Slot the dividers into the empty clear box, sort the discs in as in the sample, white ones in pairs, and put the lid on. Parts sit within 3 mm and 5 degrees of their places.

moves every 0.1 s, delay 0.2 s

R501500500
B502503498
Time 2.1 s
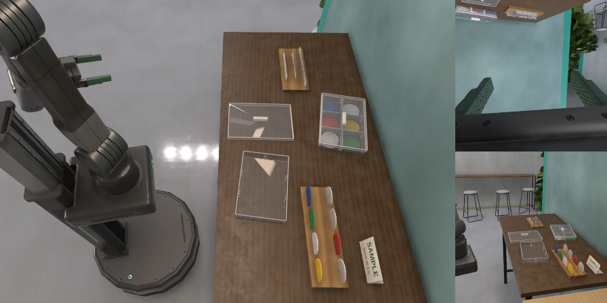C558 R399678445586522546452507587110e392593383

B509510494
B518520488
B526529481
B533537476
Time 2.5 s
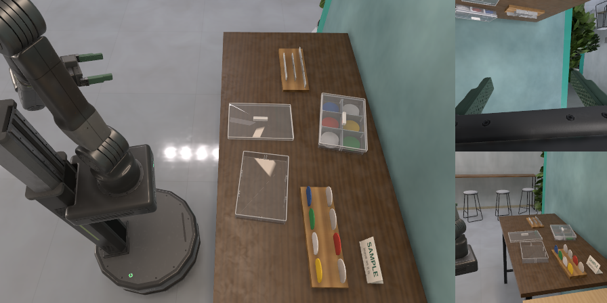C558 R401678447587522545453507588110e393593385

B538543473
B541546471
R501500500 B543547469
B542546469
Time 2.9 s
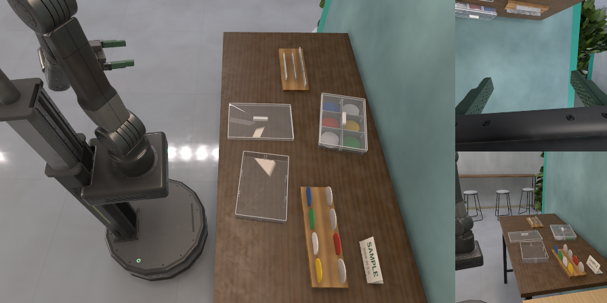C558 R418678465590522538459507591110e405593402

B539543472
B534538475
B528532480
B521523485
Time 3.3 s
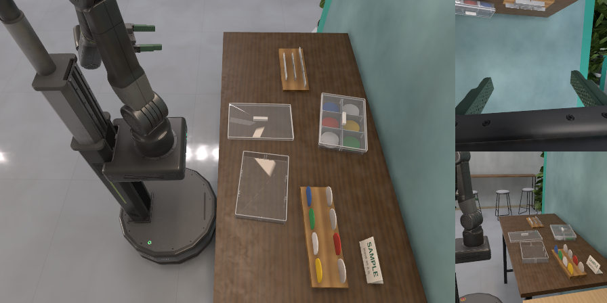C558 R440678484593522530468507594110e421593423

B512513491
hold
hold
hold
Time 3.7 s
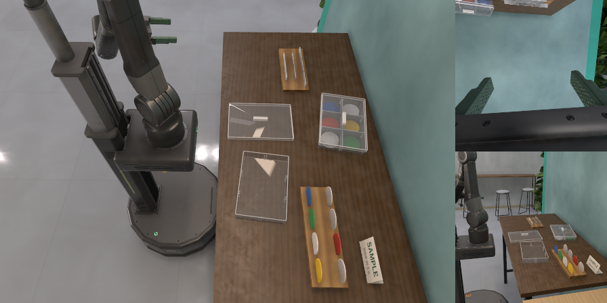C558 R451678492594522526471507596110e431593433

hold
hold
hold
hold
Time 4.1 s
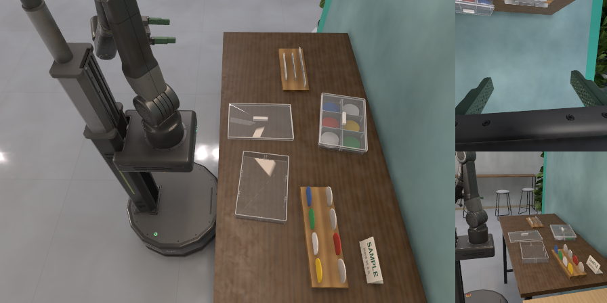C558 R450678492594522527471507596110e430593433

R502501500500502501460
R504503500499505503460
R507506501498509505460
R509508501498512507500
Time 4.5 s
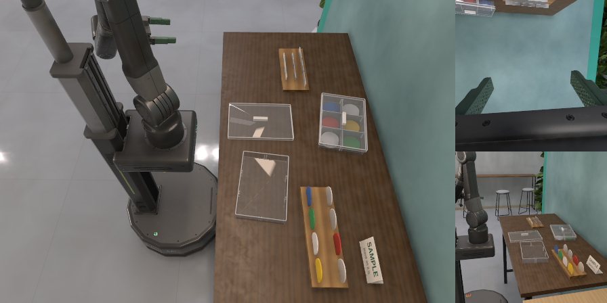C558 R450678492594523525473507596110e430593433

R510510502498515509460
R510510502498516510460
R510511502498516510460
R510511503498515510500
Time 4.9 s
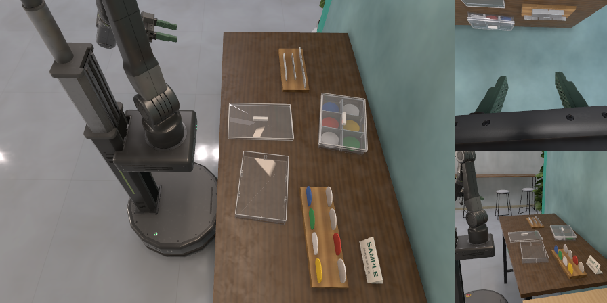C558 R454682493594534505491508599056e429594437

R510511504499515511500
R510511505500516511500
R510511506500516511500
R510510507501515511500
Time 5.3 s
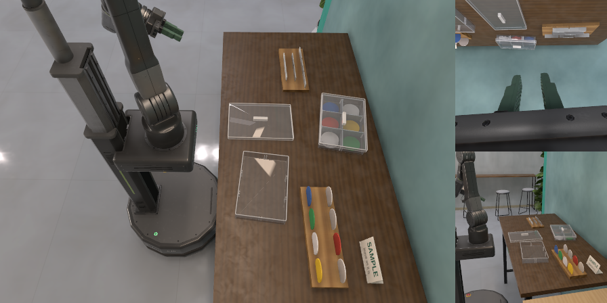C558 R458687494586548483513511599027e429595442

R510510507502515511500
R511510508502515511500
R511509509503514511500
R512509510504514512500
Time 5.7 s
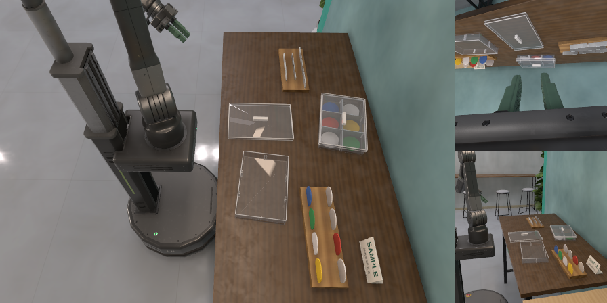C558 R462692498571562465534513593027e430596449

R513508511505514512500
R515508513505514511500
R516507514505514511500
R517507514506514511500
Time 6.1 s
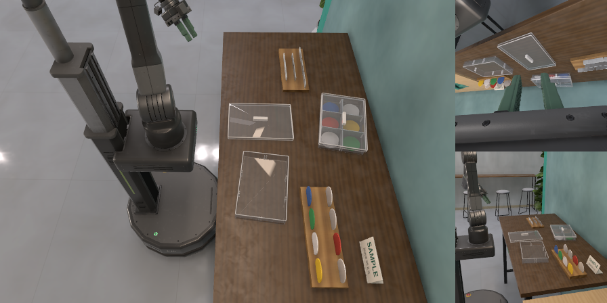C558 R467695503550575456550516585027e434597454

R519506515507514511500
R521505515508514510500
R524503516509514510500
R525503516509514509500
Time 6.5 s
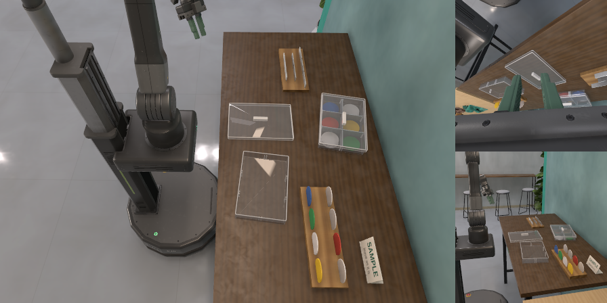C558 R474698510527585455565518574027e440599460

R528502516510513509500
R530501516511513509500
R534499516511513508500
R536498515512513507500
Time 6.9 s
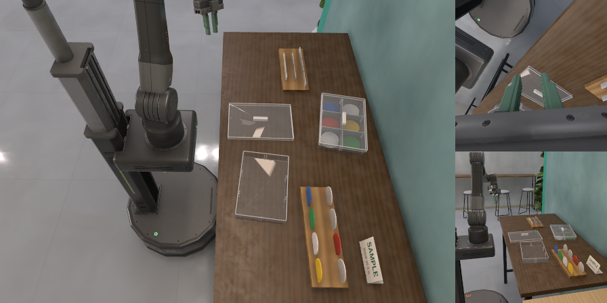C558 R485700517506593464576519562027e447600464

R538497514512513506500
R541496512513513506500
R545495511513513505500
R547493508514512504500
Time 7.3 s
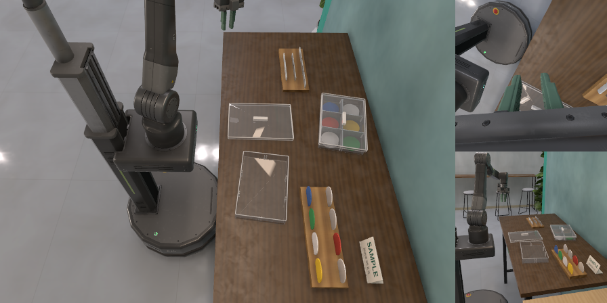C558 R501699524491598481585518549027e457602466

R549491506514512503500
R551490503514512503500
R552489500514512502500
R553488497514512501500
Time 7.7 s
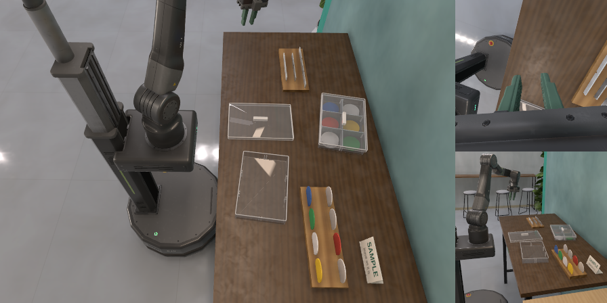C558 R522696528483598504592515536027e467605466

R552487494513511500500
R552486491513511499500
R551485488513511498500
R550484485512510498500
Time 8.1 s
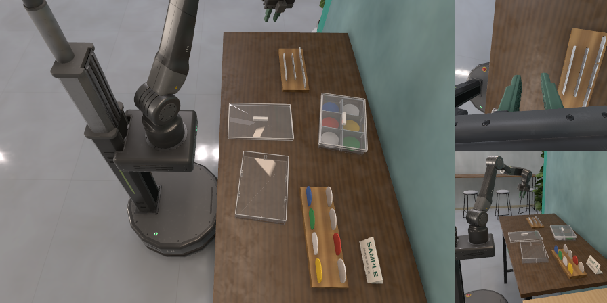C558 R545691527483595526597511523027e478607463

R549483482512509497500
R548483480512509497500
R545483479511509497500
R540484479509508497500
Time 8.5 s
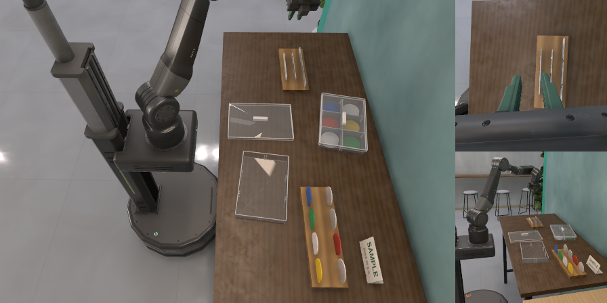C558 R567685520491589545599505509027e488610458

R528488483506506497500
R517492489504504498500
R507496495
hold
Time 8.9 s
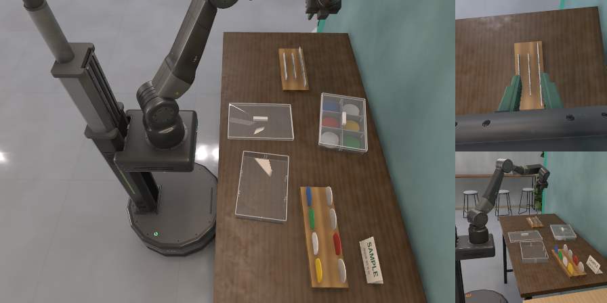C558 R582679513500584555600501500027e494612453

hold
hold
hold
hold
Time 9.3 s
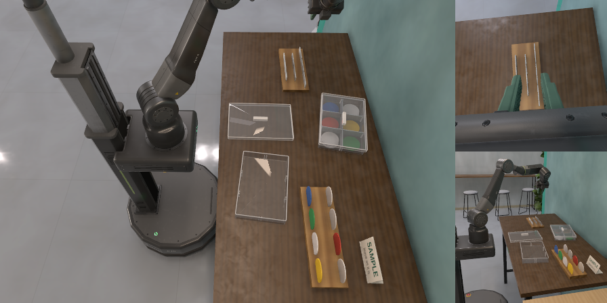C558 R584679512500583556600501499027e495612452

R498498498
R497498498
R497498498
hold
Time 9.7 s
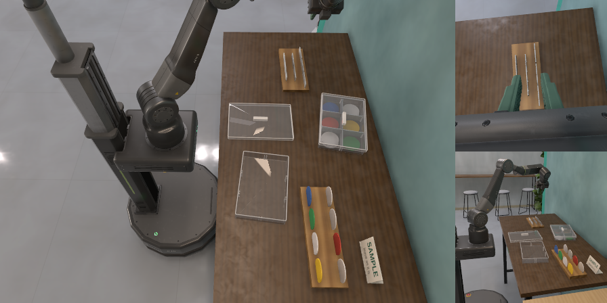C558 R583678512500583556600500499027e495612452

hold
hold
R499502499
R499506499e500507500
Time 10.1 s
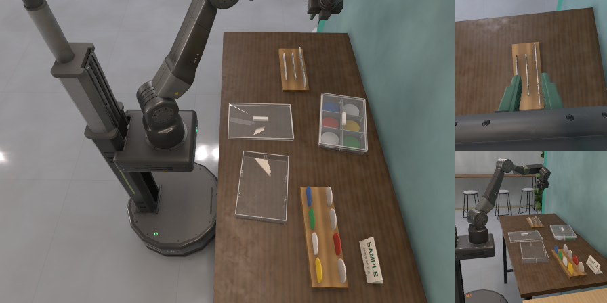C558 R583678512500583556600500499027e495612452

R499512499e500514499
R499517499e500519499
R499521499e500520500
R499524499e501521500
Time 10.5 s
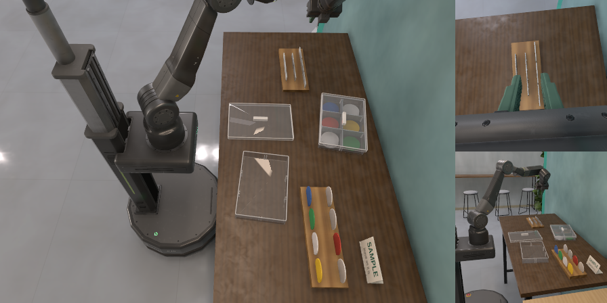C558 R583683512500583556600500499027e495615452

R499522499e500520500
R499519499e500519500
R498517499e499519499
R498518499e499520499
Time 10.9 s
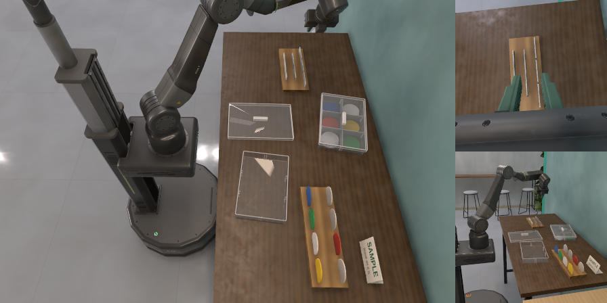C558 R583693512500583556600500499027e495623452

R499519499e500521500
R499519499e500521500
R499520499e500521500
R499519499e500521499
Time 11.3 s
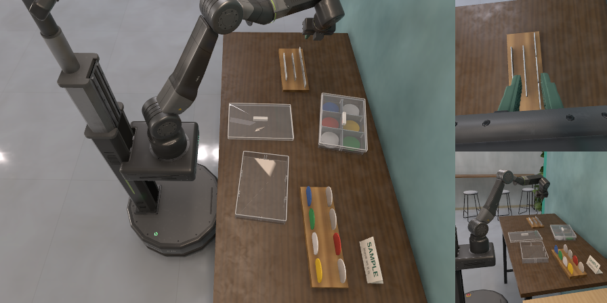C558 R583701512500583556600500499027e495632452

R499519499e500521500
R499519499e500521500
R499520499e500521500
R499520499e500521500
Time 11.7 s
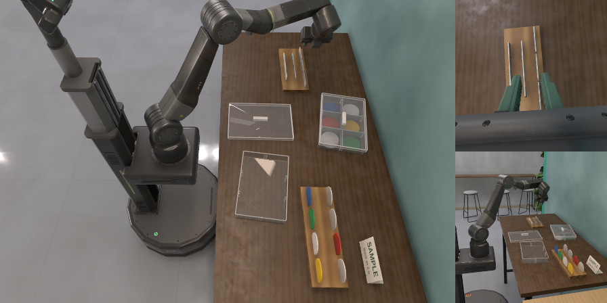C558 R583710512500583556600500499027e495641452

R499520499e500521500
R499519499e500521500
R499518499e500521500
R499519499e500521500
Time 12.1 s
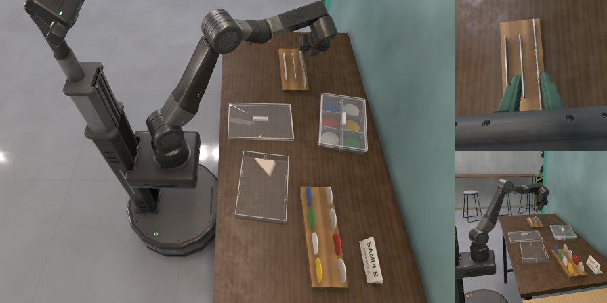C558 R583719512500583556600500499027e495650452

R499518499e500520500
R499515499e499519499
R499510499e499516499
R499505499e499509499
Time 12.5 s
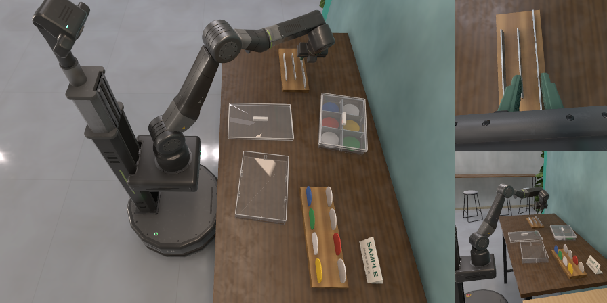C558 R583727512500583556600500499027e495659452

hold
hold
hold
hold
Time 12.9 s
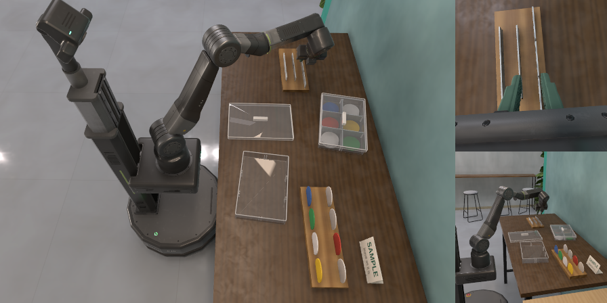C558 R583729512500583556600500499027e495663452

R500504501
R502509504
R505517509
R506525514501500499500
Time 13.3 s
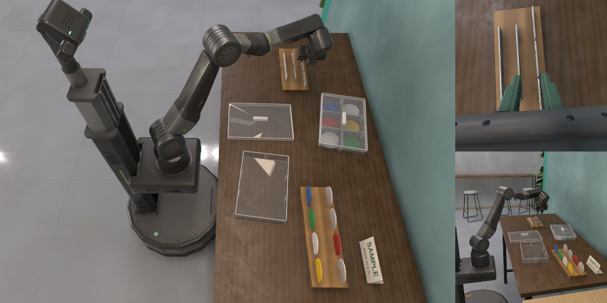C558 R583731512500583556600500499027e495663452

R505532518
R504533520
R502529518
R500522514
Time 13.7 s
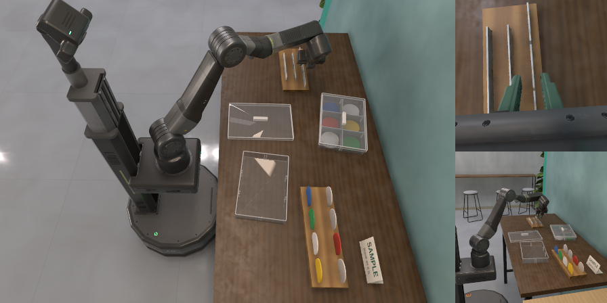C558 R586742519501583556600500499027e499667456

R499514509
R499509505
R499503502
hold
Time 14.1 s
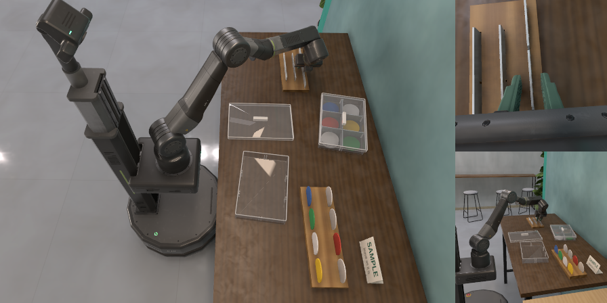C558 R587751525501583556600500499027e503671460

R499499500500500500474
hold
hold
hold
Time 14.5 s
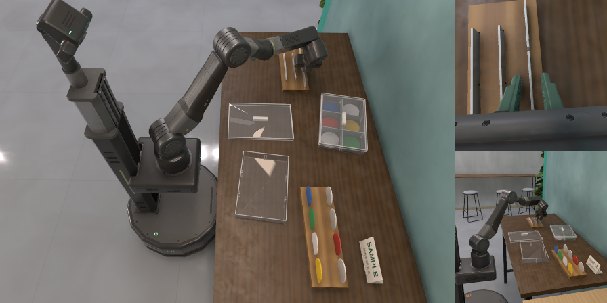C558 R587752525501583556600500499027e503672461

hold
hold
hold
hold
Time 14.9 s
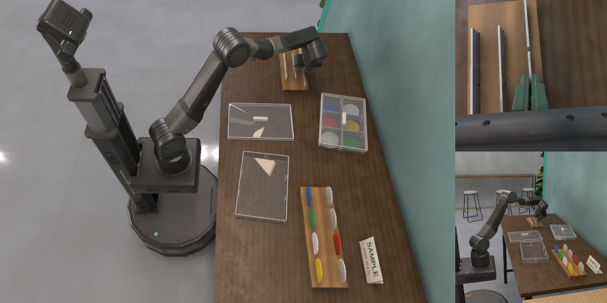C558 R587752525501583556600500499002e503672461

R499494499
R499488499500501500500
R499480496500504500500
R498474493500509500500
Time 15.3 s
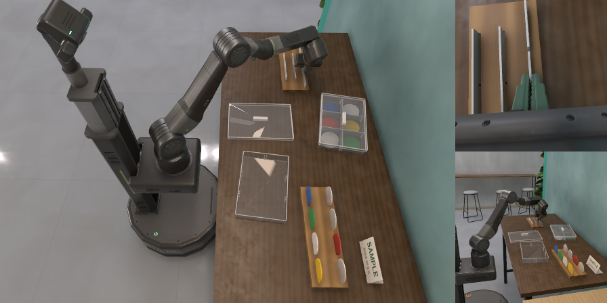C558 R587750525501583556600500499002e503672461

R496473485500514500500
R493476477500518500500
R492481470500520499500
R491485467500521499500
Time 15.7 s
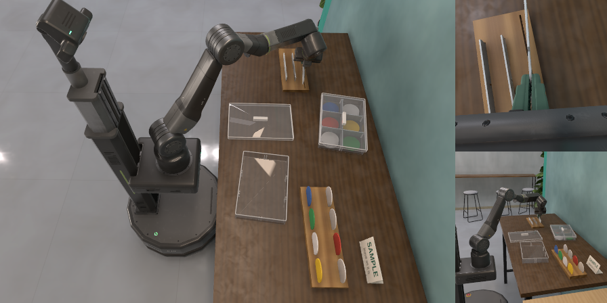C558 R586741521509583555599500483002e497666458

R490490465500521500500
R490493464500521500500
R490495463500522500500
R489496463500522500500
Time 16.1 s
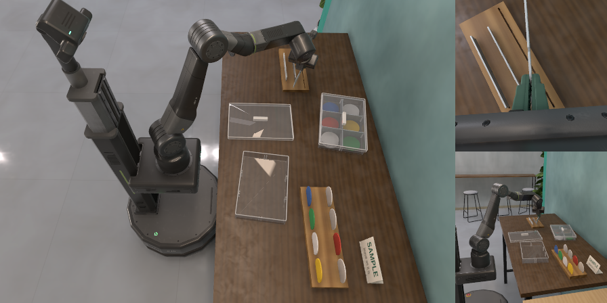C558 R582735507526582550589500454002e484657450

R489498463500521500500
R489499462500521500500
R489500462500521500500
R488500463500521500500
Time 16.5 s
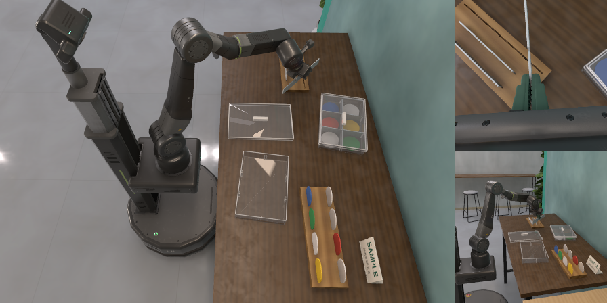C558 R578734491541582540570500428002e473651443

R488500463500521500500
R489500462500521500500
R489500462500522500500
R488500462500522501500
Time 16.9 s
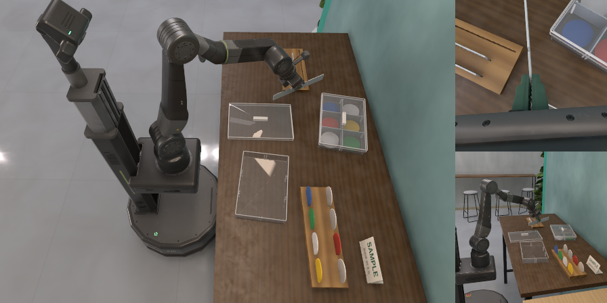C558 R573734475551582525544500410002e464647438

R487500462500522500500
R487501462499522500500
R487501462499521500500
R488500462500521500500
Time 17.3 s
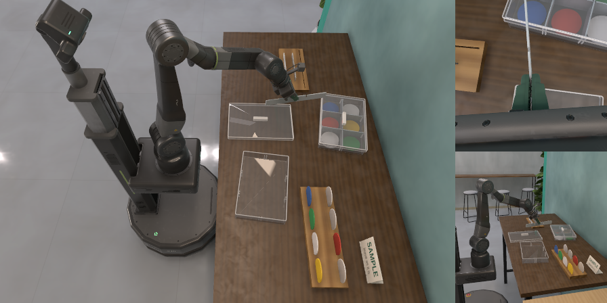C558 R568735459556582508513501401002e456645434

R487500462500522500500
R486500462500522500500
R486500462500521500500
R487501462500521500500
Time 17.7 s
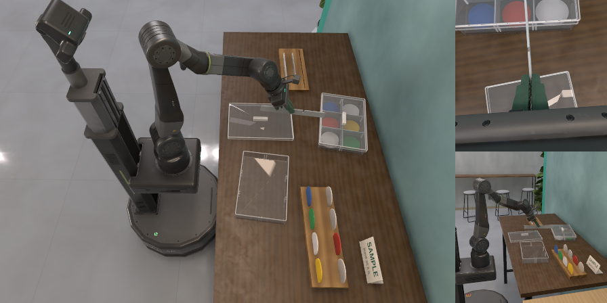C558 R563735443556582490482500402002e452645431

R486501463500522500500
R486500463500522500500
R486500463500521500500
R486501462500521500500
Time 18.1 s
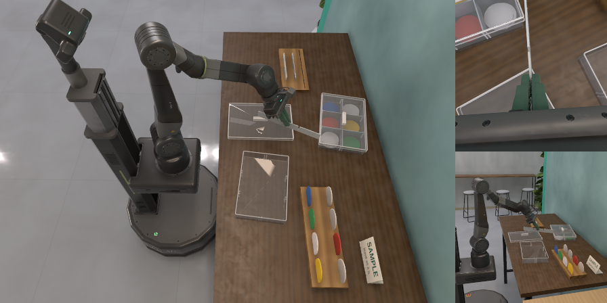C558 R557735427550582473452501412002e449644429

R485501463500521501500
R485500463499522501500
R485500464499522500500
R485500464500521500500
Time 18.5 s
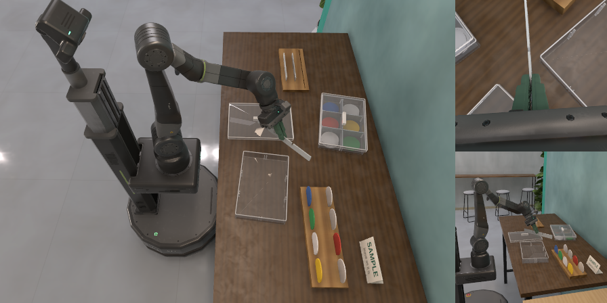C558 R551736411539583460427501431002e448644427

R484500464500521500500
R484501464499521500500
R484501464499521500500
R485501464500521500500
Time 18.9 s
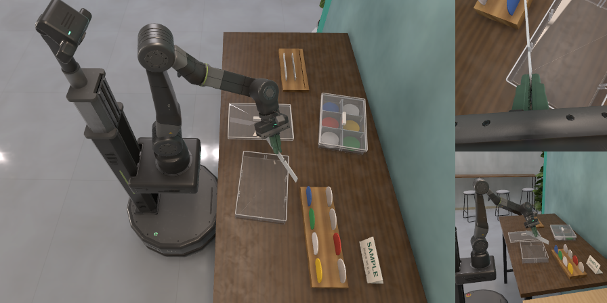C558 R544736395524583449409501458002e450644427

R485502465500522500500
R485505466500521500500
R486509470500519501500
R488512476499517501500
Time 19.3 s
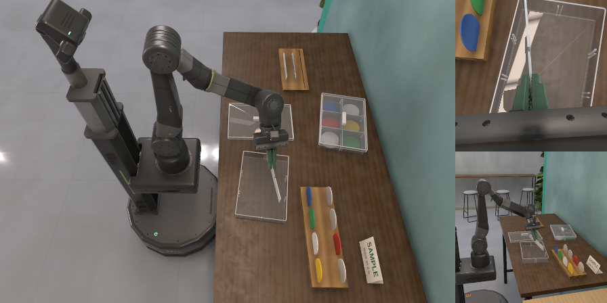C558 R538737380507583445401501489002e454645425

R492512486499513500500
R496510494500508500500
R498505499500504500500
R499501500
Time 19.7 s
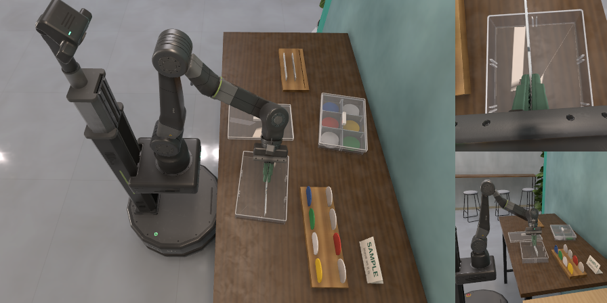C558 R534742371494583444401500511002e461646423

hold
hold
hold
hold
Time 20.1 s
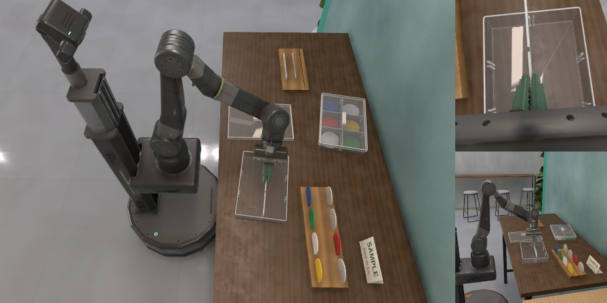C558 R534743371493583444401500513002e463646423

R500500501
hold
R500500501
hold
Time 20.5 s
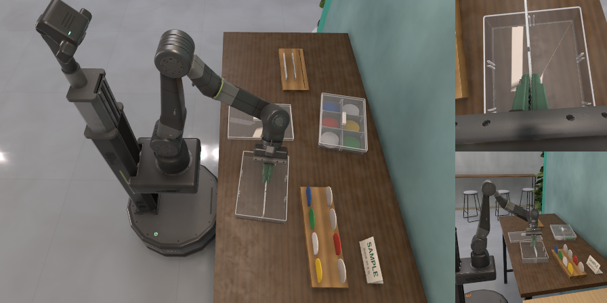C558 R534743371493583444401500513002e463646423

hold
R498498501
R496496502
R495495503
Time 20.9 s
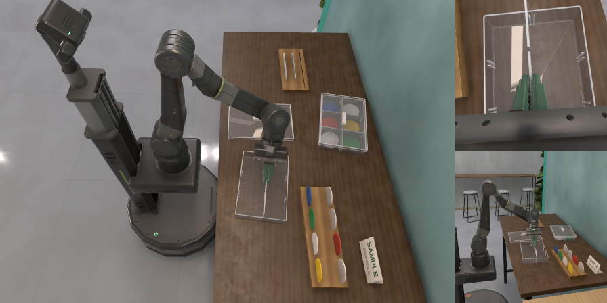C558 R534743371493583444401500513002e463646423

R495495503
hold
hold
hold
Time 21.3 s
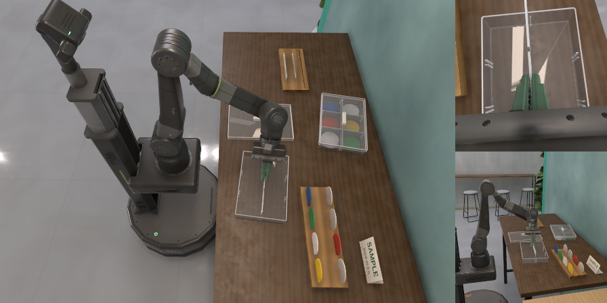C558 R532741372493583444401500513002e461646424

hold
R499502500
R499504500
R500505500
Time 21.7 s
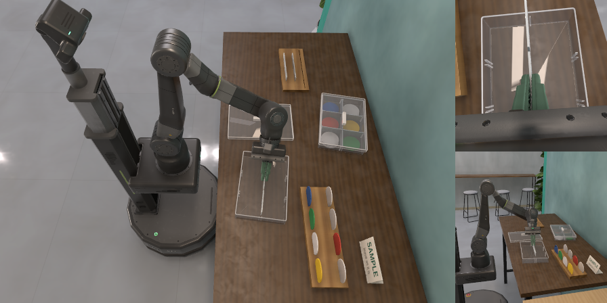C558 R532741372493583444401500513002e460646424

R500505500
R499505500
R499505500
R499505500
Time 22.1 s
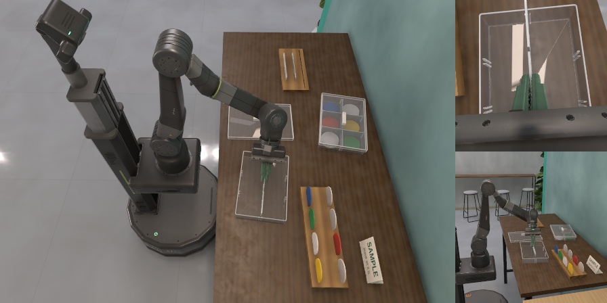C558 R532743372493583444401500513002e462646423

R500506500
R500506500
R500505500
R499504500
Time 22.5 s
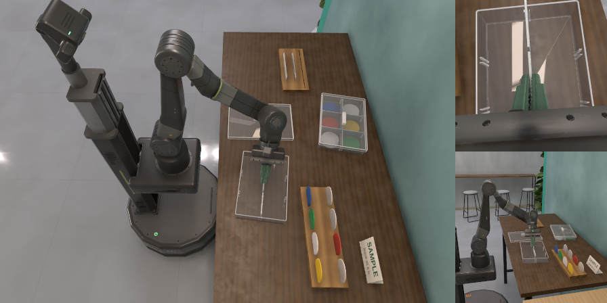C558 R532746372493583444401500513002e463646423

R499504501
R499505501
R500505500
R500505500
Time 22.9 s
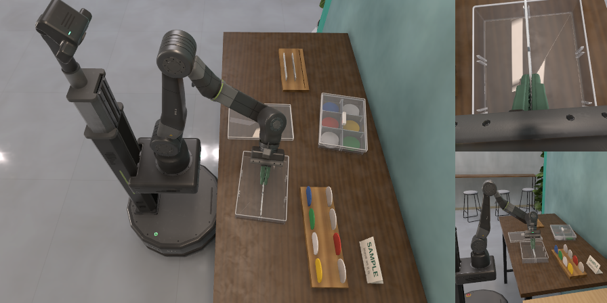C558 R532748372493583444401500513002e464647423

R499505500
R499506500
R499506500
R500505500
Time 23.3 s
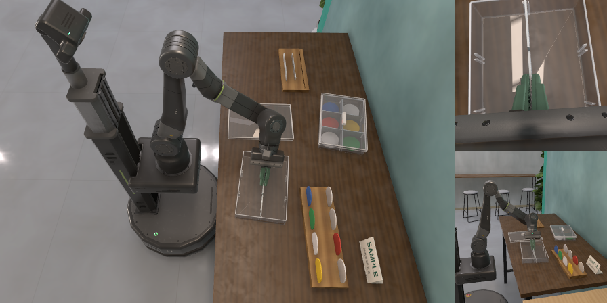C558 R532751372493583444401500513002e466647423

R500504500500500500518
hold
R499502501
hold
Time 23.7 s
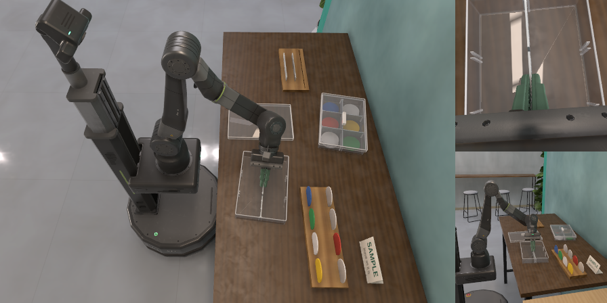C558 R532752372493583444401500513002e467647423

hold
hold
hold
hold
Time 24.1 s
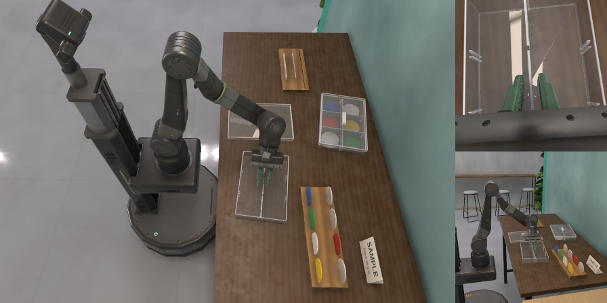C558 R532753372493583444401500513020e468647423

R500494504
R501486509500500500506
R503476518500497500500
R505470524500493500500
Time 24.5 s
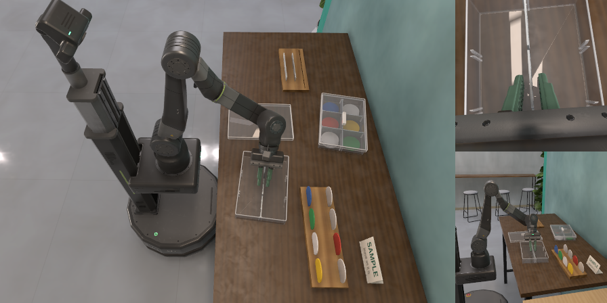C558 R532751373492583444401500513020e467647423

R507474527500487500500
R509482527500482500500
R510489527500479500500
R511492527500479500500
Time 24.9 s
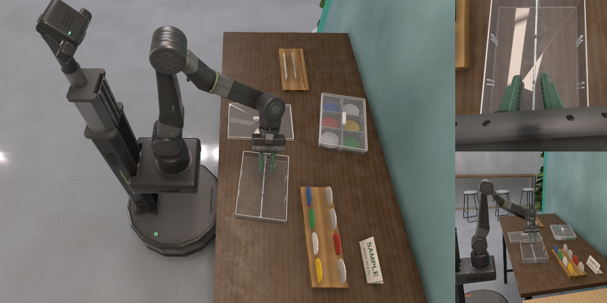C558 R535741383500583444400500499026e458645426

R512494527500479500500
R512495528500478500500
R512496529501478500500
R512497529501479500500
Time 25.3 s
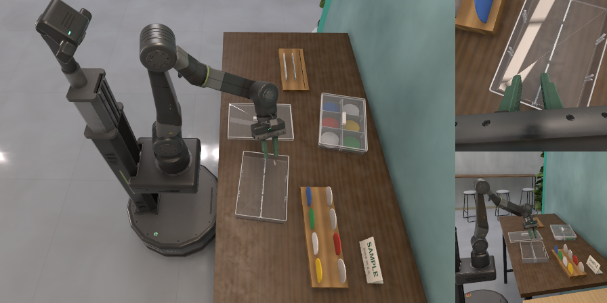C558 R540737395518582446405499468026e451644427

R512498529500479500500
R512498530500479499500
R512498530501479499500
R512499530501478500500
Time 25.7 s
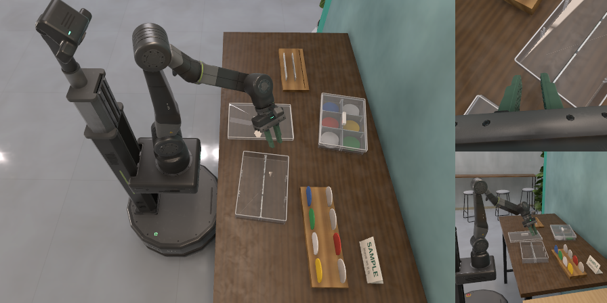C558 R545736408534582455420499440026e446644427

R512499530500478500500
R512498530500479500500
R512498530500479500500
R511499530501479500500
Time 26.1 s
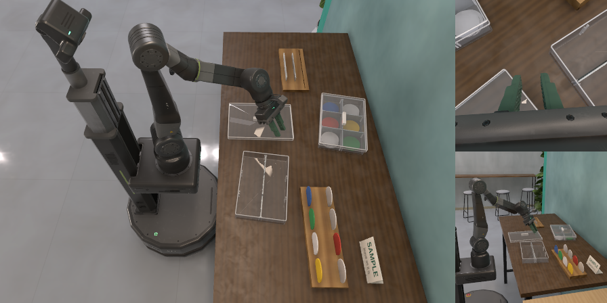C558 R550736421547582468443500418026e444644427

R511499530501479500500
R511498530500478500500
R511498531500478500500
R510498531500479500500
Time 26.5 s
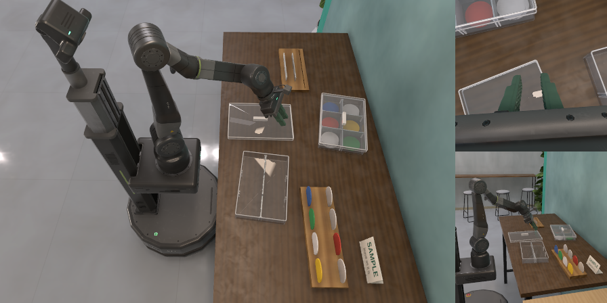C558 R555735434554583484472500404026e445644427

R510499531500479500500
R509499530500478500500
R509498530501478500500
R509498530501479500500
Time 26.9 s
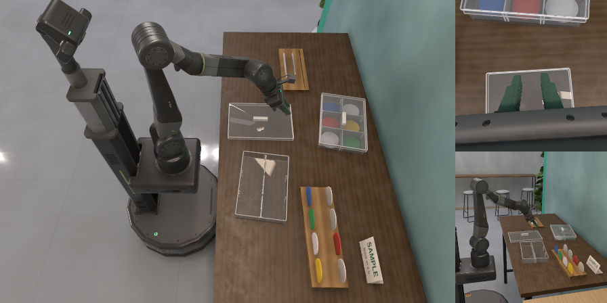C558 R560735447556583501503499400026e447644428

R509499531500479500500
R509498531500478500500
R508498530500478501500
R508498530500478500500
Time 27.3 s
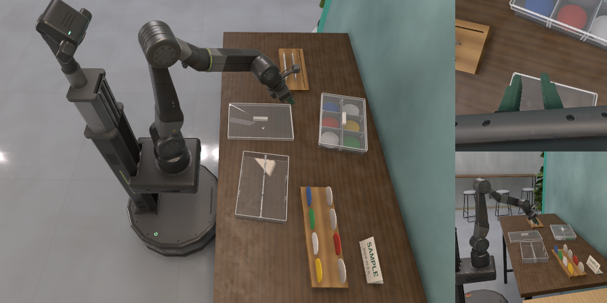C558 R564734460553583519534500406026e451644431

R508499530500478500500
R508498530500478500500
R507498530500479500500
R507498529500479500500
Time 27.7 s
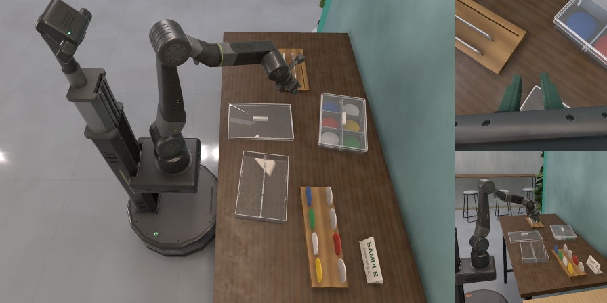C558 R568734474544583535562500422026e459646434

R507498529500478500500
R507498529500478500500
R507498529500479500500
R506498528501479500500
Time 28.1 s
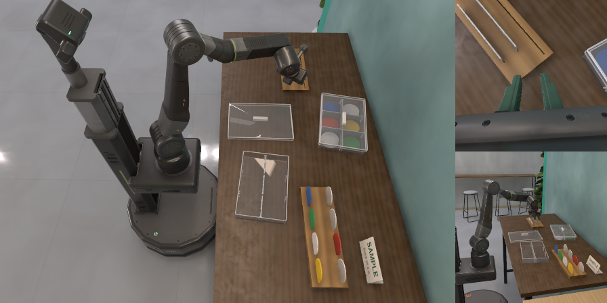C558 R571733486531583546584500445026e468648438

R506498528501478500500
R506498527500479500500
R506499526500481500500
R505498522500483500500
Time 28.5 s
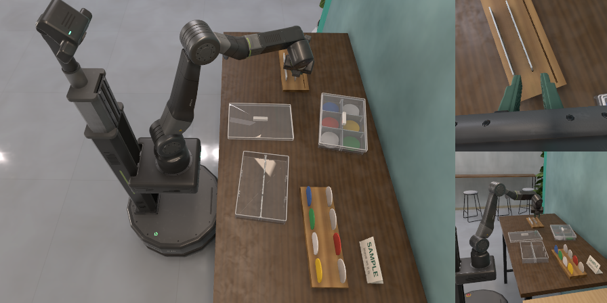C558 R574733499514583554597500474026e479653443

R503498515500487500500
R501498509501492500500
R500499504
R500499501500499500500
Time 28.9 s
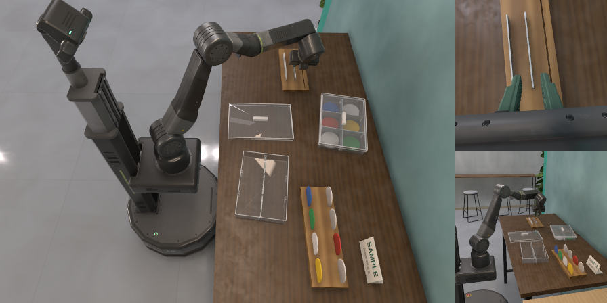C558 R576732507502583555600500497026e488658449

hold
R499499499
hold
hold
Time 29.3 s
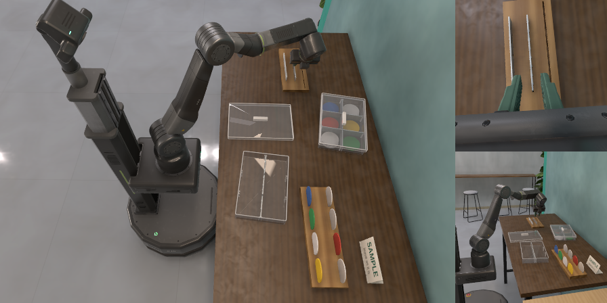C558 R577732508501583555600500499026e489659449

hold
R498498498
hold
hold
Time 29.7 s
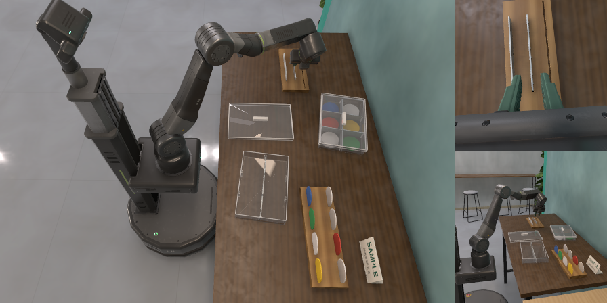C558 R577732508501583555600500498026e489659449

hold
R499505503
R499512508
R500523515
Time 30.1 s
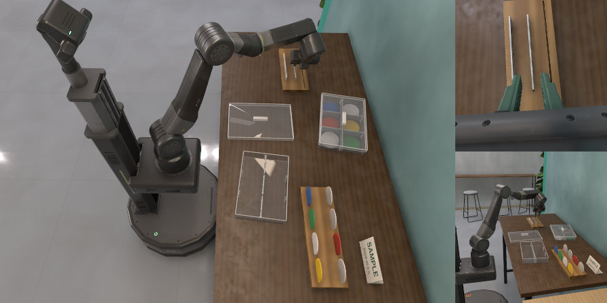C558 R576732508501583555600500498026e489659449

R500531521
R499534522
R499529519
R499520513
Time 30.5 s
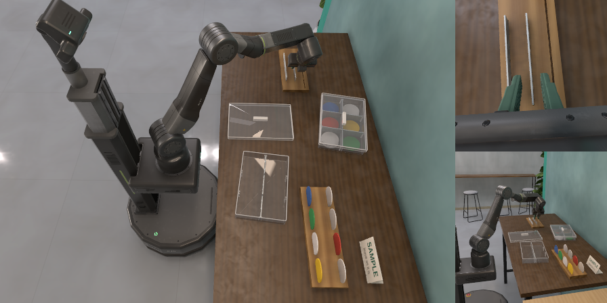C558 R577743515500583555600500499026e492662453

R499512508501500500474
R499505504
R499501501
hold
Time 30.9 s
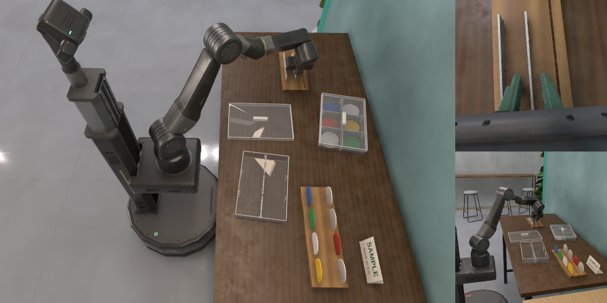C558 R577752521500583556600500498026e495665457

hold
hold
hold
hold
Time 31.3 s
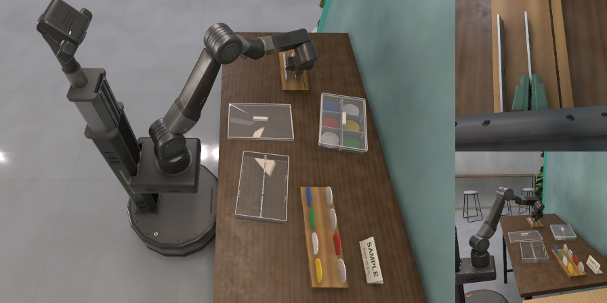C558 R576752521500583556600500499002e496665458

R499494499
R499488498500501499500
R499479496500503499500
R497472491500505500500
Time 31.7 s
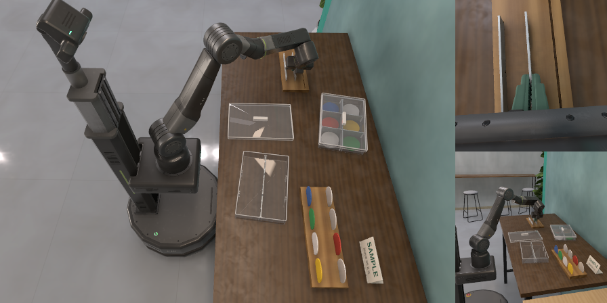C558 R576751521501583556600500498002e495665458

R493470479500508500500
R489472466500512500500
R486478456500515500500
R485485450500515500500
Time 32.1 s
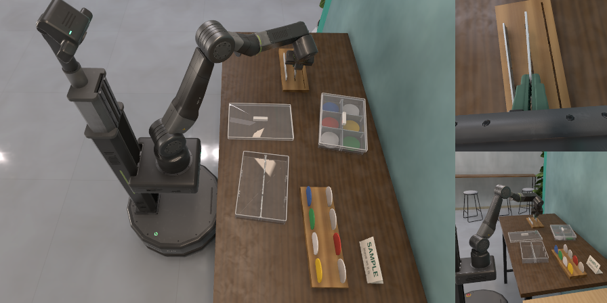C558 R575740515507583556599500489002e489660453

R484491447500515500500
R483495447499516500500
R482498447499516500500
R482500447500515500500
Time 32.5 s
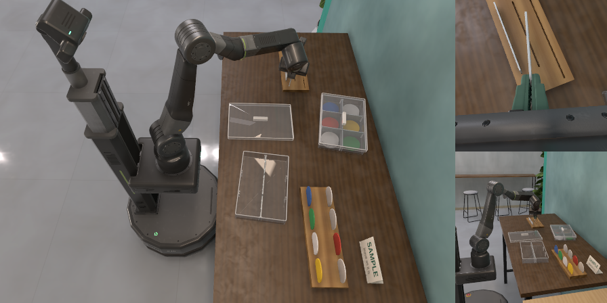C558 R569734494519583553594500466002e475651442

R483500446500515500500
R483500446499516500500
R483500446499516501500
R483500447500516501500
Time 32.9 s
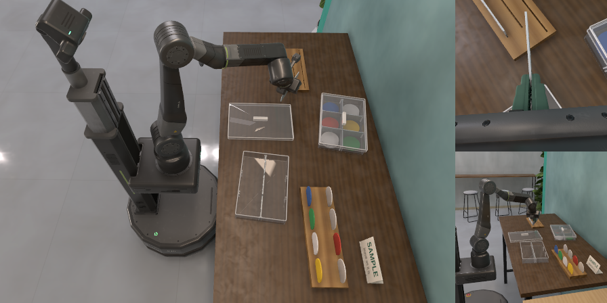C558 R561734471531583547584500446002e461646432

R484500447500516500500
R483500446499516500500
R483500446499515500500
R483500446499515500500
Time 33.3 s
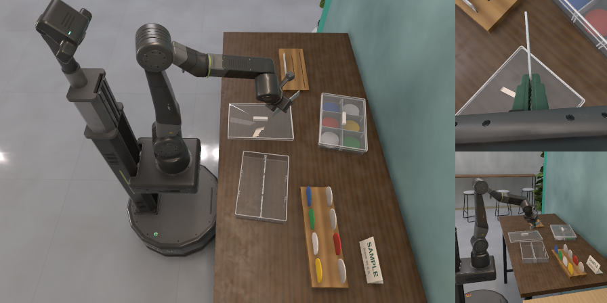C558 R554734448541583539569500427002e448644427

R483500446499516500500
R483500446500516500500
R483500446500516500500
R483500445499516501500
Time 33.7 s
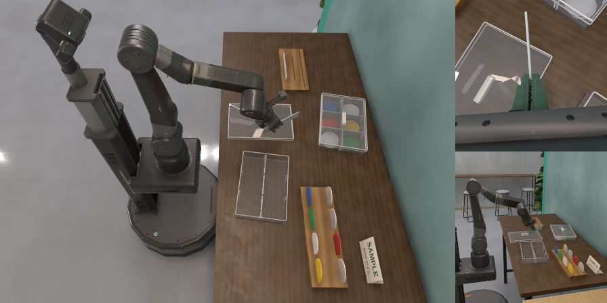C558 R547734425549583528550500413002e438644425

R483501445499516501500
R484500446499516500500
R484500446500516500500
R483501445500516500500
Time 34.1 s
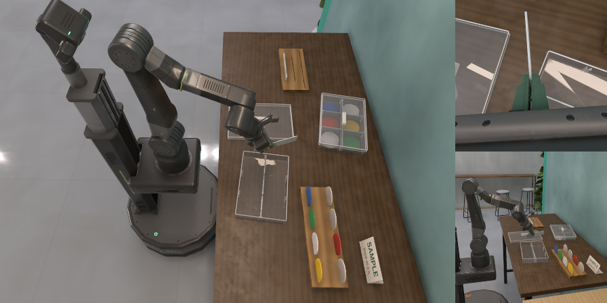C558 R539734402554583516529500404002e432644427

R483501445499516500500
R483502446499516501500
R484507449499515501500
R486511455499513500500
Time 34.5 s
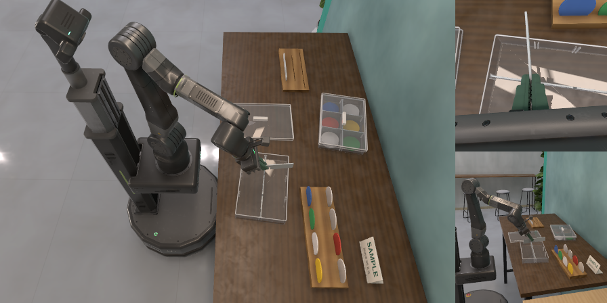C558 R532735379556583503506500400002e433644428

R491513470500510500500
R496513484500507500500
R499509494
hold
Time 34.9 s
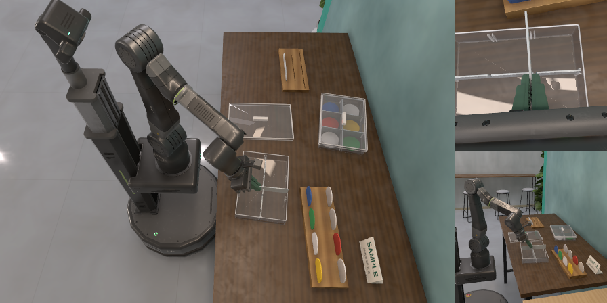C558 R526739363556583494488501401002e438644426

hold
hold
hold
hold
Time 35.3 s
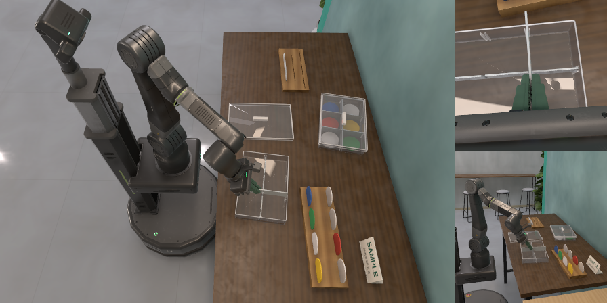C558 R526741362556583493487500401002e440644425

R501500502
hold
hold
hold
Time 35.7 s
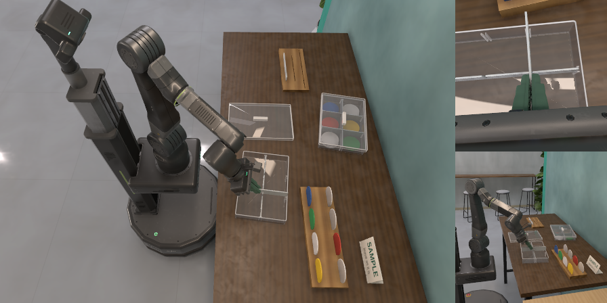C558 R527741362556583493487500401002e440644425

R500501501
R500503501
R500504501
R500505501
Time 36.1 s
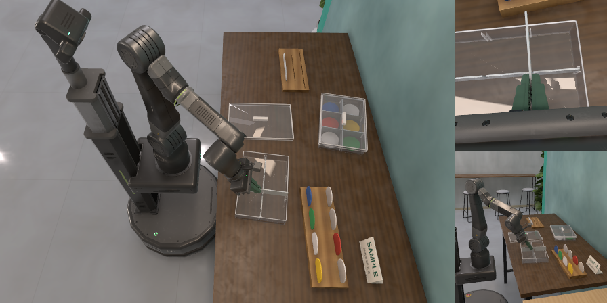C558 R527742362556583493487500401002e440644425

R500505501
R500505500
R500505500
R499506500
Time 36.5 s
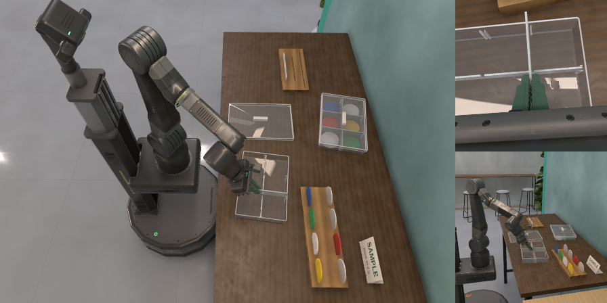C558 R527744363556583493487500401002e441644424

R499506501
R500506501
R500505500
R500505500
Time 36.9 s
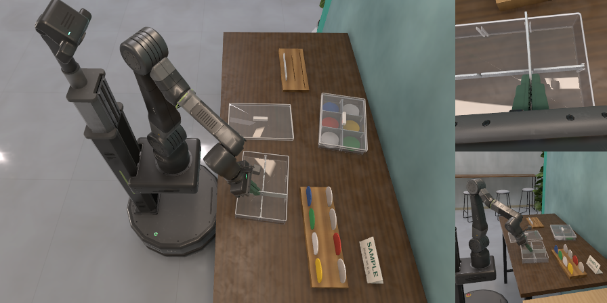C558 R526746362556583493487500401002e442644423

R500505500
R500505501
R500505501
R500505501
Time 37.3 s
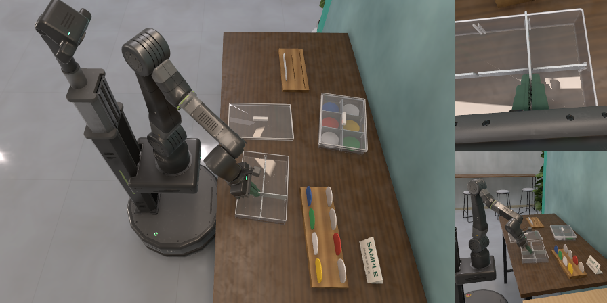C558 R527749362556583493487500401002e444644422

R500505500
R500505500
R500505501
R500505501
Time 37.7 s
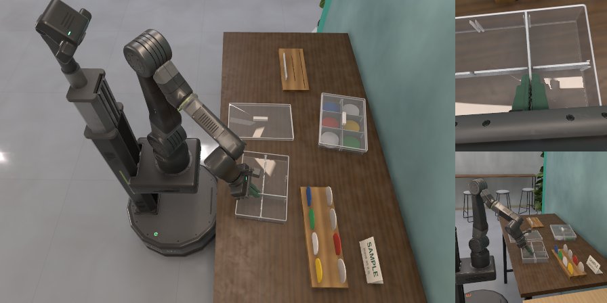C558 R527751362556583493487500401002e445644421

R499505501500500501518
hold
hold
R500502500
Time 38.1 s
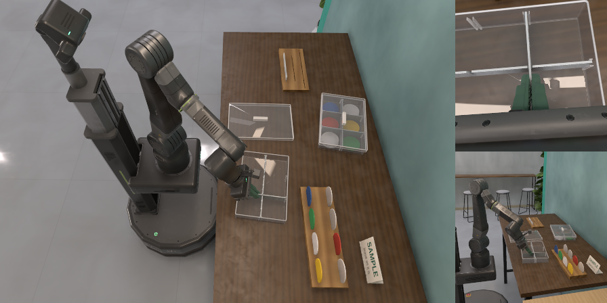C558 R527753362556583493487500401002e446644420

hold
hold
hold
hold
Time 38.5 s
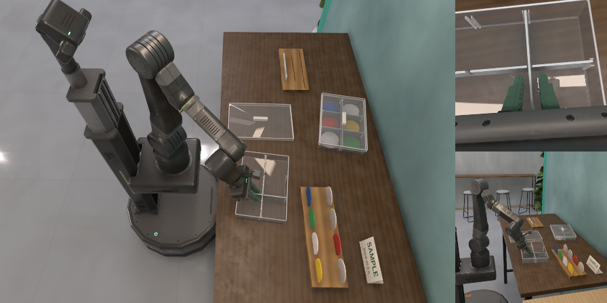C558 R527753362555583493487500401020e447644420

R496494501
R491487502500500500506
R485477505
R482470509500498500500
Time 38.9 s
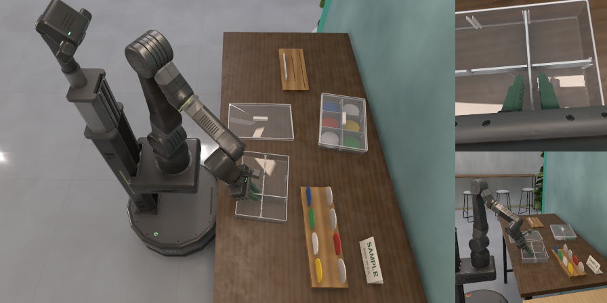C558 R526752362555583493487500401020e446644420

R487471520500493500500
R497478531500489500500
R507485543500486500500
R513490550500484500500
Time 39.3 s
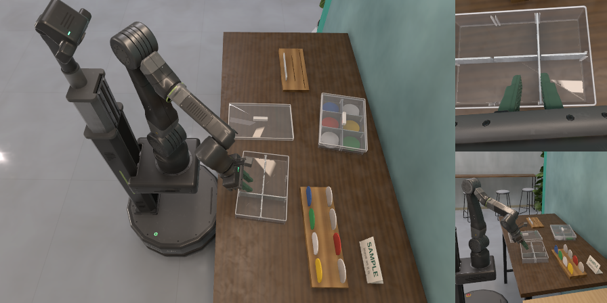C558 R520740368556583496493500400026e434644429

R517494554500482500500
R519497554500482500500
R520498554500482500500
R520498554501482500500
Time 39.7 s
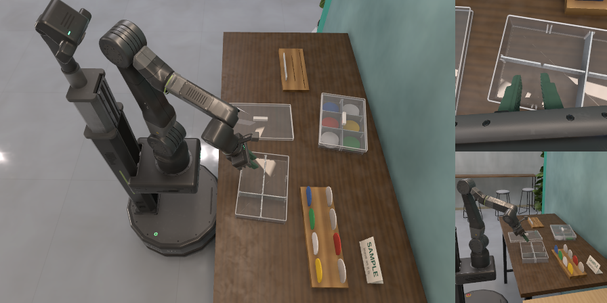C558 R525736390555583509517499401026e426645432

R520498554501482500500
R519498553501482499500
R519498553501482499500
R520498554500482500500
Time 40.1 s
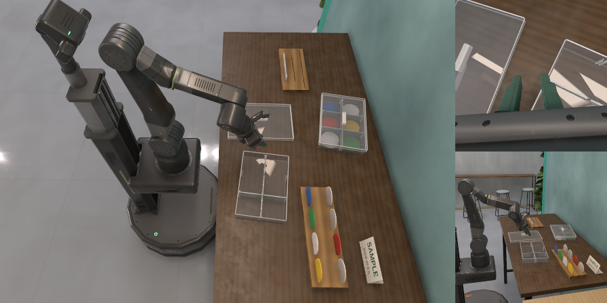C558 R534736412550583523542500409026e425645428

R520498554500482500500
R519498553501482500500
R519498553501482500500
R519498553501483500500
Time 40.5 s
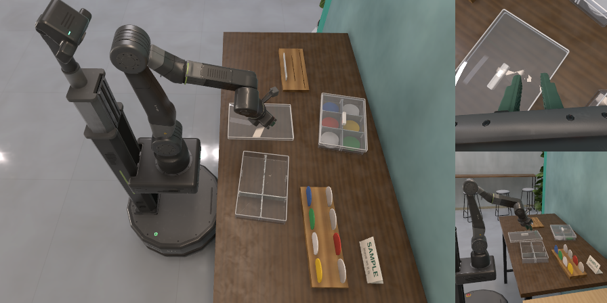C558 R541735435543584535564499423026e432644425

R519498553501483500500
R519498553501482500500
R519498553501482499500
R518498552500482499500
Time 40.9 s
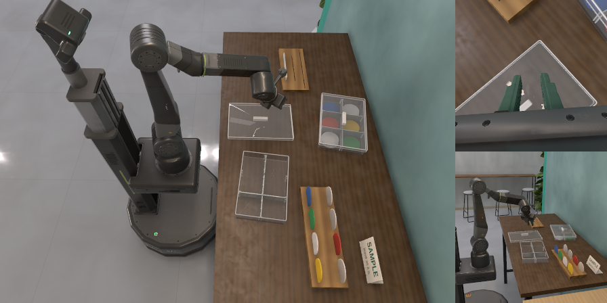C558 R549734457532584545581500442026e445644426

R518498552500482500500
R518498552501483500500
R517498551501483500500
R516498550501483500500
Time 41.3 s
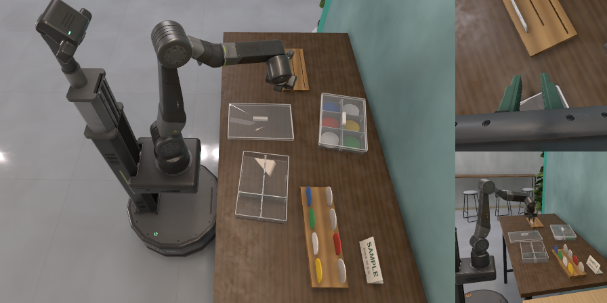C558 R557733480519584551594500465026e460646432

R516498548501483500500
R514498543500485500500
R510498531500489500500
R506498519501493499500
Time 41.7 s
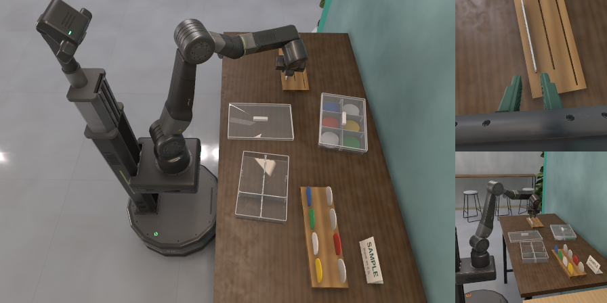C558 R564733501506584555599500490026e475651442

R502498508
hold
hold
R500499499
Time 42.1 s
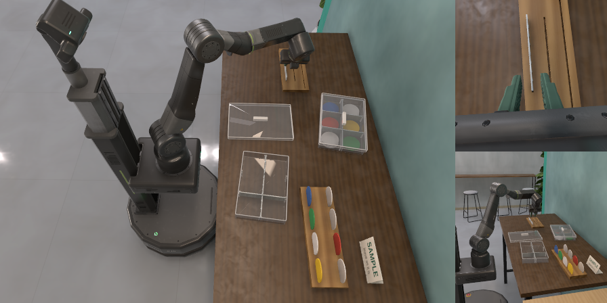C558 R567732509501583555600500498026e481655447

R500500500
R499504503
R499511507
R499523514
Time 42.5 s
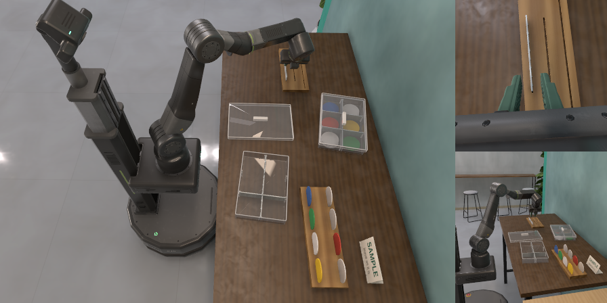C558 R567733509501583555600500498026e481655447

R500532520
R500533522
R499529519
R499520513
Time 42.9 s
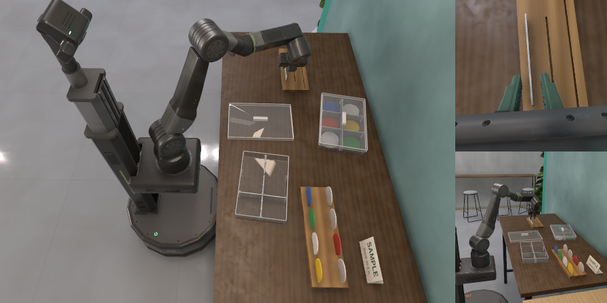C558 R567743516501583555600500498026e485657451

R499512508500500500474
R499505504
hold
R499499499
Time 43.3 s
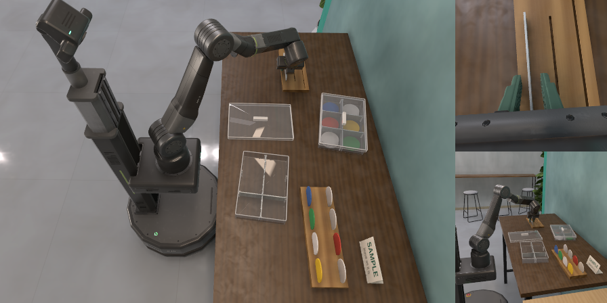C558 R567752521501583555600500498023e489661456

hold
hold
hold
hold
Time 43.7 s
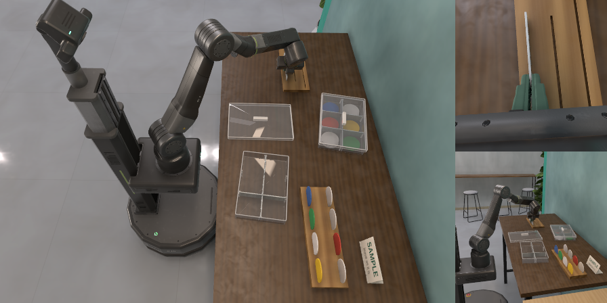C558 R567752522501583555600500498002e489661457

hold
hold
R498498498
hold
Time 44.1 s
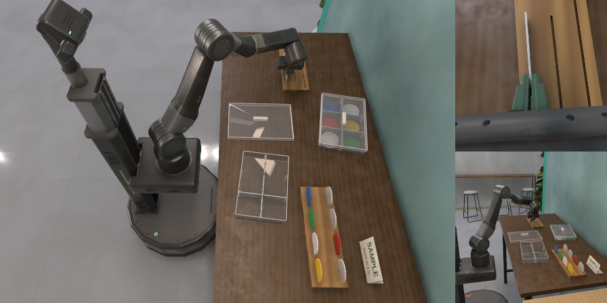C558 R567752522501583555600500498002e489661457

hold
hold
R499494499
R498488498
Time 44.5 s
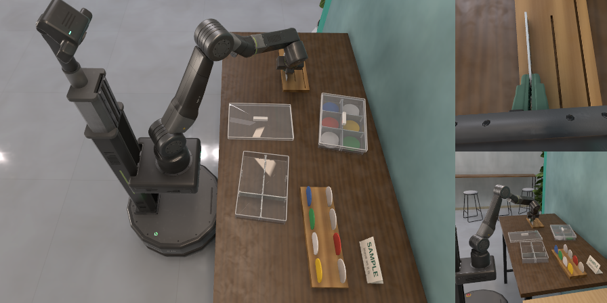C558 R567752521501583555600500498002e489661456

R498480494500503500500
R496475488500506500500
R493474475500510500500
R490479463500514500500
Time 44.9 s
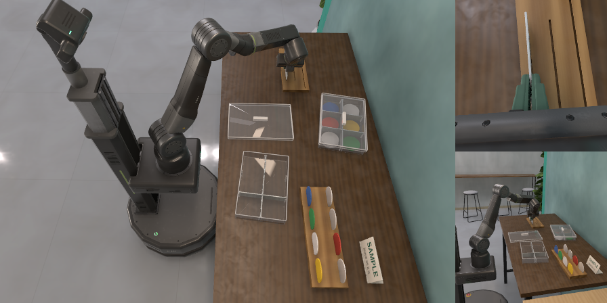C558 R566746520503583555600500495002e487659455

R488486453500517500500
R486491449500518500500
R485495447500518500500
R485497446500518500500
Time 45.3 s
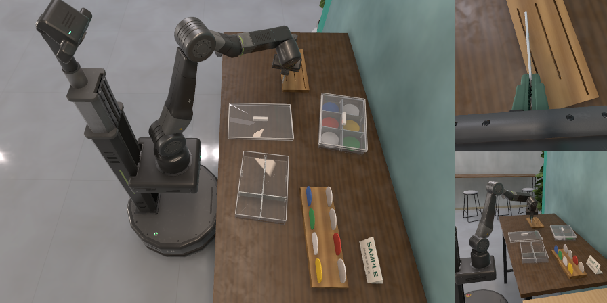C558 R562738504514583554597500474002e475652445

R486498446499518500500
R486498447499518500500
R485498447500518500500
R485498446500518500500
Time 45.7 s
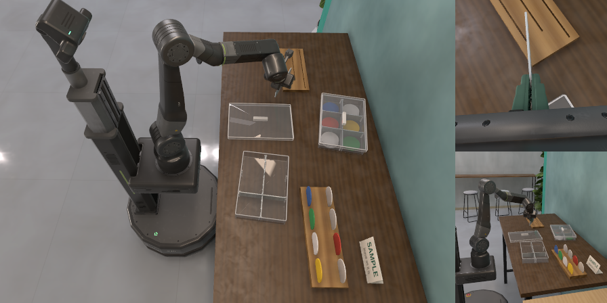C558 R556737481528583548586500449002e460646435

R486498446499519500500
R486499446499519500500
R485499446499518500500
R485498446500518501500
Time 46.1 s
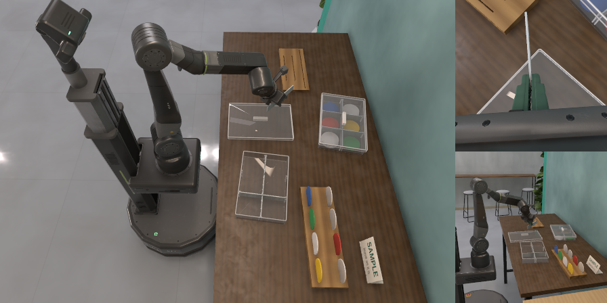C558 R550737458540583538569500428002e446644427

R486498446500518501500
R486499445499519500500
R485499445499519500500
R485498445499518500500
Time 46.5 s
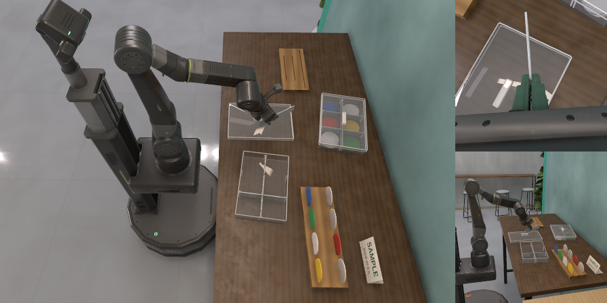C558 R544736435549583527548501412002e434644424

R485498445499518500500
R485499445500519501500
R485499445500519501500
R486500446499518500500
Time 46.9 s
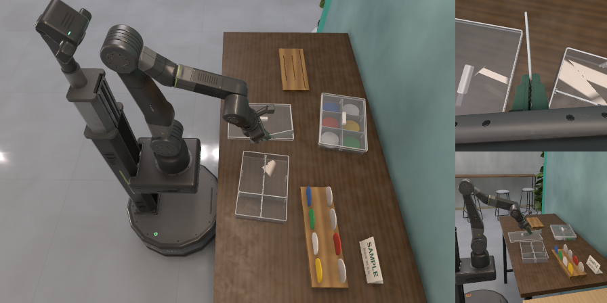C558 R537735411554583513522500402002e426645426

R486505449499517500500
R488510455499516501500
R492513470499512501500
R497513484499508500500
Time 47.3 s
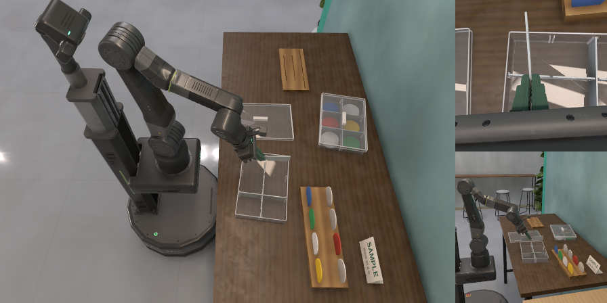C558 R530737389556583499496501400002e425645429

R500508494
hold
hold
hold
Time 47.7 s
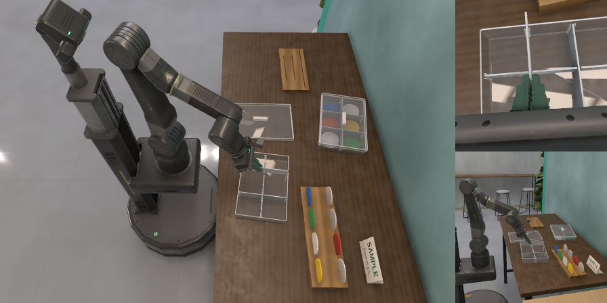C558 R529741383555583492486500401002e429644429

hold
hold
R501500501
R501501502
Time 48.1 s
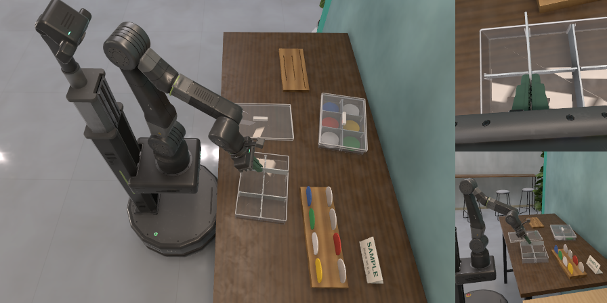C558 R529741383555583492486500401002e429644429

hold
hold
hold
R500500500
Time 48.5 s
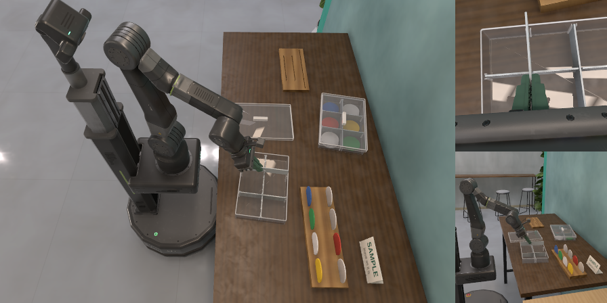C558 R529741383555583492487500401002e429644429

R501503500
R501505500
R501506500
R500505500
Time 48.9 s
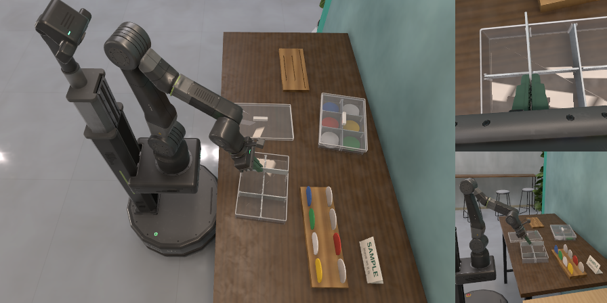C558 R530742383555583492487500401002e430644429

R500505500
R499505500
R500506500
R500506500
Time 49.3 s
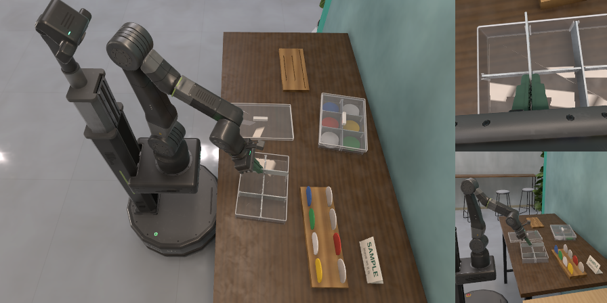C558 R530744383555583492487500401002e431644428

R500505501
R500505501
R500505500
R500505500
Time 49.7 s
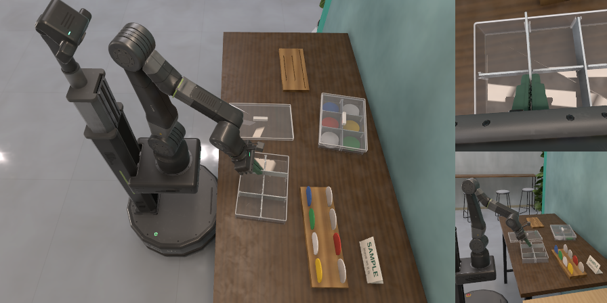C558 R530747383555583492487500401002e433644427

R500505500
R500506500
R500506500
R500505500
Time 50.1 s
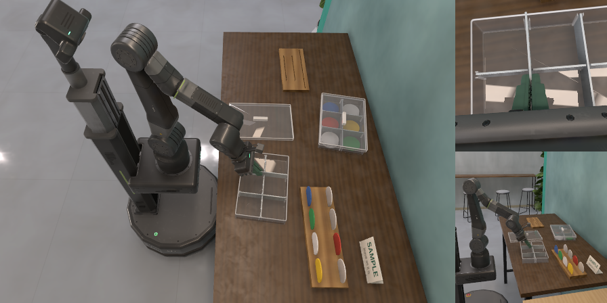C558 R530749383555583492487500401002e435644427

R499505501
R499505501
R500505500
R500504500500500500518
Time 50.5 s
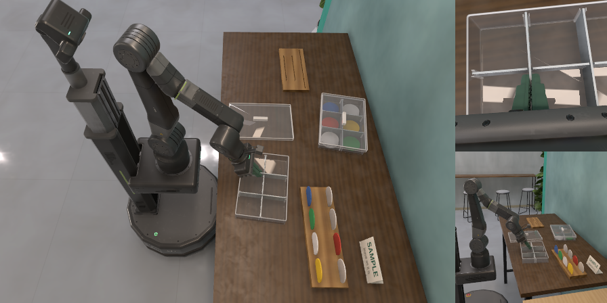C558 R530752383555583492487500401002e437644426

R500503500
hold
hold
hold
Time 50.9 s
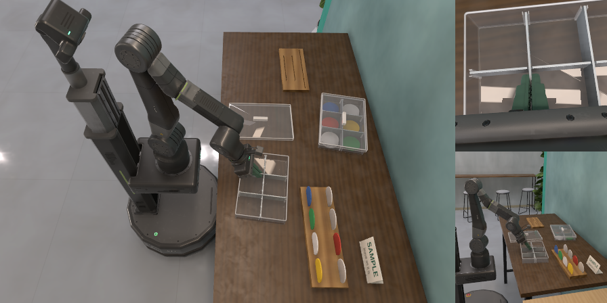C558 R530753383555583492487500401002e438644426

hold
hold
hold
hold
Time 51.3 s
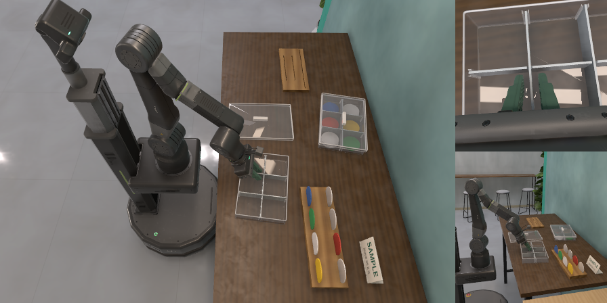C558 R530753383555583492487500401020e438644426

hold
R496494501
R492486502500501500504
R487476502500502500500
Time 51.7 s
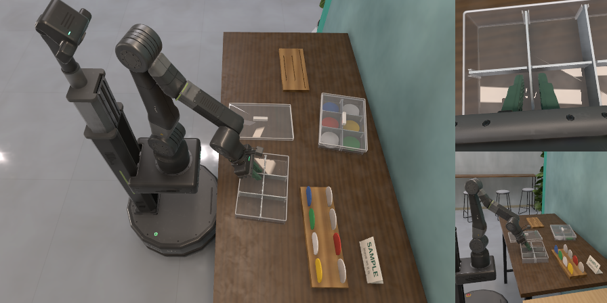C558 R529753383555583492487500401020e438644426

R486471502500503500500
R496472500500507500500
R510478498500512500500
R522484496500516500500
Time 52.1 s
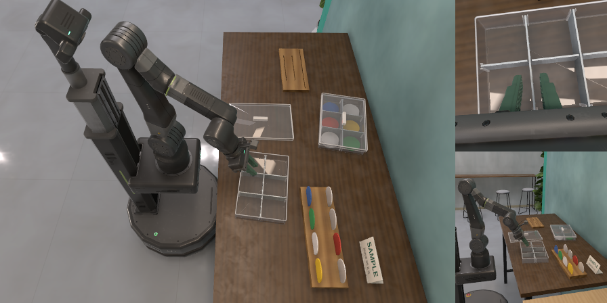C558 R524743384555583490483500402024e427645430

R528488495500518499500
R532491495500519499500
R532493495500519499500
R533494495500519499500
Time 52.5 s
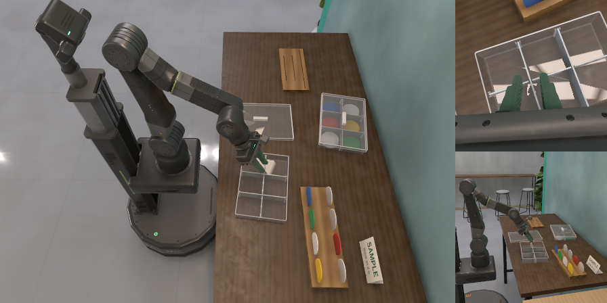C558 R534736382551583478460500408024e428644428

R532495495500520499500
R532495494500520499500
R531495494500520499500
R531496495499519499500
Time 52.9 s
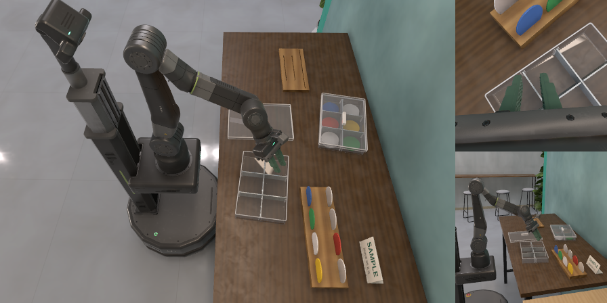C558 R548734380543583464435500424024e443644425

R531496495499519499500
R531495495500519500500
R531495495500520500500
R530495496499520499500
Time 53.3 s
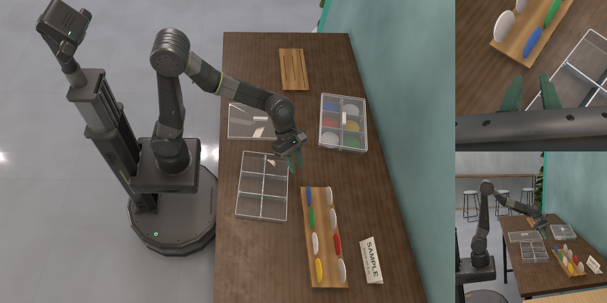C558 R561732377531582452416500445024e460646424

R530495496499519499500
R530495496499519500500
R530496496500519500500
R528496496500518499500
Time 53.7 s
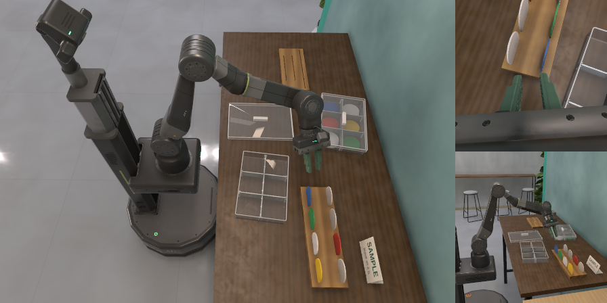C558 R575730375516582445404500472024e478651424

R525495496499516499500
R518496498499512500500
R511498499500508500500
R504498500
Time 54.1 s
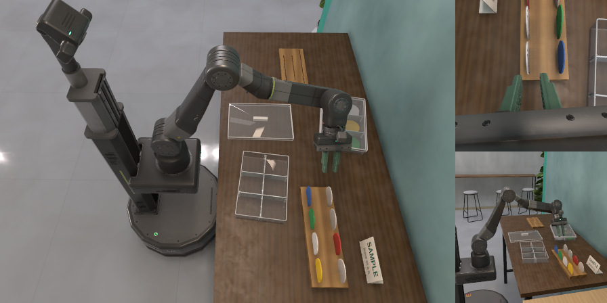C558 R587728374502581442400500497024e496660424

hold
R499499500
hold
hold
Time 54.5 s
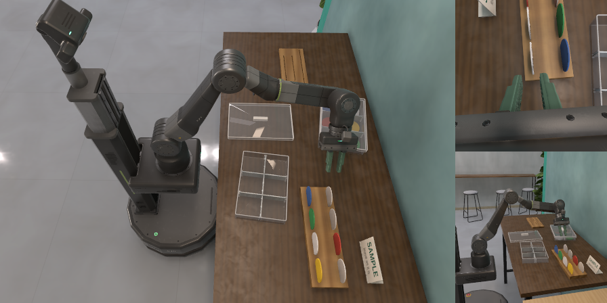C558 R589728374499582442400500502024e501663423

hold
R498498500
hold
hold
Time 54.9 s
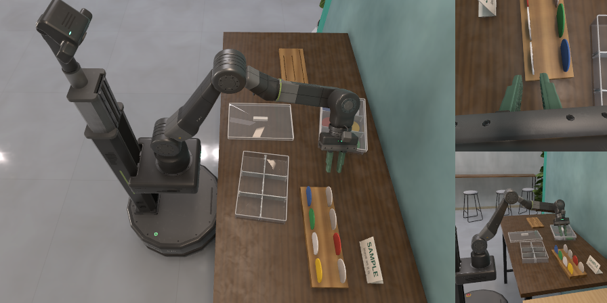C558 R589728374499582442400500502024e501663423

hold
R498504497
R498509493
R498518486
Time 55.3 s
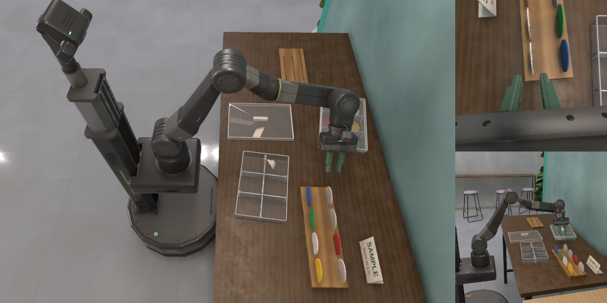C558 R589728374499582442400500502024e501663423

R498525482
R498527481
R498523483
R499516488
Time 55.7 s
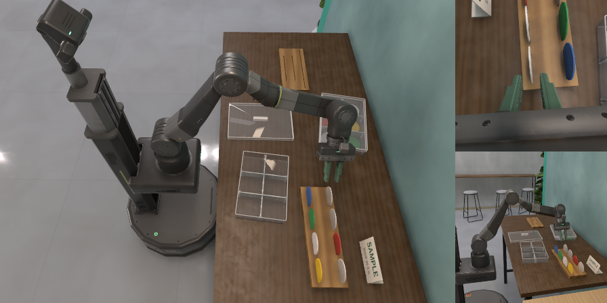C558 R588737367499582442400500502024e502664421

R499509493
R499504497
hold
hold
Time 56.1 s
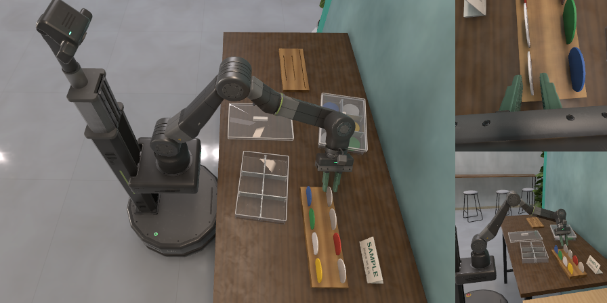C558 R588743363499582442400500502024e505666419

R499499500500500500476
R499500500
hold
hold
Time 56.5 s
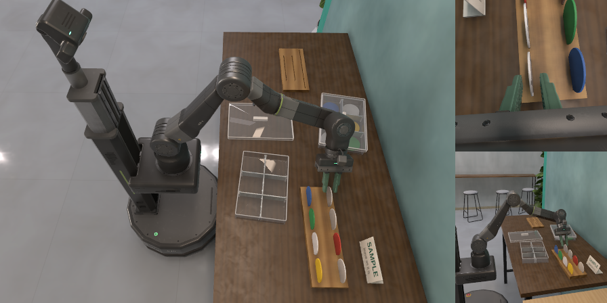C558 R588743362499582442400500502024e505666418

R499499500
hold
hold
hold
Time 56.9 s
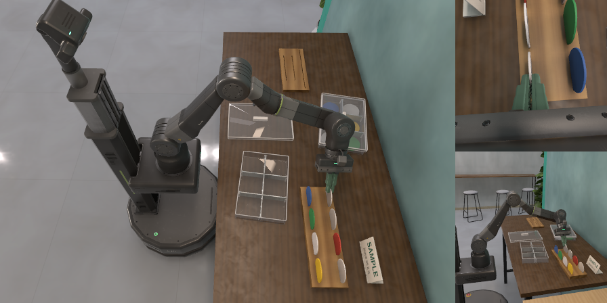C558 R588744362499582442400500502002e505666418

R499493500
R499486500
R498478501499499499500
R496473503500497497500
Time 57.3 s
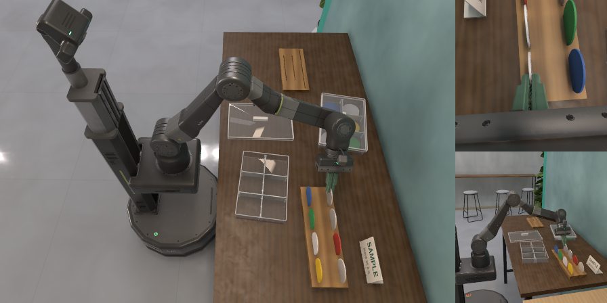C558 R588742362499582442400500502002e505666418

R491474506501494494500
R486480508501490490500
R482487511503487488500
R480491513505486488500
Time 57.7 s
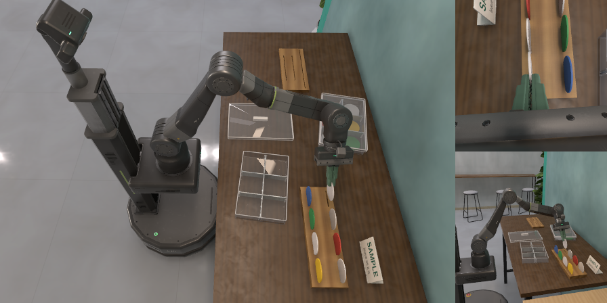C558 R586732364508582443400506495002e498661419

R480494514506487488500
R480496515507487489500
R479497515509486490500
R477498515510486491500
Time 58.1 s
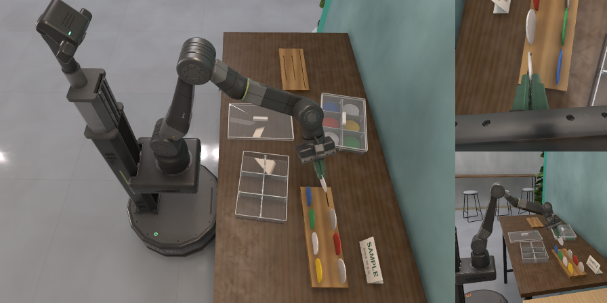C558 R578729369533581453406525477002e478651421

R477498515511486493500
R477499516512486494500
R477499516512487496500
R475499517512487497500
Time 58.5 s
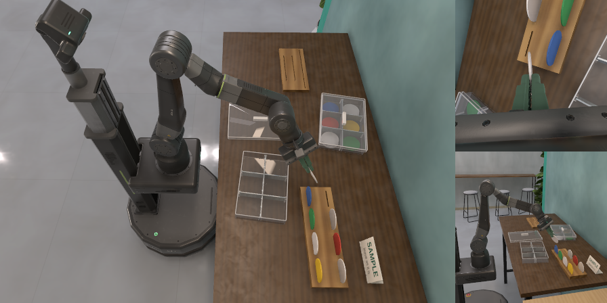C558 R568728376551582474416541463002e460646422

R475500518513486499500
R475500517514486500500
R476502517514486502500
R475503517513485503500
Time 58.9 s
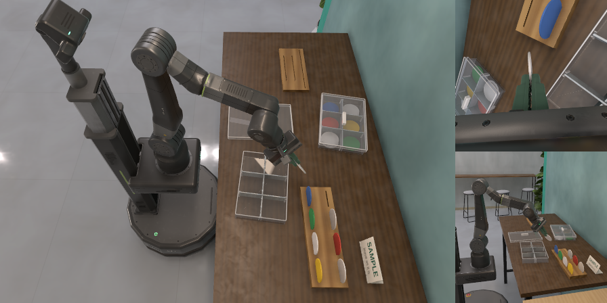C558 R558728383557582500426552456002e449644422

R476506516512486504500
R479509514511488505500
R486510509508491505500
R493507505505494504500
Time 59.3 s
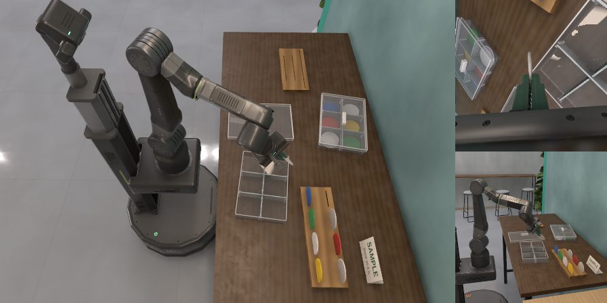C558 R548730389552582526433557452002e446644422

R497504502502497502500
hold
hold
hold
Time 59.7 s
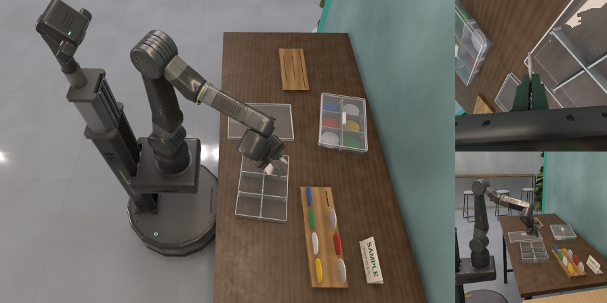C558 R545733391546582535435558451002e449644420

hold
hold
R500501501
hold
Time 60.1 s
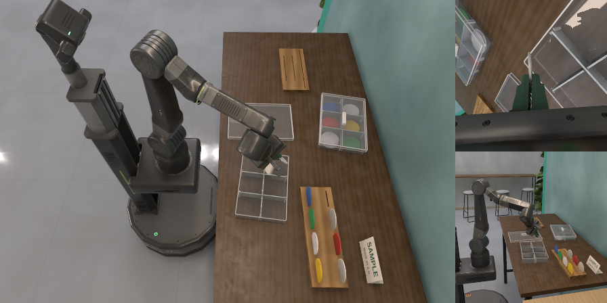C558 R545733391546582534435558451002e449644420

hold
hold
R500505500
R499512500
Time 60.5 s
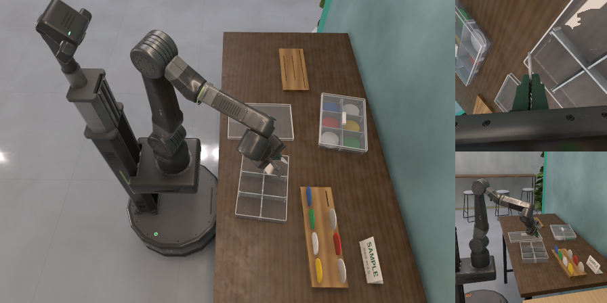C558 R545733391546582534435558451002e449644420

R499521500
R499526500
R500522501
R500514501
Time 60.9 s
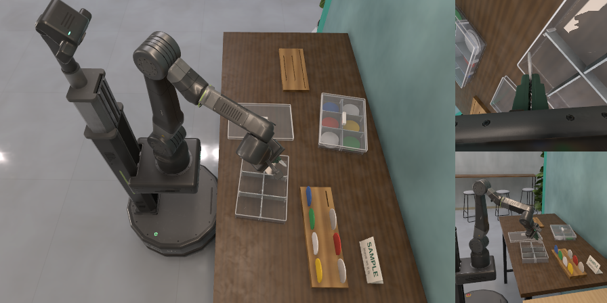C558 R545739391546582535435558451002e451645419

R499507500
R499503500500499500540
R500500500500499500540
R500500501500500500540
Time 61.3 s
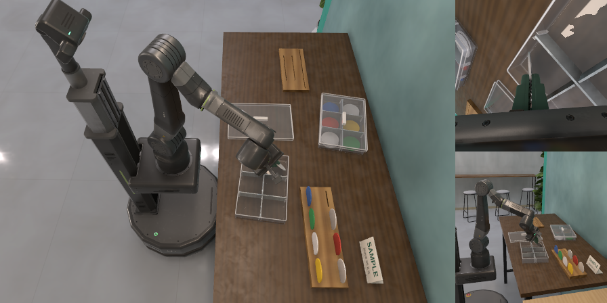C558 R545745391546582535435558451002e455645417

R499500501500500500540
R499499501500500500540
R500499500500500500537
hold
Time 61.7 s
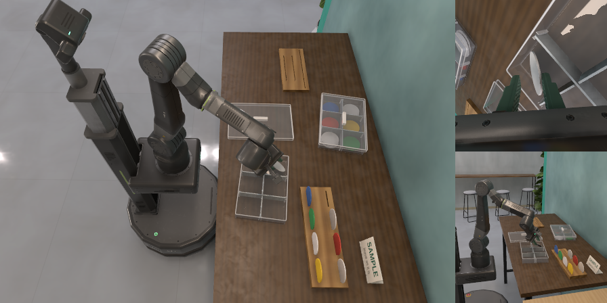C558 R545745391546582535435558450040e455645417

hold
hold
hold
R497496499
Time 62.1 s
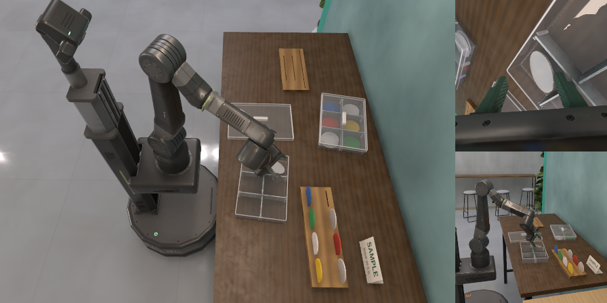C558 R545745391546582535435558450066e455645417

R495492497
R493488496
R492485494500500500460
R491479490499501500460
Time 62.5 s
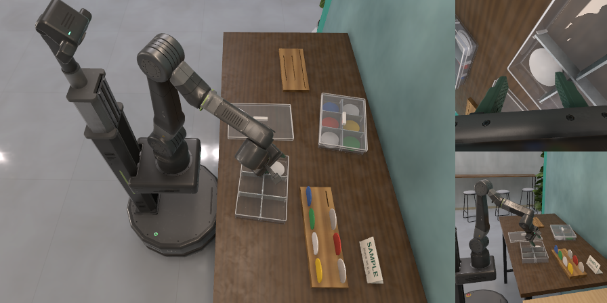C558 R544743390546582535435558450066e454645418

R492474486497503498460
R502477484494507497500
R513484482491511496464
R522490481489513495500
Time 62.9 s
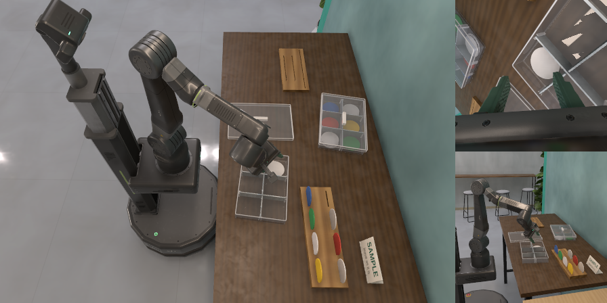C558 R541734385548582531434557451050e448644420

R525492481488513496500
R527494482487514497500
R528497483487514498500
R527498483486514500500
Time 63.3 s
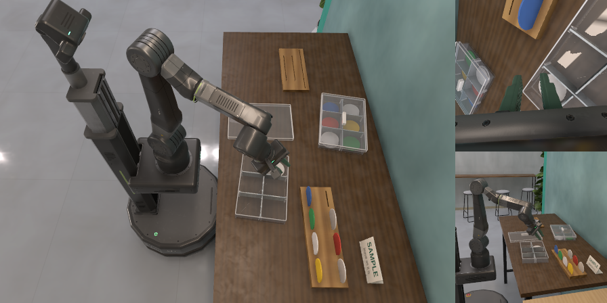C558 R550730377556582508429553455024e447644422

R527498483486514502500
R526498484487514503500
R526499484488514505500
R525499484488514506500
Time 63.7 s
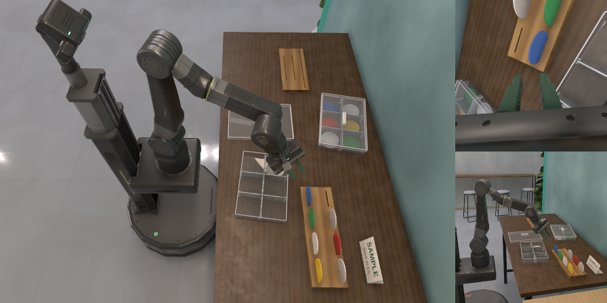C558 R562729370554582480419544461024e453645421

R525499485489514507500
R523498485490514509500
R523498485491514510500
R522499485493514511500
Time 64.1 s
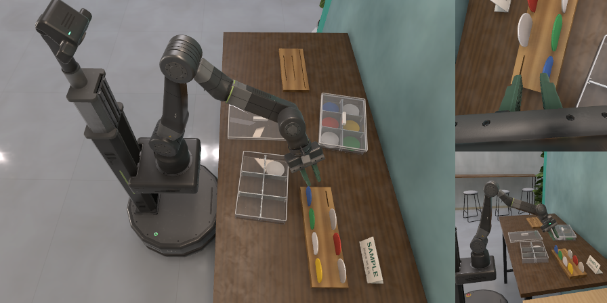C558 R573728363539582457408529472024e468648419

R522499486494514512500
R521498488495513512500
R518498489497512511500
R512498492499509508500
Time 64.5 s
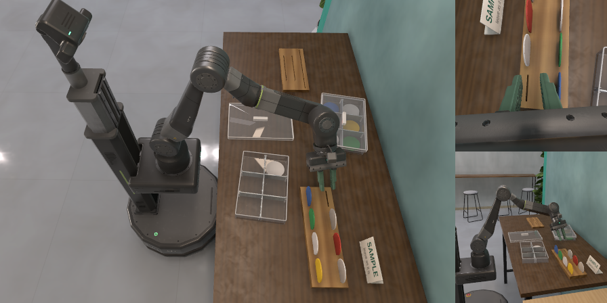C558 R583728357514581443401511490024e487655417

R507499495499505505500
R503499498499502502500
R500499500500501500500
hold
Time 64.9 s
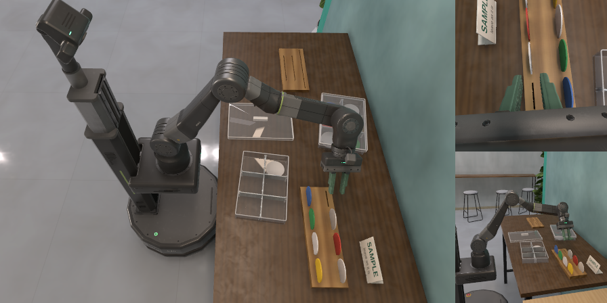C558 R588728354499581441400500501024e502664415

hold
hold
hold
hold
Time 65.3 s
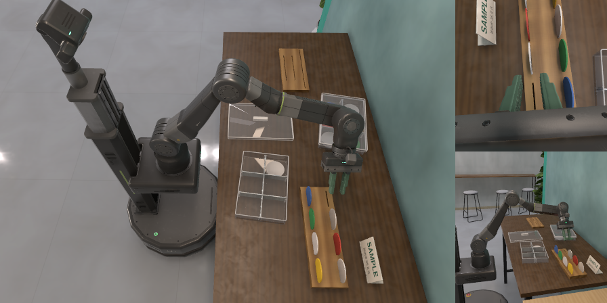C558 R588728354499581441400500502024e502664415

hold
hold
R499503497
R498509493
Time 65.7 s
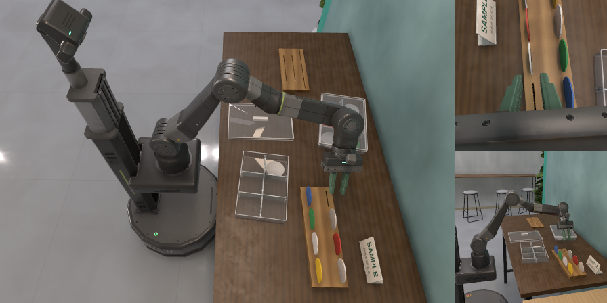C558 R588728354499581441400500502024e502664415

R498519486
R499526481
R499527480
R499523483
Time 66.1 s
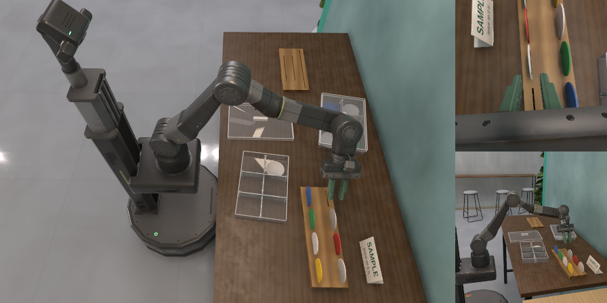C558 R587733349499581441400500502024e503665414

R499516488
R499510493500499500476
R499505497
R499501499
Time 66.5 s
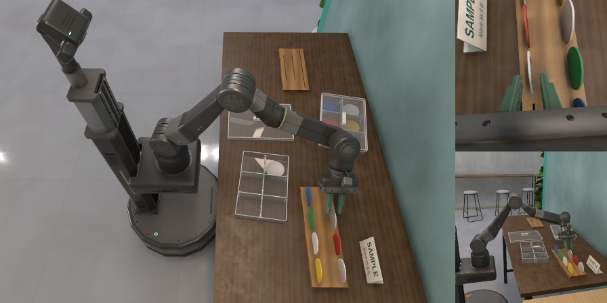C558 R588743343499581441400500502024e507669410

hold
hold
hold
hold
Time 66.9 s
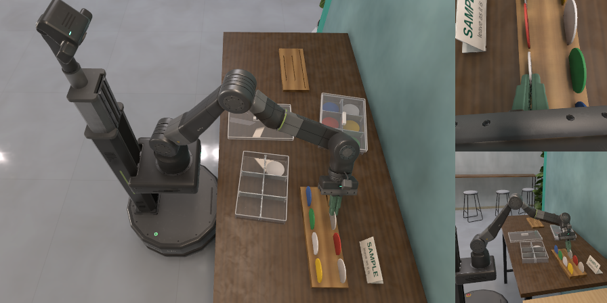C558 R588744342499581441400500501002e507669409

hold
R498493501
R498487501
R498478501500501499500
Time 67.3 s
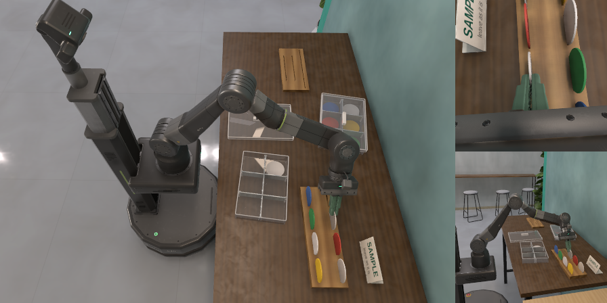C558 R588743342499581441400500501002e507669409

R497471501500502498500
R489467502500504494500
R479468503500507489500
R468474505501509486500
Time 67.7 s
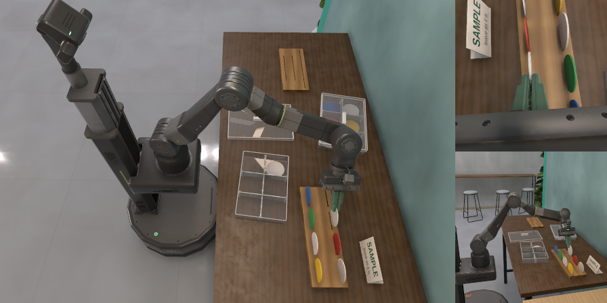C558 R587734342500581442400502503002e504667410

R461482507502510485500
R457490507502510485500
R456496507503510486500
R456500507504510486500
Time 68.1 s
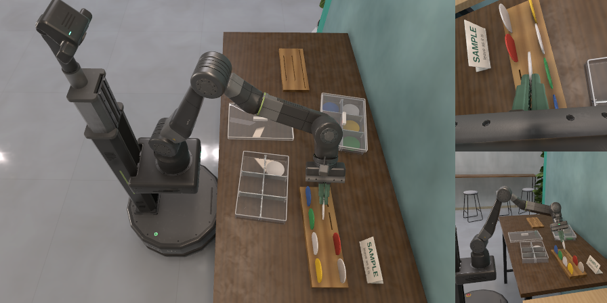C558 R573724344509581442404523517002e488656413

R456501508505511486500
R455501508505511486500
R455502507505510486500
R455502507506510486500
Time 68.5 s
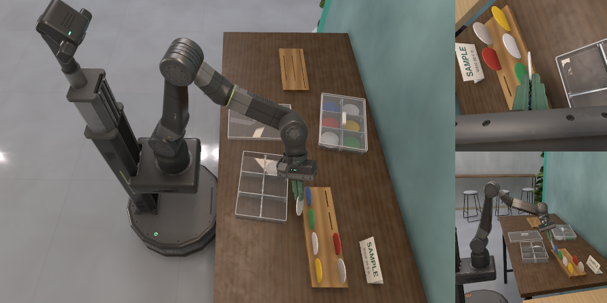C558 R554724347518582445415541533002e468648417

R456502507507510487500
R456504508507510487500
R457506508507511488500
R460510507507510489500
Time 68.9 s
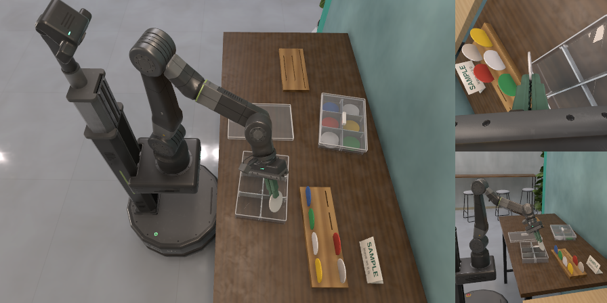C558 R535725350527582449430553548002e448644422

R467513505507509490500
R479514504506506493500
R491512502504504496500
R497507501
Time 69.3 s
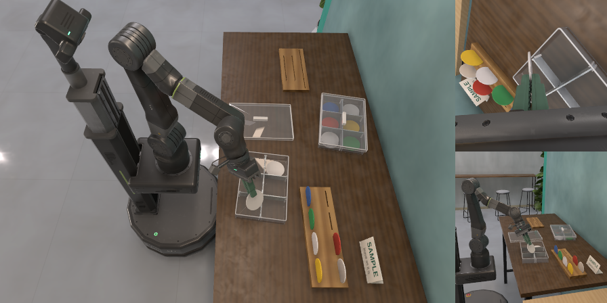C558 R519730353534582453448558563002e433644428

hold
hold
hold
R501500500
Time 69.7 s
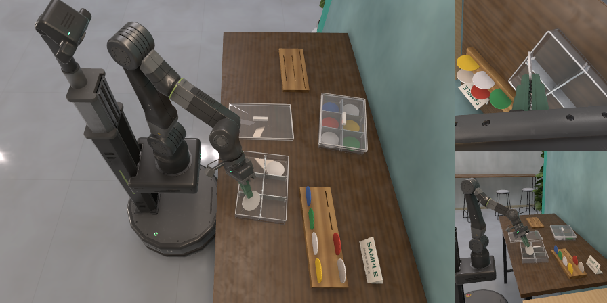C558 R518733353534582454450557565002e432644429

R501501500
R501506500
R500513501
R500521500
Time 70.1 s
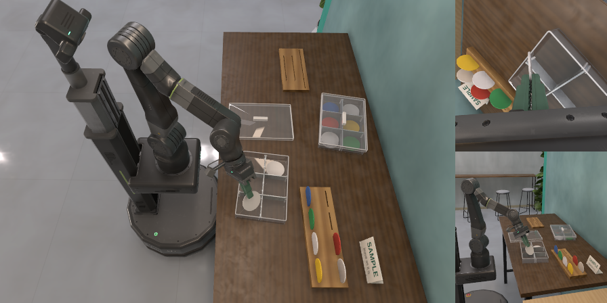C558 R518733353534582454450557565002e432644429

R500525500
R500522501500500499500
R500515501
R500507500
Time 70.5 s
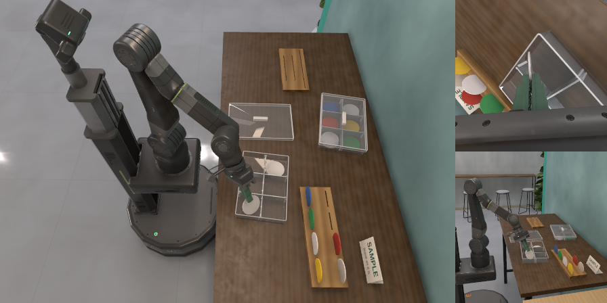C558 R518742353534582454450557565002e437644426

R500503500500500500540
R500501500500500500540
R500500501500500500540
R500500501500500500540
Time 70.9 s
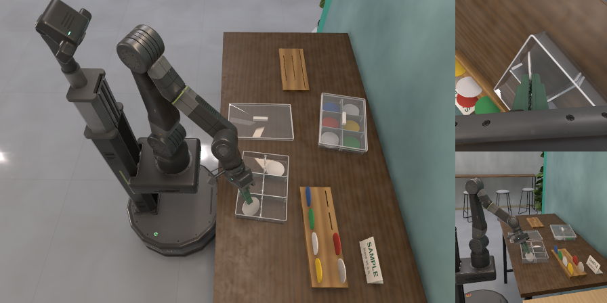C558 R518745353535582454451557565002e439644425

R500500500500500500540
R500500500500500500540
R500499500500500500525
hold
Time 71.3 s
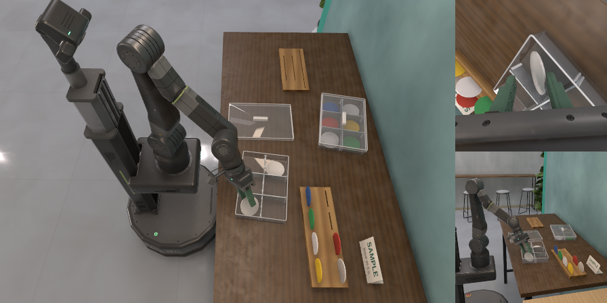C558 R518745353535582454451557565042e440644425

hold
hold
hold
hold
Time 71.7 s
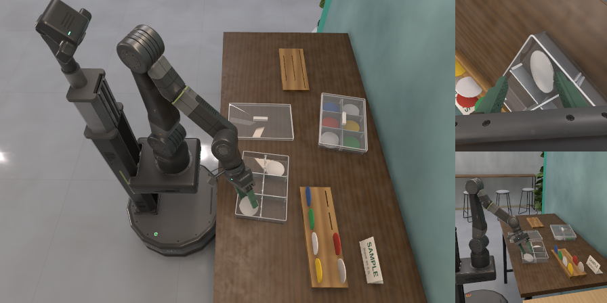C558 R518745353535582454451557565067e439644425

hold
hold
hold
hold
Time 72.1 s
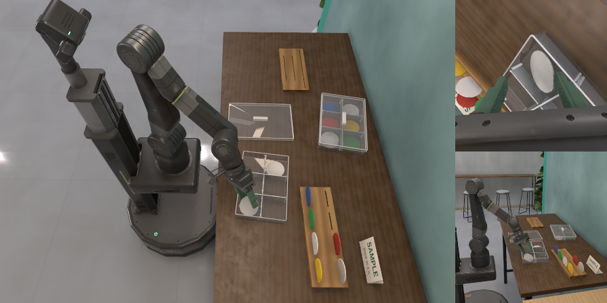C558 R518745353535582454451557565067e439644425

hold
hold
R499497502
R498494504
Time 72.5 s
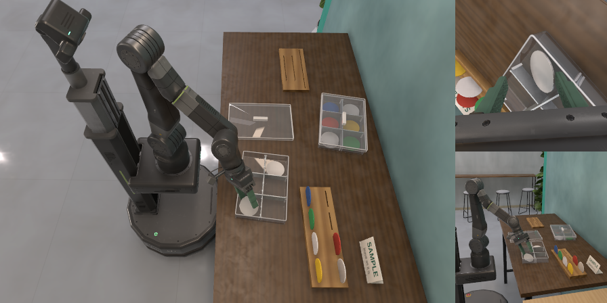C558 R518745353535582454451557565067e439644425

R496490506
R494486508500500500460
R493479512499499501460
R494475515499498502460
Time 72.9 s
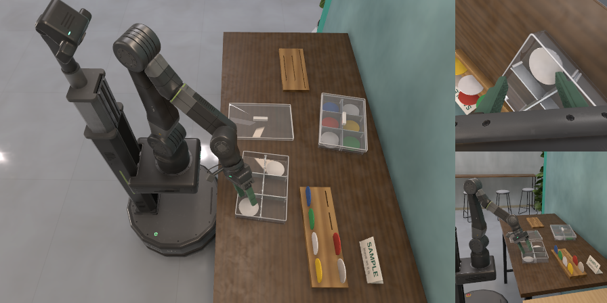C558 R517742355535582454451557565067e437644427

R502477516497496505500
R513482514495494508465
R524487512493492510500
R530491511493490512500
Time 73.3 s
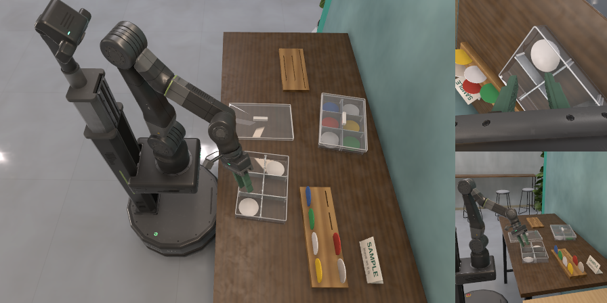C558 R517732361533582453445557561028e427645430

R534494510493489513500
R535496508494490514500
R534498508494490514500
R534499508495489514500
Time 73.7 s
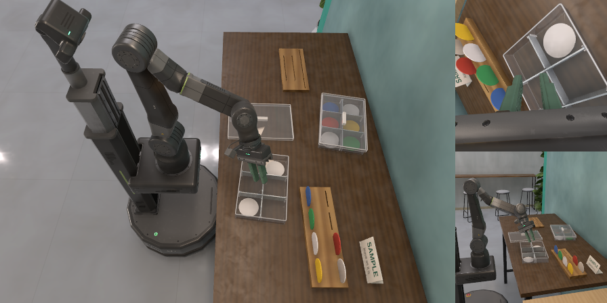C558 R530729365525582449427551546024e435644426

R534499507495489514500
R534498507496489514500
R534498507496489514500
R534498507497489514500
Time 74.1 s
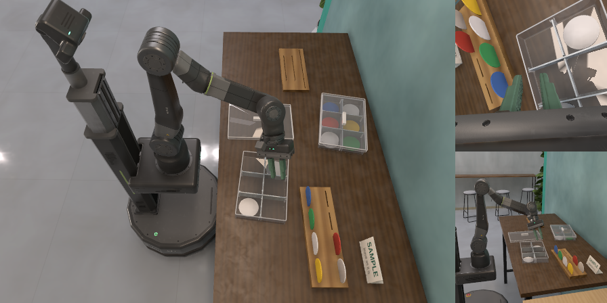C558 R544728368515582445412536530024e452644423

R534499507498490514500
R533498508498490514500
R531498508499490514500
R528498506499491512500
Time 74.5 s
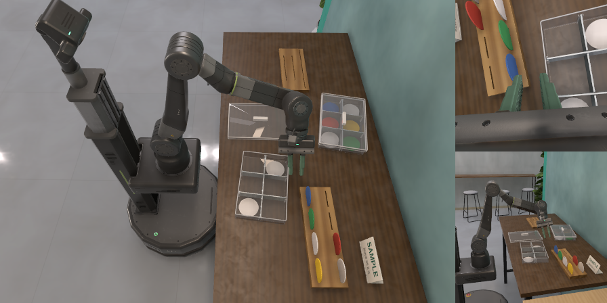C558 R559728371506583444403517514024e469648423

R520499504500493509500
R512499503500496505500
R505498502500498502500
hold
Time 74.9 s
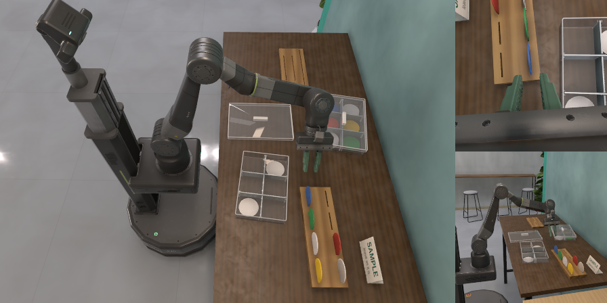C558 R570727374499583444400501502024e483653423

hold
hold
hold
hold
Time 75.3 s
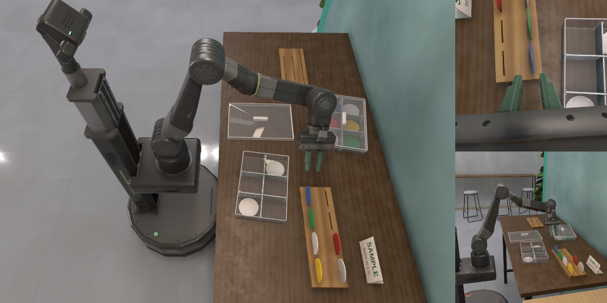C558 R571727374499583444400500501024e485654424

R498499499
hold
hold
hold
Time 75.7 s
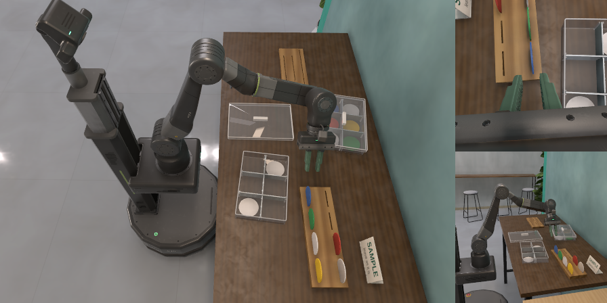C558 R571727374499583444400500501024e485654424

R498504497
R498510493
R498519487
R498526482
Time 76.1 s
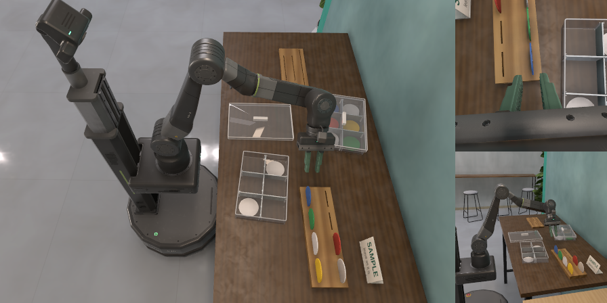C558 R570728373499583444400500501024e485654423

R497528481
R498524483
R499517488
R499510493
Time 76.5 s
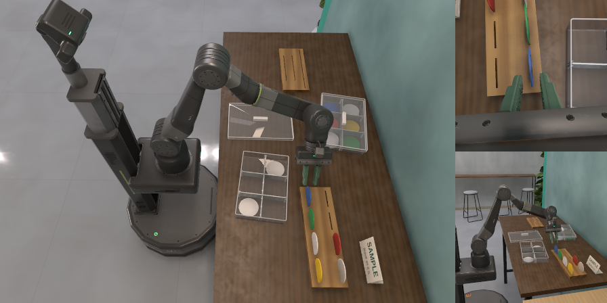C558 R570739366499583444400500501024e488655421

R499504497
hold
R499499500
R499499501500500500476
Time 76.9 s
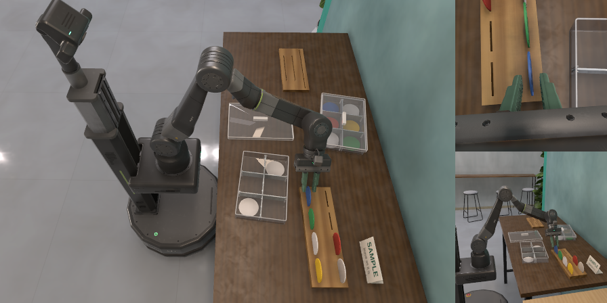C558 R570743363499583444400500501024e491657419

R499500500
hold
hold
hold
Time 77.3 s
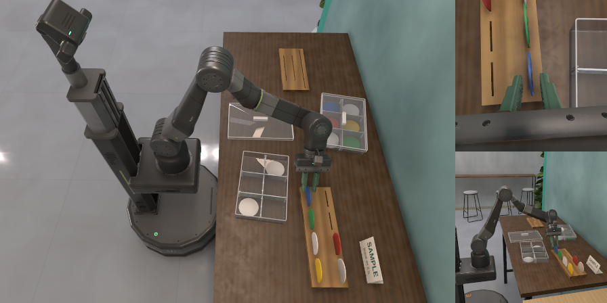C558 R570743363499583444400500501024e491657419

hold
hold
hold
R499494500
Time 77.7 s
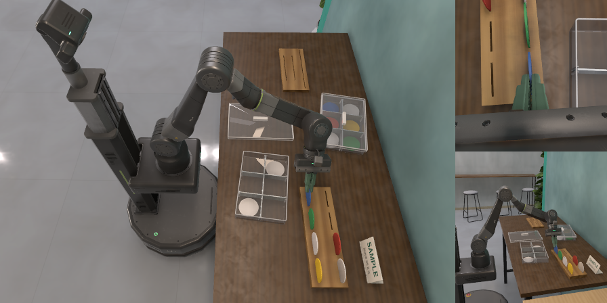C558 R570743363499583444400500501002e491657419

R499487501
R498478501500499499500
R496472502500497498500
R491474506500494494500
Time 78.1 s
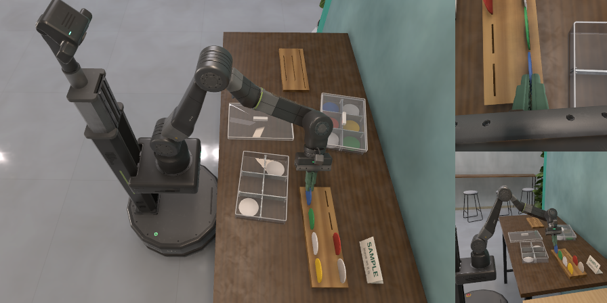C558 R570740363499583444400500501002e490656419

R485480510501490490500
R481486512503488488500
R479490514504487488500
R478494515505486489500
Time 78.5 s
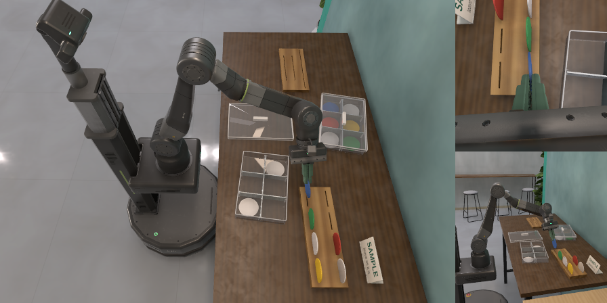C558 R566730366514582445401511490002e478651421

R477495516507486489500
R476497516509486490500
R476498517510486491500
R476499518511487493500
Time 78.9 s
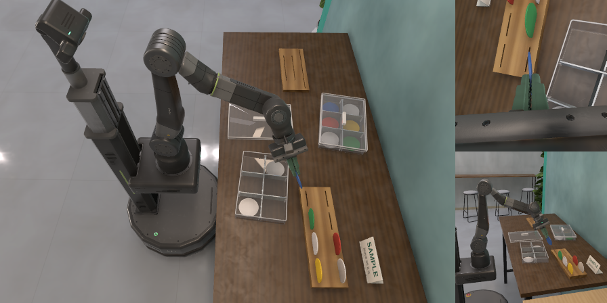C558 R556728372538582458408529472002e456645423

R476499518512487494500
R475499518512486495500
R474499518512486497500
R474500519513486499500
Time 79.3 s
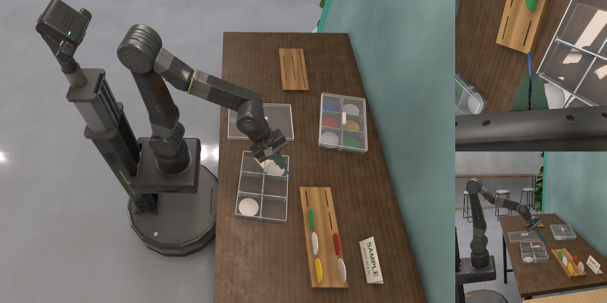C558 R546728379554582481419544461002e439644425

R475501519514486500500
R474502519513486502500
R474504518513486503500
R476507517512487505500
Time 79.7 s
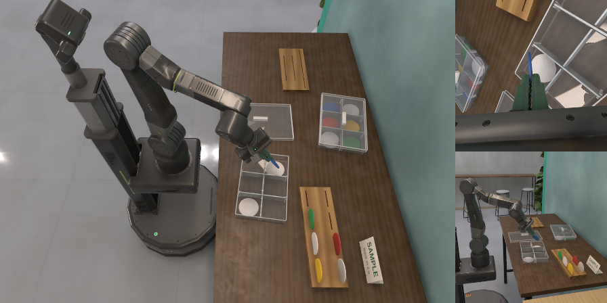C558 R535728387557582507429554455002e429644429

R479510514511488506500
R486510509508490505500
R493508505505494503500
R497505502
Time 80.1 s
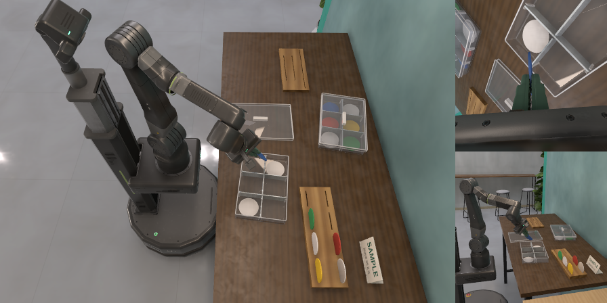C558 R525731393549582530434557451002e430644430

R499502501501499501500
hold
R500500500
hold
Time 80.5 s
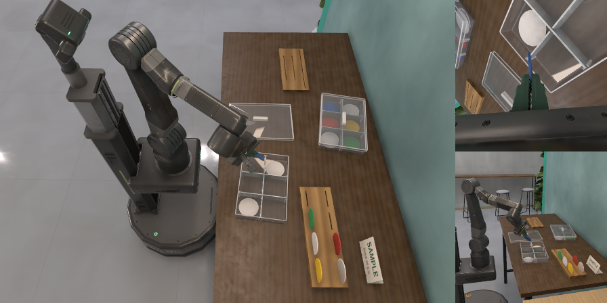C558 R524732394546582535435558450002e433644429

hold
R500501501
hold
hold
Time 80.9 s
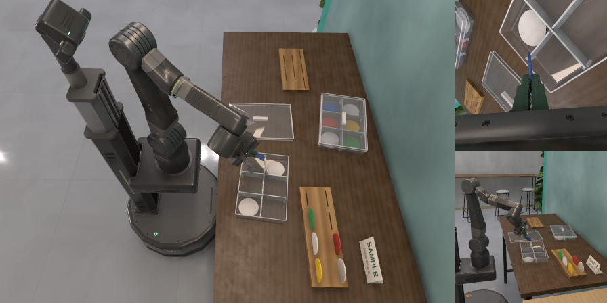C558 R524732394546582535435558450002e433644429

hold
R500506500
R501513500
R501521500
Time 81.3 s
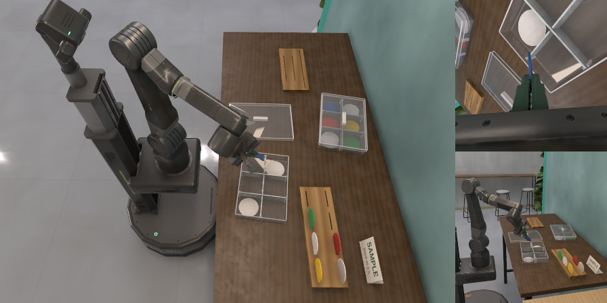C558 R524733394546582535435557450002e433644429

R500525500
R499523500
R500515500
R500507500
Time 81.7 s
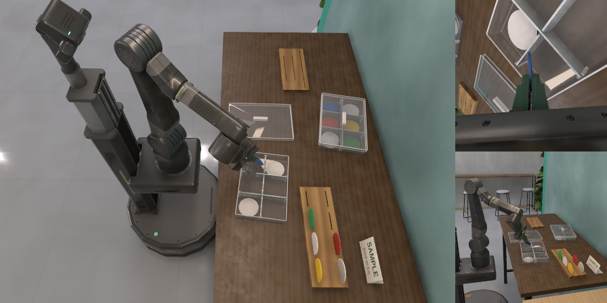C558 R524742394546582535435558451002e438644426

R500503500499500500540
R500501500499500500540
R500500501500500500540
R500500501500500500540
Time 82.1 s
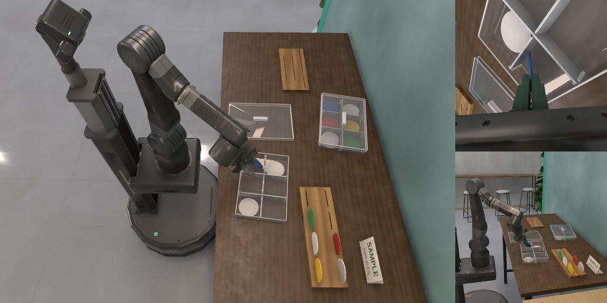C558 R524745394546582535435557450002e440644425

R500500500500500500540
R500500500500500500525
hold
hold
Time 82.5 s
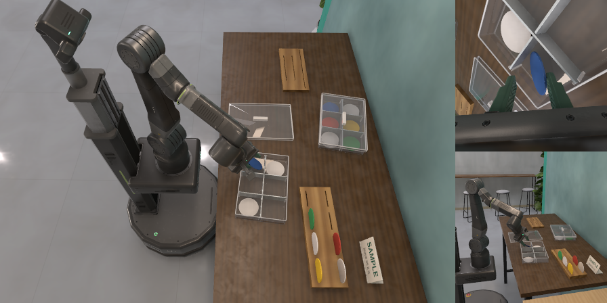C558 R524745394546582535435557450044e440644425

hold
hold
R498496499
R496492498
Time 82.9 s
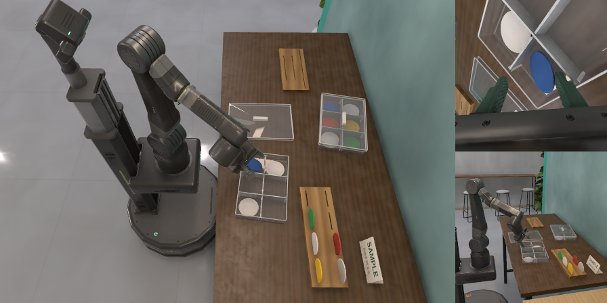C558 R524745394546582535435557450067e440644425

R493488496
R492485494500501500460
R491479490499501499460
R492475486498503499460
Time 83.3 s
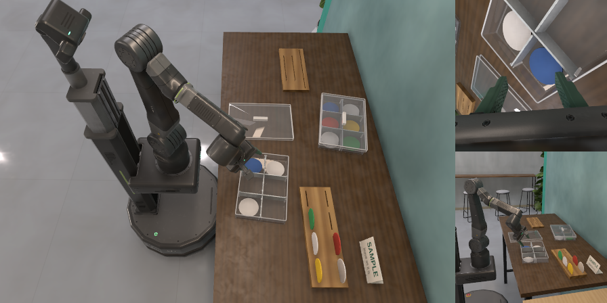C558 R522742393546582535435557450067e438644426

R501477483495506497500
R513483481491510496474
R522489480489512496500
R527492479488513496500
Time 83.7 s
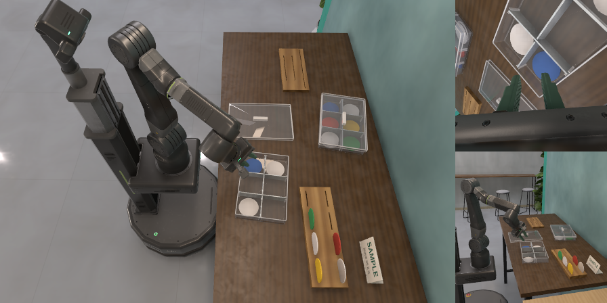C558 R521732386550582527433557452026e433644430

R528495479487514497500
R529496481487514499500
R529497482486514501500
R529498482486514502500
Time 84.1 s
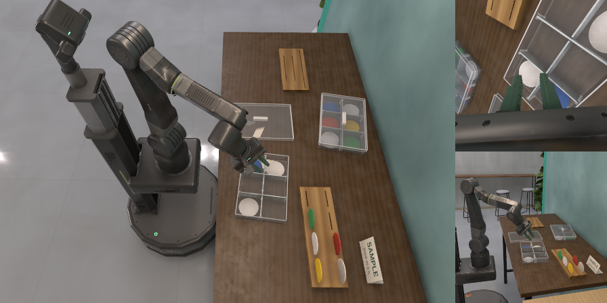C558 R532729377557582502427551456024e431644430

R528499482487514503500
R528499482488514504500
R528499483488513506500
R527499483489514508500
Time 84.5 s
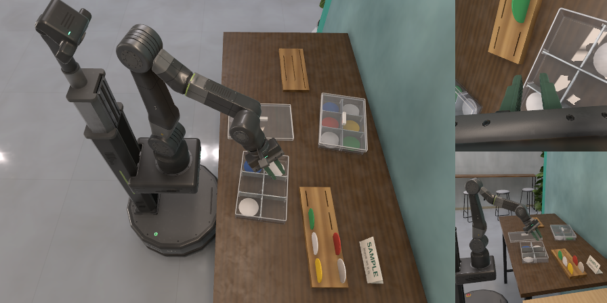C558 R544728369551582475416540463024e439644425

R526498483490514509500
R525498483491514510500
R524499484493514510500
R524499485494514511500
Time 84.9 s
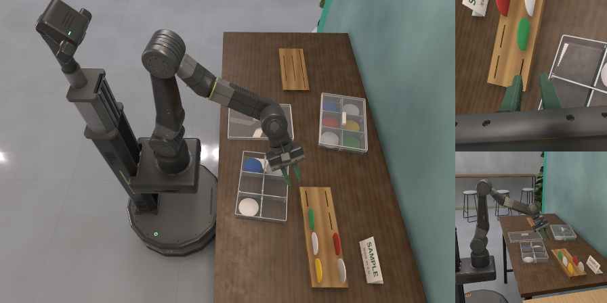C558 R556728362533582454406524476024e456645421

R523498486496513512500
R520499488498511511500
R514499491499508508500
R508499495499505505500
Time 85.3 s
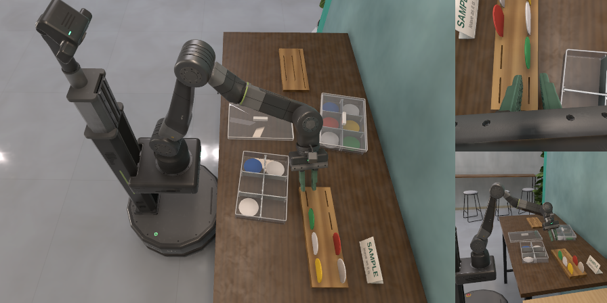C558 R567727356508582443400506494024e477651418

R503499498499503502500
R500499500
hold
hold
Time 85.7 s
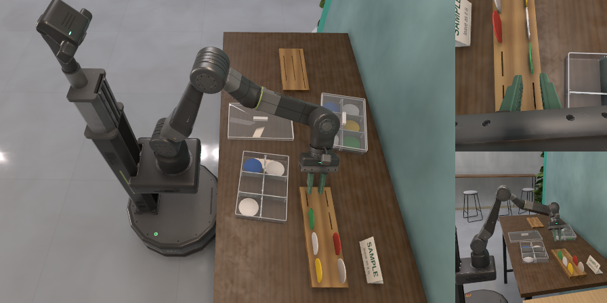C558 R570727354499582442400500501024e487655416

hold
hold
R499499500
R499498500
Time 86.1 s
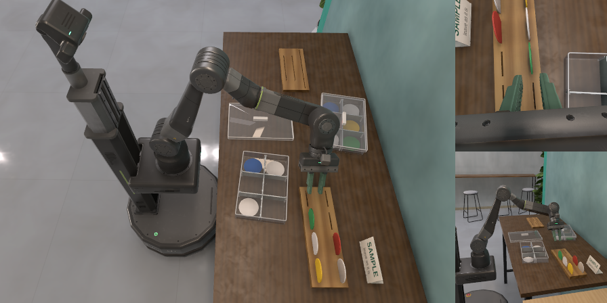C558 R570727354499582442400500501024e487655416

hold
hold
hold
R499504497
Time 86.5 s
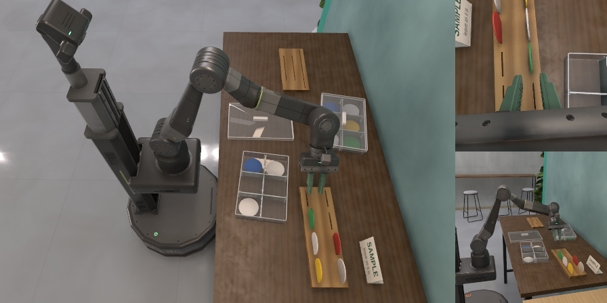C558 R570727354499582442400500501024e487655416

R499510493
R499519486
R499526481
R499527481
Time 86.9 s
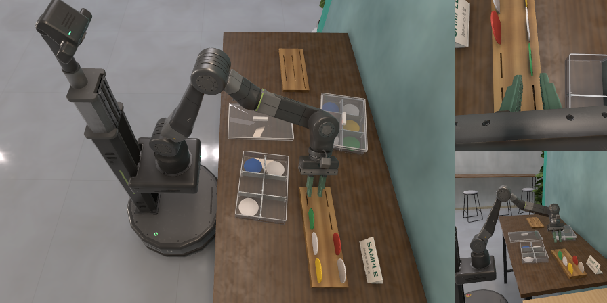C558 R570730352499582442400500501024e488656416

R498523484
R498516488
R499510493
R499505497
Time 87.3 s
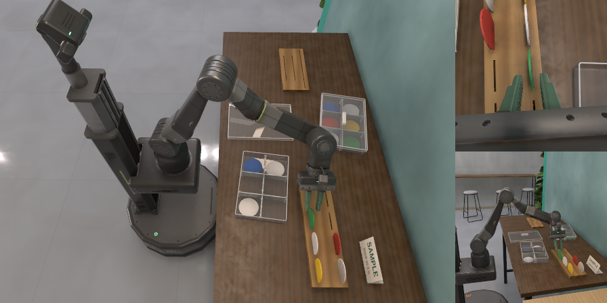C558 R570741344499582442400500501024e492658412

hold
hold
R500498501500500500476
R500499500
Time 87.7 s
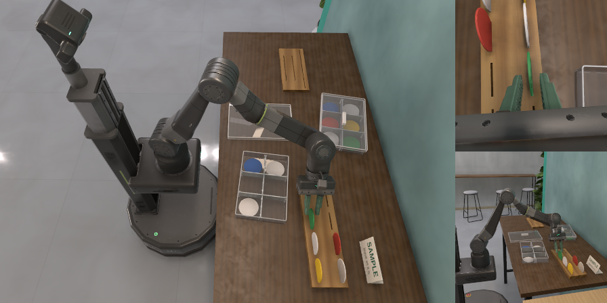C558 R570743342499582442400500501024e494659410

hold
hold
hold
hold
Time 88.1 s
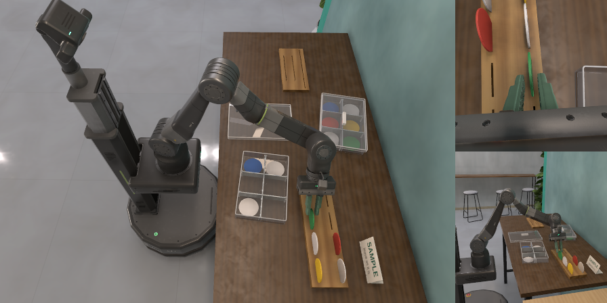C558 R570743342499582442400500501007e494660410

hold
hold
R499494501
R499488501
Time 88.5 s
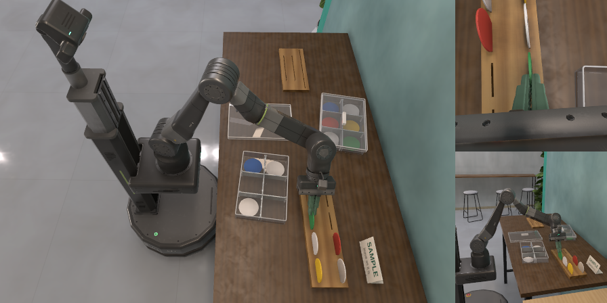C558 R570743342499582442400500501002e494659410

R498479501500500499500
R496475501500501497500
R491477502500504494500
R487483503501507490500
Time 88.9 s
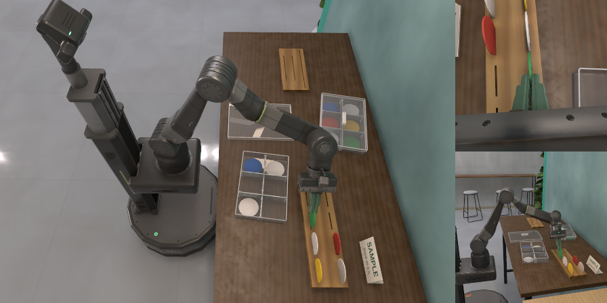C558 R570737342500582442400501501002e492658411

R484489504501509487500
R482492505501510485500
R481494505502511485500
R481496505503511485500
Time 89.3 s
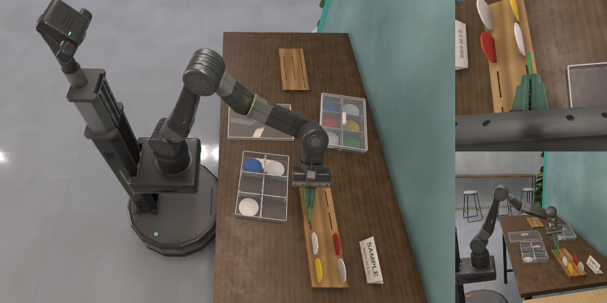C558 R564731343507582443402516512002e483654413

R481498505504510486500
R480498505504510486500
R480498505504511486500
R481498505505511486500
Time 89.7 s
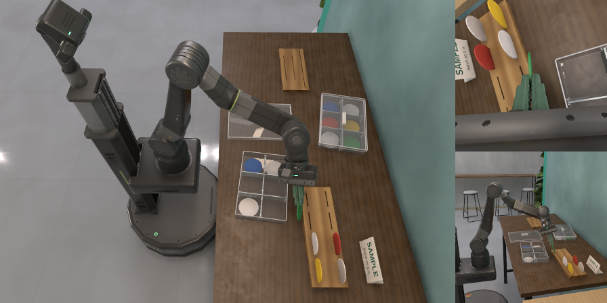C558 R556730345516582445411536528002e472649415

R481499505506510486500
R481500505506510486500
R481501506507510487500
R481501506507510488500
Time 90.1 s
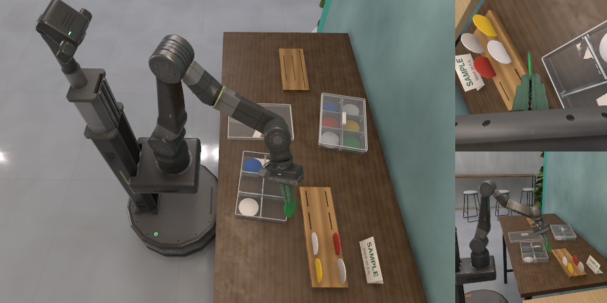C558 R548729347525582448426550545002e461646418

R483503505507510488500
R485505505507509489500
R491506503505506493500
R495505502503504496500
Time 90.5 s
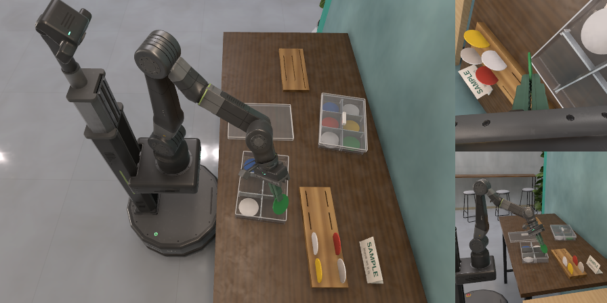C558 R541731349532582453444557560002e452644420

R499503501
hold
R500500500500500500500
hold
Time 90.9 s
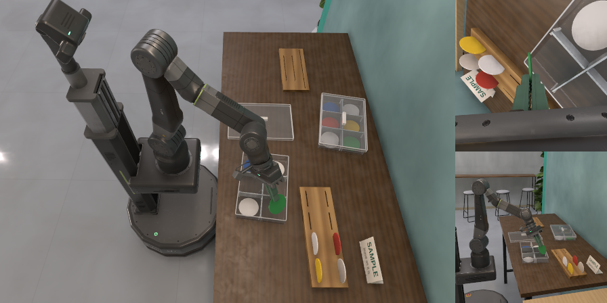C558 R539733350535582454450557565002e449644421

R500500500
R500505501
R500512501
R500521501
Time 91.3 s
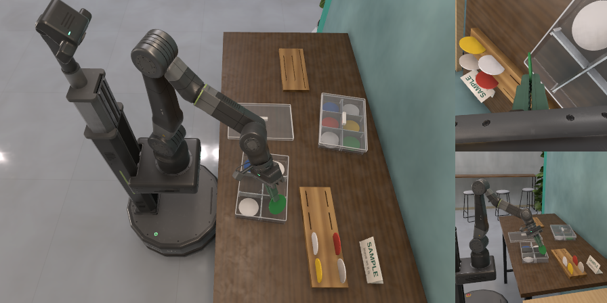C558 R539733350535582454450557565002e450644421

R500525501
R500522501
R499514500
R499507500
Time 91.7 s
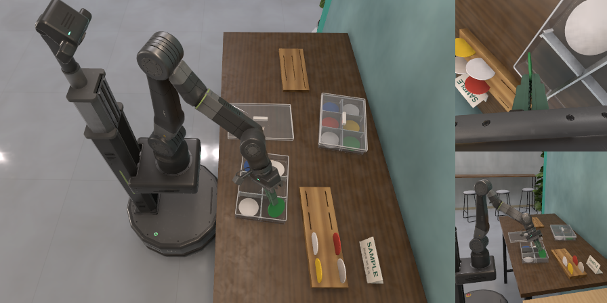C558 R539742350534582454450557565002e454645419

R500503501500500500540
R500501501500500500540
R499500500500500500540
R499499500500500500540
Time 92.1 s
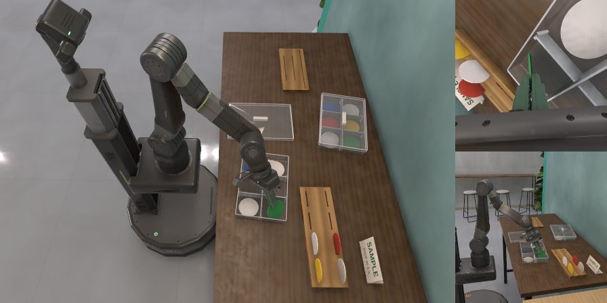C558 R539745350534582454450557565002e456645418

R500499501500500500540
R500500501500500500525
hold
hold
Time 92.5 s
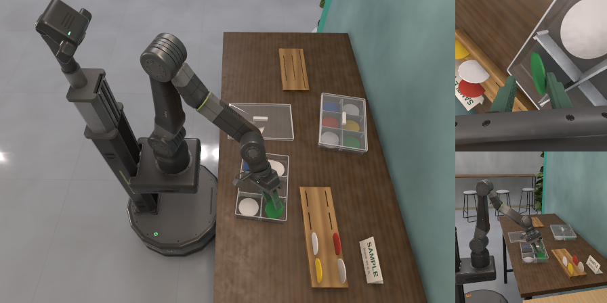C558 R539745350534582454450557565042e456645418

hold
hold
hold
hold
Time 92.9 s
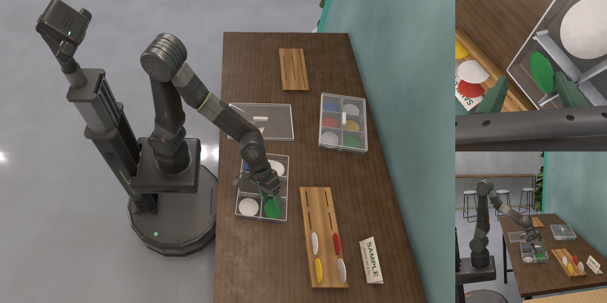C558 R539745350534582454450557565067e456645418

R498496502
R497492504
R495488507
R494485509500500500460
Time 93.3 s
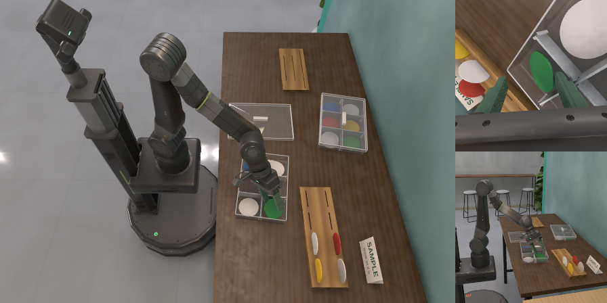C558 R539744351534582454450557565067e456645418

R492479511500499500460
R494475511499498501460
R503477507497497504500
R514483500495495507500
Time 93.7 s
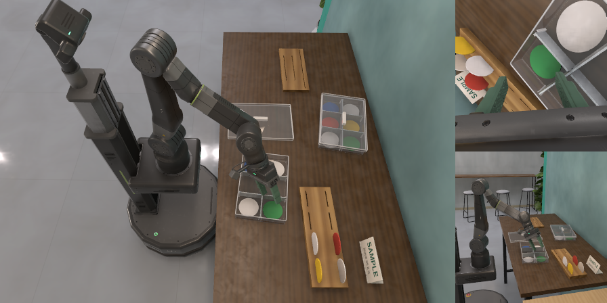C558 R536737354535582454450557565067e449644422

R524489493493492510478
R529492489492490512500
R531495487492489513500
R531497486492489513500
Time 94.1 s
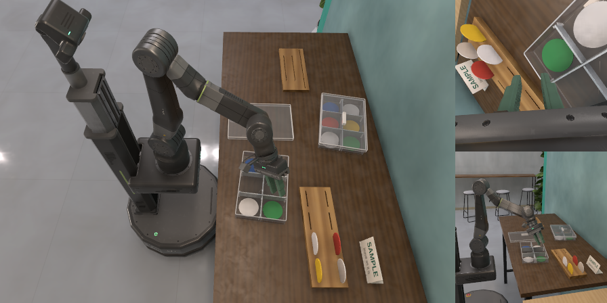C558 R543730354530582451437556554027e450644422

R531498486493490514500
R531498486493490514500
R531498486494489514500
R530498486495489514500
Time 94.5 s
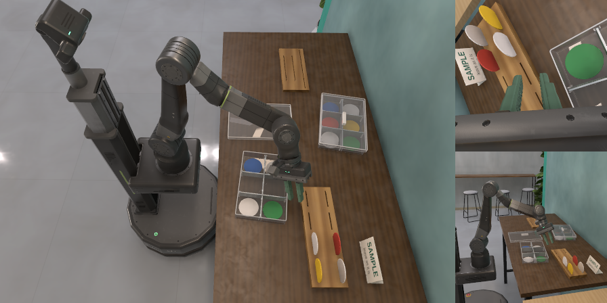C558 R557729348521582446419546538024e466647417

R530498486495490514500
R530498486495490515500
R530498486496490515500
R529498487497490515500
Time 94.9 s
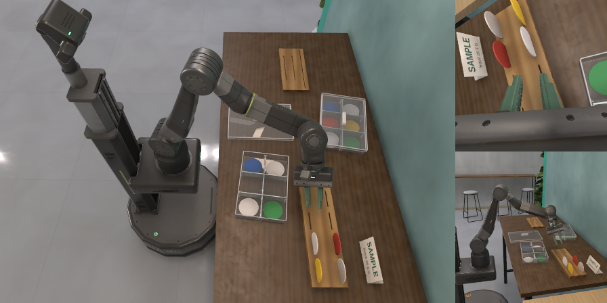C558 R570728341512581442407529521024e482653413

R527498488498490514500
R525498489499491513500
R518498491499494509500
R511498495499496506500
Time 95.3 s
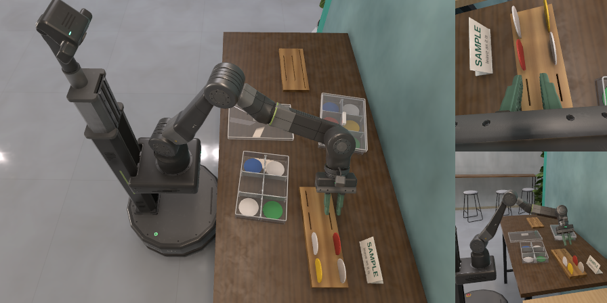C558 R583728336503580441400508506024e498662408

R504498498
hold
hold
hold
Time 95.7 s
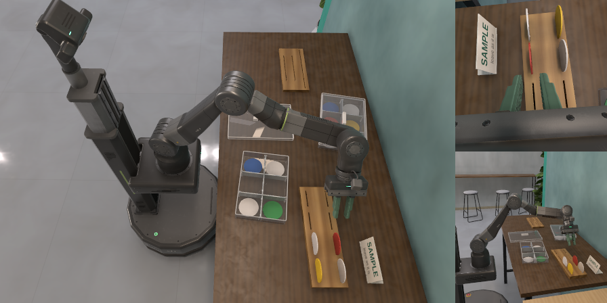C558 R587728334499580440400500501024e505668406

R499503498
R499509493
R499519486
R499526481
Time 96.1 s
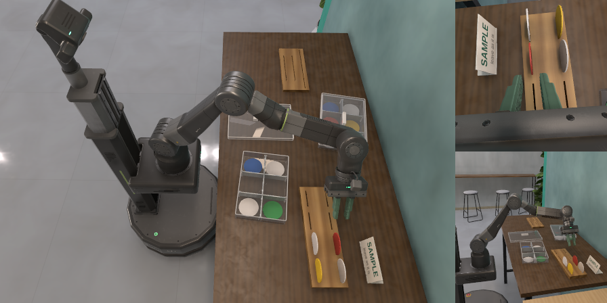C558 R587729333500580440400500501024e505668406

R499526480
R499522483
R499516488
R499510493
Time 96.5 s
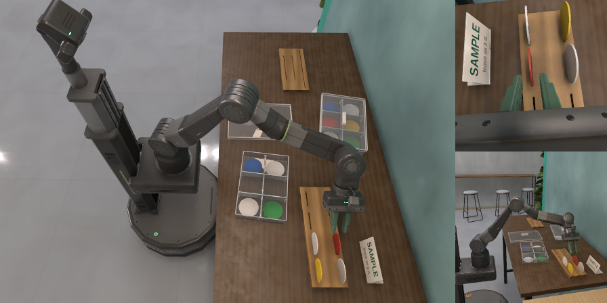C558 R587739325499580440400500501024e508672402

R499504497
hold
hold
R499499501500500500476
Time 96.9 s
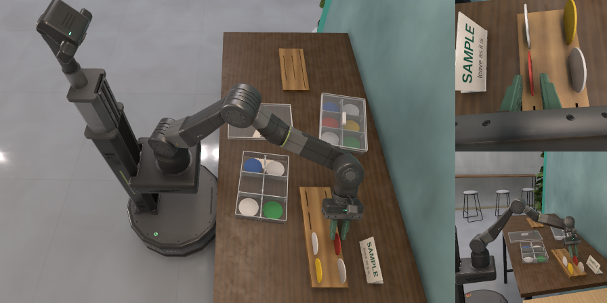C558 R587743322500580440400500501024e510674399

R499499500
hold
hold
R499499501
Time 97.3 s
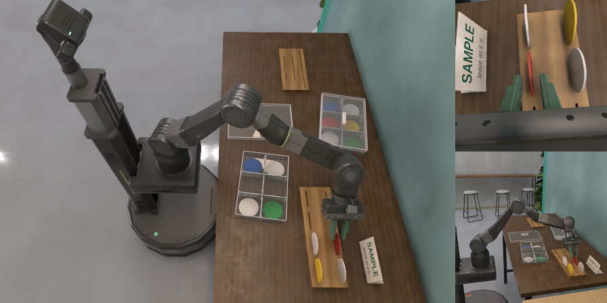C558 R587743322499580440400500501014e510674399

hold
hold
hold
hold
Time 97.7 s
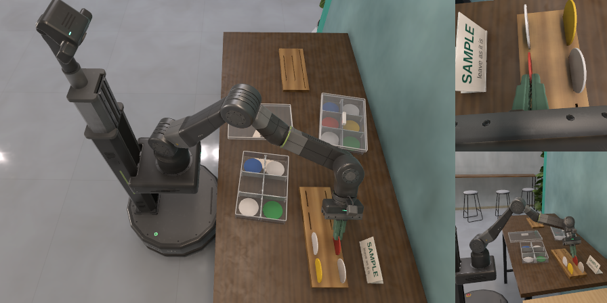C558 R587743322499580440400500501002e510674399

hold
hold
R499499502
hold
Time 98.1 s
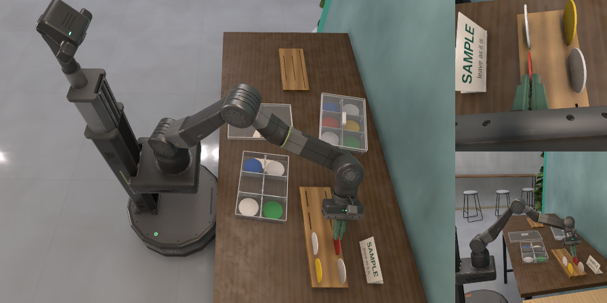C558 R587743322500580440400500501002e510674399

hold
hold
R499494501
R499487501
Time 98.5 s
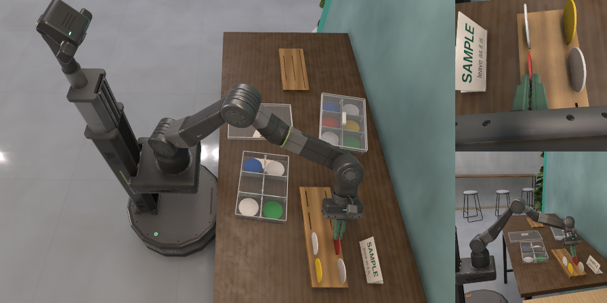C558 R587743322499580440400500501002e510674399

R498477501500501499500
R496469503500501498500
R488467509500504494500
R480468516500507489500
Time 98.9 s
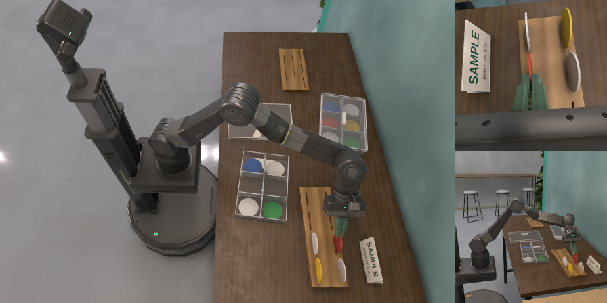C558 R587737322500580440400501502002e509673400

R470475524501509486500
R463483530502509485500
R459490533503510485500
R458495534504510485500
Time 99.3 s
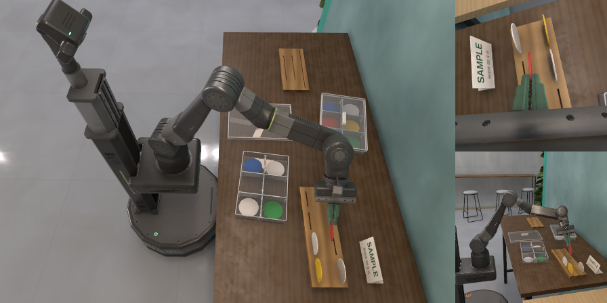C558 R577725330507580440402517512002e496662405

R459499533505510486500
R458501533505510486500
R458502533505510486500
R458501533506510486500
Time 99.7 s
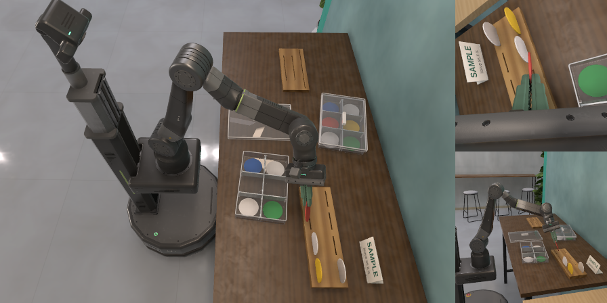C558 R560724343516581443411537527002e475650414

R458502533507511486500
R458502534507511487500
R459503533508510487500
R460505532508510487500
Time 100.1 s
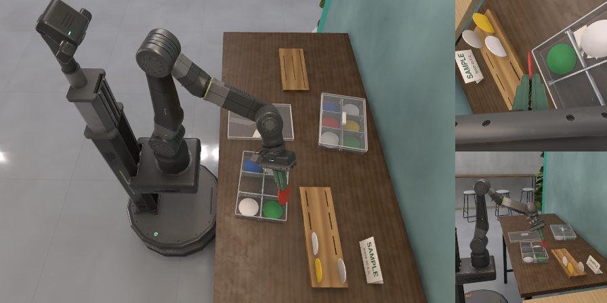C558 R542725358525581447426551544002e452644422

R462509530508510489500
R468513527508509490500
R479515517506506493500
R491513508504504496500
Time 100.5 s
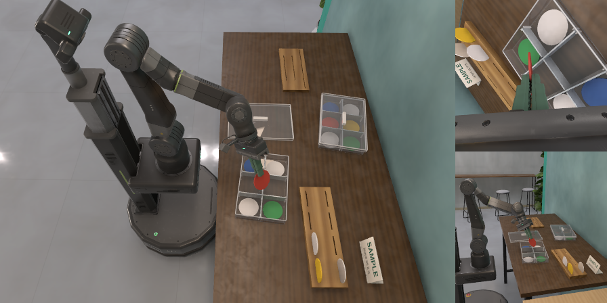C558 R525728371532581452444558560002e429644427

R498508503
R500503501
hold
hold
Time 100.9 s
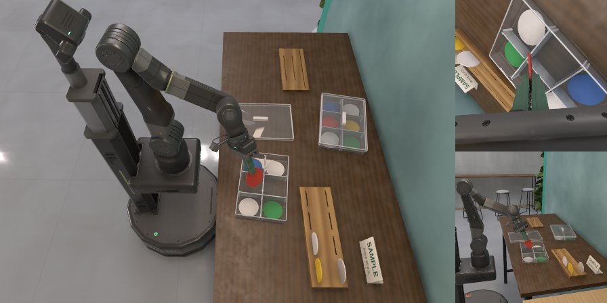C558 R521732375535582454450557565002e423645428

hold
hold
R501501499
hold
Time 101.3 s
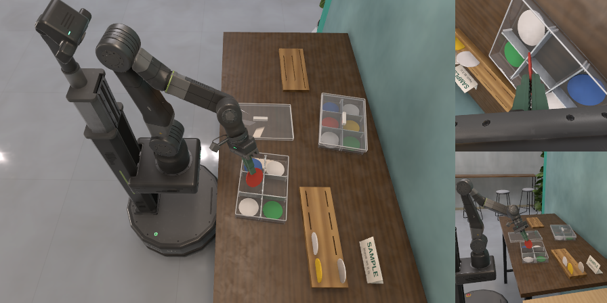C558 R521732374534582454450557565002e423645428

hold
hold
R500506500
R500513499
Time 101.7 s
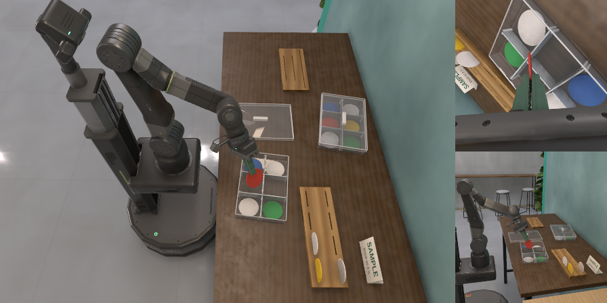C558 R521733374534582454450557565002e424645428

R500521499
R500525500
R500522500
R500515500
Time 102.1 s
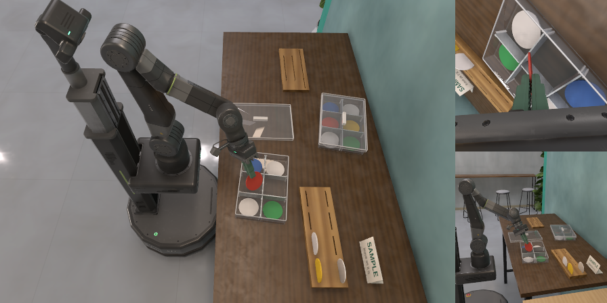C558 R521739374534582454450557565002e427644427

R500508500
R500503500500500499540
R500500500500500500540
R500500500500500500540
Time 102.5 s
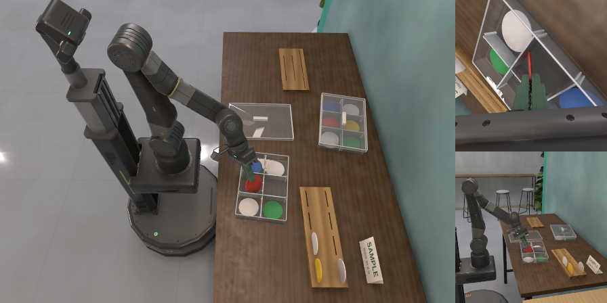C558 R521745374535582454450557565002e432644427

R500500501500500500540
R500500501500500500540
R500500500500500500531
hold
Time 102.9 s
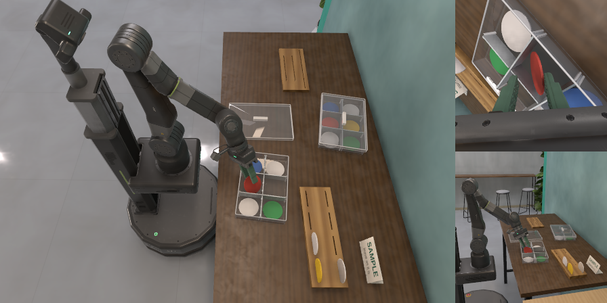C558 R521745374535582454450557565042e432644427

hold
hold
hold
hold
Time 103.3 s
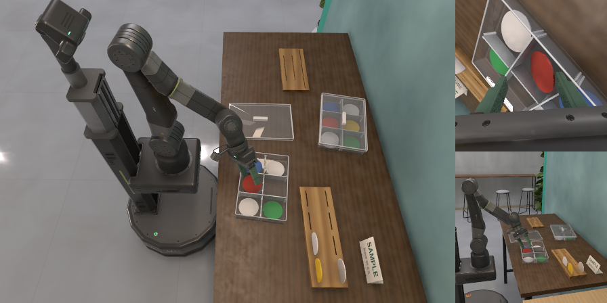C558 R521745374535582454451557565067e432644427

hold
R499497502
R497493504
R495489506
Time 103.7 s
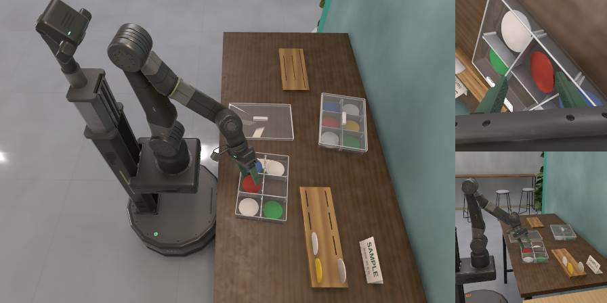C558 R521745374535582454451557565067e432644427

R494485508500500500460
R493479510500499501460
R493473510499498501460
R499475501497497503470
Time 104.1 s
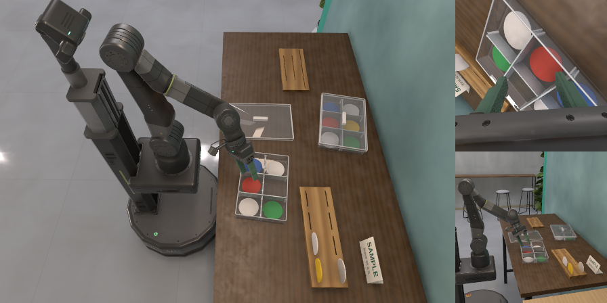C558 R519740377535582454450557565065e426645427

R509480489496496506500
R521488475494493510500
R529492465492491512500
R533496460492490513500
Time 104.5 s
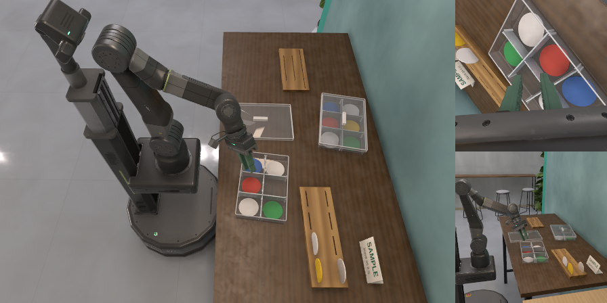C558 R520730375532582453443557560024e420645428

R533497459492489513500
R532499459492489513500
R532499459492489514500
R533499459493489515500
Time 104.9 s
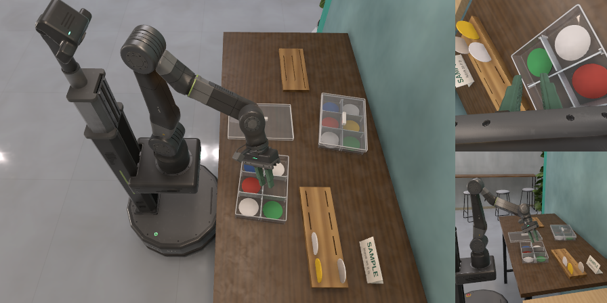C558 R534728358524582448425550543024e441644425

R533499459494489515500
R532499459495490515500
R531498460496490515500
R531498460496489515500
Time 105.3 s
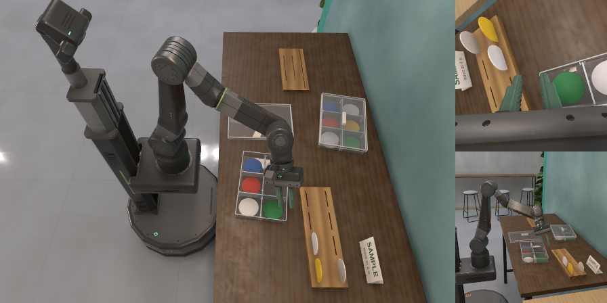C558 R548728340515581443410534526024e463647417

R531499460496489515500
R530499463497490514500
R527498467498491513500
R519498475499494510500
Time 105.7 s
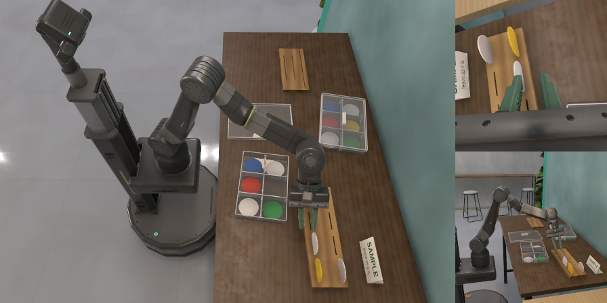C558 R562728323505581441401513510024e483654406

R511499485499496506500
R504498494
R500498499
R499498501500500500500
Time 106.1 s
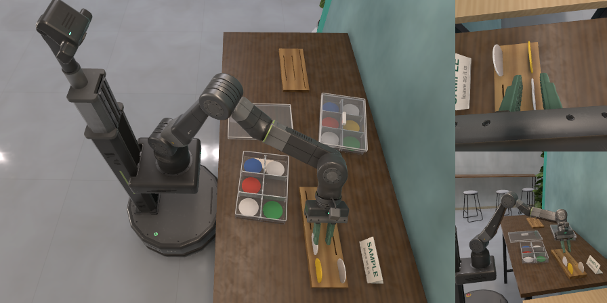C558 R570728313499580440400500501024e495663399

R499499501
hold
hold
hold
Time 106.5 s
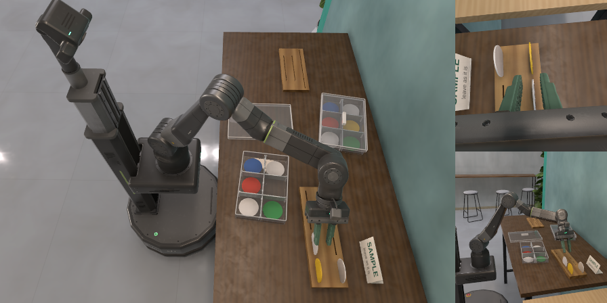C558 R570728313499580441400500501024e496663398

R499498502
R498498502
hold
hold
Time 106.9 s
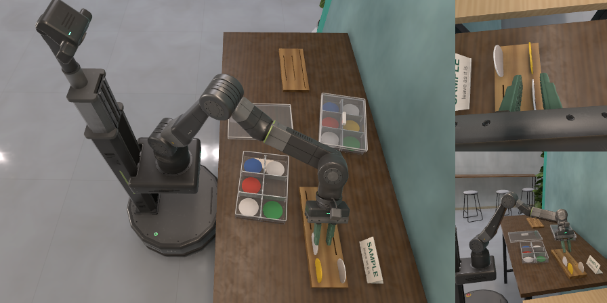C558 R570727313499580440400500501024e496663399

hold
R499503498
R499509494
R499519486
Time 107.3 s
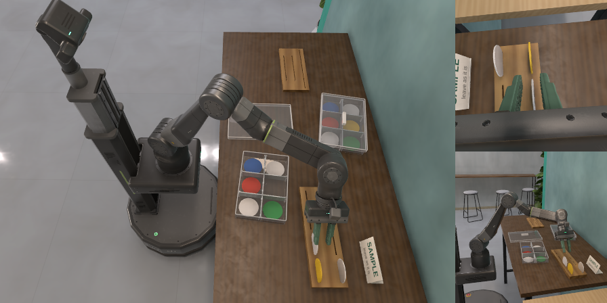C558 R570728313499580440400500501024e495663399

R499525481
R499527481
R499523483
R499516488
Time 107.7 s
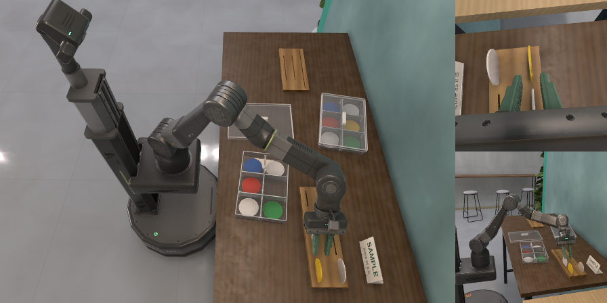C558 R570736307499580441400500501024e498666395

R499509493
R499503497
hold
R499499501
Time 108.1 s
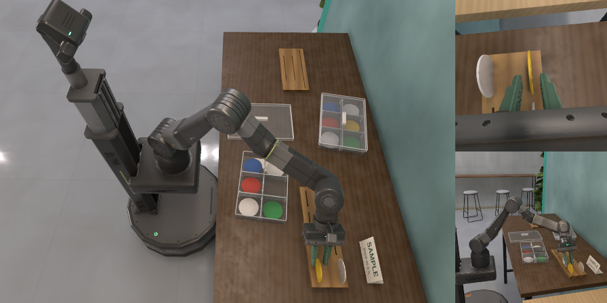C558 R570743302499580441400500501024e501669391

R499499501499499500476
hold
R499499501500500500500
hold
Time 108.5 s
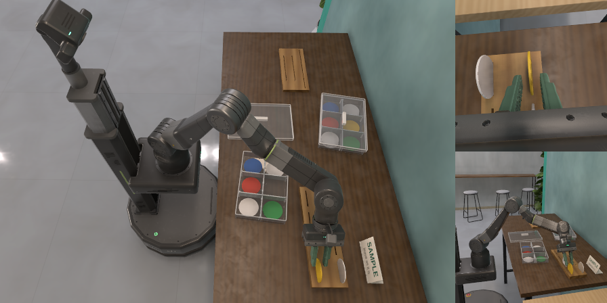C558 R569743302500580440400500500024e501670391

hold
hold
hold
hold
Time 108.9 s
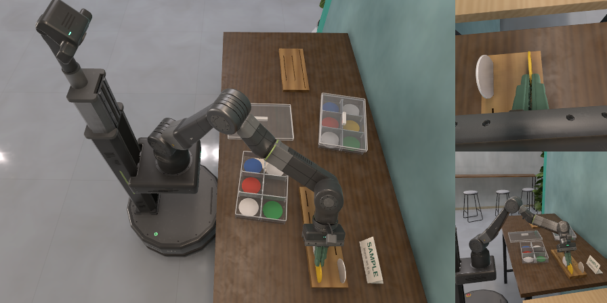C558 R570743302500580440400500501002e501670391

R499494501
R499486501
R499474501
R499466502
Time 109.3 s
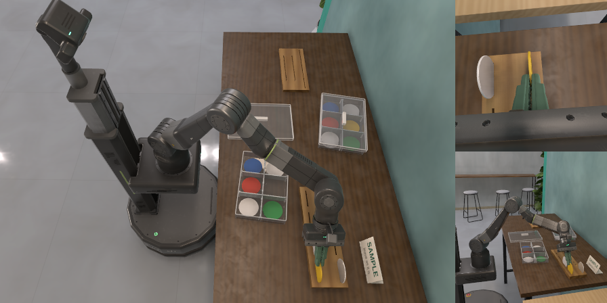C558 R570742302500580440400500501002e501669391

R497465508500502497500
R493468516500505493500
R488475527501507488500
R485484537502509486500
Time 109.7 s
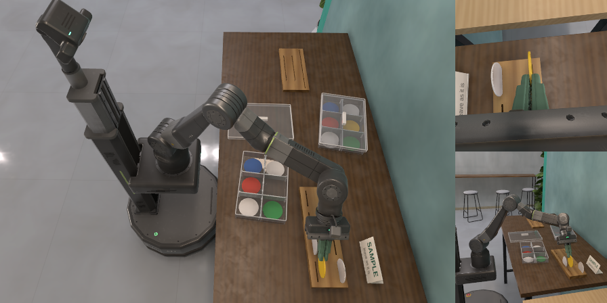C558 R569729304501580440400503503002e498667393

R483492544502510485500
R482497545503511484500
R481500545504511484500
R482501545505511484500
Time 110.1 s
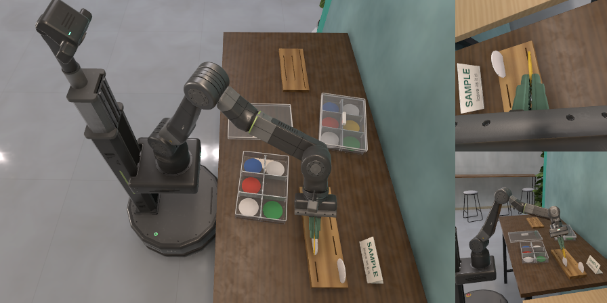C558 R563723319510580441404523516002e485656403

R482502546506511485500
R482502546506511485500
R481502546506510485500
R481502546507510485500
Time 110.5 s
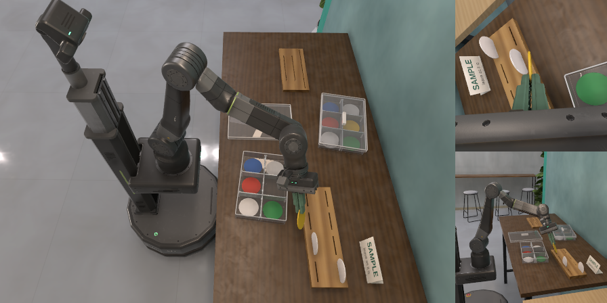C558 R555724339519581445416543534002e470649413

R481503545508511486500
R482505545509511487500
R484509542509510488500
R486513536508509489500
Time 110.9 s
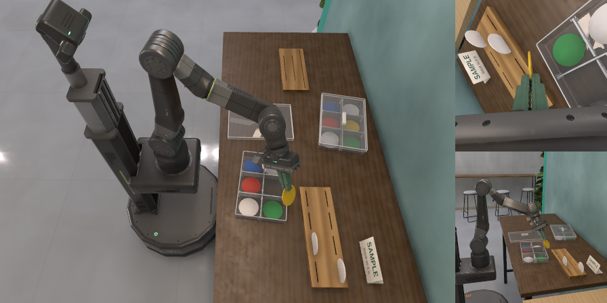C558 R547725358528581449434555551002e454645421

R491515524507507492500
R495513512505505495500
R499508504
hold
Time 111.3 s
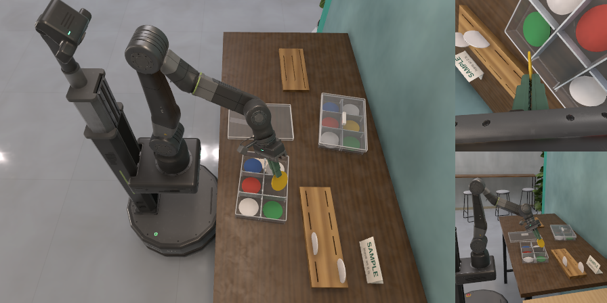C558 R542731371534582454449557564002e444644424

R500500500500500499500
hold
R499499500500500500500
hold
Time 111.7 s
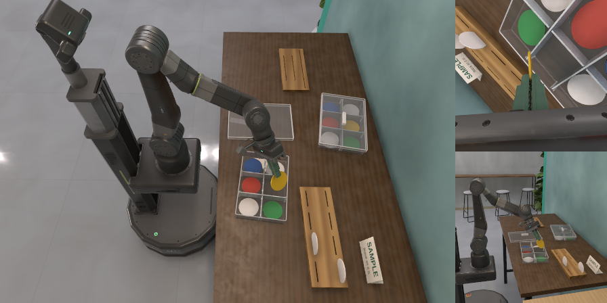C558 R542732372535582455451557565002e444644424

hold
R500500500
hold
R500500499
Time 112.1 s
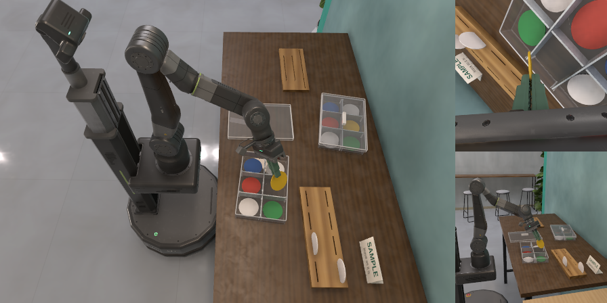C558 R542732372535582455450557565002e444644424

R501501499
R501501499
hold
hold
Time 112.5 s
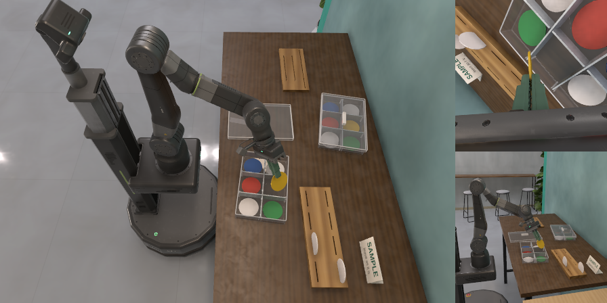C558 R542732371535582455450557565002e444644424

hold
R500506501
R500513501
R500521500
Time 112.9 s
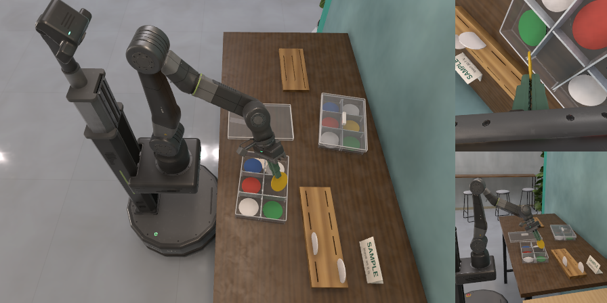C558 R542732371535582455450557565002e445644424

R500525500
R500522500
R499515501
R499507500
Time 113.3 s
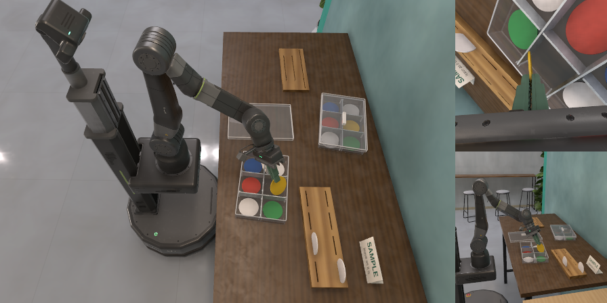C558 R543742371535582454450557565002e449644423

R500503500500500500540
R500501500500500500540
R500500501500500500540
R499499501500500500540
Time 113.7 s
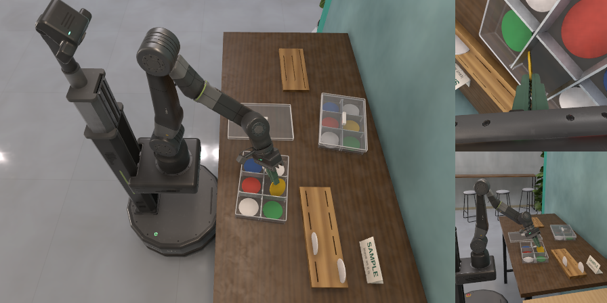C558 R543745371535582454450557565002e452644423

R500500500500500500540
R500500500500500500540
R500500500500500500524
hold
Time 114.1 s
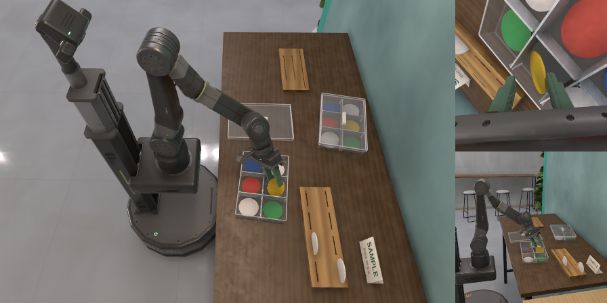C558 R543745371535582455450557565053e452644423

hold
hold
hold
hold
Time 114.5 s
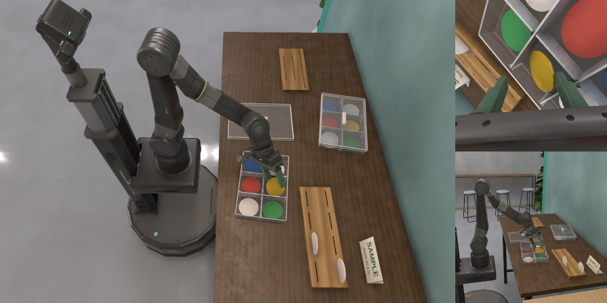C558 R543745371535582455450557565067e452644423

R499499501
hold
hold
hold
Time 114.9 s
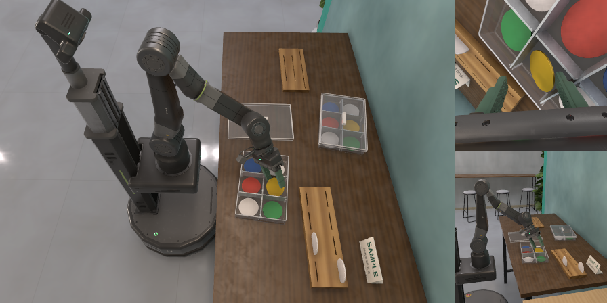C558 R543745371535582455450557565067e452644423

R498496502
R496492504
R495488506
R494485508500500500460
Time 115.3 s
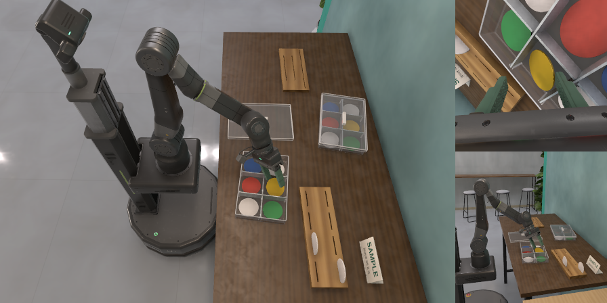C558 R542744372535582455450557565067e451644423

R492480510499499500460
R492475509499498502460
R499478501497497504467
R507484491495495507500
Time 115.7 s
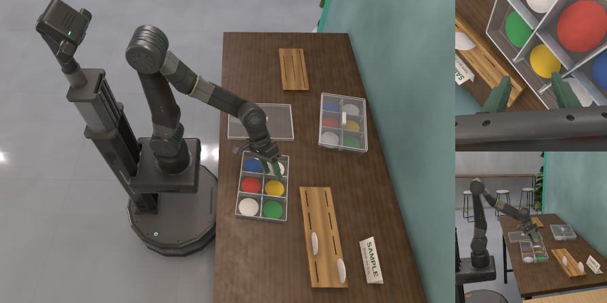C558 R539737375535582454449558564046e444644425

R514490482493492510500
R517493476493490512500
R519495473493490513500
R519497474492490513500
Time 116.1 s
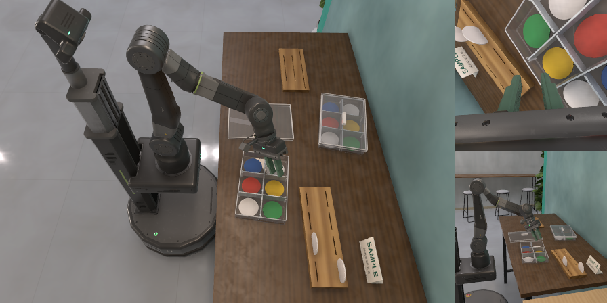C558 R543730371530582451437556554024e445644424

R519498474492489514500
R518498474494489514500
R518497474495490514500
R518497474495490514500
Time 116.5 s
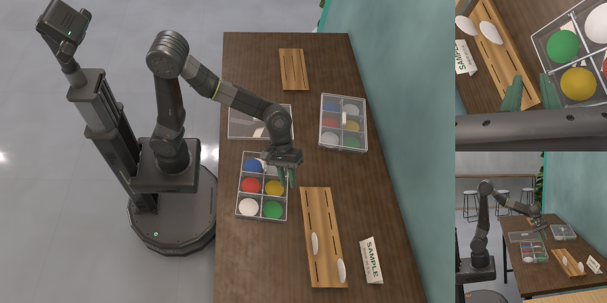C558 R551729359521582446419546538024e458645421

R519498474495489514500
R518498475495489515500
R518498475496490515500
R518498475497490515500
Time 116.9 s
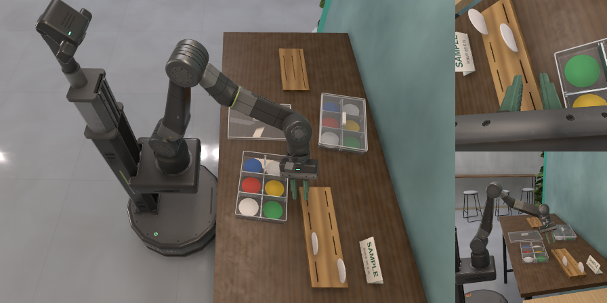C558 R559728348512582444407529521024e472649417

R517498476498490514500
R515497479499491513500
R511497485499493509500
R506498491499496506500
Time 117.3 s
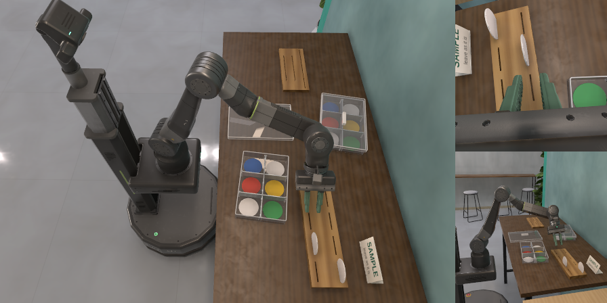C558 R567728337503581442400508506024e485655411

R501499496
R500499499
hold
hold
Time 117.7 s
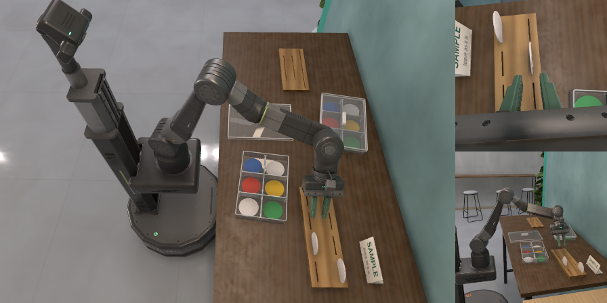C558 R570727333499581441400500501024e491658408

hold
hold
hold
R499498501
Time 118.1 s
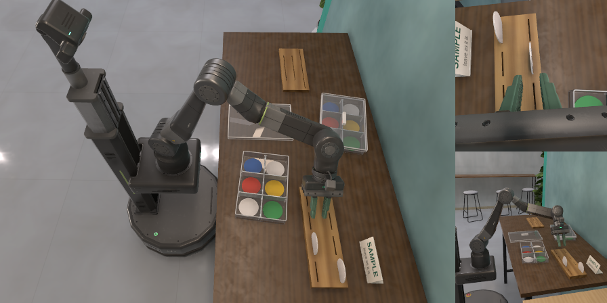C558 R570727333499581441400500501024e491658408

hold
R499499501
hold
hold
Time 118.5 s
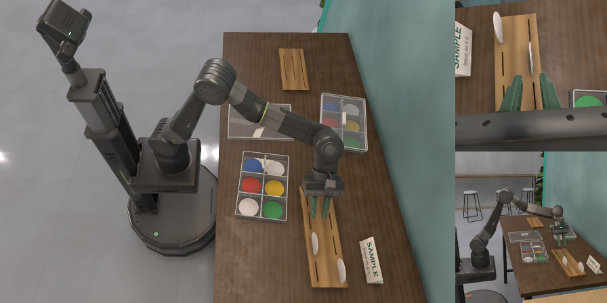C558 R570727334499581441400500501024e491658408

R498504498
R498509493
R499519486
R500526481
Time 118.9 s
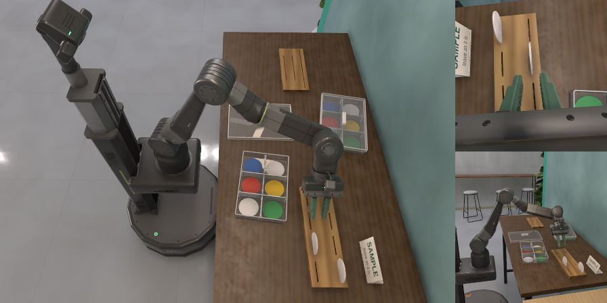C558 R570729333499581441400500501024e491658408

R499527481
R498523483
R499516488
R499510493500500500476
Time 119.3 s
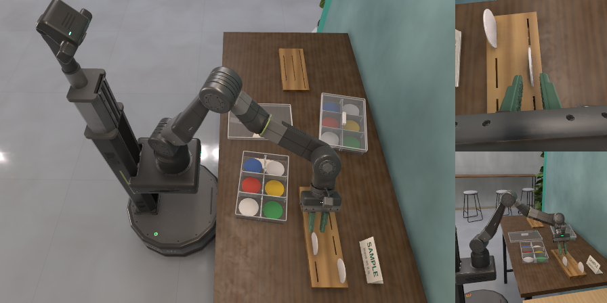C558 R570739325499581441400500501024e495662404

R499504497
hold
hold
hold
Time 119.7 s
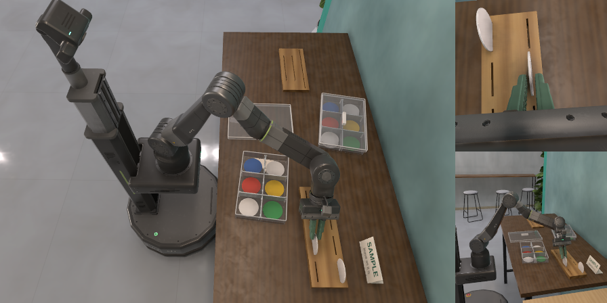C558 R570743322499581441400500501003e497664401

hold
hold
R499494501
R499487501
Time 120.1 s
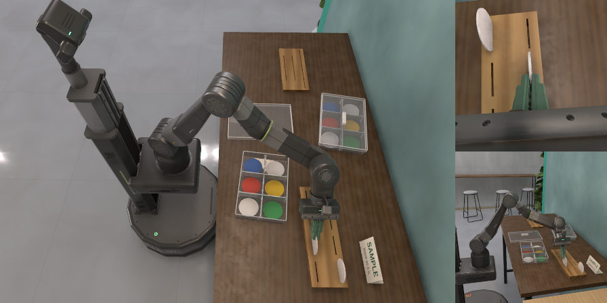C558 R570743322499581441400500501002e497664401

R499477502500499499500
R498471505500497497500
R496471514501493493500
R493476523502490490500
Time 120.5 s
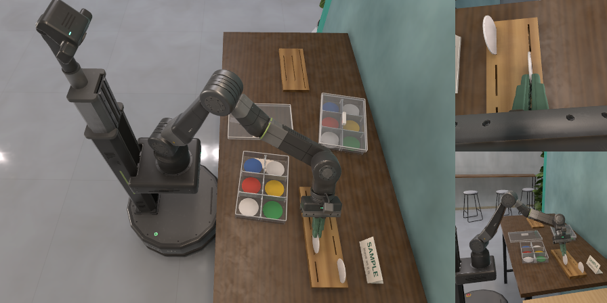C558 R570737322501581442400501500002e495662402

R491482530503488488500
R490488533504487488500
R489493535506486489500
R488495536508486489500
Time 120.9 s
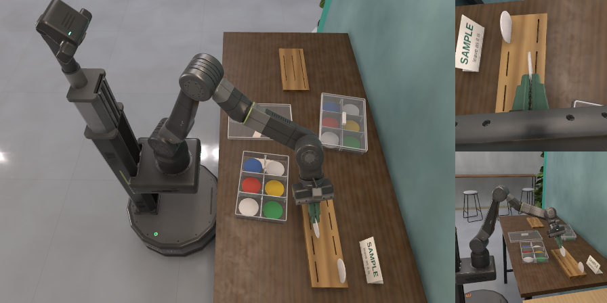C558 R567728332522581446402516485002e482654408

R487497537509486490500
R487498538510486491500
R487498539511486493500
R487498538512486494500
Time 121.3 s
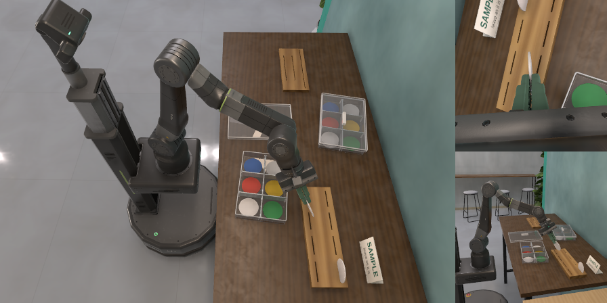C558 R562726348544581462411533468002e465647415

R486499538513486496500
R486499539513486497500
R486499540514486499500
R485500539514486500500
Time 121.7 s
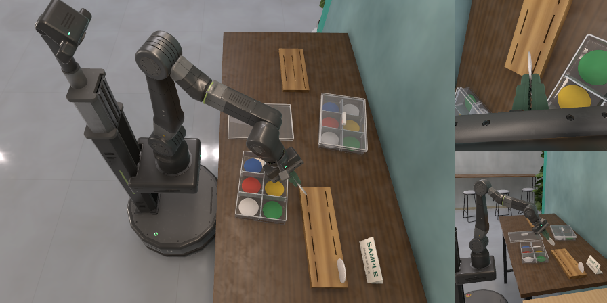C558 R556726364556582486422547458002e453645420

R484501539514486502500
R484503539513486503500
R485507536512486505500
R486511530511487506500
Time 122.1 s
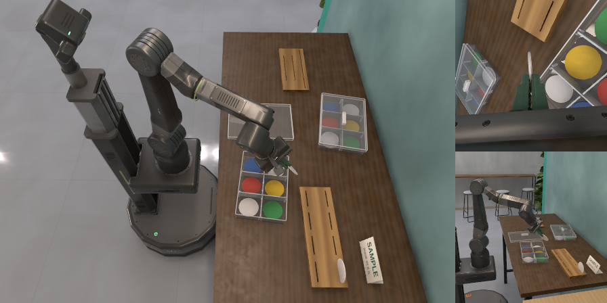C558 R550726381556582514431555454002e446644422

R490512519508490505500
R495510509505494504500
R498506504
R499503502501499501500
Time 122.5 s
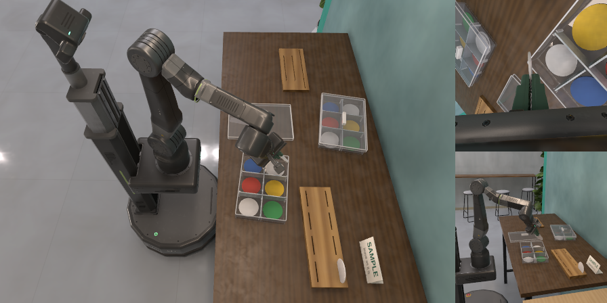C558 R545730391547582533435558450002e447644421

hold
hold
R500499500
hold
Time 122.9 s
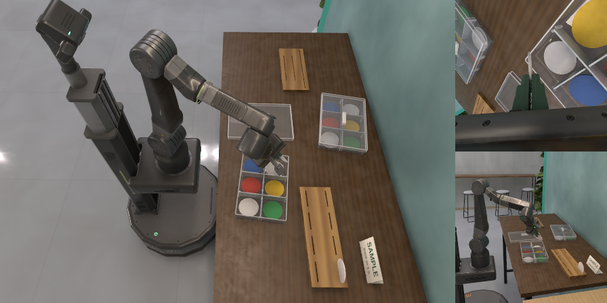C558 R545732392546582535435557450002e449644421

R500500500
R500500499
hold
hold
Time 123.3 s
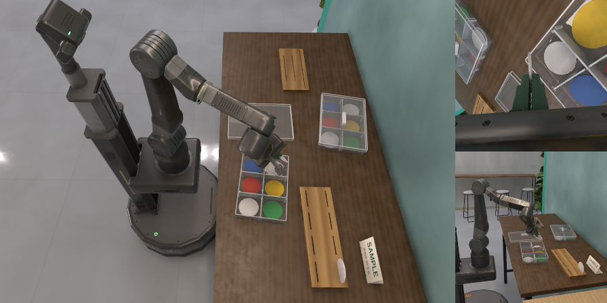C558 R545732392545582535435557450002e449644420

R500500501
hold
R500503501
R499508500
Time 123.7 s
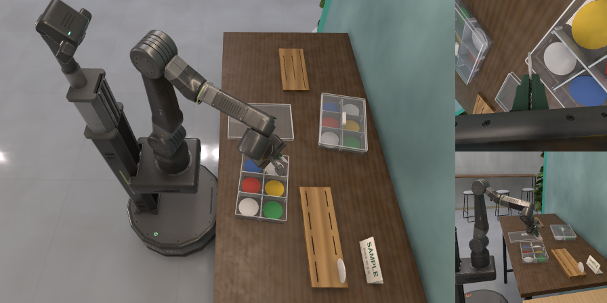C558 R545732391546582535435557450002e449644420

R499516500
R499524500
R500525500
R500518500
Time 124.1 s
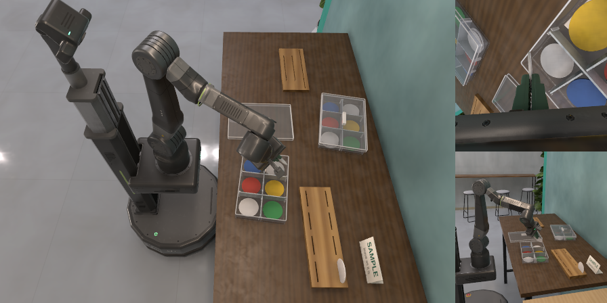C558 R545737391546582535435557450002e451644420

R499510501
R499505501
R500502500500500500540
R500500500500500500540
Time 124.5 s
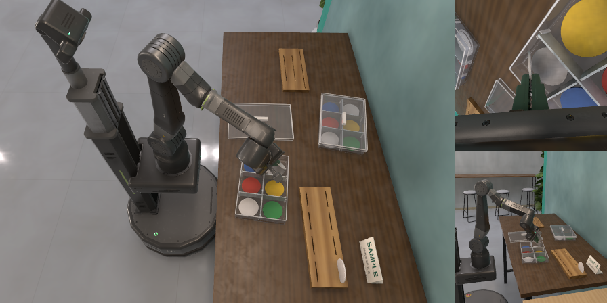C558 R545744391546582535435557450002e454645418

R499500500500500500540
R499499501500500500540
R500499501500500500540
R500499500500500500533
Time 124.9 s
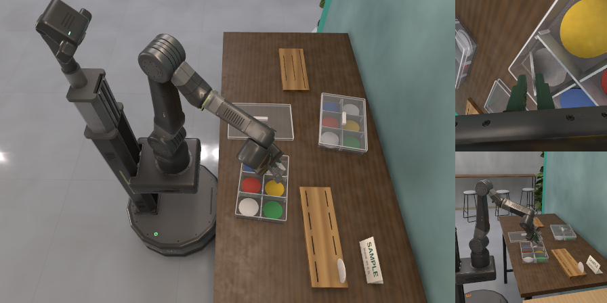C558 R545744391546582535435557450023e455645417

R499500500
hold
hold
hold
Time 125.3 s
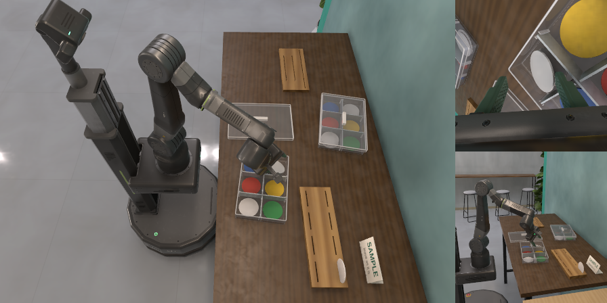C558 R545744391545582535435557450067e455645417

R498497499
R496493498
R494489496
R492485494500500500460
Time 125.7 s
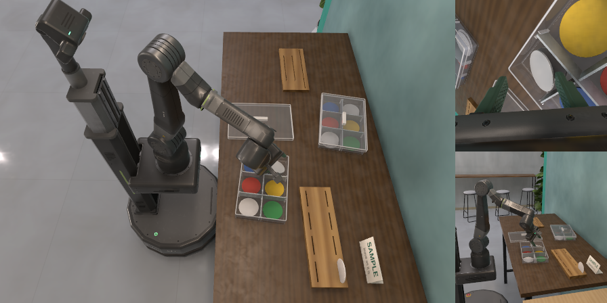C558 R545743391545582535435557450067e454645417

R489478489499501499460
R489472483497503498460
R498475475494507496460
R510481468492510495481
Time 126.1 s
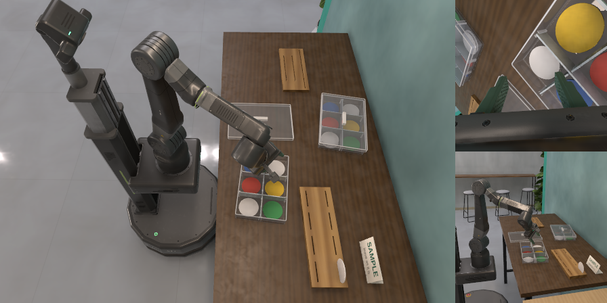C558 R541736387547582534435558450054e450644419

R520488463490513495500
R525493461487514496500
R527496461486514497500
R528498462486514498500
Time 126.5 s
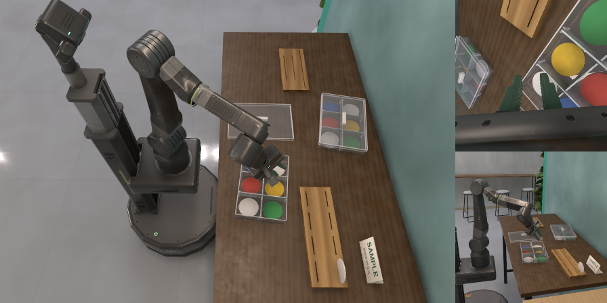C558 R546728373556582515431556454025e447644420

R528499462486515500500
R528500462486515502500
R527500463486514503500
R527500464487514504500
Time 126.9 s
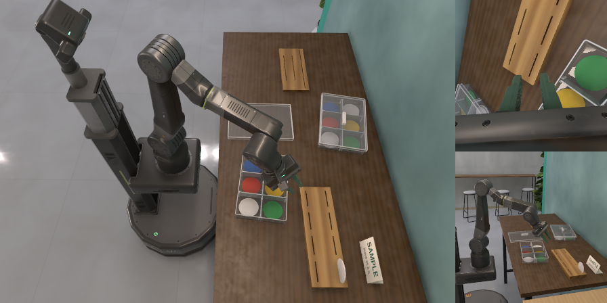C558 R557728356557581487422547459025e454645417

R526500464488514506500
R526500464488514508500
R525500464489514509500
R524500465490514510500
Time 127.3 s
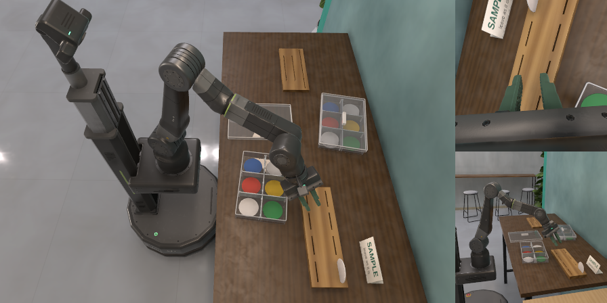C558 R569728340545581462412534468025e469649412

R522499466492514511500
R522499467493514511500
R521499468495513511500
R519499472497512511500
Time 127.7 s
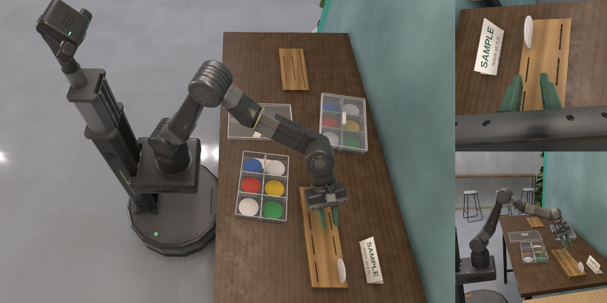C558 R579728325522580444403516484025e488657405

R513499480498509509500
R508499488498506505500
R502498495499503502500
hold
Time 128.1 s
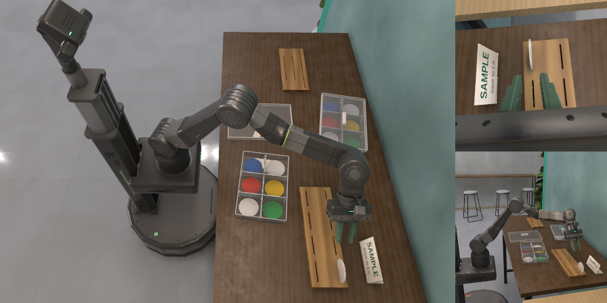C558 R587728314501580440400501500025e507672397

hold
hold
R500499501
hold
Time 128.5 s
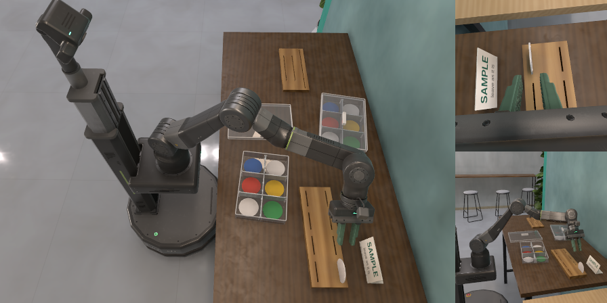C558 R587728313499579439400500501025e509674396

R499501499
R499505496
R499513490
R499523483
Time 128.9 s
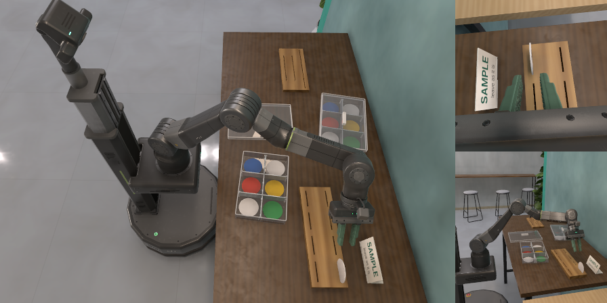C558 R587728313499579439400500501025e509675396

R498527479
R499525480
R499519485
R499512490
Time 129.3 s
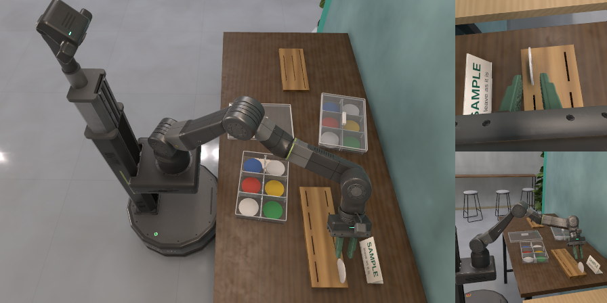C558 R587738305499579439400500501025e512678392

R499506495499500500476
R499502499
hold
hold
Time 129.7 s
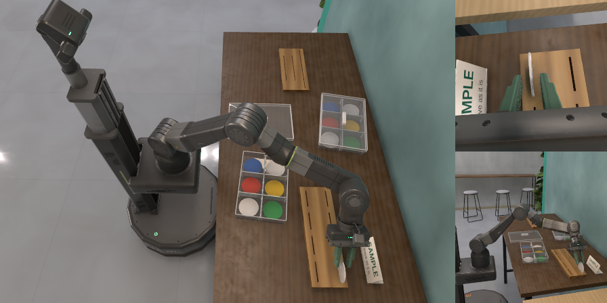C558 R587743301499579439400500501025e513682389

hold
hold
hold
hold
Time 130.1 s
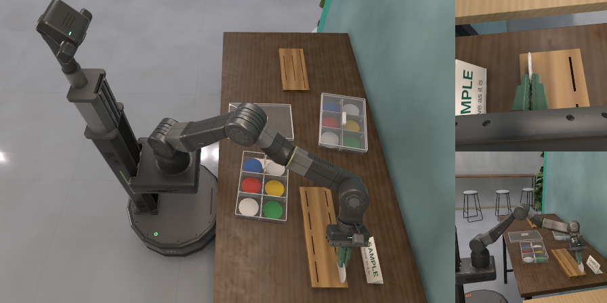C558 R587744301499579439400500501002e513682389

hold
hold
R498498501
hold
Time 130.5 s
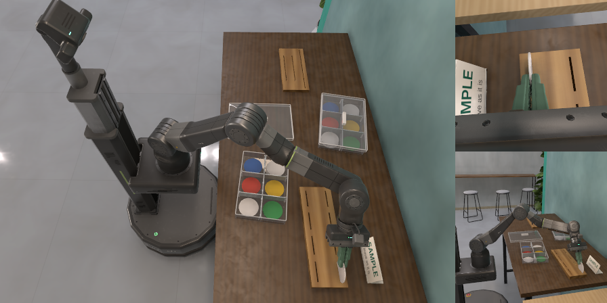C558 R587744301499579439400500501002e513682389

hold
hold
R499493501500500500500
R499486502
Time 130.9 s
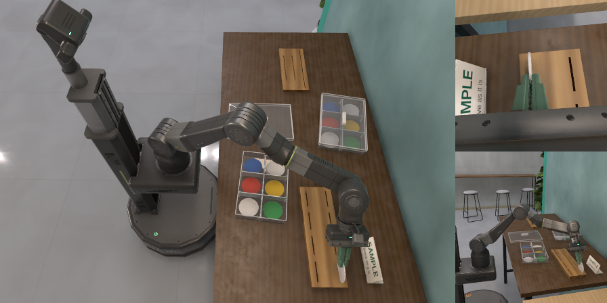C558 R587743301499579439400500501002e513682389

R498477502500500499500
R496471504500501498500
R486471510501504494500
R477475518501506490500
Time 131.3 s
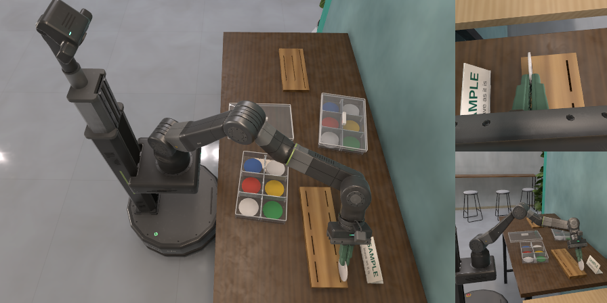C558 R587737301500579439400501501002e512680389

R467480525501508487500
R461487530502509485500
R458493531503510484500
R458496532504510485500
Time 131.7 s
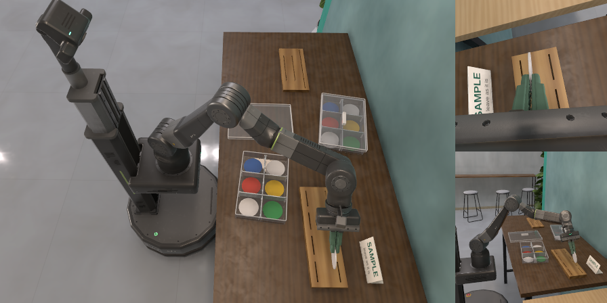C558 R576728309506579440402516511002e500668395

R458498532505510485500
R457499533505510485500
R457499532506511486500
R457498532506510486500
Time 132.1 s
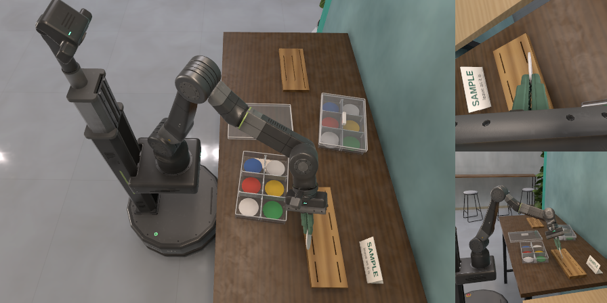C558 R558726323517580442411537526002e480653406

R457498532507510486500
R457498533508510487500
R457499533508511487500
R458501532508511487500
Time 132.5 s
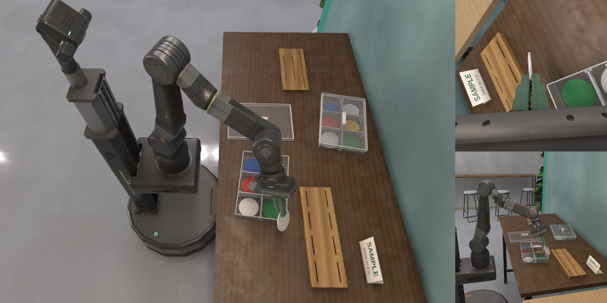C558 R540726336525581447426552543002e458646416

R461506530508510489500
R466510526508508490500
R478513517506506493500
R489513508504504496500
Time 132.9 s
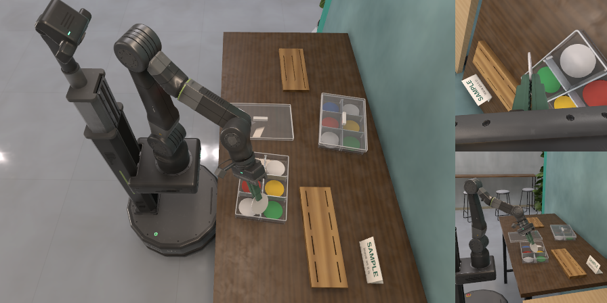C558 R523727349532581452444558559002e437644426

R498509503
R500502501
R500500500500500500500
hold
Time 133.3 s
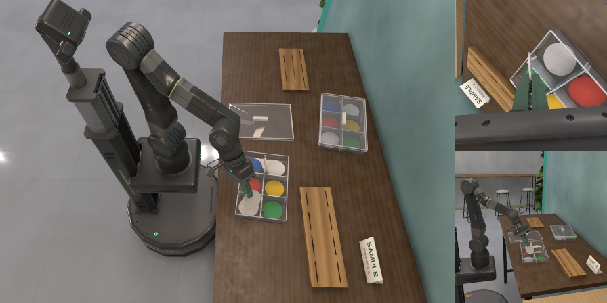C558 R518732353535582454450557565002e431644429

hold
R501505501
R501512501
R501521501
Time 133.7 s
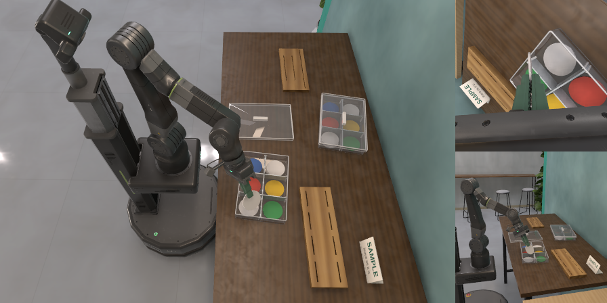C558 R518732353535582454450558565002e432644429

R500526500
R500522500
R500515501
R500508501
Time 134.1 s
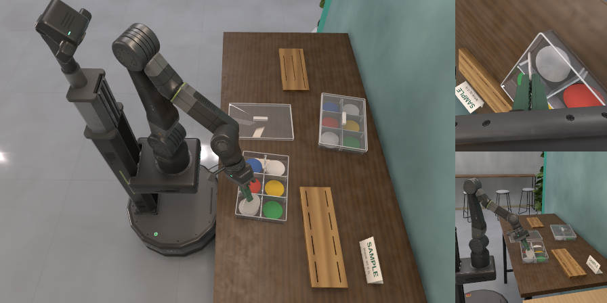C558 R518741353535582454450557565002e436644427

R500503500500500500540
R500500500500500500540
R500500500500500500540
R500500500500500500540
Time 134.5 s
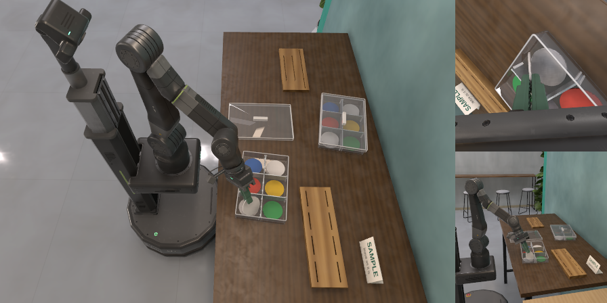C558 R518744353535582454450557565002e439644426

R499500500500500500540
R499500501500500500525
R500500501
hold
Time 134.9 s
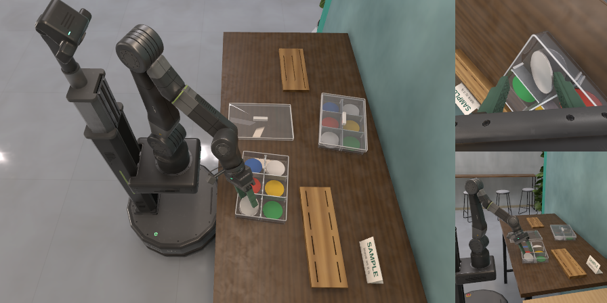C558 R518744353535582454450557565067e439644425

hold
hold
hold
hold
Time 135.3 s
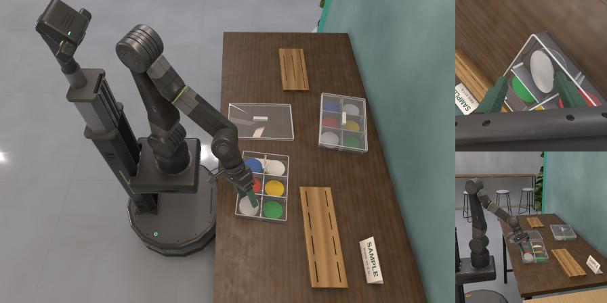C558 R518744353535582454450557565067e439644425

R501500499
hold
hold
hold
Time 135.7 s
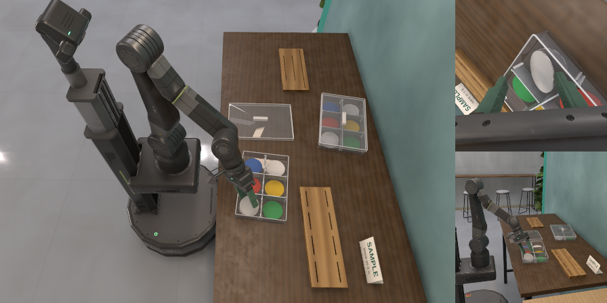C558 R519744353535582454450557565067e439644425

R498496503
R496493505
R495488507
R494484509
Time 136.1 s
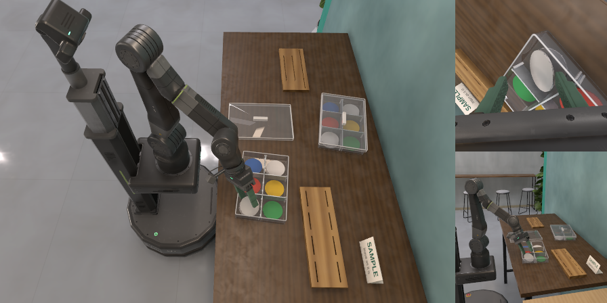C558 R518743353535582454450557565067e438644426

R493479514
R495475519
R505474527
R517476534
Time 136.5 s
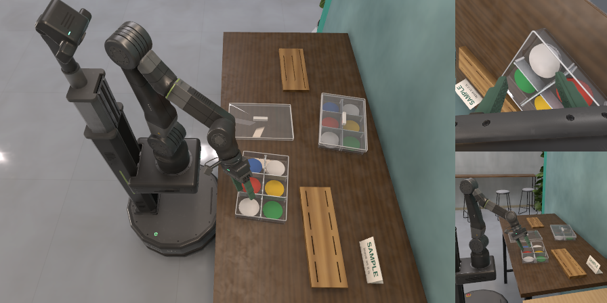C558 R516736358535582454450558565067e430644429

R525481536
R527485533
R522490525
R514494516
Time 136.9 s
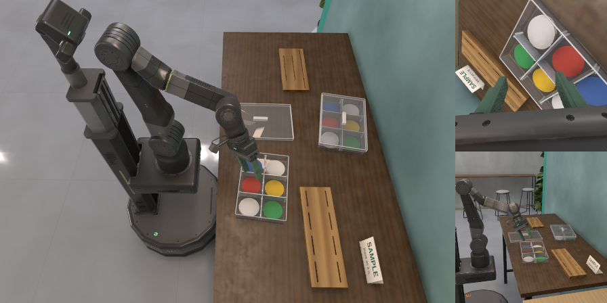C558 R523726372535582454450558565067e422645429

R506497507
hold
R500500500
hold
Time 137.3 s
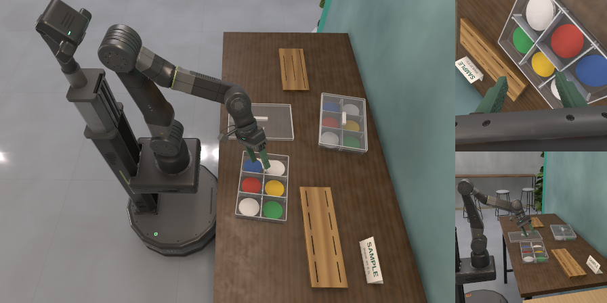C558 R528724378535582454450558565067e425645427

R500500501500500500467
R502501506500498500500
R503502512499496501500
R504502517498491503500
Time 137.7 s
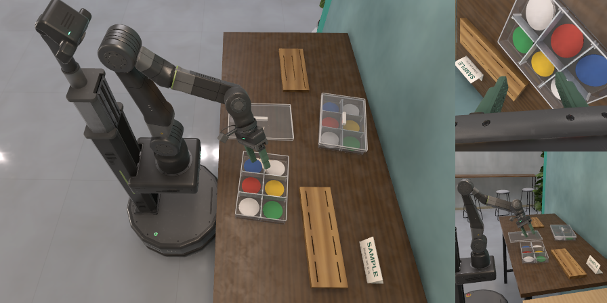C558 R528724378535582454450557565067e424645427

R505502519497487505500
R505502520496484506500
R505503520495482506500
R504503520495482505500
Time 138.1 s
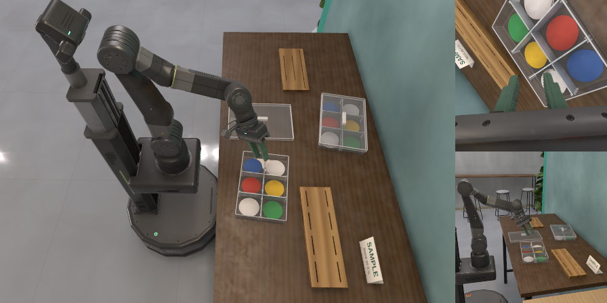C558 R530725385537582457438557554034e424645426

R504503520496482505500
R504502520496482505500
R503503520495482505500
R502503520495482505500
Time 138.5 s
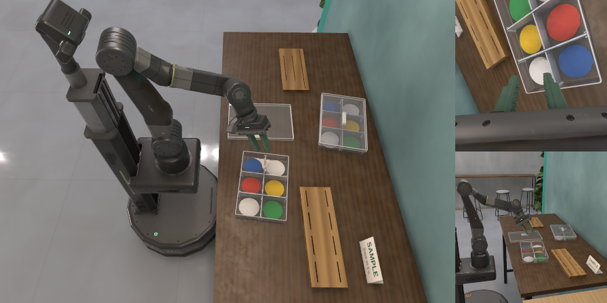C558 R532726394542582461422554531034e422645424

R502503520495482505500
R501503520495482505500
R501503521495482505500
R501502521495482505500
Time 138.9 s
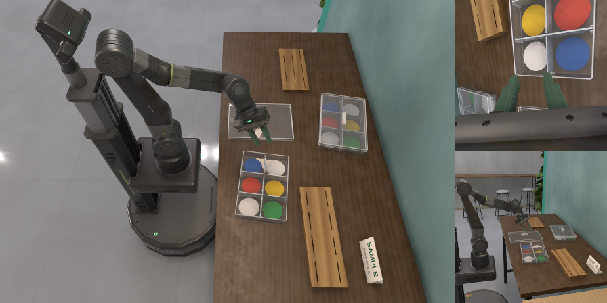C558 R532727403545583466413549505034e421645422

R500502520494482504500
R499502520494482504500
R499503520494482504500
R499503520494482504500
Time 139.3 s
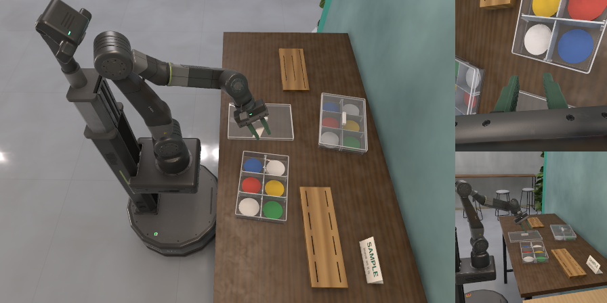C558 R532728411548583472413543477034e420645420

R499503520494482504500
R498502520495482504500
R498503520495482503500
R497503520494482503500
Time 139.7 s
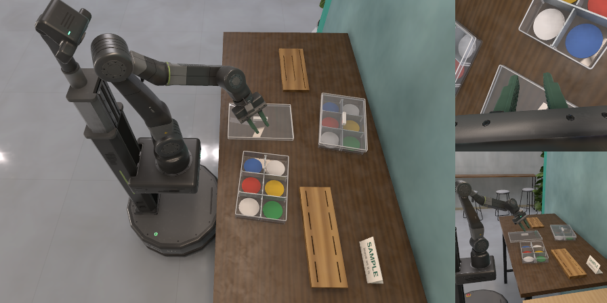C558 R532729420550584477420534451034e420646418

R497502520494482503500
R496502520494482503500
R496503520494482502500
R495503520494482502500
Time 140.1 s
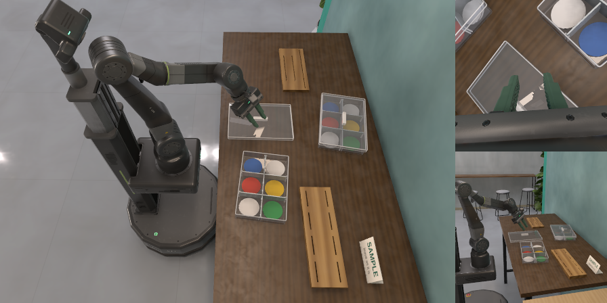C558 R531730429551584483435526428034e419646416

R495502519493482502500
R495502519493482502500
R495503519494482502500
R494503520494482502500
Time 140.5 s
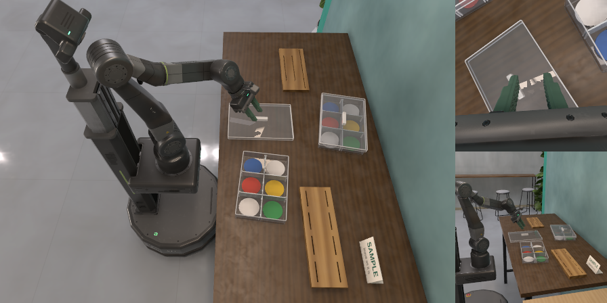C558 R528732437553584489456516412034e419646413

R494502519494482502500
R494502518494483502500
R494502516494485501500
R495502512496488501500
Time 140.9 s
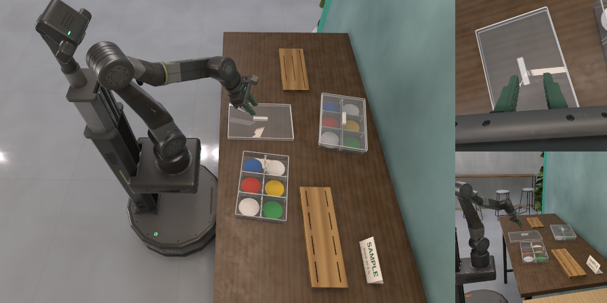C558 R526733445553585495481506402034e420646411

R497501507498492501500
R499500504
hold
hold
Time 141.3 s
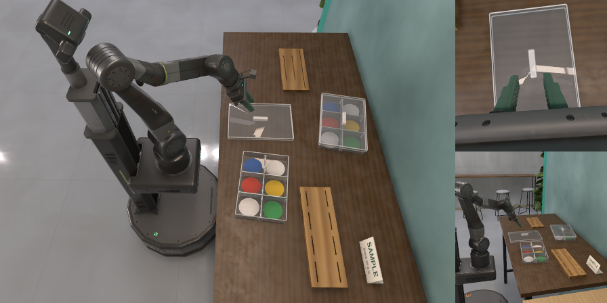C558 R524733450552585498496500400034e421646410

hold
R503506498
R506513498
R512524497
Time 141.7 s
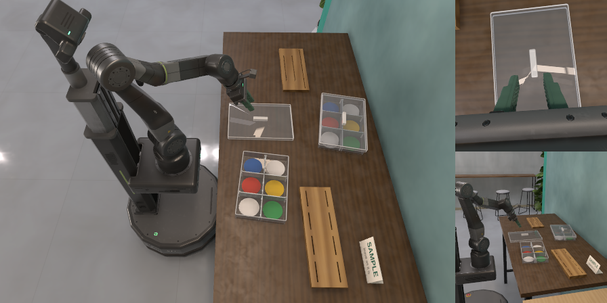C558 R524733450552585498496500400034e421646410

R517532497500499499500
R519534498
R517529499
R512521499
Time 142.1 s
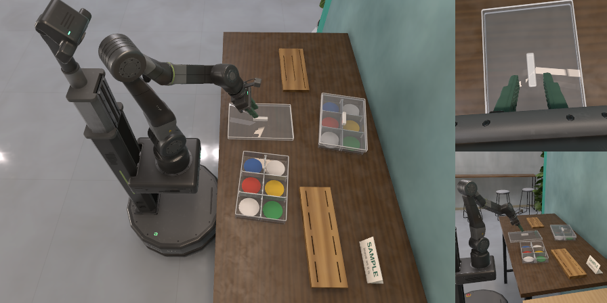C558 R530744449553585499497500400034e428645417

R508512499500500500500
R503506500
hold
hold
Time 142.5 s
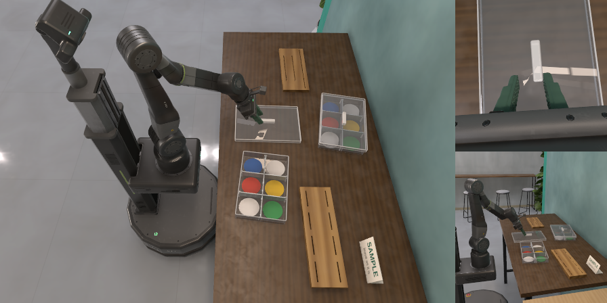C558 R535752449553585498497500400034e438644424

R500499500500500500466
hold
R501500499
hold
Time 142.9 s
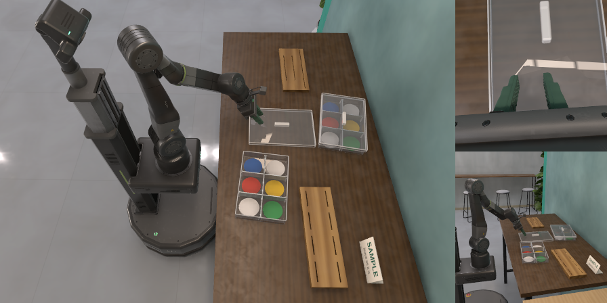C558 R535753449553585499497500400034e439644425

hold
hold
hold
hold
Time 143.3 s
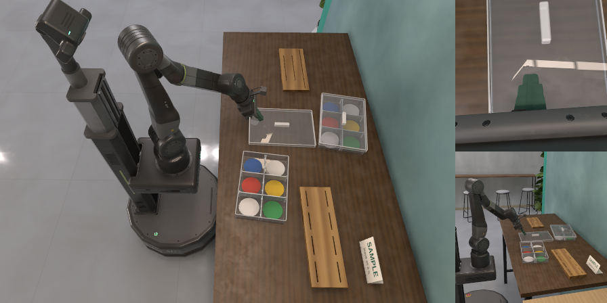C558 R535753449553585498497500400000e439644425

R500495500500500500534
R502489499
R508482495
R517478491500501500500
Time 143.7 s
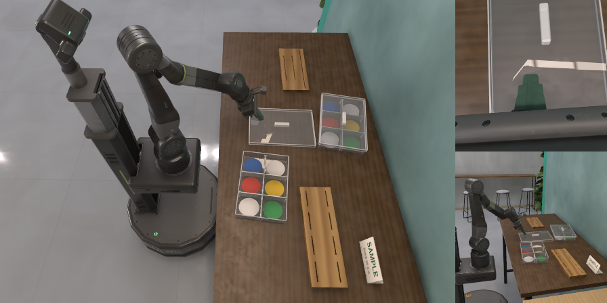C558 R535751449553585498497500400000e439644425

R524478487
R527481485500501499500
R522487488
R514492492500501499500
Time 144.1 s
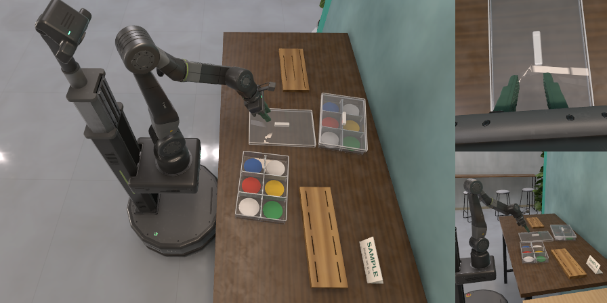C558 R543743444553585498496500400034e437644424

R506496496499501500500
R502498499
hold
hold
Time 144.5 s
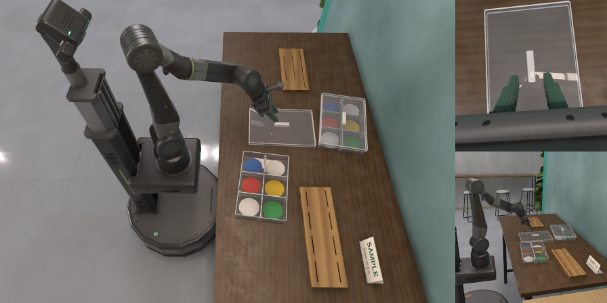C558 R548740442553585497495500400034e440644425

R502504500
R505508500
R510516499
R513521499
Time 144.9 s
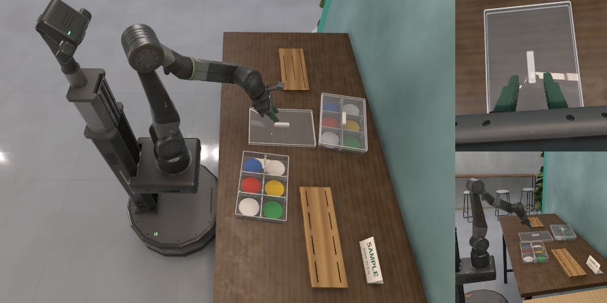C558 R549741442553585497495500400034e441644426

R514522499
R512519499
R508514499
R505509499500500500466
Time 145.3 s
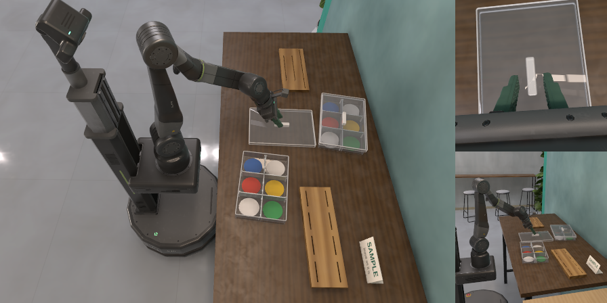C558 R554749441553585497495500400034e450644429

R503504500
hold
hold
hold
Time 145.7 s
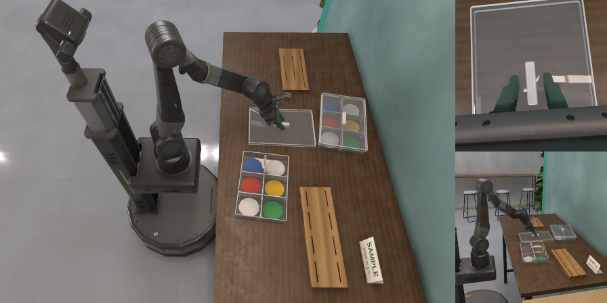C558 R556753441553585497495500400034e455645431

hold
hold
hold
hold
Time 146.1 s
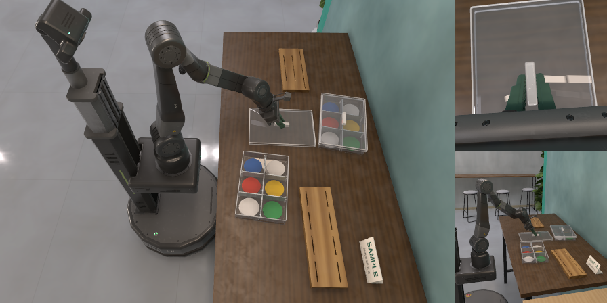C558 R556753441553585497495500400014e455645431

hold
R499499499
hold
hold
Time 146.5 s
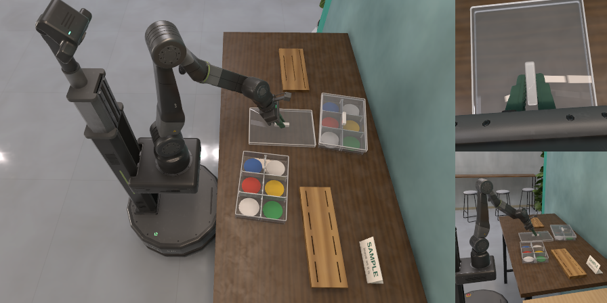C558 R556753441553585497495500400014e455645431

hold
R498493500
R496485500
R492475497500503499500
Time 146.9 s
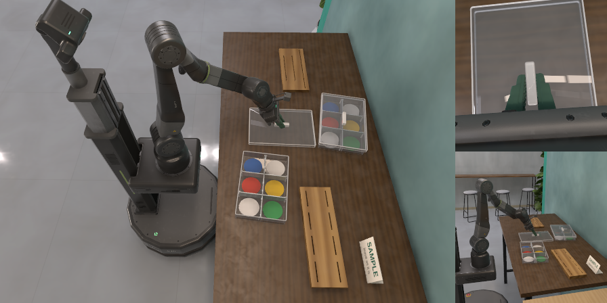C558 R556753441553585497495500400014e455645431

R490469494500506499500
R489472486500511500500
R490480479501516500500
R490486474500518500500
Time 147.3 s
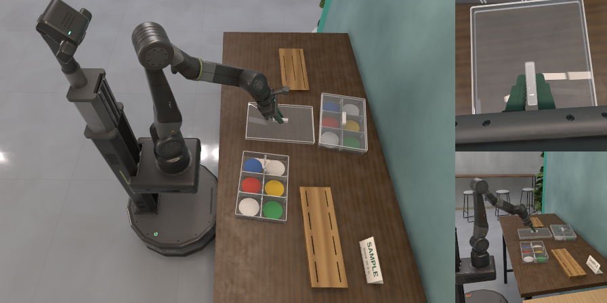C558 R553742439553584494489500401014e447644428

R490490471500519500500
R491493469500519500500
R491495469500519500500
R491496469500519500500
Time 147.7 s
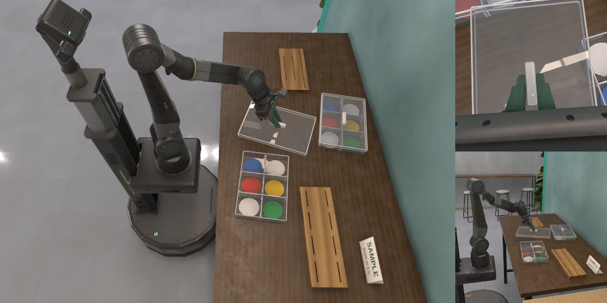C558 R549737428549585480462500407014e441644426

R491497470500520500500
R492497469499520500500
R492498469499519500500
R491498469500519500500
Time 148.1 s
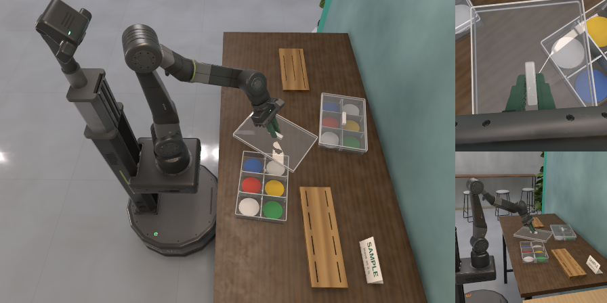C558 R545735415541585467437500422014e440644425

R490498470500519500500
R491498470500519500500
R491498470499519500500
R491498470499519500500
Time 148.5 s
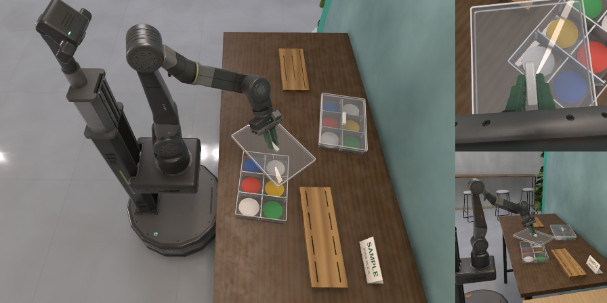C558 R541735401530585457418500443014e442644426

R490498470500519500500
R490499470500519500500
R490500471500519500500
R491501472500519500500
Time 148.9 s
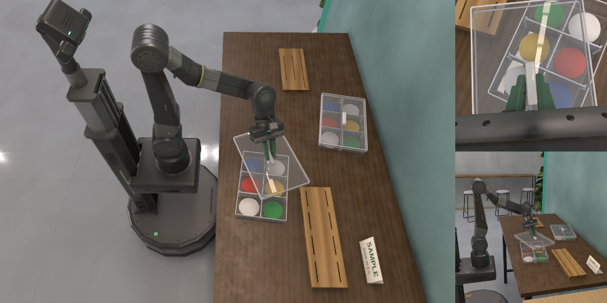C558 R537734388517585450405500469014e446644426

R491502472499519500500
R491506474499519500500
R492510479500517500500
R495511487500512500500
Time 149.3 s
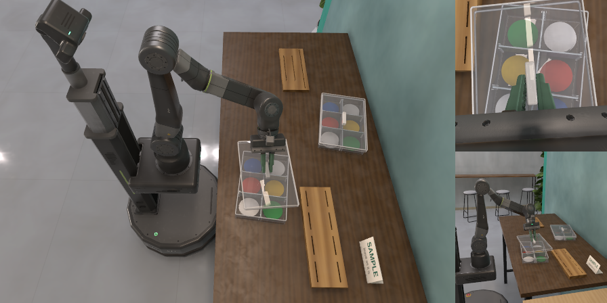C558 R534735376502585447400500497014e452644425

R497508495500507500500
R498503499
R499500500500501500500
hold
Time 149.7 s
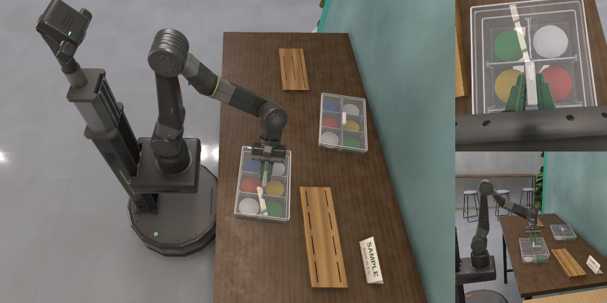C558 R532740371493585448401500513014e459645423

hold
hold
hold
R500500502
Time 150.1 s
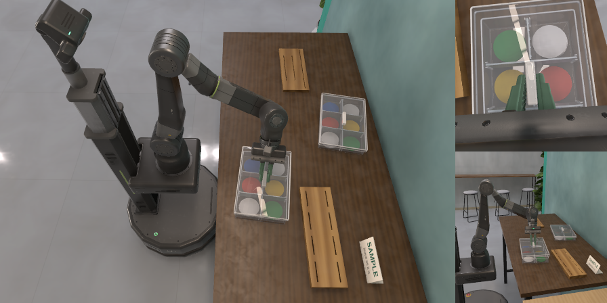C558 R532740371493585448401500513014e459646423

hold
R499499501
hold
hold
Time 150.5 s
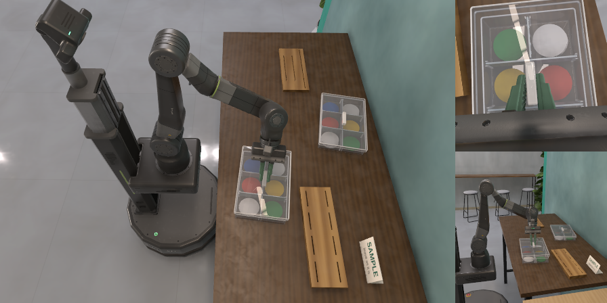C558 R532740371493585448401500513014e459646423

hold
R500501500
R500504500
R499505500
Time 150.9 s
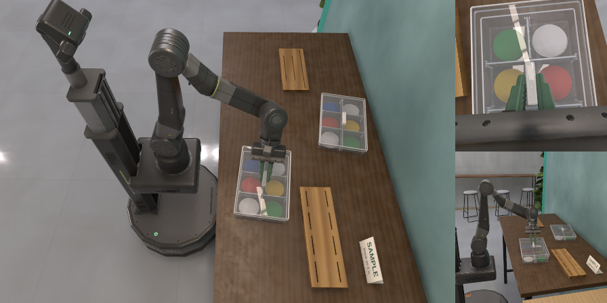C558 R532740371493585448401500513014e459645423

R499504500
R499504500
R499504500
R499504500
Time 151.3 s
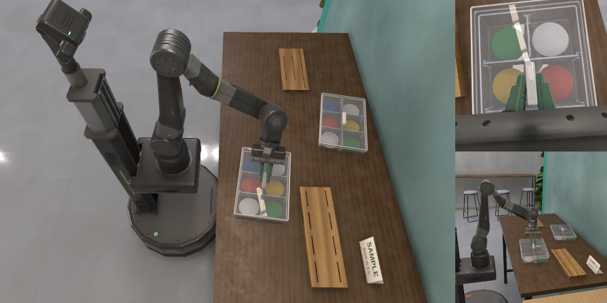C558 R532742371493585448401500513014e460646423

R499505500
R500506501
R500507501
R499508501
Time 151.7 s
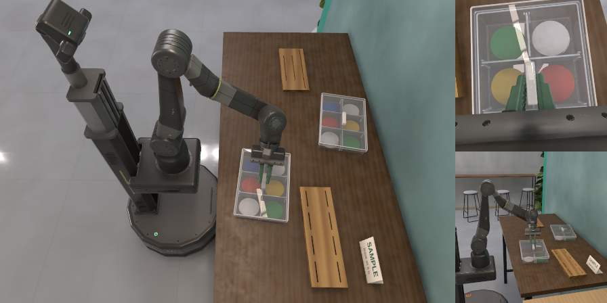C558 R532744371493585448401500513014e461646423

R499508500
R499508500
R499509500
R499510500
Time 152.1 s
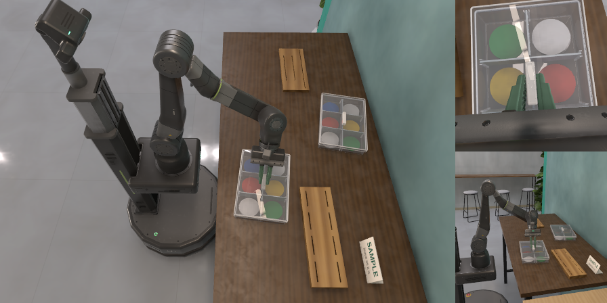C558 R532745371493585447401500513014e462646423

hold
hold
R499505500
R499502500501500501527
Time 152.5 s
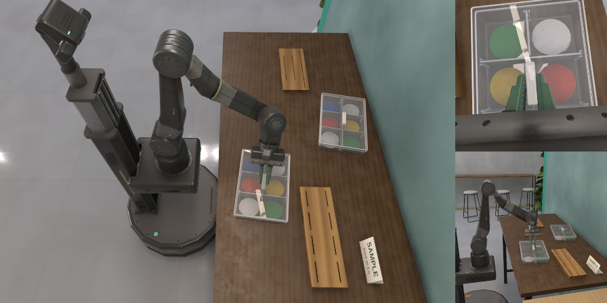C558 R532745371493585447401500513014e462646423

hold
hold
hold
hold
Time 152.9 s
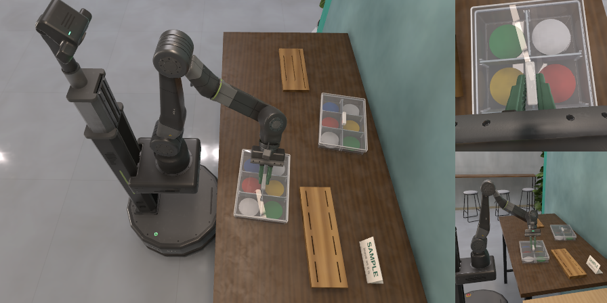C558 R532745371493585447401500513014e462646423

R500500500
R500499501
R500495504
R501488507500500499540
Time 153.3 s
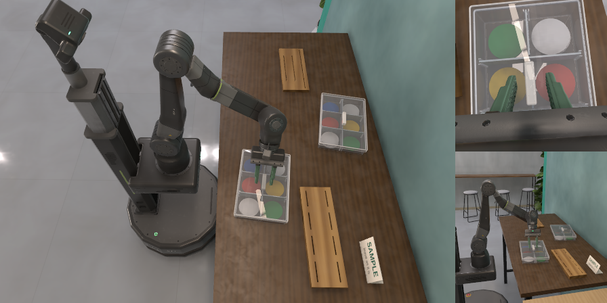C558 R532746371493585448401499513041e462646423

R502476513
R502465519
R502458523
R502455523
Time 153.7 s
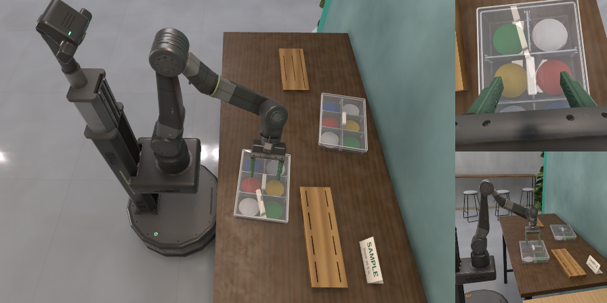C558 R533738375493585448401500513081e459646424

R502456522
R502461520
R502472514
R501482508
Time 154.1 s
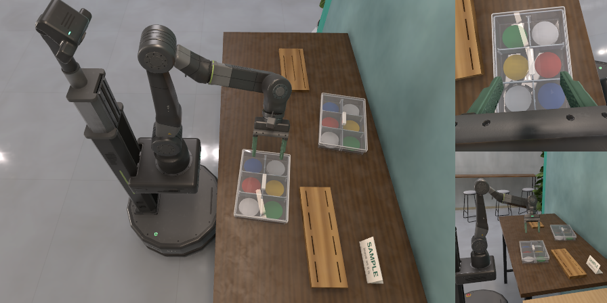C558 R534720385494585448401500513081e451644426

R500492503
R500498501
hold
hold
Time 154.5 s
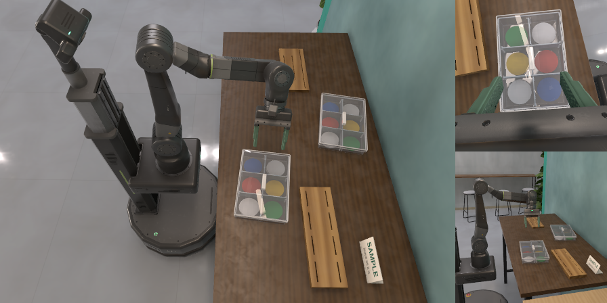C558 R534713388493585448401500513081e449644426

hold
hold
hold
hold
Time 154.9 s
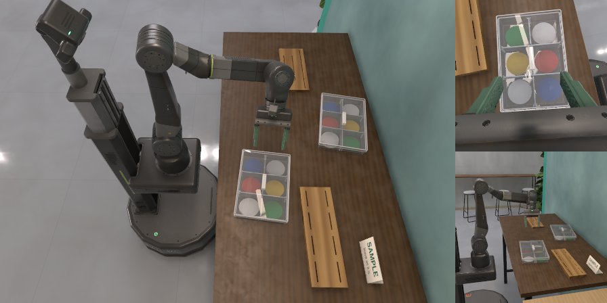C558 R534713388493585448401500513081e449644426

hold
hold
hold
hold
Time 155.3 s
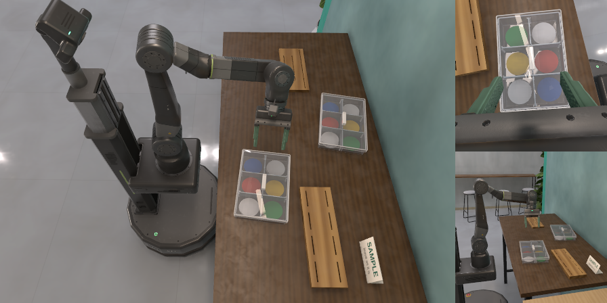C558 R534713388493585448401500513081e449644426

hold
hold
hold
hold
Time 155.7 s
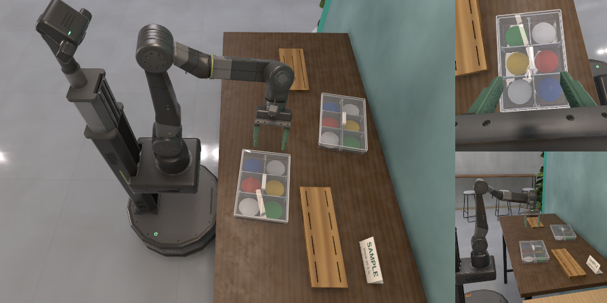C558 R534713388493585448401500513081e449644426

hold
hold
hold
hold
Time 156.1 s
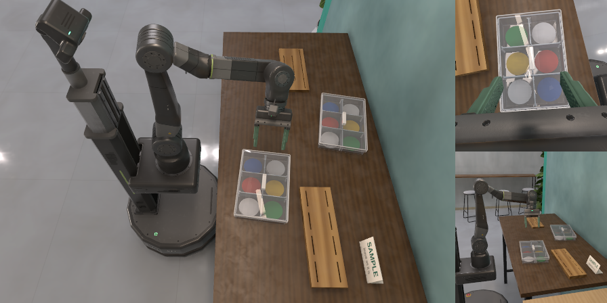C558 R534713388493585448401500513081e449644426

done
